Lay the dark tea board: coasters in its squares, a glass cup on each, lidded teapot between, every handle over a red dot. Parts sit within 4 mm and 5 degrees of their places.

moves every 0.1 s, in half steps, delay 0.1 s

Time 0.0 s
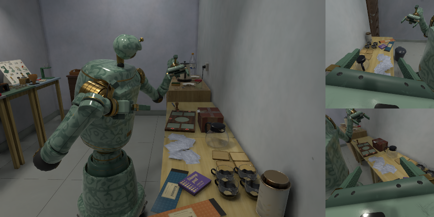C518 R470569459560529575580479444110e387605423 L523558580512526404403526495110e485606646

hold
R498496500 L498496500e495494505
R498486502e500490500 L498486502e487478516
R496474501e498478500 L496474501e480462523
R496464501e496464499 L496462501e478448522
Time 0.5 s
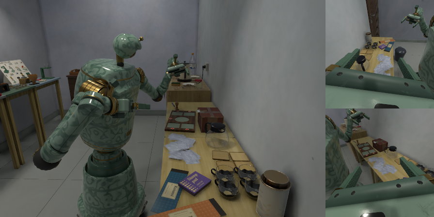C518 R470567459560529575580479444110e387604423 L523556580511526404403526495110e484604647

R498454500500500498500e495454495 L496454501500500498500e478438522
R498446500e500448490 L498446500e484434523
R498448500e500450490 L498446500e486436520
R500454500e497452493 L500452500e487444514
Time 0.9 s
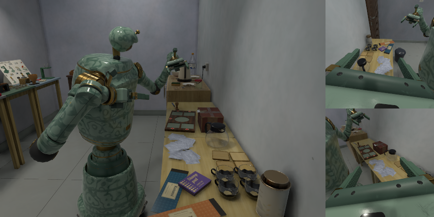C518 R470557459560529575580479444110e387594422 L522545580512526404404527495110e480591652

R500458500e497454495 L498458500e486448510
R500462500e494456499 L500460502e486452510
R500458500e494454497 L500460502498500500500e486450510
R498460500e494456497 L500460500e486450510
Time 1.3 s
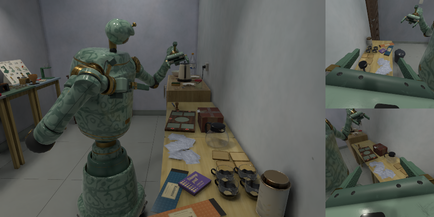C518 R470548459560528575580479444110e386584421 L522536580512526404404527495110e477579655

R498462500e496458499 L500462500500500500500e488450508
R500462500e496456497 L500460500e491450506
R500458500e497452495 L500458500e490448508
R500460500e494454497 L500460500e490450508
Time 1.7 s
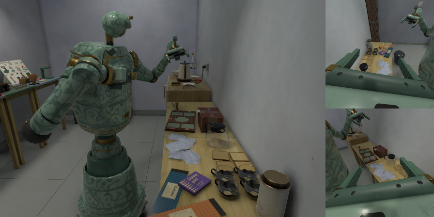C518 R470539459560528575580479444110e385575420 L522528580512526404404527495110e475569657

R500462500e496456499 L498462500e490450508
R500462500e496456499 L500460500e491450506
R500460500e496454497 L500460500e491448506
R500458500e496452497 L500460500e490446508
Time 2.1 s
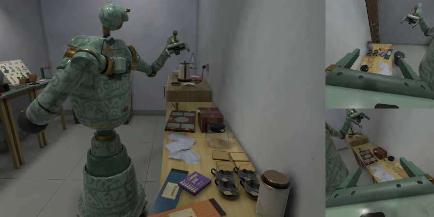C518 R470531459560528575580479444110e384565420 L522519580512526404404527495110e473558659

R500458500e496452497 L500460500500500502500e490444510
R500460500e494452497 L502460500e490444508
R500470500500500502500e494458501 L502468500e488450508
R500480500e493468505 L500480500e486462508
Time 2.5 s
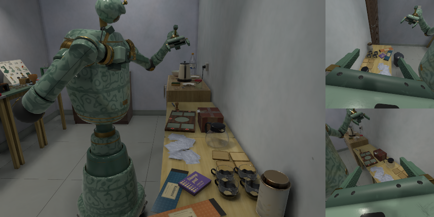C518 R470522459560529575580479444110e383555419 L523511580511526404403526495110e471546661

Re495482503 L500492500e491476506
R502498500
hold
hold
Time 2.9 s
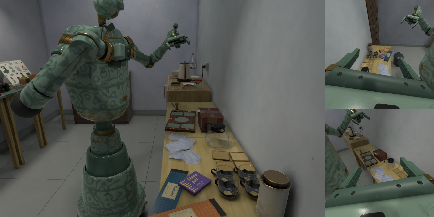C518 R470521459559529575580479444110e382551420 L523510580512526404403526495110e469541662

hold
hold
R498498500 B502499495
B505498485
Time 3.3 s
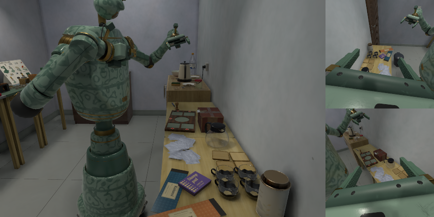C518 R470521459560529575580479444110e382551419 L523510580512526404404526495110e469541662

B509496474
B513494463
B516492452
B519490443
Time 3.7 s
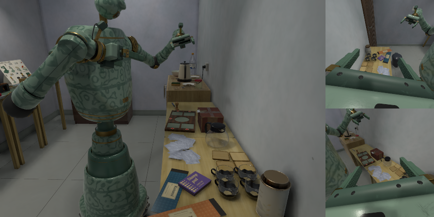C518 R466521451566529569575479437110e376551419 L529510566503526403403526504110e480541655

B522488436
B524487430
B525487424
B526486421
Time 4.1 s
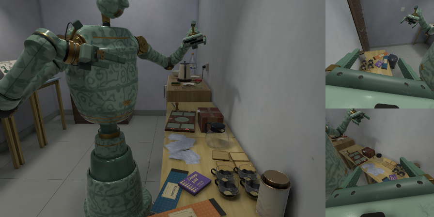C518 R454521433578529555561479424110e361551419 L539510534484526405406526523110e506541632

L498498500 B526486420
B526486421
B526486423
B525487426
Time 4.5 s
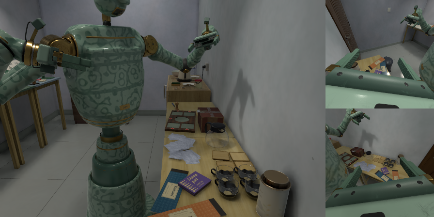C518 R435521416589529535542479411110e342551424 L541510494462526411414526544110e533541597

B522488433
B520489439
B518491448
B515493457
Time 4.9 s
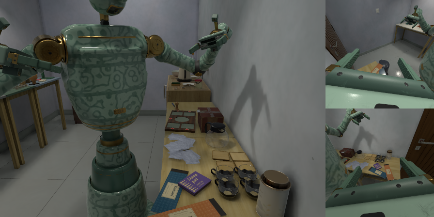C518 R417521405594529517524479405110e326551432 L536509461446526420424526560110e549541562

B511495468
B507497479
B503499490
hold
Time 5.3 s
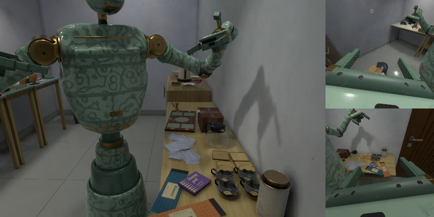C518 R409521401595529509515479403110e319551437 L532509447439526425430526566110e554541543

hold
hold
hold
L499498498498502504500
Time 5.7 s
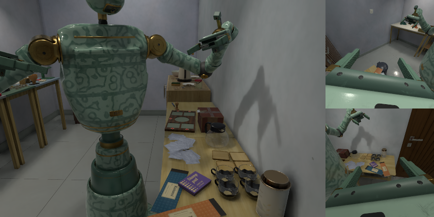C518 R409521402595529509515479403110e319551437 L532509447439526425430526566110e554541543

L498496497495504511500
L497494492491506521500
L495492486485508531500
L498492480483508542500
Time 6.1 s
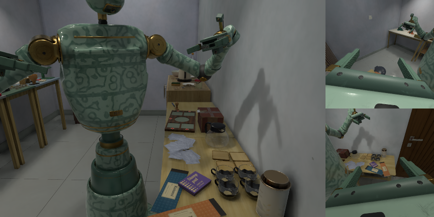C518 R409521402595529509515479403110e319551437 L532509446434515426429521567110e553544541

L502494472484508549500
L509500464486504555500
L514508458488498558500
L520520453494494564500
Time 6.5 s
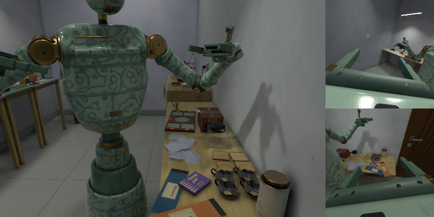C518 R409521401595529509515479403110e319551437 L532509439432482429427502569110e545558532

L525530450501490566500
L531544448509486567500
L538554450515484568500
L541564458518482566500
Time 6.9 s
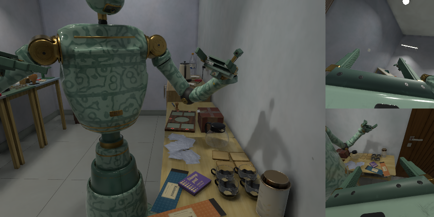C518 R409521401595529509515479403110e319551437 L538517428454456423430465562110e531573525

L544570468520480565500
L546576479520480562500e433532514
L549580492521478559500
L551580505518476556500
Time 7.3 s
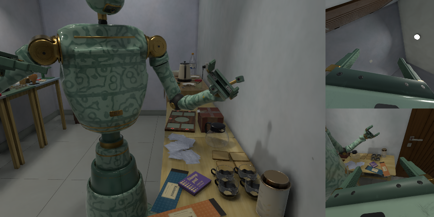C518 R409521401595529509515479403110e319551437 L547533422488453412448428545110e516581525

L550580518517474554500
L550580528516474553500
L551580540514472554460
L552578548512470551460
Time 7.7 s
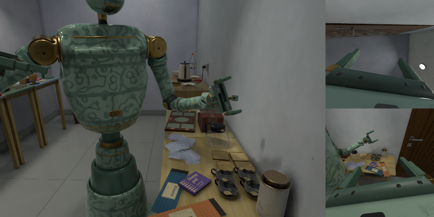C518 R409521401595529509515479403110e319551437 L558550426522467408475407527107e507583534

L550576555512470548460
L548576559512470548478
L545578561514470547500
L540584558519470543500
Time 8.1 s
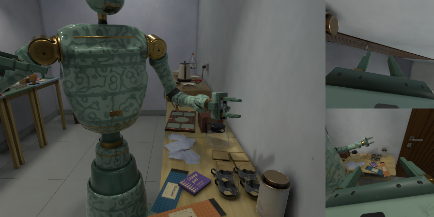C518 R409521402595529509515479403110e319551437 L568567439550488414505401516048e511577550

L534588554522472541500
L531590549525476538500
L527590547530478535500
L520590545534480533500
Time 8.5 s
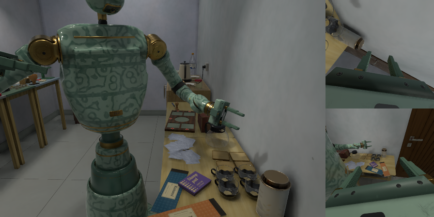C518 R409521401595529509515479403110e319551437 L575586451565518426531405503048e520569560

L516592545535480531500
L513588545535482531500
L511584549537484530500
L508582551538484529500
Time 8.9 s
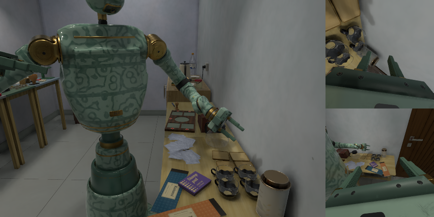C518 R409521401595529509515479403110e319551437 L579605461566550445552416486048e526564561

L506578552538484529500
L503572552538484529500
L502568553538484529500
L499562553537482527500
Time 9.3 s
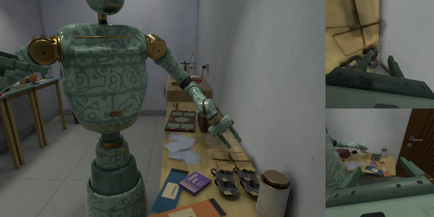C518 R409521401595529509515479403110e319551437 L580621473558576470570435472048e531562558

L496556552537482527500
L493550552538482529500
L491542549537482527500
L487536547537480527500
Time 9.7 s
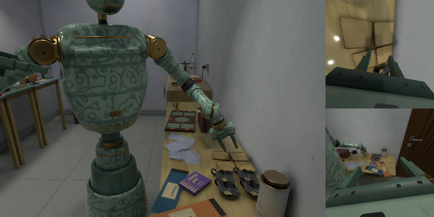C518 R409521401595529509515479403110e319551437 L579631483546589496583456467048e533564552

L483528542537480527500
L479522535539480526500
L477514529539480523500
L478506521537482520500
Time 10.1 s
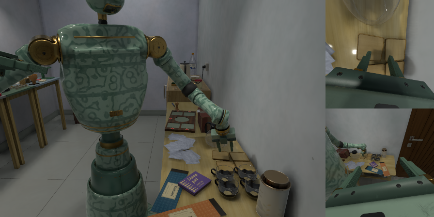C518 R409521402595529509515479403110e319551437 L575638492523592530595485473048e533568541

L479498512533486515500
L484494505524492510500
L488494501515496504500
L496498501507498503500
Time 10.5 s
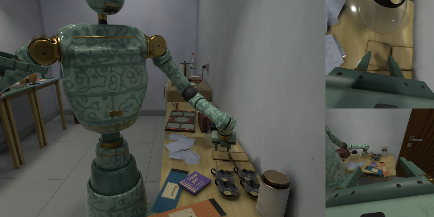C518 R409521401595529509515479403110e319551437 L571637494511586550598500479048e532571529

hold
hold
hold
L501506504
L500514510
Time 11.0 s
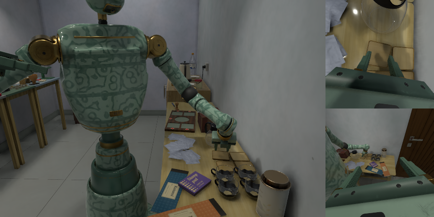C518 R409521401595529509515479403110e319551437 L571637494510585552598501480048e532572527

L500522517503500500500
L500528520
L502528516
L501524512
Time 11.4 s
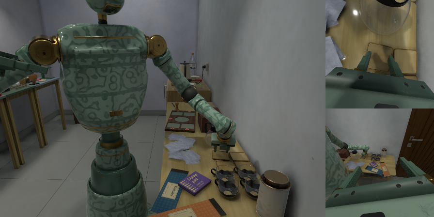C518 R409521401595529509515479403110e319551437 L570642497510584553598501480048e532572528

L502518506
L498510501
L496504501
L490504503
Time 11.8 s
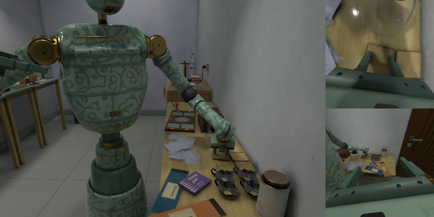C518 R409521401595529509515479403110e319551437 L571646499510584553598501480048e532572527

L481504504
L475502506
L479502505
L485502503
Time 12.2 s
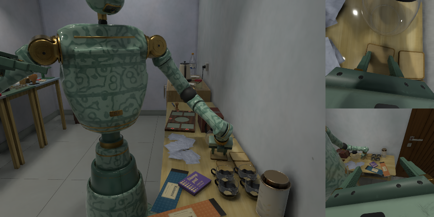C518 R409521401595529509515479403110e319551437 L568646499510584553598501480048e530573529

L491498501501500502500
L496490501501500502540
L500482497500500500540
L504476495500500500535
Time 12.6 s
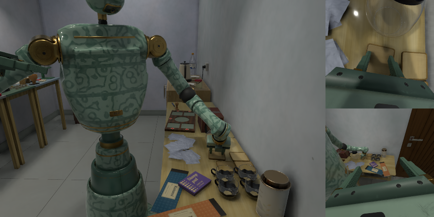C518 R409521401595529509515479403110e319551437 L566645500510584554598502480063e530573530

L504480495
L504486495
hold
hold
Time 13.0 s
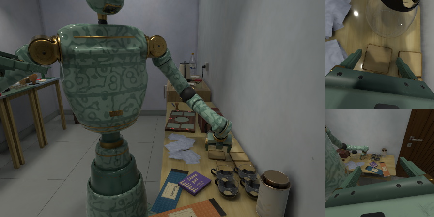C518 R409521401595529509515479403110e319551437 L567641499510584554598502480098e530573531

hold
L497506500
L496514501
L497520502
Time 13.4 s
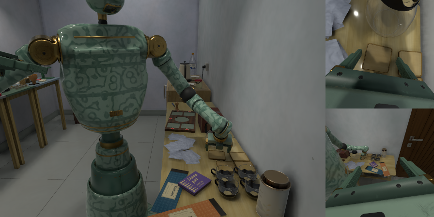C518 R409521401595529509515479403110e319551437 L566642498510584554598502480098e530573530

L500522503499502498500
L500518503
L500510503500500500500
L500504500
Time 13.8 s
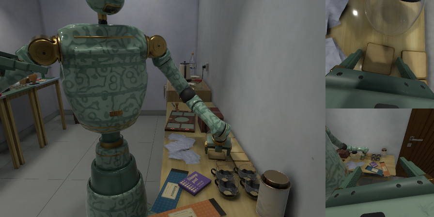C518 R409521401595529509515479403110e319551437 L566646499510584553598501479098e530573530

hold
hold
L498500501500500500481
hold
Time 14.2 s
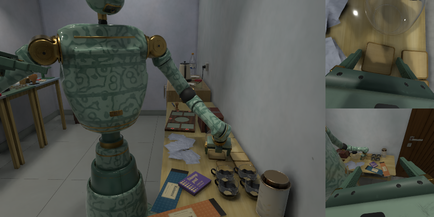C518 R409521401595529509515479403110e319551437 L566646499510584553598501479098e530573529

hold
hold
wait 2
L500488500
L501472502
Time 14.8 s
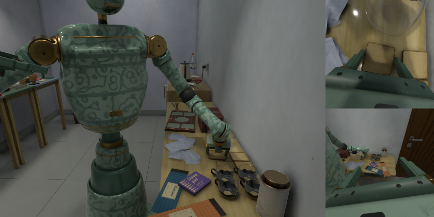C518 R409521401595529509515479403110e319551437 L566646499510584553598502479085e530573529

L501448502
L500426503
L499406508e508488529
L501396514e542458541
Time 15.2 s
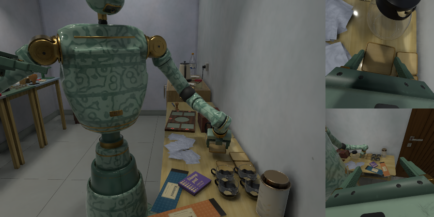C518 R409521401595529509515479403110e319551437 L566634499510584553598501479085e530573533

L502396526e583414556
L499400543e597378566
L497414567502498503500e580364573
L497430584e548376576
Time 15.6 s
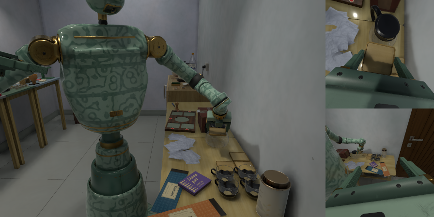C518 R409521401595529509515479403110e319551437 L567612506512584553598500479085e543557545

L495456588e517404574
L495474585e496428570
L496488587501500502500e471464573
L495494595e441498582
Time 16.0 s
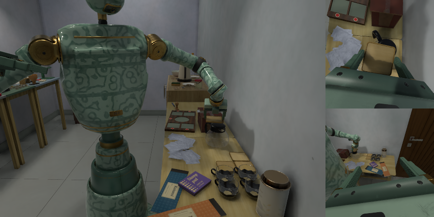C518 R409521401595529509515479403110e319551437 L566604524510584553598501479085e548536561

L494496604e417520587
L493494609e401528582
L491498610502498499500e387538572
L487500611e381534561
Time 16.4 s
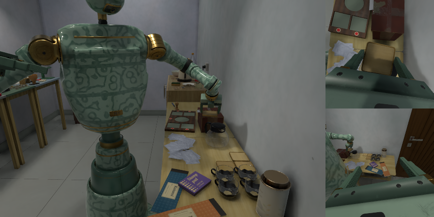C518 R409521402595529509515479403110e319551437 L564603545509585552598502480085e532539578

L482502612
L482502612503500498500e384524535
L480504609502498496500e377540515
L477506608e377550498
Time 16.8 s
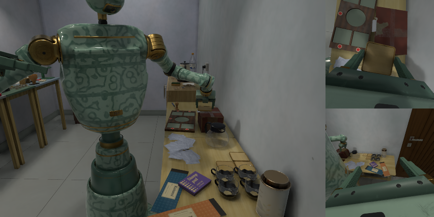C518 R409521402595529509515479403110e319551437 L560603569509585553598502480085e508545589

L473508609e389548484
L470510608e403536482
L469514607e419520484
L468514605e433506489
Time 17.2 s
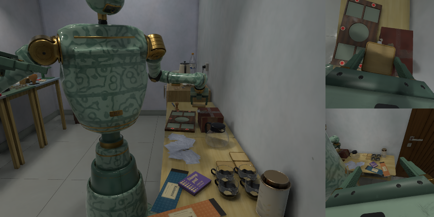C518 R409521402595529509515479403110e319551437 L554605591509585552598502481085e484553587

L465514605e441506486
L461518603502498499500e449500490
L460520601e459504488
L458520599e466500490
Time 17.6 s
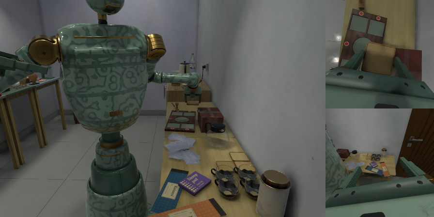C518 R409521402595529509515479403110e319551437 L547608613508585553598502482085e471554585

L457520598e471506487
L454522600e480502492
L452528594e484492502
L451530592e491484509
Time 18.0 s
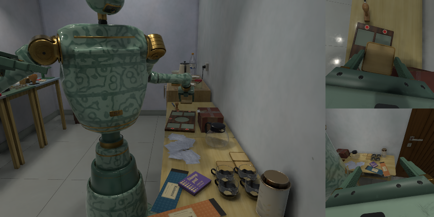C518 R409521402595529509515479403110e319551437 L537612634508585552598501482085e465554584

L451538590501498502500
L453550586
L460564571
L469576552
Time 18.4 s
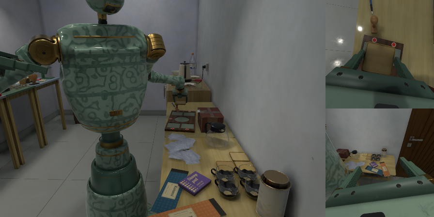C518 R409521402595529509516479403110e319551437 L527620653507585552599502483085e466551586

L480578530
L489570513
L496556501
L499536498e519520489
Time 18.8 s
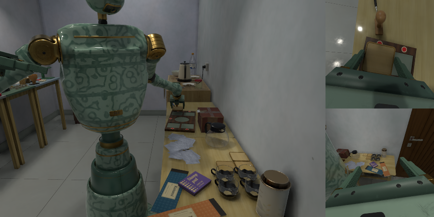C518 R409521402595529509515479403110e319551437 L524635659507585553599502483085e473554585

L500522497
hold
hold
hold
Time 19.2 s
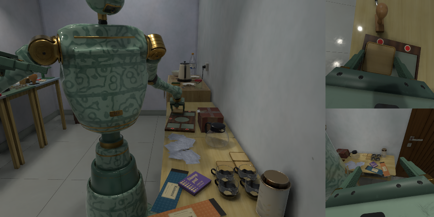C518 R409521402595529509515479403110e319551437 L524639659507585553599502483085e476557584

L494508495
L490516493
L494518495497500500500
L497516500
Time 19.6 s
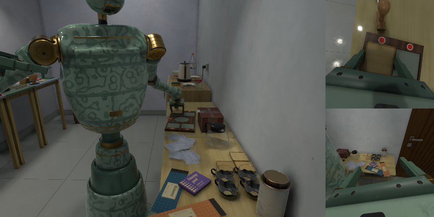C518 R409521402595529509515479403110e319551437 L522641658507585552599502483085e476558583

L500512500500500500500
L500510500
hold
hold
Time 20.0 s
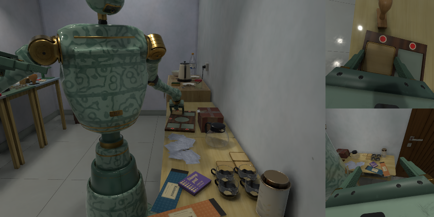C518 R409521401595529509515479403110e319551437 L522643658507585552598503483085e478558583

hold
L499504498499500498510
L499504498499500498507
hold
hold
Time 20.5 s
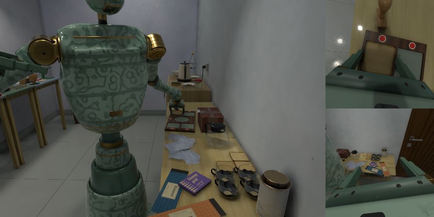C518 R409521401595529509515479403110e319551437 L522643658507585552598503483092e478558583

L500496500
L498484501
L502460499
L504432495500502500500
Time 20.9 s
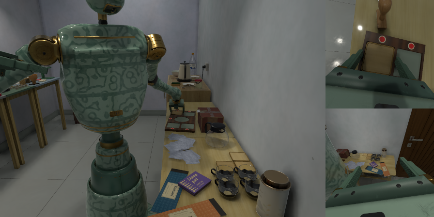C518 R409521402595529509515479403110e319551437 L522642658507585552598502483092e476558583

L514416482498508501500e451470511
L533410464496516501500e456472507
L550418449496522501500e470492497
L562432435496526501500e483496497
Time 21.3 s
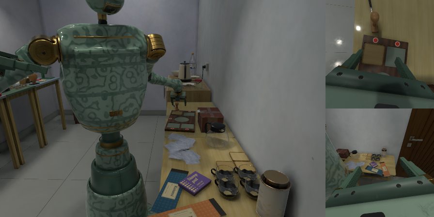C518 R409521402595529509515479403110e319551437 L527623652511586550597502475092e467552585

L566448425494530502500e496506495
L570458417494532505500e509516491
L570468412494532505500e514514495
L571472407494534502500e517504503
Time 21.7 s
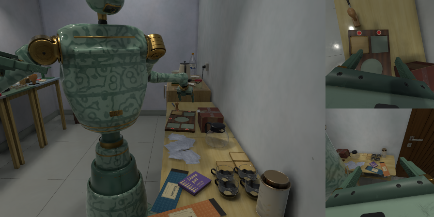C518 R409521402595529509515479403110e319551437 L542613636519588543589503455092e465554584

L565476406494532502500e520498508
L563478403494532505500e529498509
L562480401494532505500e533500508
L558480399495532504500e535500507
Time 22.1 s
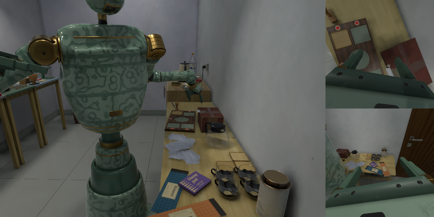C518 R409521402595529509515479403110e319551437 L556608616526591534576503435092e470554585

L552482395496530505500e539502506
L548484393495530506500e545502504
L545488395494528505500e547502503
L541490393495528504500e549504499
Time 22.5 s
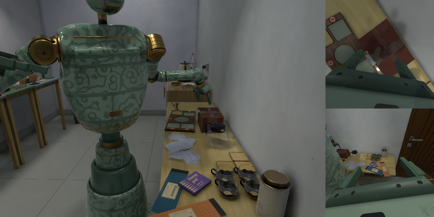C518 R409521401595529509515479403110e319551437 L567604594529593524559503420092e478554586

L536490390496528505500e552506497
L532492388496526505500e558506495
L528494386496524505500e560508491
L524496386498524504500e562508487
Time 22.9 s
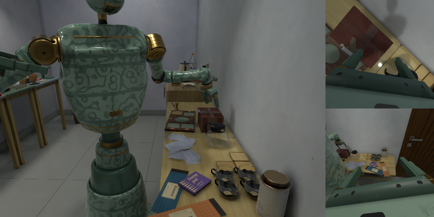C518 R409521401595529509515479403110e319551437 L575603570530594517543502410092e489555586

L519498387498524504500e564506483
L515500385496522505500e565508477
L511502383496522505500e572496480
L507504384498520504500
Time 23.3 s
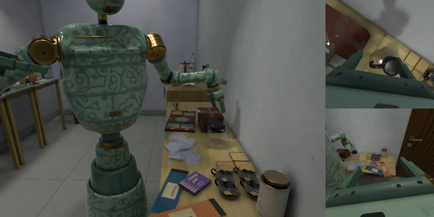C518 R409521402595529509515479403110e319551437 L579602546529595510527502404092e503557582

L501506386498520504500
L498508385498518504500
L494510386498518504500e566506452
L491512388498516504500e562510443
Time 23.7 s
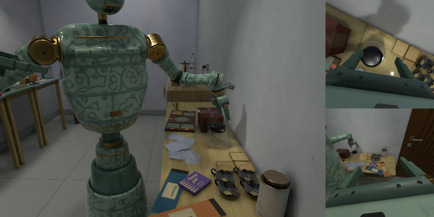C518 R409521402595529509515479403110e319551437 L580604524528596507514503401092e519556576

L488514388498514504500e559510438
L483516389498514504500e551514431
L482522390498512504500e539522425
L478532392498512504500e524532418
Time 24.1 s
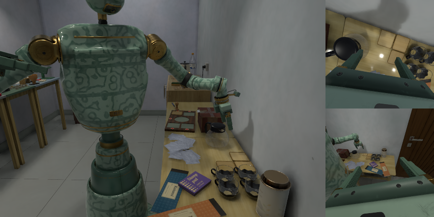C518 R409521402595529509515479403110e319551437 L577608497526597504502503400092e531558563

L478546398498510504500e509540417
L477562408497508502500e492544421
L482576427498506501500e482542434
L486586451498504501500e478534452
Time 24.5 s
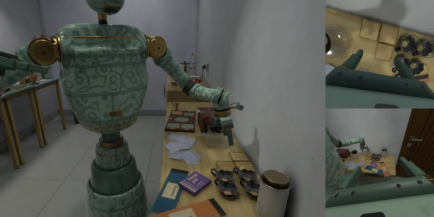C518 R409521401595529509515479403110e319551437 L573619477524597502495503400092e534566545

L492584471e478524469
L495572486497502500500e481518481
L496556495
L499538498
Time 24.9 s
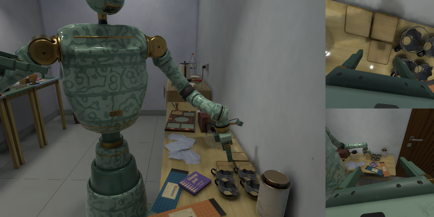C518 R409521402595529509515479403110e319551437 L571635471524597502493503400092e531571537

L500518500
hold
L498502501
hold
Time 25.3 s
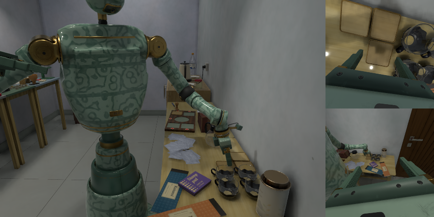C518 R409521401595529509515479403110e319551437 L571639471524597501493503400092e530572536

hold
L502508499
L502516499
L502524499
L503530500
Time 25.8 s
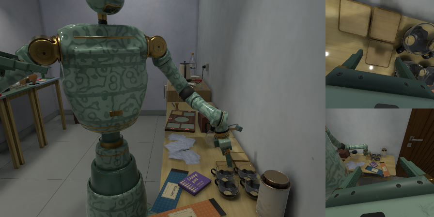C518 R409521401595529509515479403110e319551437 L571641471524597501493503400092e529573535

L504528499
L502520499
L502512499
L500508500
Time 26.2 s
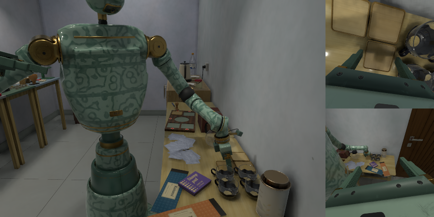C518 R409521401595529509515479403110e319551437 L572646471524597501493503400092e529573533

L500504500
hold
hold
L500500500500500500487
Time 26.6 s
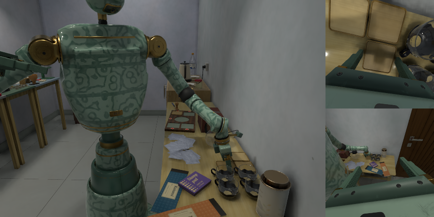C518 R409521401595529509515479403110e319551437 L572648471524597501493503400092e529573533

hold
hold
hold
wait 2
L498484501
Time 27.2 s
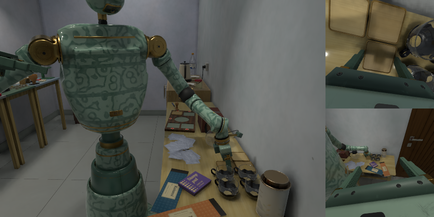C518 R409521401595529509515479403110e319551437 L572648471524597501493503400085e529573533

L500466503
L500438503
L497416507498496501500
L489408523500486503500e502490530
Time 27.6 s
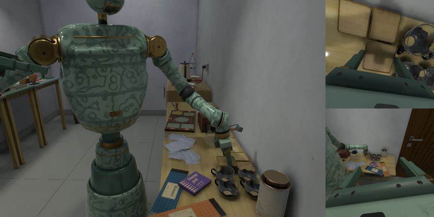C518 R409521401595529509515479403110e319551437 L572638471524597500493502400085e530572535

L482416540501474502500
L476432552501464502500
L474448556501460502500
L473462559501460502500
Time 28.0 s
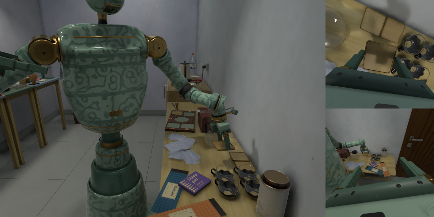C518 R409521402595529509516479403110e319551437 L568622480523597505514501401085e529570543

L473468559503460500500e476504535
L472472560502460499500
L472476560500458500500
L473478559501458502500
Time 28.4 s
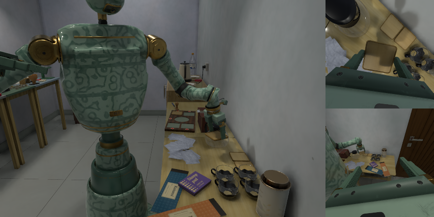C518 R409521401595529509515479403110e319551437 L562615492521597511542501409085e525570551

L473480559501460502500e479496532
L473482559501460502500e477492536
L473486559501458502500e491476546
L473488559501458502500e504460554
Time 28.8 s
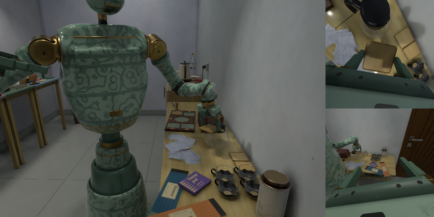C518 R409521401595529509515479403110e319551437 L556610504517597517567501425085e520569559

L473488559501460502500
L472490557501460502500
L472492560501460502500
L472494560500460500500e465482540
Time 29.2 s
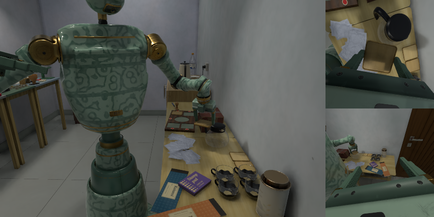C518 R409521401595529509515479403110e319551437 L551608516511597522586502448085e518562570

L473496559502460499500e458486538
L472498560503460500500e456486535
L473500559501460502500
L473502559500460500500
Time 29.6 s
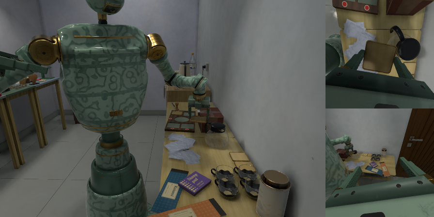C518 R409521401595529509515479403110e319551437 L545607529505597525597502476085e510558578

L473504559500460500500
L472506560503460500500e442490522
L472506560503460500500e439494517
L472508557500462500500
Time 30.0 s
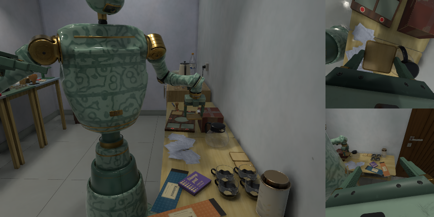C518 R409521402595529509515479403110e319551437 L539608542497597525600501506085e498556584

L472512557500460500500e428504503
L472514557503460500500e432506498
L472516557503462500500e438502496
L471518558500462500500e439498495
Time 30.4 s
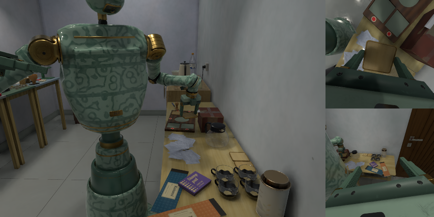C518 R409521402595529509515479403110e319551437 L532611554490597524594501535085e483556585

L471520556500460500500e443498492
L472522557500460500500e447500489
L472524557500460500500e453500487
L471526556501462502500e459502488
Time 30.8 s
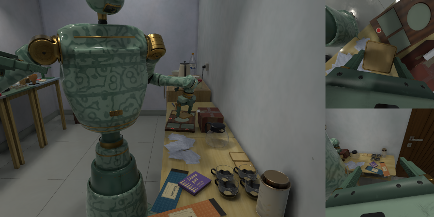C518 R409521402595529509515479403110e319551437 L526615566483597520579501561085e470556584

L472526553503462500500
L472528553502460499500
L473530554500460500500
L473534554500462500500
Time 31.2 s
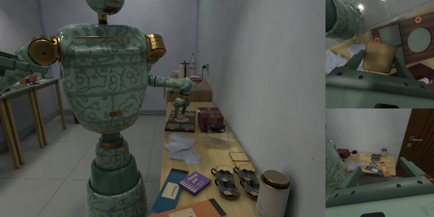C518 R409521401595529509515479403110e319551437 L520621578478596515558501581085e462556581

L473538554500462500500e481510481
L474542553500460500500e486514481
L475546550500462500500e495516484
L479548542502468499500
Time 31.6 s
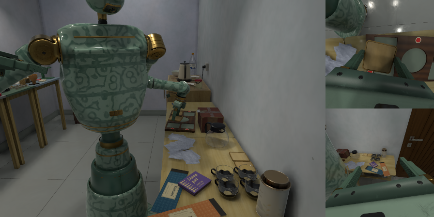C518 R409521402595529509515479403110e319551437 L514630589474596507532501595085e459558578

L485548531502476499500
L493540517
L499526506500496500500
hold
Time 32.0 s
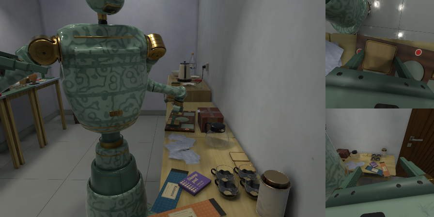C518 R409521402595529509515479403110e319551437 L511639594474596504518501598085e460561575

L500502500
hold
hold
L499504498
L499508498503500500500
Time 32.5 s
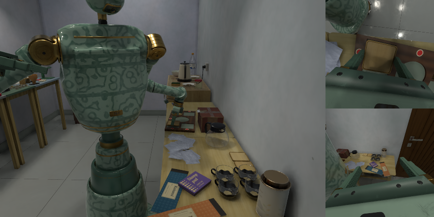C518 R409521402595529509515479403110e319551437 L511640595474596504518501598085e460562575

L500510500
L500510500
L500510500
L500510500
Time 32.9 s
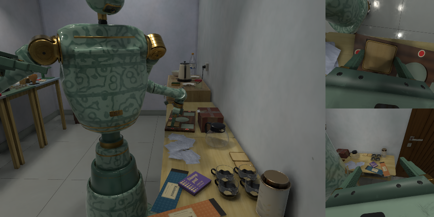C518 R409521402595529509515479403110e319551437 L510642594473596505518500598085e461563574

hold
L500500500
hold
hold
L500500500500500500510
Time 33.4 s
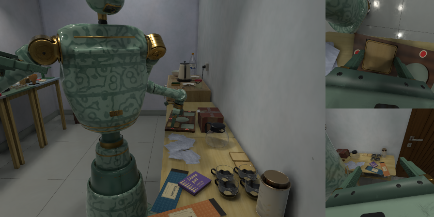C518 R409521402595529509515479403110e319551437 L510644594473596505518500598085e461563574

L500500500500500500507
hold
hold
L500490500
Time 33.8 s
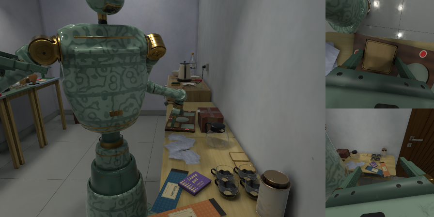C518 R409521402595529509515479403110e319551437 L510644594473596505518500598092e461563574

L502476499500502500500
L507460490500510500500
L517446475500522503500e497486512
L524442465501534504500e505488514
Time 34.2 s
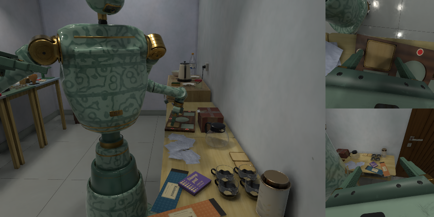C518 R409521402595529509515479403110e319551437 L511639593474596506521500598092e460561575

L529450459502540506500
L531458458502542506500
L533464456502542506500
L534468455502540503500
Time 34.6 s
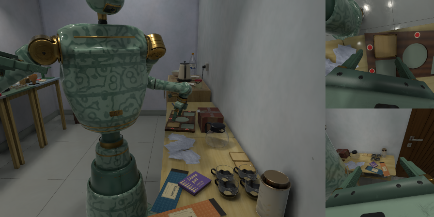C518 R409521402595529509515479403110e319551437 L517628585473595514547500588092e462559579

L534470455502540503500e534498513
L534470455504540505500e538500512
L534472455504542505500e544500513
L534474455502542503500e547498513
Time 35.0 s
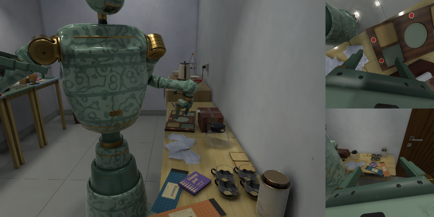C518 R409521402595529509515479403110e319551437 L525621576476594524571500570092e469558582

L536476454502542503500e550498511
L536476454504540502500e553498508
L536478454504540502500e555498504
L536480454504542502493e558498502
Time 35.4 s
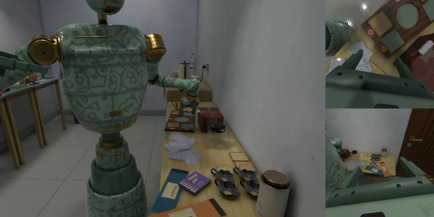C518 R409521402595529509515479403110e319551437 L533616566483593533589500545092e480557584

L536480454504542502500e557498500
L536482451504540502493e558500498
L536484451504540499493e556502492
L536484451504542499493e562492494
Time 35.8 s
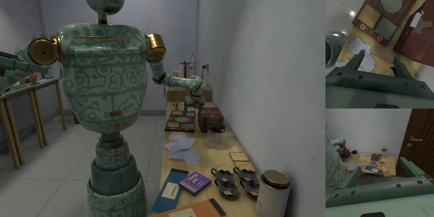C518 R409521402595529509515479403110e319551437 L541612556493592540599501516082e492557584

L536486451503542500493e572480497
L536488451503542500493
L536490451504542499493
L535490450504540499493e565482485
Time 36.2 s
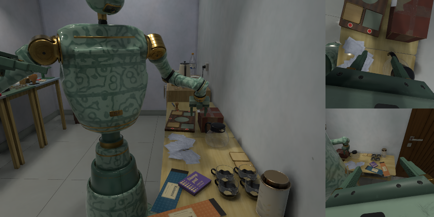C518 R409521402595529509515479403110e319551437 L549609546506590543599501484068e507555583

L535490450504540499493e565480485
L535492450503542498493
L535494450503542498493
L535494450503542498493
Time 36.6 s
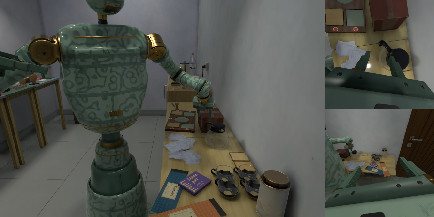C518 R409521401595529509515479403110e319551437 L557607535519589542589502455054e519552579

L535496450503540498500
L535498450502542496500
L535500450502542496500
L534502448502542496500
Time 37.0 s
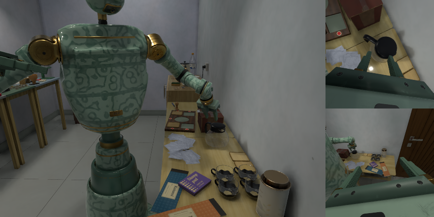C518 R409521401595529509515479403110e319551437 L564607524533587537572502430047e526552573

L534502448502542496500
L536502447502542496500
L534504448501542494500
L534508448501542494500
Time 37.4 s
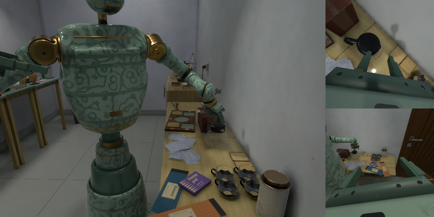C518 R409521401595529509515479403110e319551437 L572607513545585527547503412047e533550569

L534514448501542494500
L534524445499542496500e519496481
L533538446499540496500
L531562450499536496500
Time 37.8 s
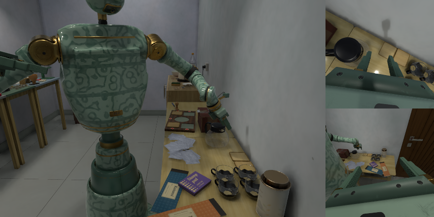C518 R409521401595529509515479403110e319551437 L580611502554583513518503402047e539548565

L525586460498530497500
L516594474498522497500
L506588488
L499566496
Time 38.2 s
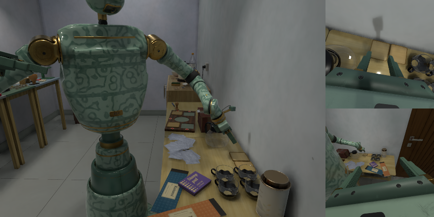C518 R409521401595529509515479403110e319551437 L585627494557582500496504400047e539554559

L497544500
L498524501
L498510501498500501500
L498502501
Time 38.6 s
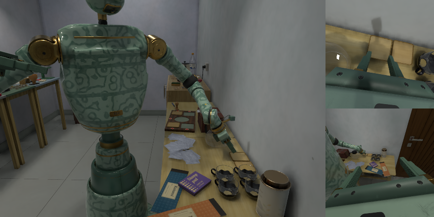C518 R409521401595529509515479403110e319551437 L585638493557582499494503400047e536559555

hold
hold
L506510501
L510522500
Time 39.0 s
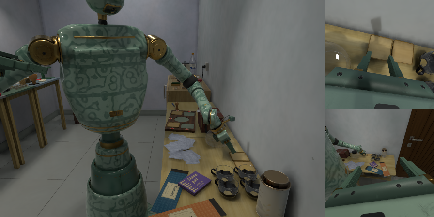C518 R409521401595529509515479403110e319551437 L585638493557582499494503400047e536559556

L513530501
L512532499
L507526500
L503516500
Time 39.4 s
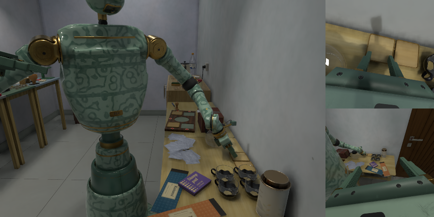C518 R409521401595529509515479403110e319551437 L588645493557582499494503400047e535562553

L494508502
L487502502
L474500502
L464500501
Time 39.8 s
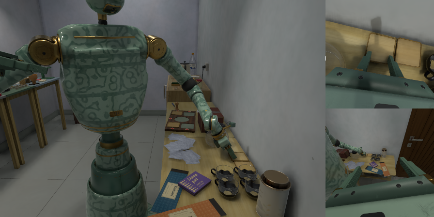C518 R409521401595529509515479403110e319551437 L586646494557582499494503400047e534563552

L451500504
L439500505
L436500504
L438500503e467514516
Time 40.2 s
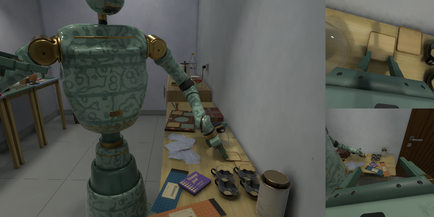C518 R409521402595529509515479403110e319551437 L575646494557582499494503400047e531564555

L445502503
L457500502
L471500501
L484500502
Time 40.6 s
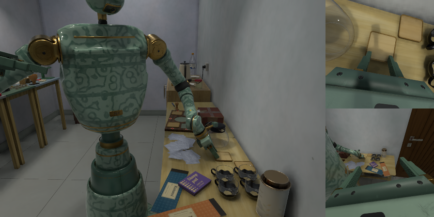C518 R409521402595529509515479403110e319551437 L564646495557582499494503400047e525566558

L494490502
L503480500500500500540
L523476498500500500540
L540482498500500500540
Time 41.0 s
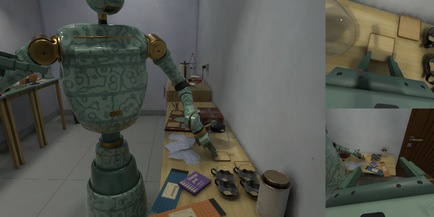C518 R409521402595529509515479403110e319551437 L564643495557582498494502400062e524566560

L540488498500500500521
L527492500
L513496501
hold
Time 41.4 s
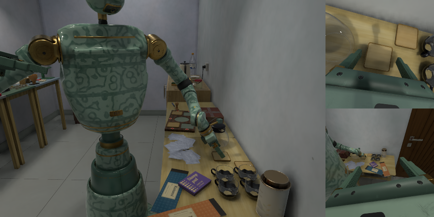C518 R409521401595529509515479403110e319551437 L571641494557582499494502400098e528563559

hold
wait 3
L500506500
L502512499
L504518499
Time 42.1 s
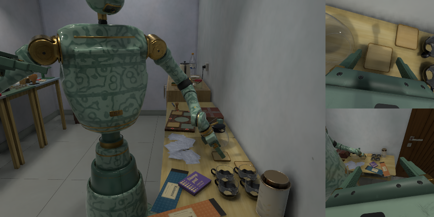C518 R409521401595529509515479403110e319551437 L571642495557582499494503400098e529563559

L506522498
L504518499
L503512500
hold
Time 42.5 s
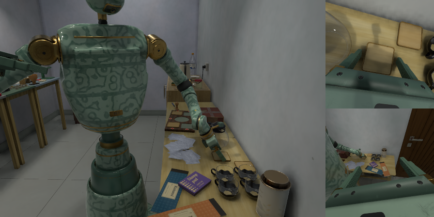C518 R409521401595529509515479403110e319551437 L572646494557582499494503400098e528565557

hold
hold
L500500500500500500480
hold
hold
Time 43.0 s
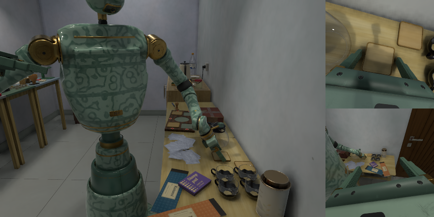C518 R409521401595529509515479403110e319551437 L572646494557582499494503400085e528565556

hold
hold
L500500500500500500490
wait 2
L498486501500500500504
L498470501
L500446500
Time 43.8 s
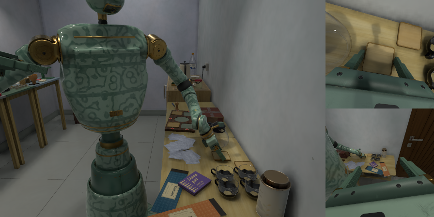C518 R409521401595529509515479403110e319551437 L572644494557582499494502400084e528565557

L500424503
L499404508500498500500
L496396515500496500500e516458535
L496396528500492500500
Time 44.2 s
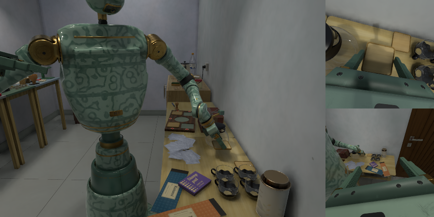C518 R409521401595529509515479403110e319551437 L572627495557582499495502400085e532558562

L494404546502488499500
L492422570502482499500
L490442591503476500500e469456562
L488468605501472502500
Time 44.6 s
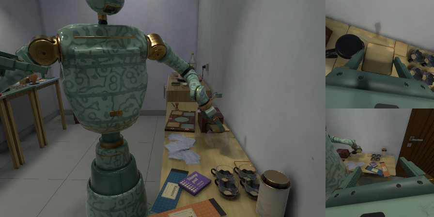C518 R409521401595529509516479403110e319551437 L570609507557582504505502400085e533547572

L486488614502470499500
L487500618502468499500e409492561
L487504618502468499500e383514550
L485504619502468499500e367528538
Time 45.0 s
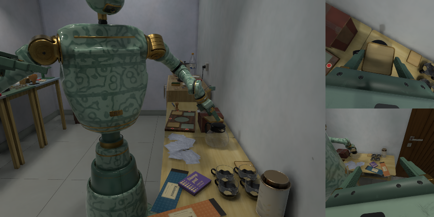C518 R409521401595529509515479403110e319551437 L567606530554582516526502403085e519541586

L485504619502470499500e365530522
L485504619502470499500e370528508
L484504618502470499500e383530491
L484506621502468499500e393534479
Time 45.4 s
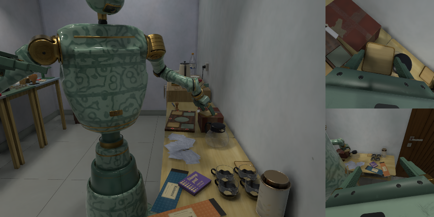C518 R409521402595529509515479403110e319551437 L564607555549582528546502411085e491547591

L483504616502470499500e409536470
L483504616502470499500e423538462
L482506615502470499500e445528468
L481506617502468499500e462520475
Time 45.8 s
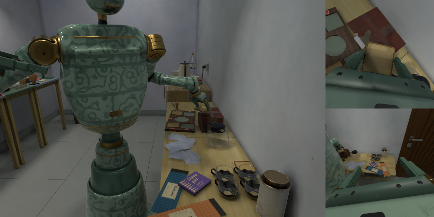C518 R409521401595529509515479403110e319551437 L560608579542582538565502424085e472554586

L482504615502470499500e478512484
L483504613500470500500e491502494
L481504613501470502500e502492506
L482504612501470502500
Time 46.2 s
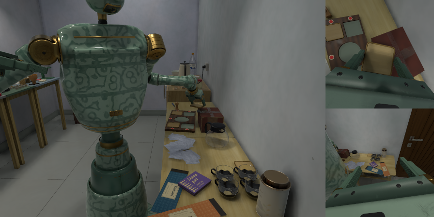C518 R409521402595529509515479403110e319551437 L555609603533582547580502440085e466556583

L482504612500470500500
L484504611502470499500e521492512
L484504611502470499500e525514497
L483512609500472500500e534516495
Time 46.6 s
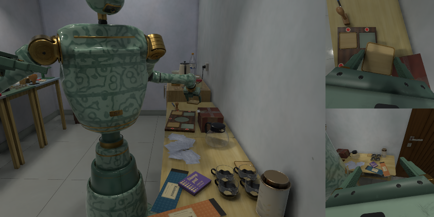C518 R409521402595529509515479403110e319551437 L551610627521582553591503459085e469553585

L484526603500472500500
L487548591502474499500
L491568576502478499500
L494582549501486502500
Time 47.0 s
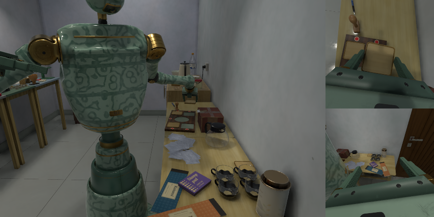C518 R409521402595529509516479403110e319551438 L547618648511582556598502478085e478555586

L497588527
L503576510502498499500
L504560502
L503542498
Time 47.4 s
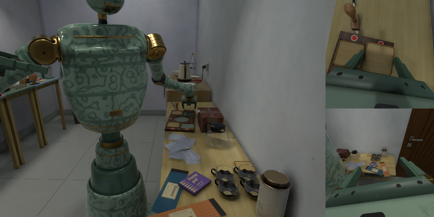C518 R409521402595529509515479403110e319551438 L546634654507582557599503483085e489558584

L502524496
L503510498
hold
L500500500
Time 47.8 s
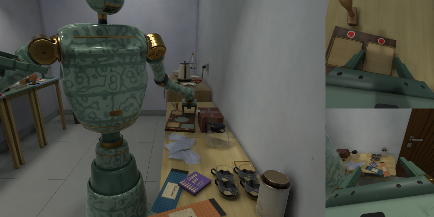C518 R409521402595529509515479403110e319551437 L547639654508582557598503483085e493559582

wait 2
L500504500
L498510501
L500514500
L500512500
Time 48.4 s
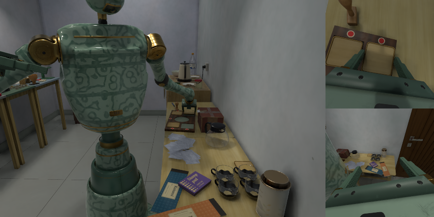C518 R409521402595529509515479403110e319551438 L547640654508582557598503483085e494559582

L502510499
L503508500
hold
hold
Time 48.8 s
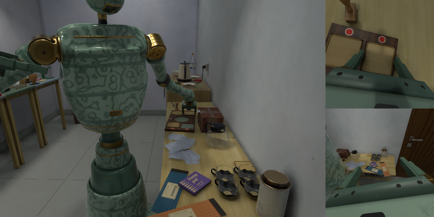C518 R409521402595529509515479403110e319551438 L547643654508582557598503483085e497560581

hold
L500500500500500500510
L500500500500500500504
hold
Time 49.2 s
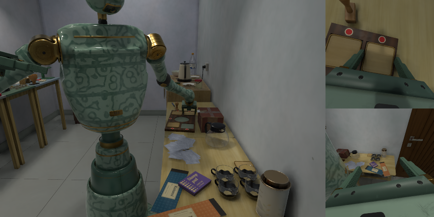C518 R409521402595529509515479403110e319551438 L547643654508582557598503483087e497560581

hold
L500492500
L499480498
L497460500e464498509
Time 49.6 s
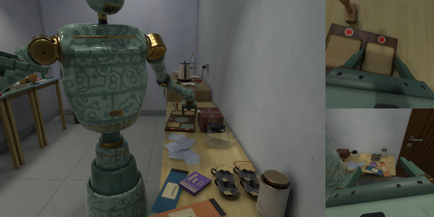C518 R409521402595529509515479403110e319551438 L547642654508582557598503483089e497560581

L499434498e452492512
L501412492e446484517
L504398478500502500500e443482517
L508402457500504500500
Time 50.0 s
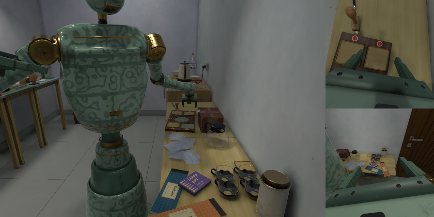C518 R409521402595529509515479403110e319551437 L547627652508582557598503483089e487558584

L514412438500506500500
L518430420500510500500
L523446406498512501500
L525464398498512501500e490520483
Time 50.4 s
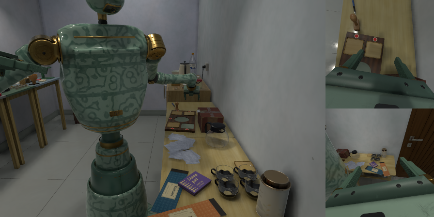C518 R409521402595529509515479403110e319551437 L550609638512582557597502477089e477556585

L527476391498514501500e496526478
L527482391498514501500e502526479
L529484390498516501500e509526479
L529488387498518501500e514528475
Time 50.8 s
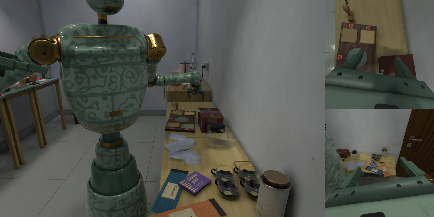C518 R409521402595529509515479403110e319551437 L556604615517582555594503467089e475560581

L529490387498518501500e518528474
L529492387498520501500e523530474
L531494386498522501500e526530471
L529498387498522501493e529530469
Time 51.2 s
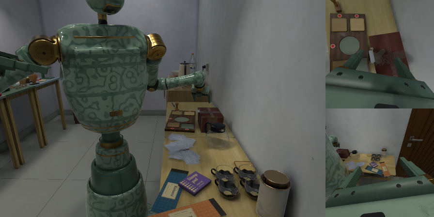C518 R409521402595529509515479403110e319551437 L563602591524582551589503454089e478566576

L529500387497522500500e533528466
L529500387497524500493
L529502387498524501500
L528504388498524501493
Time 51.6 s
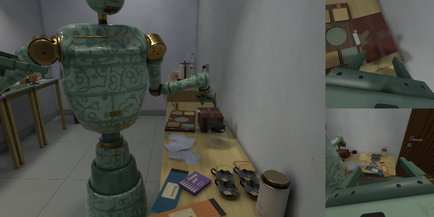C518 R409521401595529509515479403110e319551437 L569602567532583546579503439076e485572569

L529506387498526501500
L529510387498528501493
L528512388498530501500
L527512387497530500493
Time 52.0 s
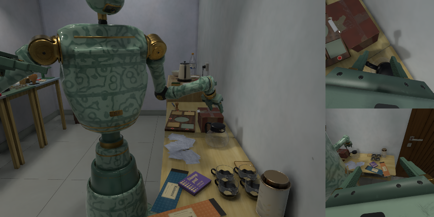C518 R409521401595529509515479403110e319551437 L575603543540583538566503425062e494577561

L528514388497530500500
L528518388498532501493
L528520388498532501500
L527522387497534502500
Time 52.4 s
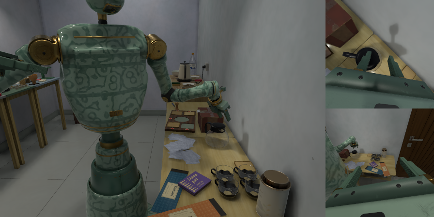C518 R409521401595529509515479403110e319551437 L581607519547584528547503412048e505578554

L525524388497534502500e549496462
L525526388498534501500e549494462
L525530388498536501500e552490460
L524538394498536501500e549488462
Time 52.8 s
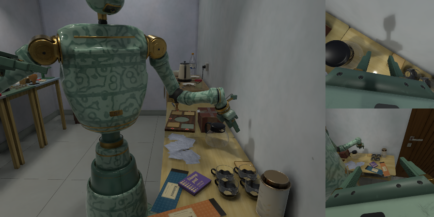C518 R409521401595529509515479403110e319551437 L587612495551584516524503403048e516577545

L523548399498536501500e543486461
L520562411497532502500
L515574432497524502500
L510574456497516500500
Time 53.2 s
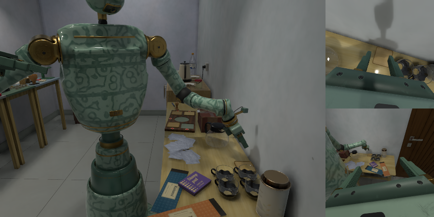C518 R409521401595529509515479403110e319551437 L592624475552585503501503400048e525575536

L504568478
L500552493498504501500
L500534500498502501500
L500520503
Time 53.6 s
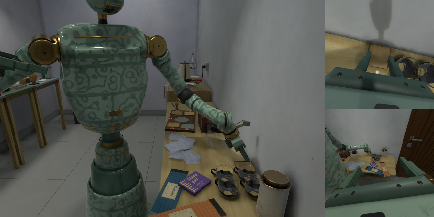C518 R409521401595529509515479403110e319551437 L593637471552585500495503400048e527574531

L498508501
hold
hold
L503512500
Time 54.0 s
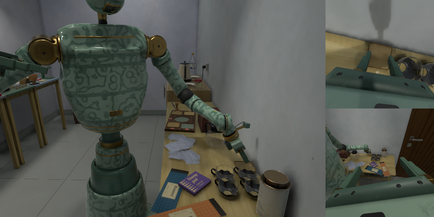C518 R409521401595529509515479403110e319551437 L592638471552585499495502400048e527575531

L508524501
L512530499
L512532499
L507528500
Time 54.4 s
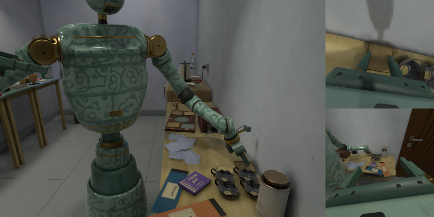C518 R409521401595529509515479403110e319551437 L594643471552585500495502400048e528574529

L503516500
L500506503
L499502508
L499502516
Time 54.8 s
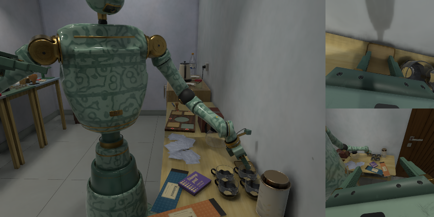C518 R409521401595529509515479403110e319551437 L595646471552585499495502400048e528574527

L499502523
L502502526
L502502526
L501502519
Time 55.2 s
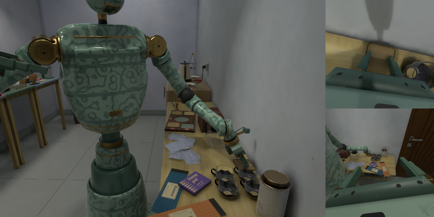C518 R409521401595529509515479403110e319551437 L595646475553585499495503400048e528574531

L499500513
L500490507
L500478503500500500540
L495474496500500500540
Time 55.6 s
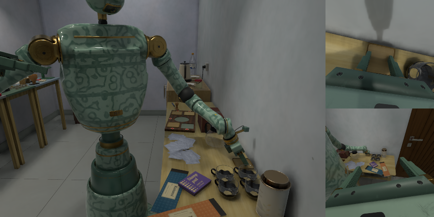C518 R409521401595529509515479403110e319551437 L595645478552585499495502400048e528574534

L491480494500500500540
L495488496500500500513
hold
hold
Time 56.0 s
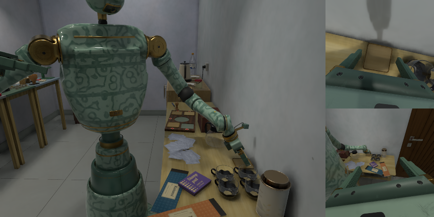C518 R409521401595529509515479403110e319551437 L594642477552585499495502400098e528573535

L500500500
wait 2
L500506500
L501514502
L503520500
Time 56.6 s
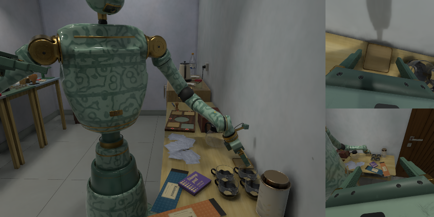C518 R409521401595529509515479403110e319551437 L594643477552585500495503400098e528573535

L503522500
L501516502
L501510502
hold
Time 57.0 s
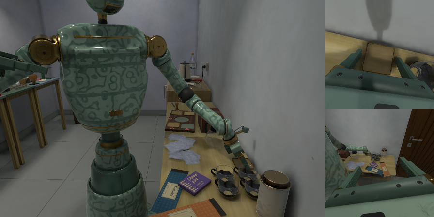C518 R409521401595529509515479403110e319551437 L594647477553585500495503400098e528574533

hold
hold
L500500500500498500481
hold
hold
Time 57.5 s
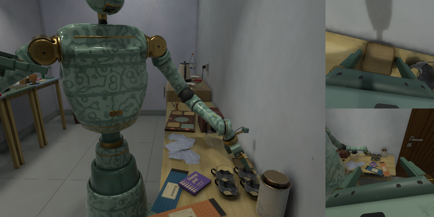C518 R409521401595529509515479403110e319551437 L595647477552585500495503400098e528574533

hold
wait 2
L501486502
L501470502e498500511
L500444503e500498520
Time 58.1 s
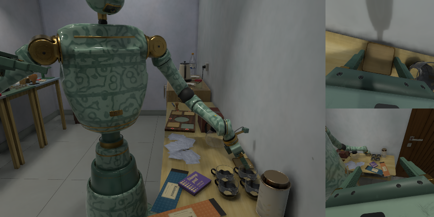C518 R409521401595529509515479403110e319551437 L595646477553585500496503400085e528574533

L496420505e503494528
L493402515501496502500e502492533
L487394527501492502500e497492534
L480398544500484500500e487498537
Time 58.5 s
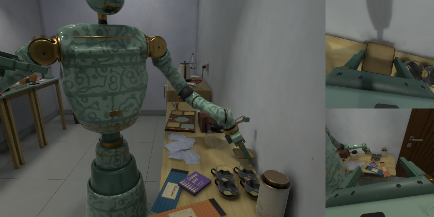C518 R409521401595529509515479403110e319551437 L594631478552585500497502400085e528573539

L471408563500478500500e474504536
L463430581503472500500
L457446593503466500500
L452460601502462499500
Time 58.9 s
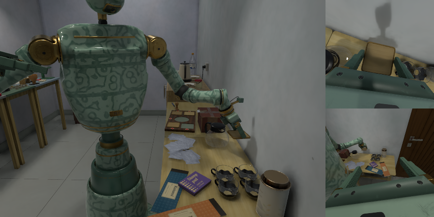C518 R409521401595529509516479403110e319551437 L588611490552585507511502401085e523573547

L452468607500462500500
L450474608501462502500e423520524
L450478608503460500500
L448484609503460500500
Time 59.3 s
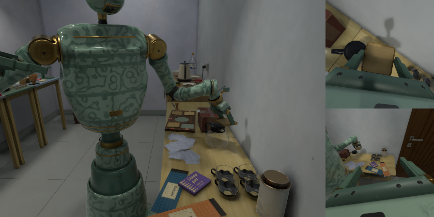C518 R409521401595529509515479403110e319551437 L580604509549585518533501406085e509576555

L448488609503460500500
L447494608503460500500
L447498608503460500500
L448502605502462499500
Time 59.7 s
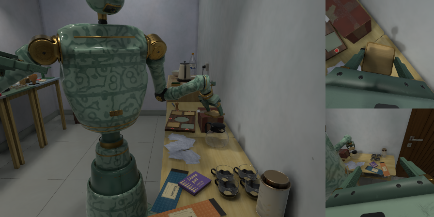C518 R409521402595529509515479403110e319551437 L567601534541585534561502421085e493578559

L446506606500462500500
L446512606501462502500
L446516603503462500500
L448520602503462500500
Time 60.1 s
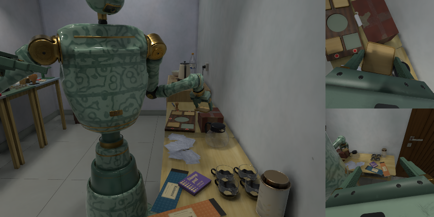C518 R409521402595529509515479403110e319551437 L556602556530585544580502440085e478575564

L447526600500462500500
L447536598500464500500
L453546591500466500500
L460566578500470500500
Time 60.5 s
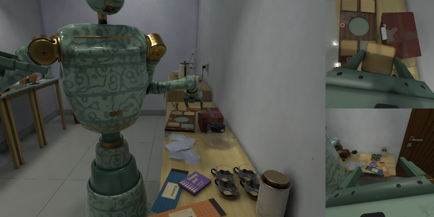C518 R409521402595529509515479403110e319551437 L544607577517584551594502465085e466569569

L469582560500478500500
L481592539500486500500
L490594520500492500500
L497582507
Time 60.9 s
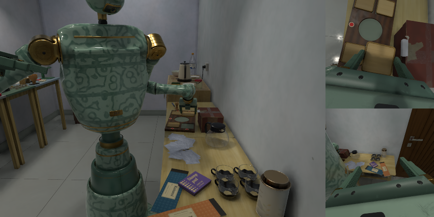C518 R409521402595529509515479403110e319551437 L537624591507584553598503482085e462566571

L502564499
L502542496
L500526497
hold
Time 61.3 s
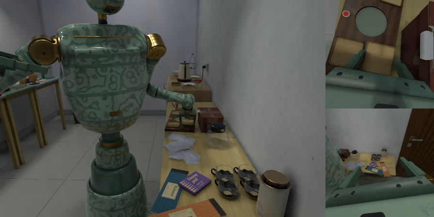C518 R409521402595529509515479403110e319551437 L537638592507584554599503483085e465568570

hold
L502500499
L500500500
hold
L499504498
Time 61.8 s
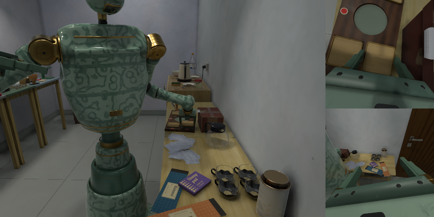C518 R409521402595529509515479403110e319551437 L537640592507584554599503483085e466568570

L500510497498500501500
L500512497
L502512499
L500510500
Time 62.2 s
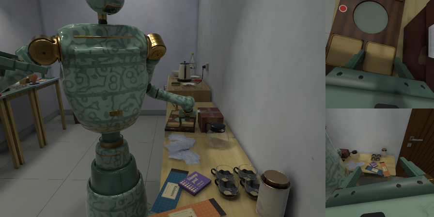C518 R409521402595529509515479403110e319551437 L537642592506585553599503483085e466569570

L500508500
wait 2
L500500500
hold
L500500500500500500510
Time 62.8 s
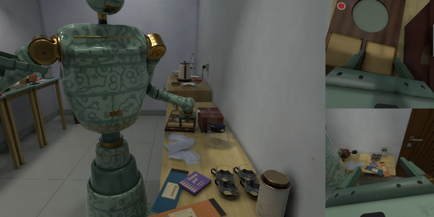C518 R409521402595529509515479403110e319551437 L537643592507585553599503483085e467569570

L500500500500500500504
L500498500
L500488500
L499476496500502500500
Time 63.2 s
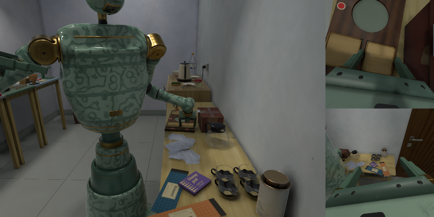C518 R409521402595529509515479403110e319551437 L537643592507585553599503483089e467569570

L498464474500510500500
L499458451502520499500
L500464428502528499500
L500476416503534500500
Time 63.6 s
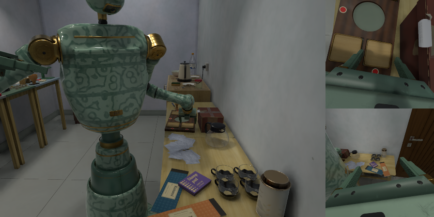C518 R409521402595529509515479403110e319551437 L537637588510585552598503478089e463568570

L503486409501536502500
L505490408500536500500
L506494406500536500500
L507494408500536500500e502510489
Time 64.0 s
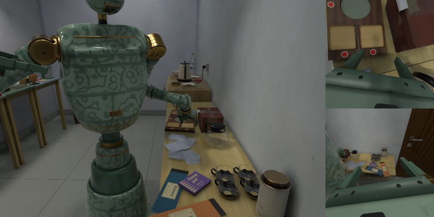C518 R409521402595529509515479403110e319551437 L537632567524584549588503452089e460568568

L512494407499536498500
L512496407499534498500
L513496409500534500500
L515494408500536500500
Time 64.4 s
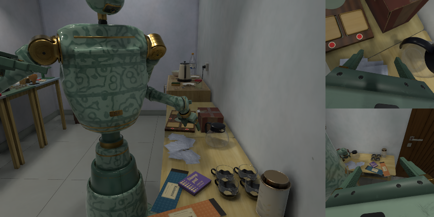C518 R409521401595529509515479403110e319551437 L540631547536584541572503431089e462570566

L516494409499536498500
L516496409499536498507
L517496408500536500500
L522496408500536500500
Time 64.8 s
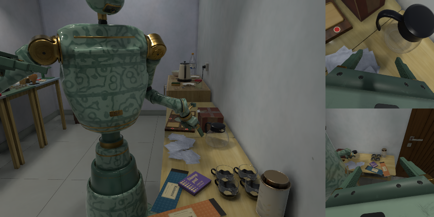C518 R409521402595529509515479403110e319551437 L543630528546584530551503414096e469574563

L522494408497536500500
L521494410497536500500
L523494409500536500500
L526494410500536500500
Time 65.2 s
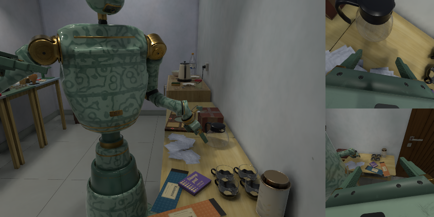C518 R409521401595529509515479403110e319551437 L547629508552584516526502404096e479578559

L527494408497536500500
L527494411497536500500
L528494413500536500500
L530494412500536500500
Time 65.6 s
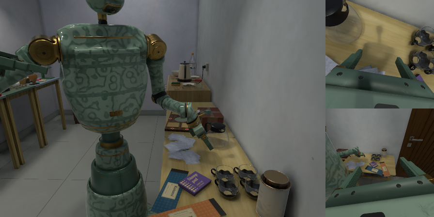C518 R409521401595529509515479403110e319551437 L553629489555584502500502400096e492581553

L533494412497536500500e563500464
L534494414497538500500e563496464
L534492414498538501500
L535492415500536500500
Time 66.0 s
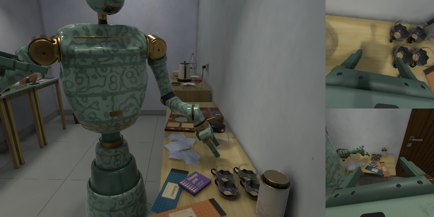C518 R409521401595529509515479403110e319551437 L560628470553584487473502404096e506581545

L538492416499536498500
L539494417497536500500
L540494419497536500500e558480453
L543494417499538498500e553478447
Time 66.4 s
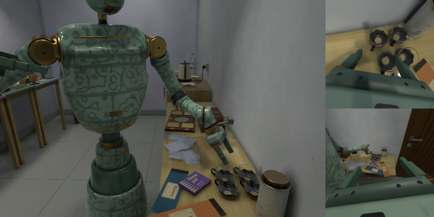C518 R409521401595529509515479403110e319551437 L568627452548584473449502414096e520578535

L543496419499536498500
L542500422498534501500
L537508436498530501500
L531512450497522500500
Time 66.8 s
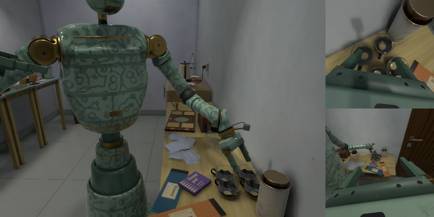C518 R409521401595529509515479403110e319551437 L578627435540584462428502430096e531573523

L516514471497514500500
L506514488
L499510498
hold
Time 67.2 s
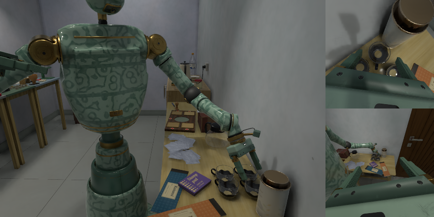C518 R409521401595529509515479403110e319551437 L582630428535583457421502439096e534570516

hold
L500500500
L500502500
L502508496
L504516492500498500500
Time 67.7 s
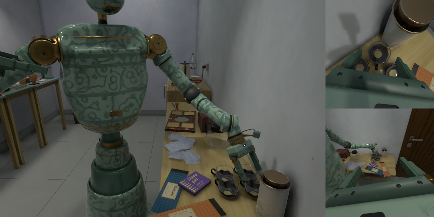C518 R409521401595529509515479403110e319551437 L582630428535583457421501439096e534570516

L509530486
L513540483500496500500
L513538483
L511532487
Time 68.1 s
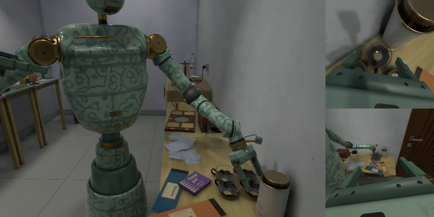C518 R409521401595529509515479403110e319551437 L584636425535583457422501438096e533570510

L507522493
L505514496
hold
hold
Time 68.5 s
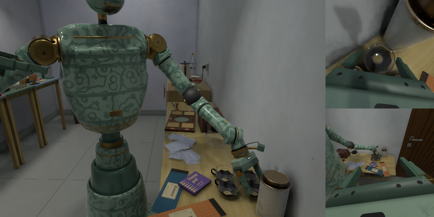C518 R409521401595529509515479403110e319551437 L586642423536583457422501437096e532569504

L500500500
L500500500500500500476
hold
hold
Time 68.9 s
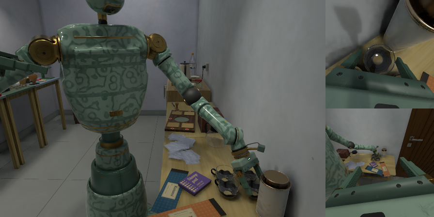C518 R409521401595529509515479403110e319551437 L586642423536583457422501437090e532569504

L500498500500500500493
hold
hold
L498500501500500500504
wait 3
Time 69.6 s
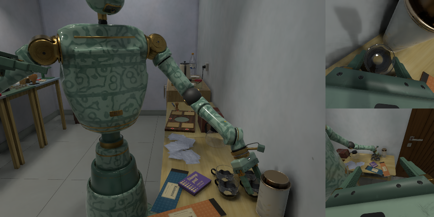C518 R409521401595529509515479403110e319551437 L586642423536583457422501437076e532569504

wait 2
L498488501
L500472503
L498446504e504504526
L494426509500496500500
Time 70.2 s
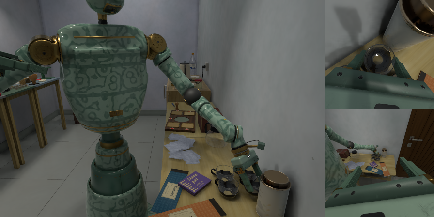C518 R409521401595529509515479403110e319551437 L586638423536583458422501437076e533569506

L483424525500490500500
L473432542500484500500
L463456561500474500500
L455476577501466502500e464530563
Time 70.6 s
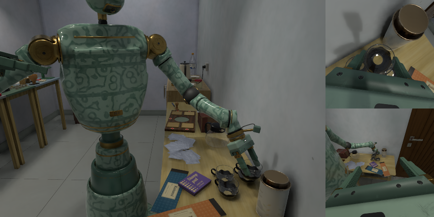C518 R409521401595529509516479403110e319551437 L582623429540583461428502431076e533571516

L452490584501464502500e453532561
L455492587500464500500e448528558
L457494588500462500500e446526554
L459496589500462500500e440524551
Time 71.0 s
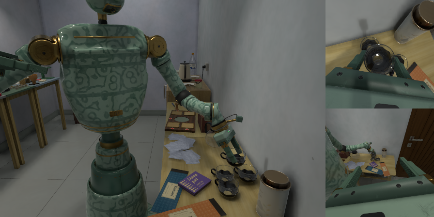C518 R409521401595529509516479403110e319551437 L572620447548583472448501414076e524577529

L459496589500462500500e435522547
L460496591500462500500e431518545
L462498594503462500500
L463498596503462500500
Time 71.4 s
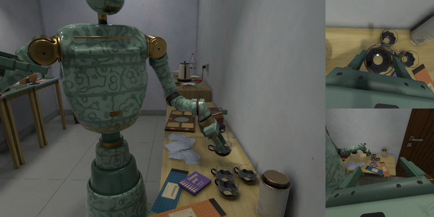C518 R409521401595529509516479403110e319551437 L563619466554583486473501404076e511581540

L465498595502462499500
L467500593500462500500
L468500595500462500500
L469502597502462499500
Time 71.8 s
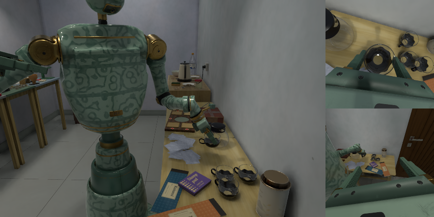C518 R409521401595529509515479403110e319551437 L556618485556583501500501400076e497582549

L470502598502462499500
L472502597502462499500
L473502599503462500500
L474504598501462502500
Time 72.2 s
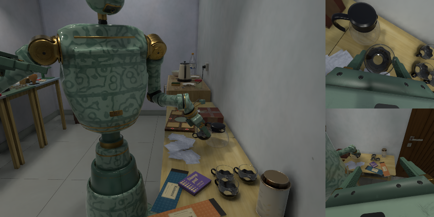C518 R409521402595529509515479403110e319551437 L549618506555582517527502404076e483579557

L476504596500462500500
L477504598502464499500
L479506597502464499500
L481506596500464500500
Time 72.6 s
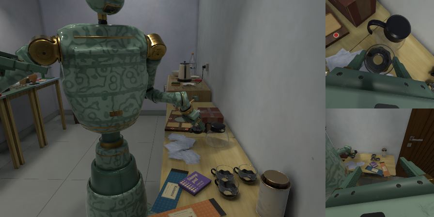C518 R409521402595529509515479403110e319551437 L544619527548582531552502414076e471575563

L480506599501462502500
L483506596503464500500
L486508597502464499500
L486510597500464500500
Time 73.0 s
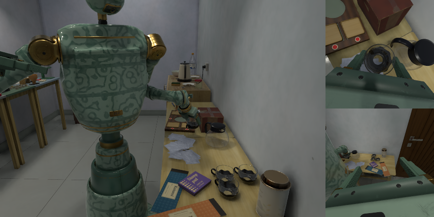C518 R409521401595529509515479403110e319551437 L540621548538582544573502432076e463570566

L487510598500464500500
L489510597501464502500
L492510597501464502500
L493512596500464500500
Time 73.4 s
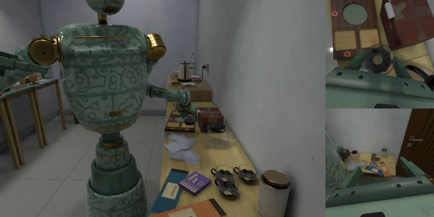C518 R409521402595529509515479403110e319551437 L538623569525582552589503454076e459567568

L495514595502466499500
L497516588500468500500
L499524570500474500500
L500530547500482500500
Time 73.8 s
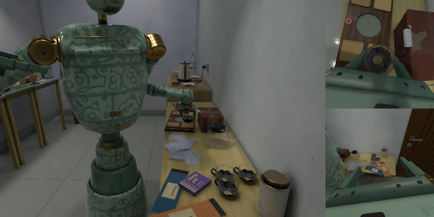C518 R409521402595529509515479403110e319551437 L537626588511582557597503477076e461567570

L500528524500490500500
L500520507
L500510500
hold
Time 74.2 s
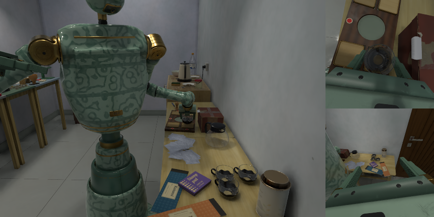C518 R409521402595529509515479403110e319551437 L537632593507582557599503484076e464567570

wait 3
L502500499
hold
L502498499
hold
hold
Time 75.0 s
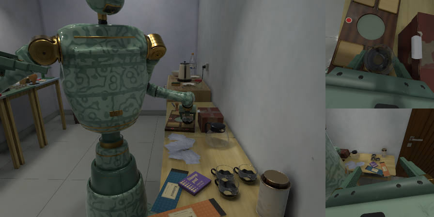C518 R409521402595529509515479403110e319551437 L537632593508582557599503483076e464567570

L500500500
L500506500
L499518498
L499522498
L500516500
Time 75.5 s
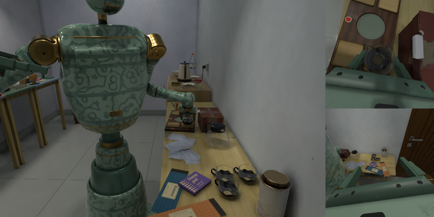C518 R409521402595529509515479403110e319551437 L537634592507582557599503483076e464568570

L500508500
hold
hold
L500500500498500501515
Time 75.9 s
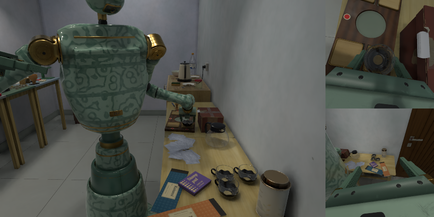C518 R409521402595529509515479403110e319551437 L537636592508581558599503483076e465568570

hold
L500500500
hold
L500492500
L500482500
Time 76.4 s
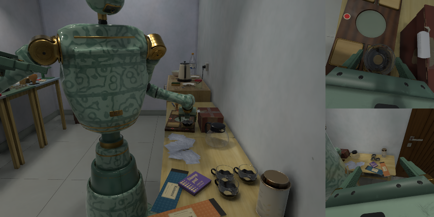C518 R409521402595529509515479403110e319551437 L537636592507582557599503483091e465568570

L500464500
L498442497500502500500
L497438482500506500500
L498450460502514499500
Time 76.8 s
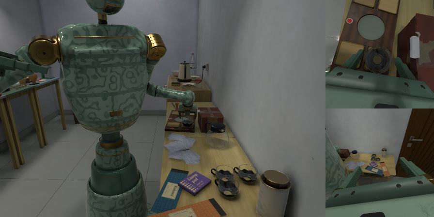C518 R409521402595529509515479403110e319551437 L537629592508582557598503483091e463567571

L499470434503522500500
L500488411501530502500
L504498396500532500500
L504502390500534500500
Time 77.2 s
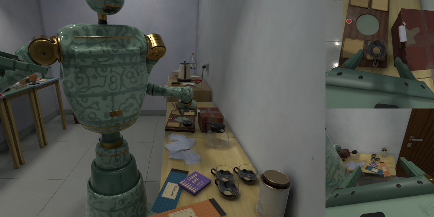C518 R409521402595529509515479403110e319551437 L537621579516582556595503468091e459567569

L508502388500534500500
L511502389500532500500
L514504386500532500500
L516502389498532501500
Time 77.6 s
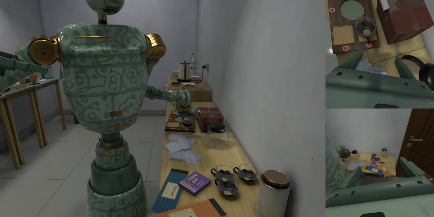C518 R409521402595529509515479403110e319551437 L538622555530581550584503445091e460571564

L519502390498530501505
L523502389500528500500
L526504390500528500500
L529502390497528500500
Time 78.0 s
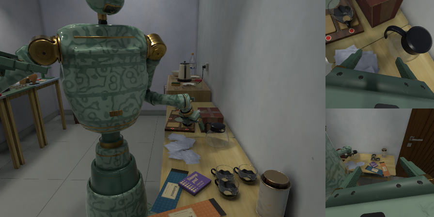C518 R409521402595529509515479403110e319551437 L542622531540582542569504428096e467578556

L530502392497526500500
L533502392500524500500
L537502391500524500500
L540502395498522501500
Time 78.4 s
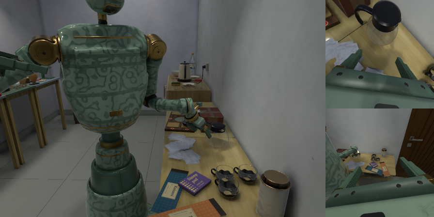C518 R409521402595529509515479403110e319551437 L549623507547582533554504416096e478584544

L544502394497522500500
L547500394497520500500
L549500398498518501500
L552502401498518501500
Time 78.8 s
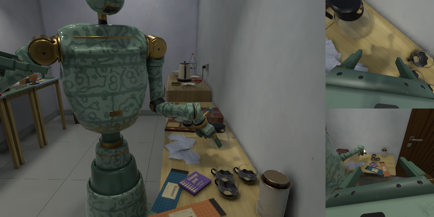C518 R409521402595529509515479403110e319551437 L558623484552582525540503408096e490587530

L553502402497516500500
L557500404497516500500
L558500406498514501500
L558502413498512501500
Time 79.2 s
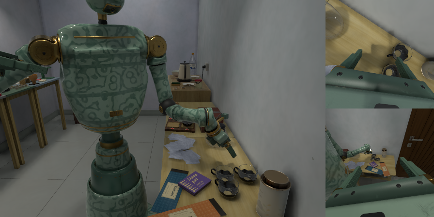C518 R409521401595529509515479403110e319551437 L570624463554582519529503404096e504585515

L550510426497510500500
L539520445497508500500
L524524468
L509522486
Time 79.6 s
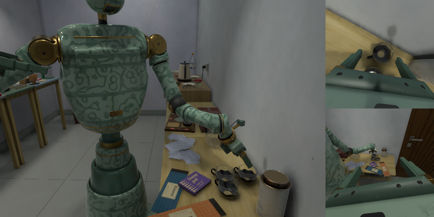C518 R409521401595529509515479403110e319551437 L581626448555582515522503402096e515578502

L500518497
hold
hold
L500500500500500500500
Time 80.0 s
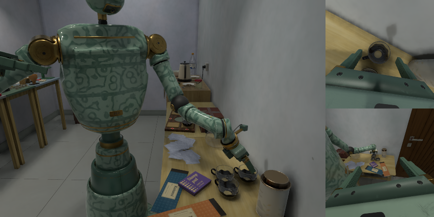C518 R409521401595529509515479403110e319551437 L582629446555582514521503402096e517577501

hold
hold
L504506502
L508516504
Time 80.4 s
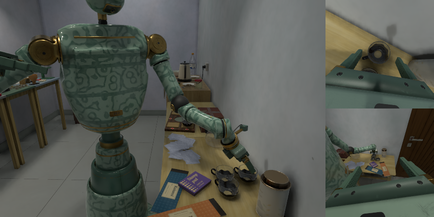C518 R409521401595529509515479403110e319551437 L582630446555582514521503402096e517577500

L516530505
L521540505
L521540505
L517532503
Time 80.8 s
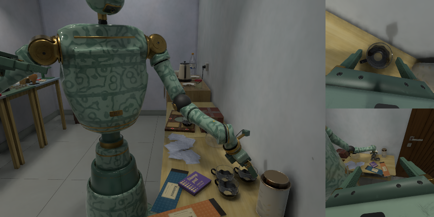C518 R409521401595529509515479403110e319551437 L586637447555582515521503402096e519576500

L511522502
L507512503
hold
L500500500
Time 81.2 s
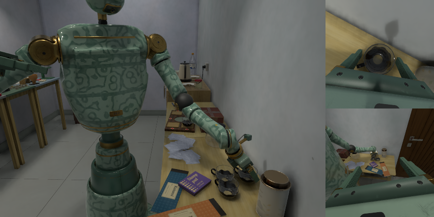C518 R409521401595529509515479403110e319551437 L588641447555582515521503402096e522574498

L500500500500500500476
hold
hold
hold
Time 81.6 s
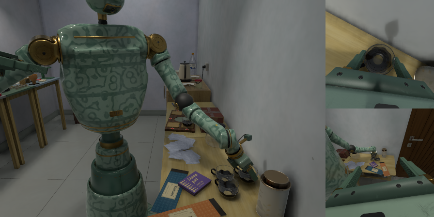C518 R409521401595529509515479403110e319551437 L588641447556582515521503402077e522574498

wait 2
L498488501
L498472501
L501446502
L501424502
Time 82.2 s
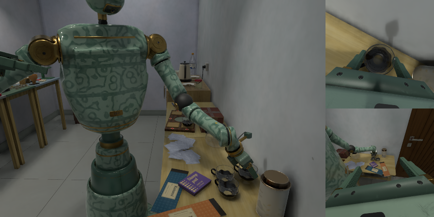C518 R409521401595529509515479403110e319551437 L588637447555582515521503402077e521574499

L497408502
L494402505
L487410512
L474422522
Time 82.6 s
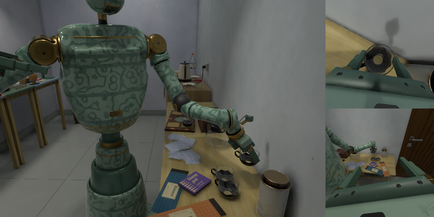C518 R409521401595529509515479403110e319551437 L587618447555582514521503402077e519576501

L461434531
L453446537
L455458537
L465470530
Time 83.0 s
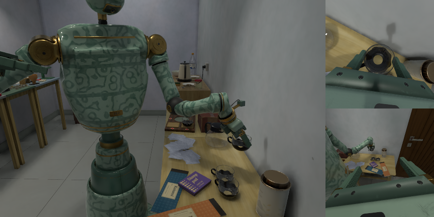C518 R409521401595529509516479403110e319551437 L579605454555582514521502402077e512580504

L479488518
L489506508
hold
hold
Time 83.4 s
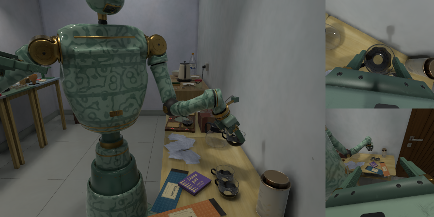C518 R409521401595529509515479403110e319551437 L574603457555582514521503402077e507582506

hold
B499501501
B496503504
B492506508
B488509512
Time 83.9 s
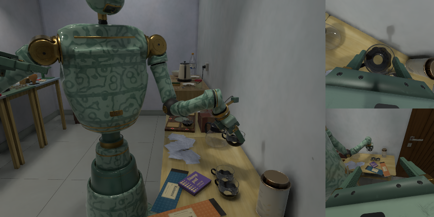C518 R409521402595529510516479403110e320551438 L575603458555582515522503402077e507582507

B484512516
B480516520
B476519524
B472521528
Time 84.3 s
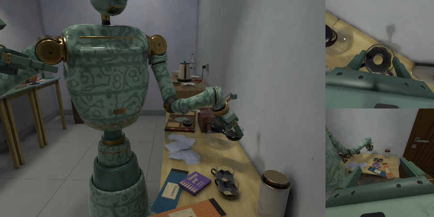C518 R415521409595529514520479404110e324551441 L578603473554582517526503403077e508582519

B468523532
B466525535
B463527537
B460529539
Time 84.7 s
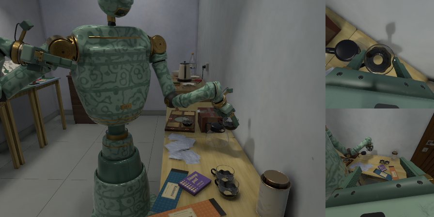C518 R427521425593529523529479407110e333551448 L583603504553582522535503406077e509582542

B458531542
B456533544
B454534546
B453534547
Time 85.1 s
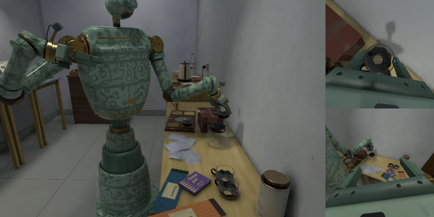C518 R439521448589529534540479411110e343551459 L585603545549582529546503411077e507582574

B452534548
B452534547
B452535548
B453534547
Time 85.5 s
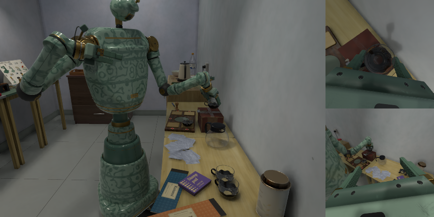C518 R450521475584529546553479418110e354551473 L580603592545582535558503419077e499582610

B453534546
B454534545
B456532543
B458530542
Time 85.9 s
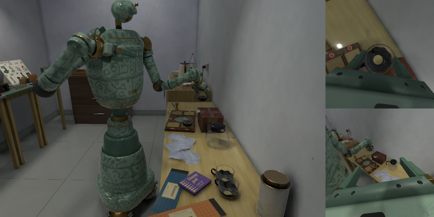C518 R457521504577529557564479426110e362551488 L570603638540582541569503428077e487582644

B460529540
B464527536
B466526534
L500500500 B469523531
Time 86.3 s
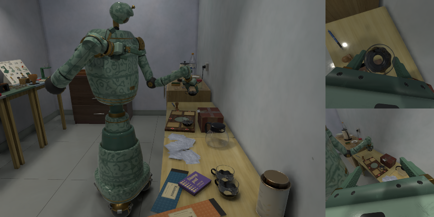C518 R460521529569529566572479434110e367551501 L556603675535582545577503436077e472582671

B472521528
B476518524
B481515520
B485512516
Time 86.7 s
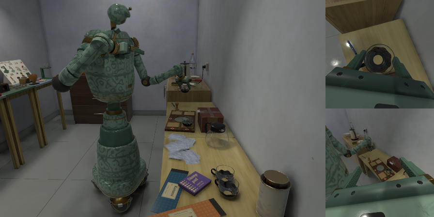C518 R460521547563529572577479440110e370551512 L543603700531582548582503443077e460582690

B489509511
B492505507
hold
hold
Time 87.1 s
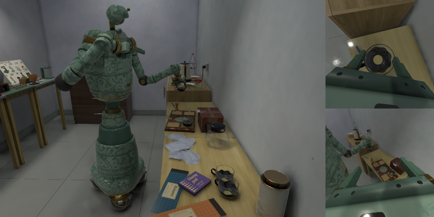C518 R459521555561529574579479443110e371551516 L537603711529582549584503446077e455582697

hold
hold
hold
hold
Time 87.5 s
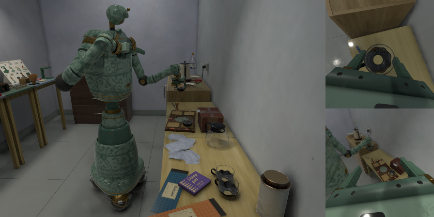C518 R459521554561529574579479443110e371551516 L537603711529582549584503446077e454582697

hold
L499500492500506500500
L497502483500514500500
L494502473500524500500
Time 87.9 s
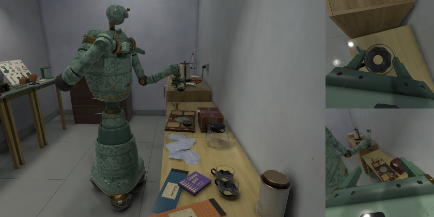C518 R459521554561529574579479443110e371551516 L537603710529582549583503445077e454582698

L496504465500534500500
L494506461500536500500
L493508458500538500500
L493506458500536498500
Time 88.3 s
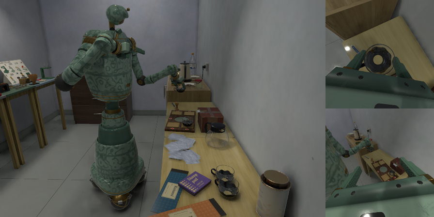C518 R459521554561529574579479443110e371551516 L536605703539582541569503428077e450584702

L495506459500536498500
L495508457500538500500
L493510458500538502500
L493510458498536500500
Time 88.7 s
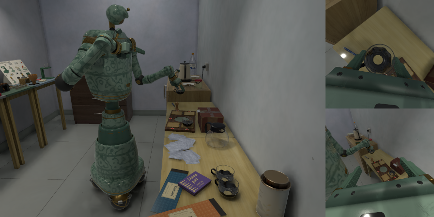C518 R459521554561529574579479443110e371551516 L534606694549582529547503412077e446583710

L491510458498536500500
L491510456500536500500
L491510456500538500500
L491512456500538500500
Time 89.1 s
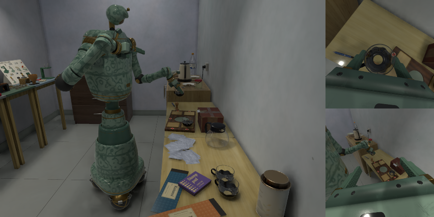C518 R459521554561529574579479443110e371551516 L533609685555582515522503402077e445582717

L491514458498536500500
L491514458498536500500
L489514458500536500500
L489514456500536502500e509490518
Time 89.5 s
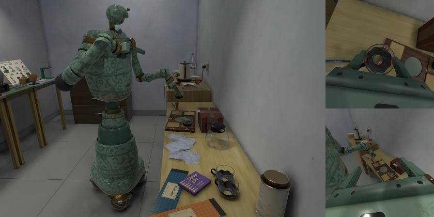C518 R459521554561529574579479443110e371551516 L531612676557582499495502400077e446579724

L491516458500536502500e510490514
L489518458498538500500e512490516
L489518458498538500500
L489520458500536500500
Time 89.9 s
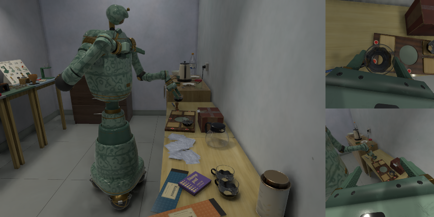C518 R459521554561529574579479443110e370551516 L528616667554583483468502405077e448577727

L489522458500536500500
L488534460500534500500
L490544464500532500500
L492550474500522500500
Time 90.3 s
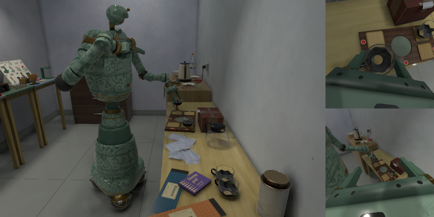C518 R459521554561529574579479443110e371551516 L526620659548583471447501415077e452575728

L496550487498512500500e498506488
L497538495
L498522500500502500500
L498510500
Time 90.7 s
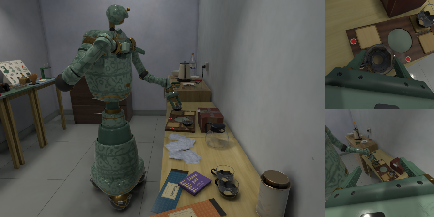C518 R459521554561529574579479443110e371551516 L525632654543583464435501424077e453576727

hold
hold
hold
L499512504500498502500
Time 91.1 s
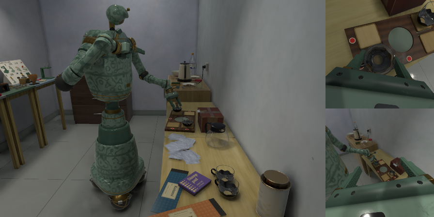C518 R459521554561529574579479443110e371551516 L525633654543583464435501424077e453576726

L501522506
L501518504
L500508502
hold
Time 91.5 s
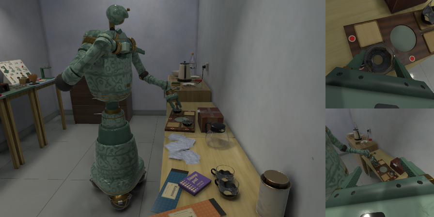C518 R459521554561529574579479443110e371551516 L525637655542583464435500424077e453576726

L498502500
hold
hold
L500500502500500500513
hold
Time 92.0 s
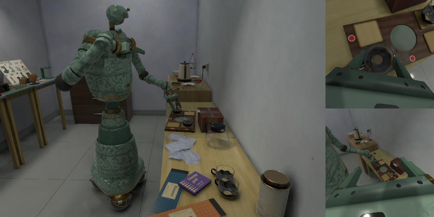C518 R459521554561529574579479443110e371551516 L525637655543583465435500424077e453576726

hold
L500498500
hold
L500490500
L498480500
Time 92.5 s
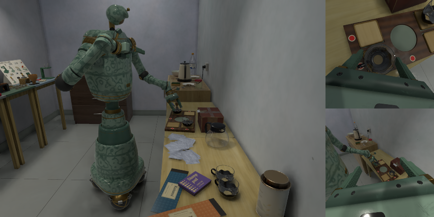C518 R459521554561529574579479443110e371551516 L525637655543583465435500424090e453576726

L500462500
L500446500e505494509
L502428500e508490511
L500420500e514486512
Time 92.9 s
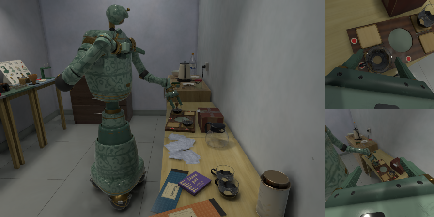C518 R459521554561529574579479443110e371551516 L525629655543583464435500424090e453575728

L502424498e516486511
L500438498e517490509
L500456500e513492506
L500472500
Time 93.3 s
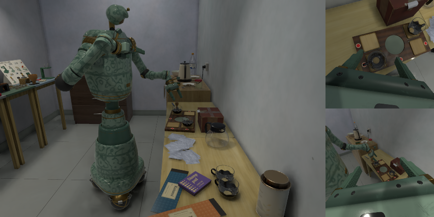C518 R459521554561529574579479443110e370551516 L525614655543583465436501423090e456572730

hold
L500496500
hold
hold
hold
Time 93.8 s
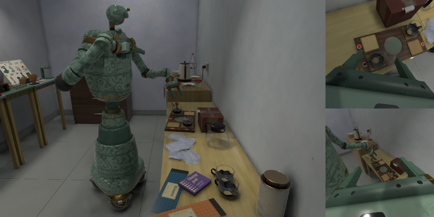C518 R459521554561529574579479443110e371551516 L526610655543583465436500423090e457571731

B501498499
B504495499
B507491498
B510487496
B512483495
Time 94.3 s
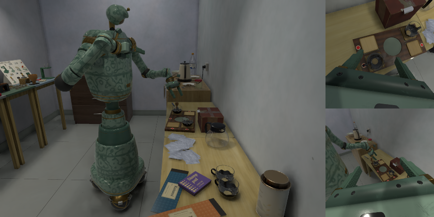C518 R460521552561529574579479443110e371551514 L526610652543583464435500424090e458571728

B515480494
B518477494
B520474493
B522471492
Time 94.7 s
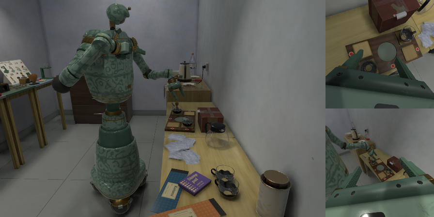C518 R462521541562529573578479441110e372551504 L530610640542583464434500425090e464571717

B524467490
B526465490
B528462489
B530460489
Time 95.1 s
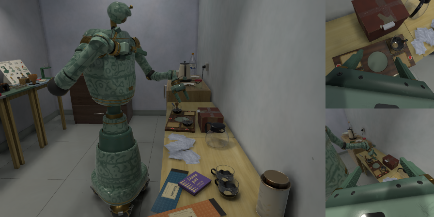C518 R465521523564529571577479439110e374551489 L536610621541583462432500427090e471571699

B531458488
B533456487
B533455487
B534454487
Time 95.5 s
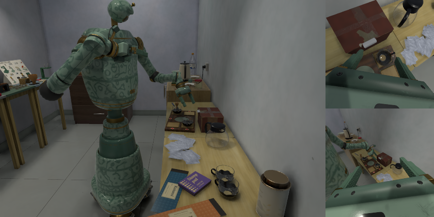C518 R468521500567529569574479436110e376551469 L542610595540583461429500429090e481571676

B535453487
B535453487
B535453486
B535453486
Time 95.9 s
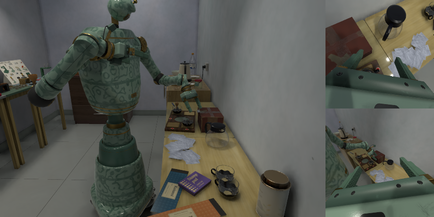C518 R470521474569529566572479434110e378551446 L549610565538583460427500432090e490571649

B535453487
B534454487
B533455487
B532457488
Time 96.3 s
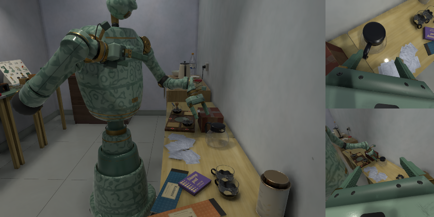C518 R472521447572529563569479431110e378551424 L554610536536583458424500435090e499571622

B532458488
B530460489
B528463489
B526465490
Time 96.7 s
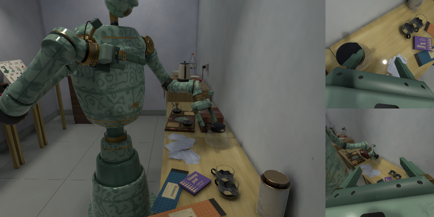C518 R473521423574529560567479428110e378551403 L558610509535583457422500438090e505571597

B524467491
B522470492
B520474492
B518477493
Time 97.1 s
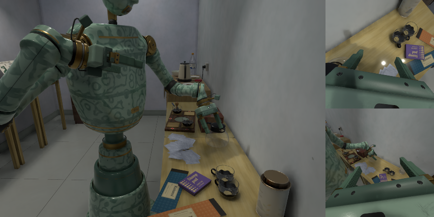C518 R472521404576529558565479426110e377551387 L559610488534583456420501440090e510571577

B515480494
B512484496
B509488497
B506491497
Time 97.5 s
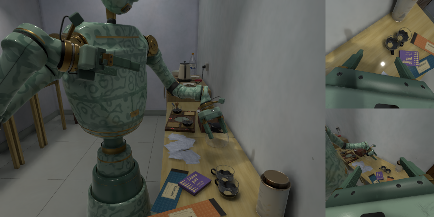C518 R472521393577529557563479425110e377551377 L561610474533583455419501441090e513571565

B504495498
hold
hold
hold
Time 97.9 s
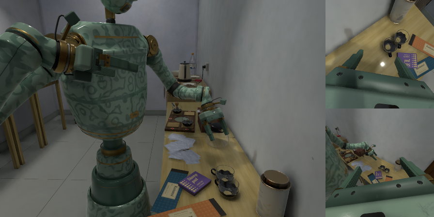C518 R472521389577529557563479425110e376551374 L561610470533583455419501442090e513571561

hold
hold
hold
hold
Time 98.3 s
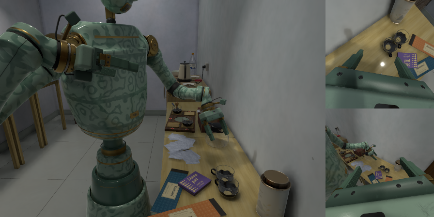C518 R472521390577529557563479425110e376551374 L561610471533583455419500442090e513571561

L499502492
L498508478500502500500
L496516456
L492522438500504500505
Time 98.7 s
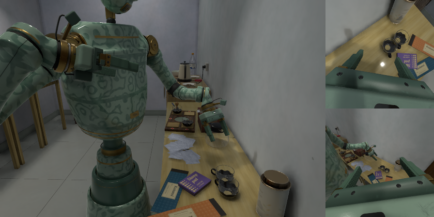C518 R472521390577529557563479425110e376551374 L561611469532583455418500442090e514572559

L493526422500506500500
L490532411500506500500e496520416
L489534405500506500500e494518410
L487534405500506498500
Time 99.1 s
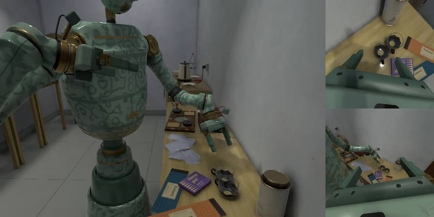C518 R472521390577529557563479425110e376551374 L559617453531583454416500445090e514576544

L490532413500506498500
L491528426
L493528444498502500500
L497530462498502500500
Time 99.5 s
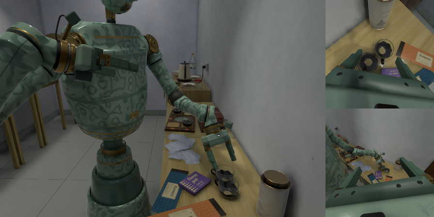C518 R472521390577529557563479425110e376551374 L557624434529583453414501449095e514577527

L498524480
L499518494
hold
hold
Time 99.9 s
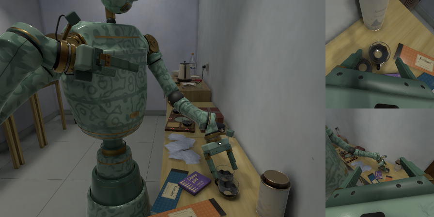C518 R472521390577529557563479425110e376551374 L557630429529583452414501449095e514576522

hold
hold
L500508496
L501518492
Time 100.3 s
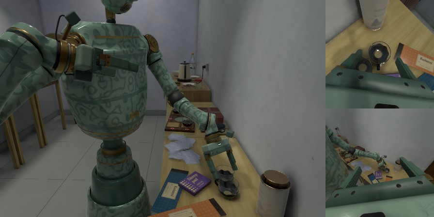C518 R472521390577529557563479425110e376551374 L557630429529583452414501449095e514576522

L507530483
L512538479
L510538481
L509532485
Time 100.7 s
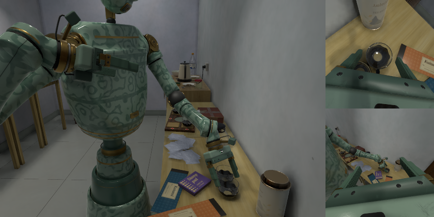C518 R472521390577529557563479425110e376551374 L558637425529583452414501450095e514575517

L505522490
L504512496
L502504498
hold
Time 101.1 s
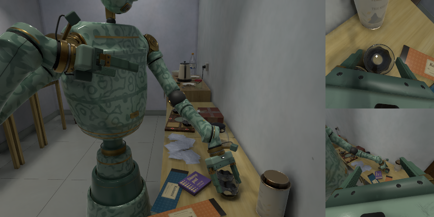C518 R472521390577529557563479425110e376551374 L560641423529583452414501450095e514574512

hold
L500500500502500500476
hold
hold
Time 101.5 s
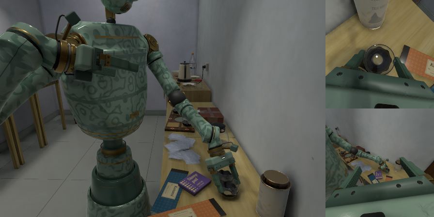C518 R472521390577529557563479425110e376551374 L560642423529583453414501450077e514573511

hold
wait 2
L498486502
L498470502e495506510
L498444502498498500500
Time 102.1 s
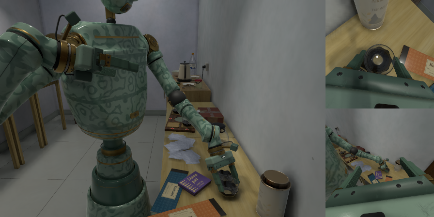C518 R472521390577529557563479425110e376551374 L560640423529583453414502449077e514573512

L499424506
L496420520500492500500
L491432539500484500500
L486456566500476500500
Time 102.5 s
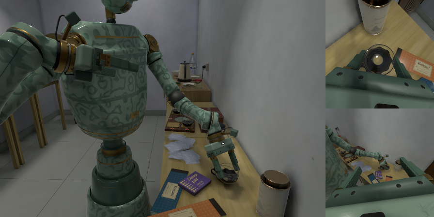C518 R472521390577529557563479425110e376551374 L559625426531583454416501446077e514575517

L481480584500468500500
L480492594500464500500e445532559
L481496596500462500500
L479498596500462502500
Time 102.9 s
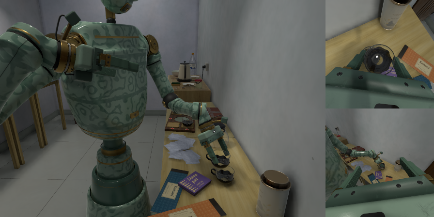C518 R472521390577529557563479425110e376551374 L555620444541583462431501428077e507581529

L479500598502462500500
L479500600502462500500
L479500598502462500500
L479500600500460500500
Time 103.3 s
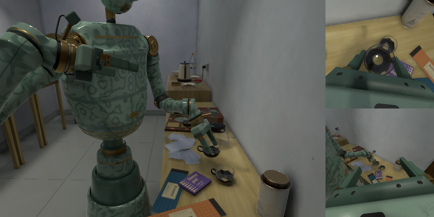C518 R472521390577529557563479425110e376551374 L550620464550583475453501412077e494585541

L479500600500462500500e432502542
L477500600502462500500e431500540
L475500601502460500500e433496538
L477502600502462500500e437490538
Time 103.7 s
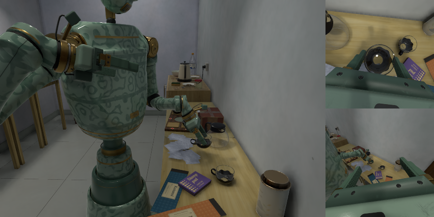C518 R472521390577529557563479425110e376551374 L545620485555583489479501402077e481585551

L477502600502462500500
L475502603502462500500
L473502603502462498500
L473502601502462498500
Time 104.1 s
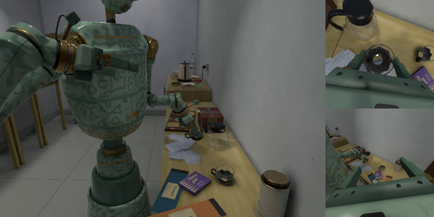C518 R472521390577529557563479425110e376551375 L540620507556583505506502400077e468582560

L473502601500462500500
L473502601500462500500
L471504601502462500500
L471504599502462500500
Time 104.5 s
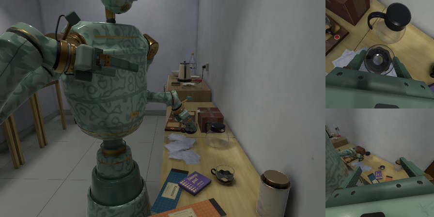C518 R472521390577529557563479425110e376551375 L535620528553582520533502406077e456577567

L471504599502460500500
L471504601500460500500
L469504599500462502500
L469504597502464502500
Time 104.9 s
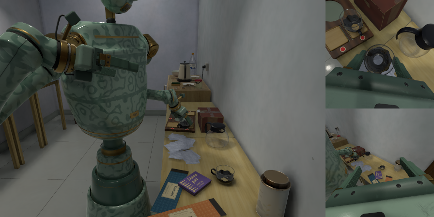C518 R472521390577529557563479425110e376551375 L528621549545582535558502419077e445571570

L469506597502462500500
L468506595500462500500
L470506595500462500500
L470506595500464500500
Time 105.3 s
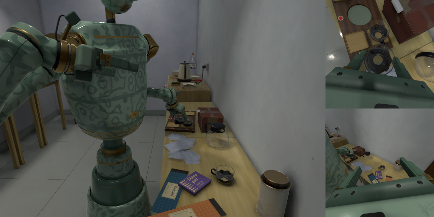C518 R472521390577529557563479425110e376551375 L522622570534582546578503438077e438566572

L468506595500464500500
L470510589500464500500
L473518583502466502500
L479530562502476502500
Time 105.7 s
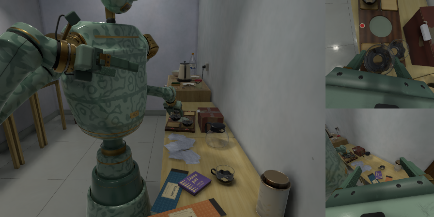C518 R472521390577529557563479425110e376551375 L515624589520582553592503461077e435563572

L489538535500486500500
L495534514
L498522502
L500510500
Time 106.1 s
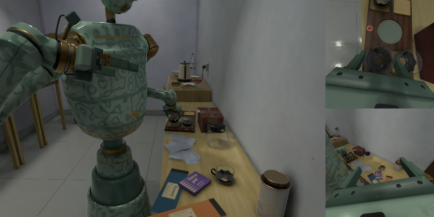C518 R472521390577529557563479425110e376551375 L513631596515582555595503470077e436564572

L502504500500500500500
hold
hold
L498510498
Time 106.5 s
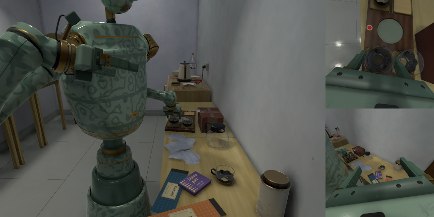C518 R472521390577529557563479425110e376551375 L513632596515582555595503470077e437565572

L498520498
L498518500
L500510500
L500504500
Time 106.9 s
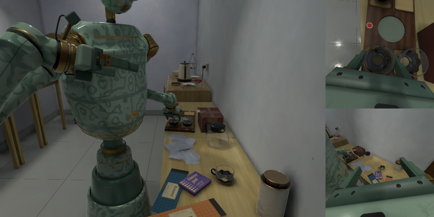C518 R472521390577529557563479425110e376551375 L513636596515582555595503470077e437565572

hold
hold
L500500500500500500510
L500500500500500500509
hold
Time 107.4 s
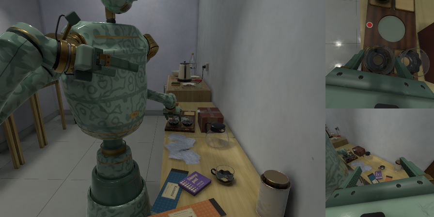C518 R472521390577529557563479425110e376551375 L513636596515582555595503470087e437565572

hold
L500492500
L500480500
L500462498
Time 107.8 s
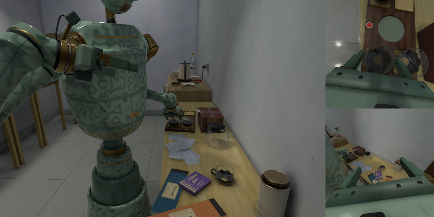C518 R472521390577529557563479425110e376551375 L513635596515582555595503470086e437565572

L502442496e486494495
L511438483500506500500e491500493
L525452464500512500500
L541472438500518500500
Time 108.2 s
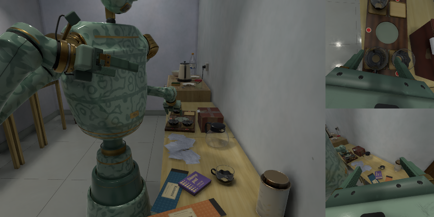C518 R472521390577529557563479425110e376551375 L515624593516582555594503467086e435564572

L553490417498522502500
L558498406498524502500
L558500402498526500500
L555502399498526500500
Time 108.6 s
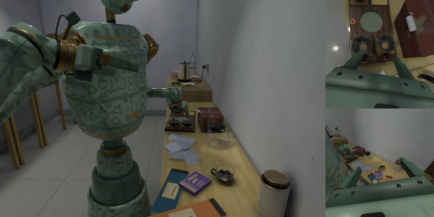C518 R472521390577529557563479425110e376551374 L526622575524583550588504452086e442571568

L553502397498524500500
L551502395500522500500
L547502395500522500500
L545502394498522500509
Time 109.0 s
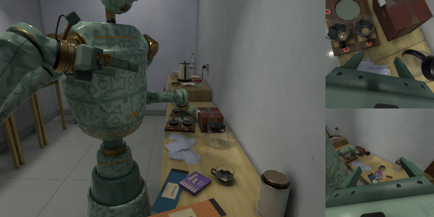C518 R472521390577529557563479425110e376551374 L537622553532583545578504437086e453579560

L541502394498522500500
L541502392498522500500
L536502390498520500500
L532502391498518500500
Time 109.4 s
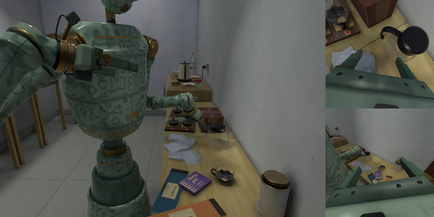C518 R472521390577529557563479425110e376551374 L546622530539583539566504425095e464585549

L530502389498518500500
L528502387498518500500
L526500387498516500500
L522500386498516500500
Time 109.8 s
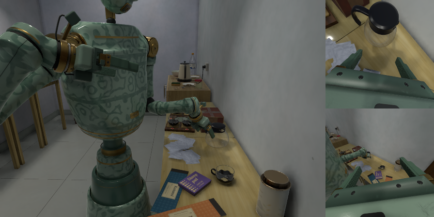C518 R472521390577529557563479425110e376551374 L553623506544584533556503417095e473587536

L518502386498516500500
L514502386498514500500
L512502386498512502500
L510502385498512502500
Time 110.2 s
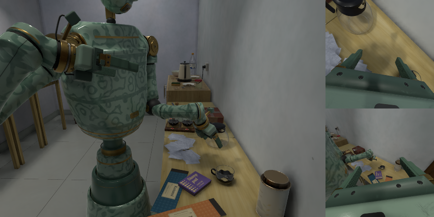C518 R472521390577529557563479425110e376551374 L556623482546584528547503412095e482586521

L508500383496512500500e549476439
L504500387496512500500e549472441
L501502396498510500500e547466442
L498510408498508502500e543466446
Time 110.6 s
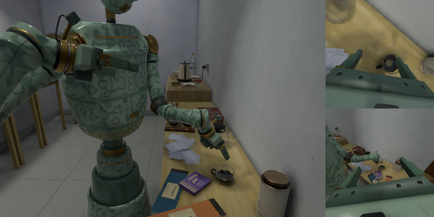C518 R472521390577529557563479425110e376551374 L558624457548584524540503408095e491581507

L498520430e534470457
L498524456
L498522482498502500500
L500516496
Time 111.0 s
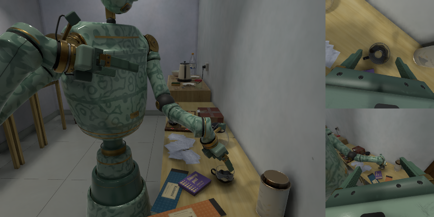C518 R472521390577529557563479425110e376551374 L558627444548585522537503407095e499574497

L500508502
hold
hold
hold
L502508502
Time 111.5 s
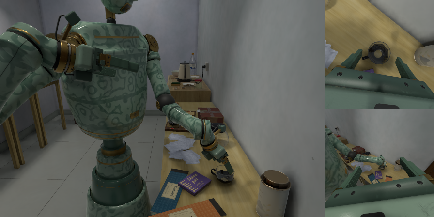C518 R472521390577529557563479425110e376551374 L558629444549585522537503407095e499574497

L506518503
L512530505
L517540507
L517540509
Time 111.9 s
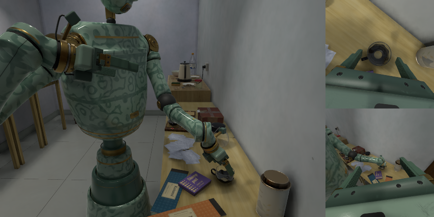C518 R472521390577529557563479425110e376551374 L559633445549585522537503407095e501573497

L515532507
L509522505
L504512502
hold
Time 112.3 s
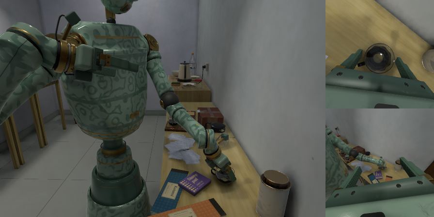C518 R472521390577529557563479425110e376551374 L562640446549585522537503407095e504572496

L500500500
hold
L500500502500500500476
hold
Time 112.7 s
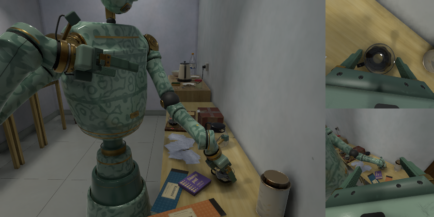C518 R472521390577529557563479425110e376551374 L563641446549585522537503407095e504571495

hold
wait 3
L500492500
L500480500
L500466500
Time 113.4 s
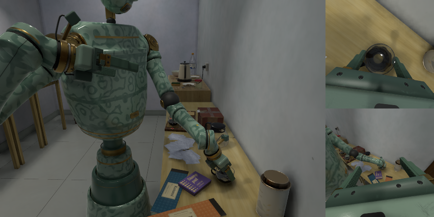C518 R472521390577529557563479425110e376551374 L563640446549585522537503407077e504571496

L500458502
L500462502
L500474500
hold
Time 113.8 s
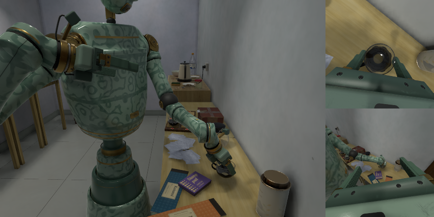C518 R472521390577529557563479425110e376551374 L563633446548585521537503407077e503573498

hold
L500498500
hold
hold
B498502499
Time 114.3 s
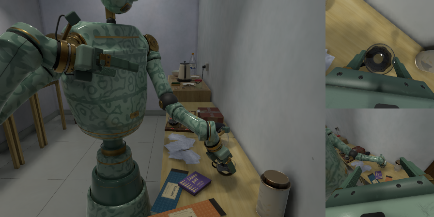C518 R472521390577529557563479425110e376551374 L563631446549585522537503407077e503573497

B494504497
B490507494
B486511492
B482514489
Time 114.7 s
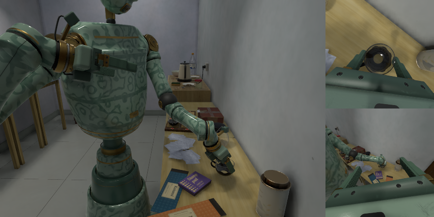C518 R470521392578529556562479424110e374551377 L561632447549585521536503407077e502573499

B479517487
B475520485
B471523483
B468525481
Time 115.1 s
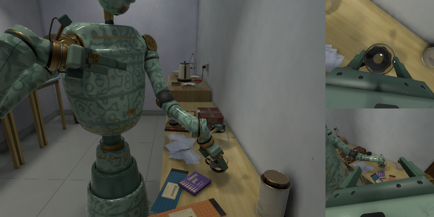C518 R462521401580529553559480422110e366551390 L556632453549585520532503405077e498573507

B465528479
B462530478
B459532476
B457534474
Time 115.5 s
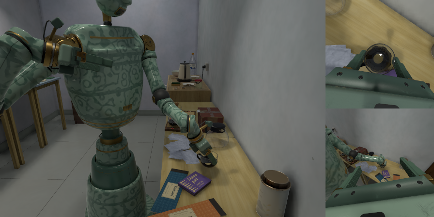C518 R451521417583529548554479419110e354551412 L547632464551585516527503404077e493573521

B455536473
B454538472
B452539471
B451540470
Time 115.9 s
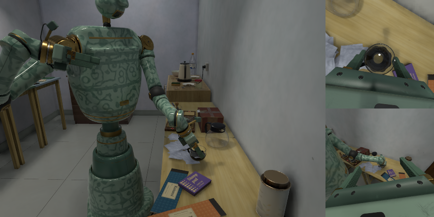C518 R437521439586529541548479415110e340551442 L537631478552585512519503402077e487573539

B450540470
B449541470
B449541470
B449541470
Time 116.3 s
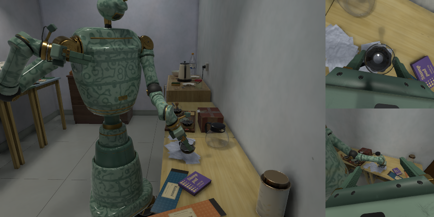C518 R423521465590529533540479411110e328551476 L526631494553585508510503401077e483573560

B450540470
B451540470
B452539471
B453538472
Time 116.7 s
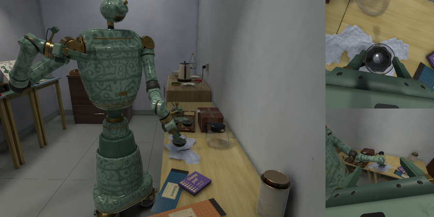C518 R412521492592529525532479407110e318551512 L518631512553585503501503400077e480573581

B455536473
B458534475
B460532476
B462530477
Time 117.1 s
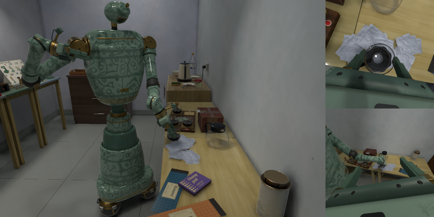C518 R405521517594529518524479405110e312551544 L511631529553585498493502400077e479573601

B465528479
B468526481
B471523483
B475519485
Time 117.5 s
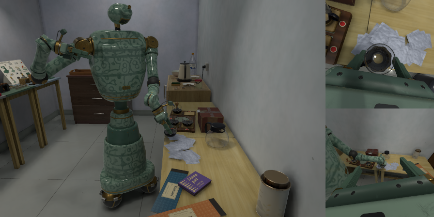C518 R400521537595529512518479404110e310551570 L507631542553585495487503401077e480573616

B478517488
B482514490
B486511492
B491507494
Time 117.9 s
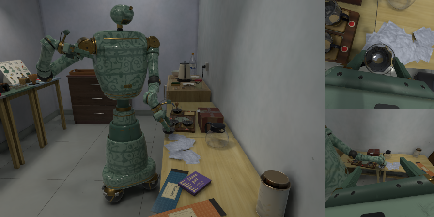C518 R398521550595529508514479403110e309551586 L505631550553585493483503401077e481573625

B495504497
hold
hold
L514492505500502500500
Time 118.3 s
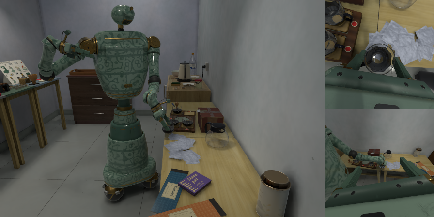C518 R397521553595529507513479403110e309551591 L505631553553585493482503402077e481573628

L530484513
L555474526500506500500
L578464536500508500500
L588456544499510498500
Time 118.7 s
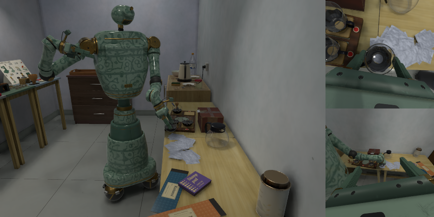C518 R397521553595529507513479403110e309551591 L511628555552585491480503402077e484575632

L589454548500510497500
L585456553502512499500
L585456559500512500500
L580456565500512500500
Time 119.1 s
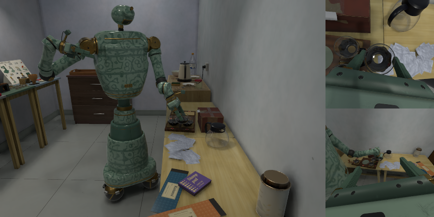C518 R397521553595529507513479403110e309551591 L529619565551585487472502404077e495579644

L574458572500512500500
L566460578502512499500
L560464582502512499500
L552468589500512500500
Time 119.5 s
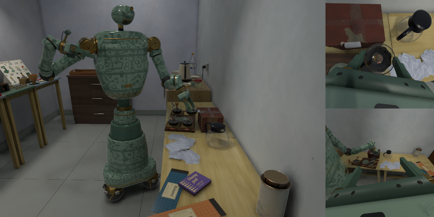C518 R398521553595529507513479403110e309551591 L544612578549585482464502407077e506581659

L544470595500514500500
L535476602500514500500
L524482605500514500500
L513488606503514500500
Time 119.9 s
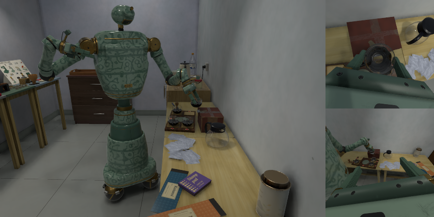C518 R398521553595529507514479403110e309551591 L555604600547585477453501412077e513578680

L502492609503512500500e498462620
L493500610501512502500e480456623
L488506610500512500500e466450621
L483516606500512500500e451448615
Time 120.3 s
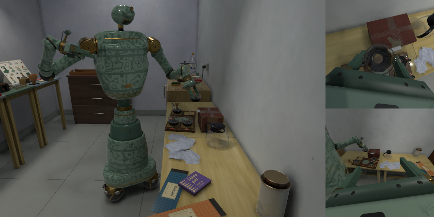C518 R398521553595529507513479403110e309551591 L556602623544586472445501417077e513570706

L478528600502510499500e438450597
L476552588502508499500e431460578
L478574574502506499500e434474552
L486588551501504502500e450496523
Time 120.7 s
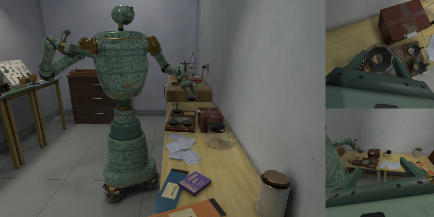C518 R398521553595529507513479403110e309551591 L552609644541586469438501421077e501559728

L493588528e467512500
L497576510500500500500e482520489
L497560502e488520487
L498540501e494514489
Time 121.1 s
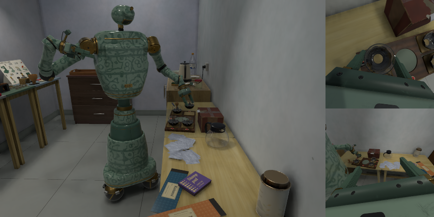C518 R398521553595529507513479403110e309551591 L550627652540586469436502423077e493560730

L500524500e497508492
L500510500e499504496
Le499502498
L500500500
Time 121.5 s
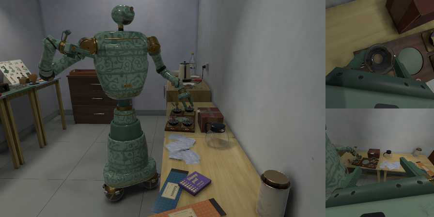C518 R398521553595529507513479403110e309551591 L549633652540586469436502423077e492563728

hold
L500500500
L500510503
L500520503498500501500
L498518501
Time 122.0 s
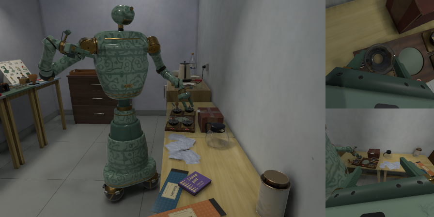C518 R398521553595529507513479403110e309551591 L549634652540586469437502423077e492563728

L500510500
hold
hold
hold
L500500500500500500513
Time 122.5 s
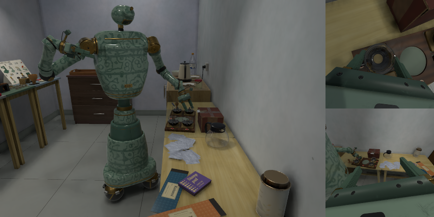C518 R398521553595529507513479403110e309551591 L549637652540586468437501423077e492563727

hold
hold
hold
L498492501
L498480501
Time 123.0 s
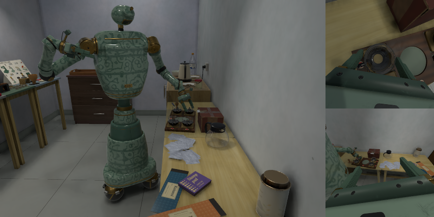C518 R398521553595529507513479403110e309551591 L549637652540586468436501423090e492564727

L500460500e503488510
L499440496e506482515
L501430479500502500500e519486505
L507430452500506500500e536502485
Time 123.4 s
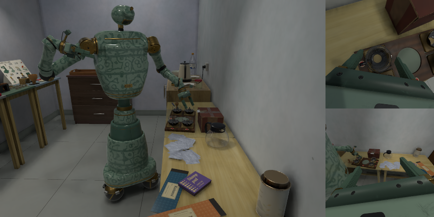C518 R398521553595529507513479403110e309551591 L549629652540586468437501423090e493561729

L512444426500508500500e551520461
L515460404499510498500e560532440
L516470392499510498500e562538423
L517476390499510498500e559536412
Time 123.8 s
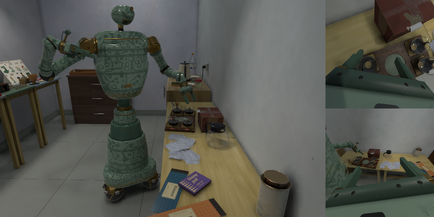C518 R398521553595529507513479403110e309551591 L551617637539586466432501426090e503564722

L515480388499512498493e553532407
L515482388499512498500e545528403
L515482388497512500500e539524400
L515484388497510500493e533518397
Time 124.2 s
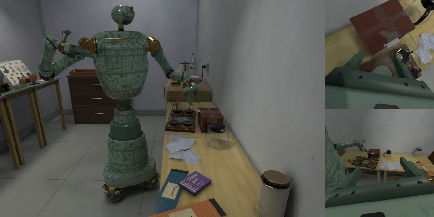C518 R398521553595529507513479403110e309551591 L555613613537585463427502432083e514571703

L515486388497510500500e526512395
L514488386499512498493e520506394
L514490386497512500500e516500392
L514492389497512500493e511492396
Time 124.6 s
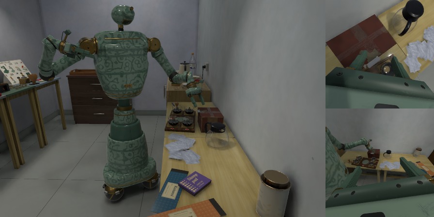C518 R398521553595529507513479403110e309551591 L559610589534585459421502438069e520574680

L514492389497512500500e507484397
L514494386497510500493e505478394
L514498389497510500500e503472398
L514502396498510497493e499466403
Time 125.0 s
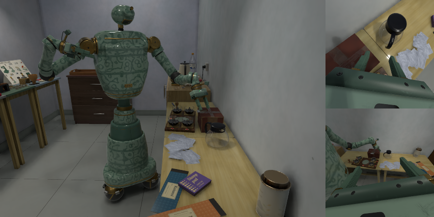C518 R398521553595529507513479403110e309551591 L562608564531584456417501445055e522571657

L512506410498508497500
L506516432497506500493
L505522456497504500500
L501522479497504500494
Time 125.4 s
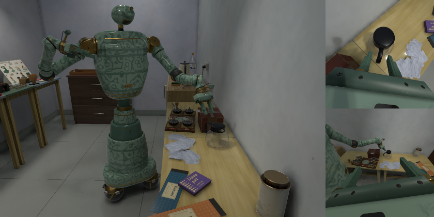C518 R398521553595529507513479403110e309551591 L565610545529584453413502450041e522563638

L498518494
L498510501500500500500
hold
hold
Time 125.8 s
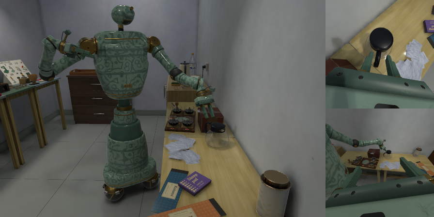C518 R398521553595529507513479403110e309551591 L565613543528583452413502451035e521561635

hold
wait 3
L500498503
hold
hold
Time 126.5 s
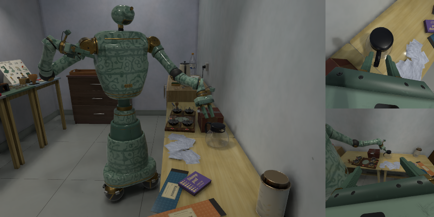C518 R398521553595529507513479403110e309551591 L565613543528583452413502451035e521562635

hold
L500510500
L502520499
L502534496
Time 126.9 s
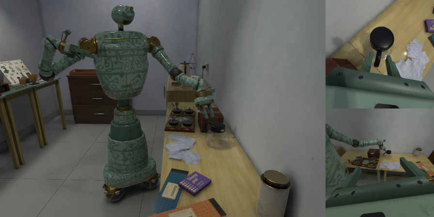C518 R398521553595529507513479403110e309551591 L565615543528583452413502451035e521562635

L504544495
L502544496
L500538497
L502526499
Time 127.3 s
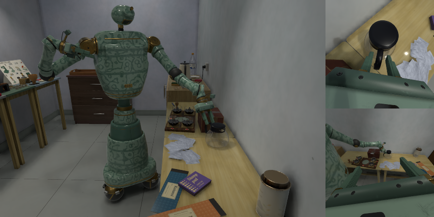C518 R398521553595529507513479403110e309551591 L566624542528583452413502451035e520560632

L502514499
L500506500
hold
hold
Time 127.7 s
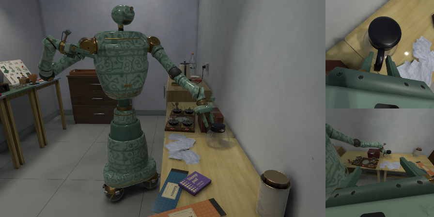C518 R398521553595529507513479403110e309551591 L566626542528583452413502451035e519559630

L500500500500500500464
hold
hold
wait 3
L500486500
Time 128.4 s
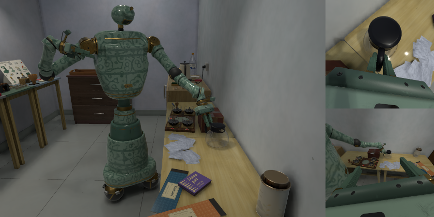C518 R398521553595529507513479403110e309551591 L566627542528583452413502451017e519559629

L498472501
L495446504
L487424510
L469410519497496500500
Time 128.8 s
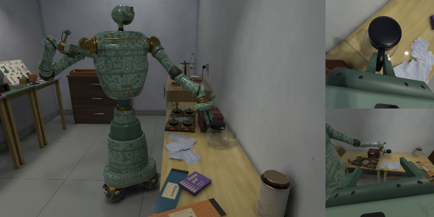C518 R398521553595529507513479403110e309551591 L565621542528584453413502451017e520560632

L449414529497494500500e491536544
L434426542499492498500e478542544
L424440552500488500500e471544545
L422454559498486501500e464546542
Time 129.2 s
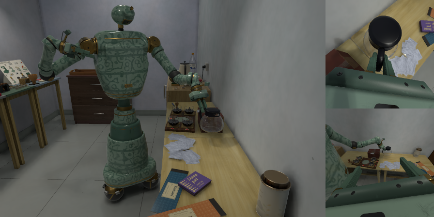C518 R398521553595529507514479403110e309551591 L556604548530583454415502448017e519567642

L423460564498484501500e455544539
L424466572500480500500e446542538
L428472577499478498500e438540537
L433480584499476498500e429540539
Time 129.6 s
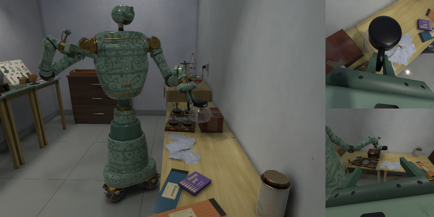C518 R398521553595529507514479403110e309551591 L540595561536583458422502437017e510577650

L438486590500474500500e423538541
L445492597500472500500e418532547
L453500601500470500500
L459508604500466500500
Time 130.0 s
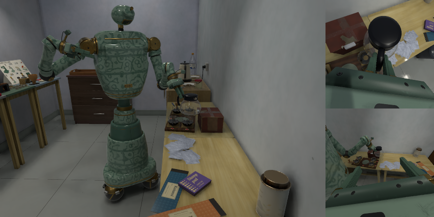C518 R398521553595529507514479403110e309551591 L526591580544583465435502424017e494584660

L465514607500466500500
L472522609500464500500
L478528610500464500500
L484538605500466500500
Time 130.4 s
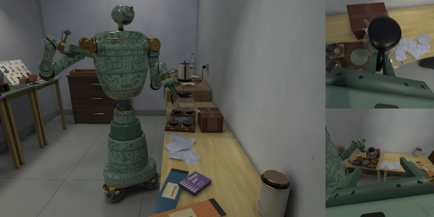C518 R398521553595529507514479403110e309551591 L519594602551583476456502410017e479587675

L489550598502468499500
L495564579502474499500
L497572555500482500500
L499568528500490500500
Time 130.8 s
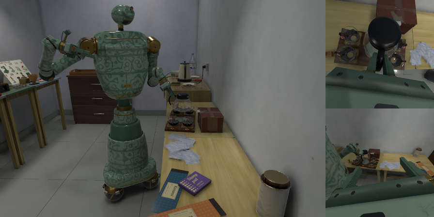C518 R398521553595529507514479403110e309551591 L516605622556582489477503403017e474584695

L500556510
L498538501
L500522500
L500508500500500500500
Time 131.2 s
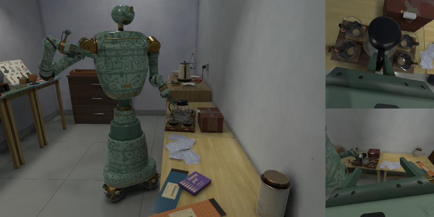C518 R398521553595529507513479403110e309551591 L516617626556582492482503402017e477582702

hold
hold
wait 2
L497504500500500497500
L496510498500502497500
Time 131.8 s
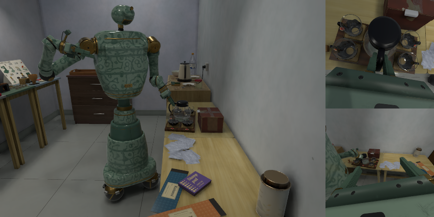C518 R398521553595529507513479403110e309551591 L516618626556583492482503402017e478582702

L496512498502502499500
L498510501
L500510500
L500508500
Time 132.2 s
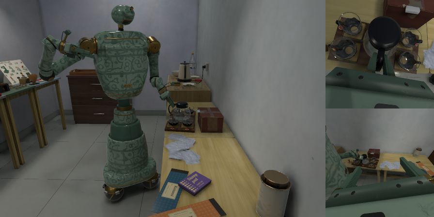C518 R398521553595529507513479403110e309551591 L516621626556583492481504402017e478582702

hold
hold
hold
L500500500500500500513
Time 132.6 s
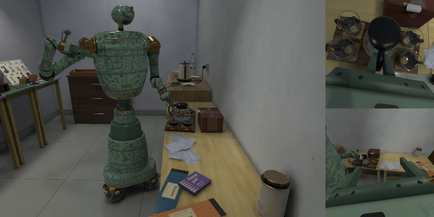C518 R398521553595529507513479403110e309551591 L516622626556582492481504402017e479582702

hold
hold
hold
L500496500500500500540
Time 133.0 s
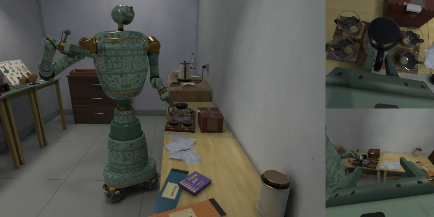C518 R398521553595529507513479403110e309551591 L516622626556583492481504402030e479582702

L501488502500500500540
L501476502500500500529
L500462500
L500454500
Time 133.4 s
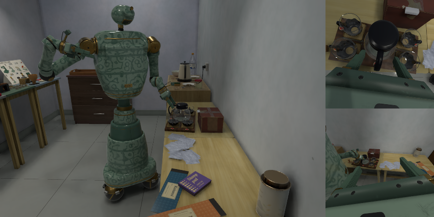C518 R398521553595529507513479403110e309551591 L516619626556583492481504402089e478582702

L500450500
L501458502
L501470502
L500484500
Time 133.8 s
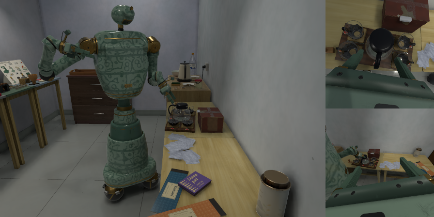C518 R398521553595529507513479403110e309551591 L516609626556583492481504402090e474583699

L500494500
L500498500
hold
hold
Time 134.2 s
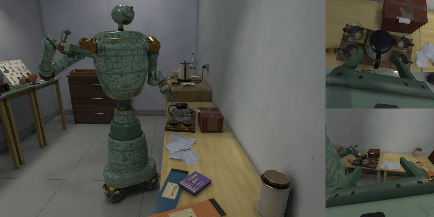C518 R398521553595529507513479403110e309551591 L516608626556583492481504402090e473583698

hold
hold
hold
hold
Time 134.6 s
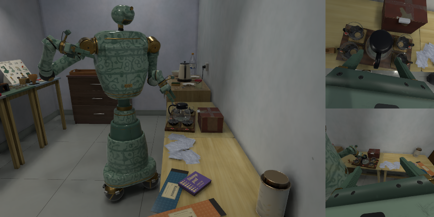C518 R398521553595529507513479403110e309551591 L516608626556583492481504402090e473583698

hold
hold
hold
hold
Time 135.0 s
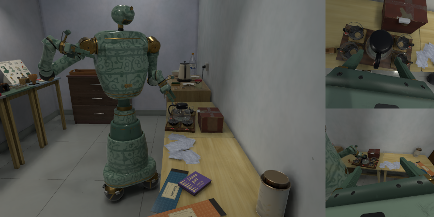C518 R398521553595529507513479403110e309551591 L516608626556583492481504402090e473583698

done
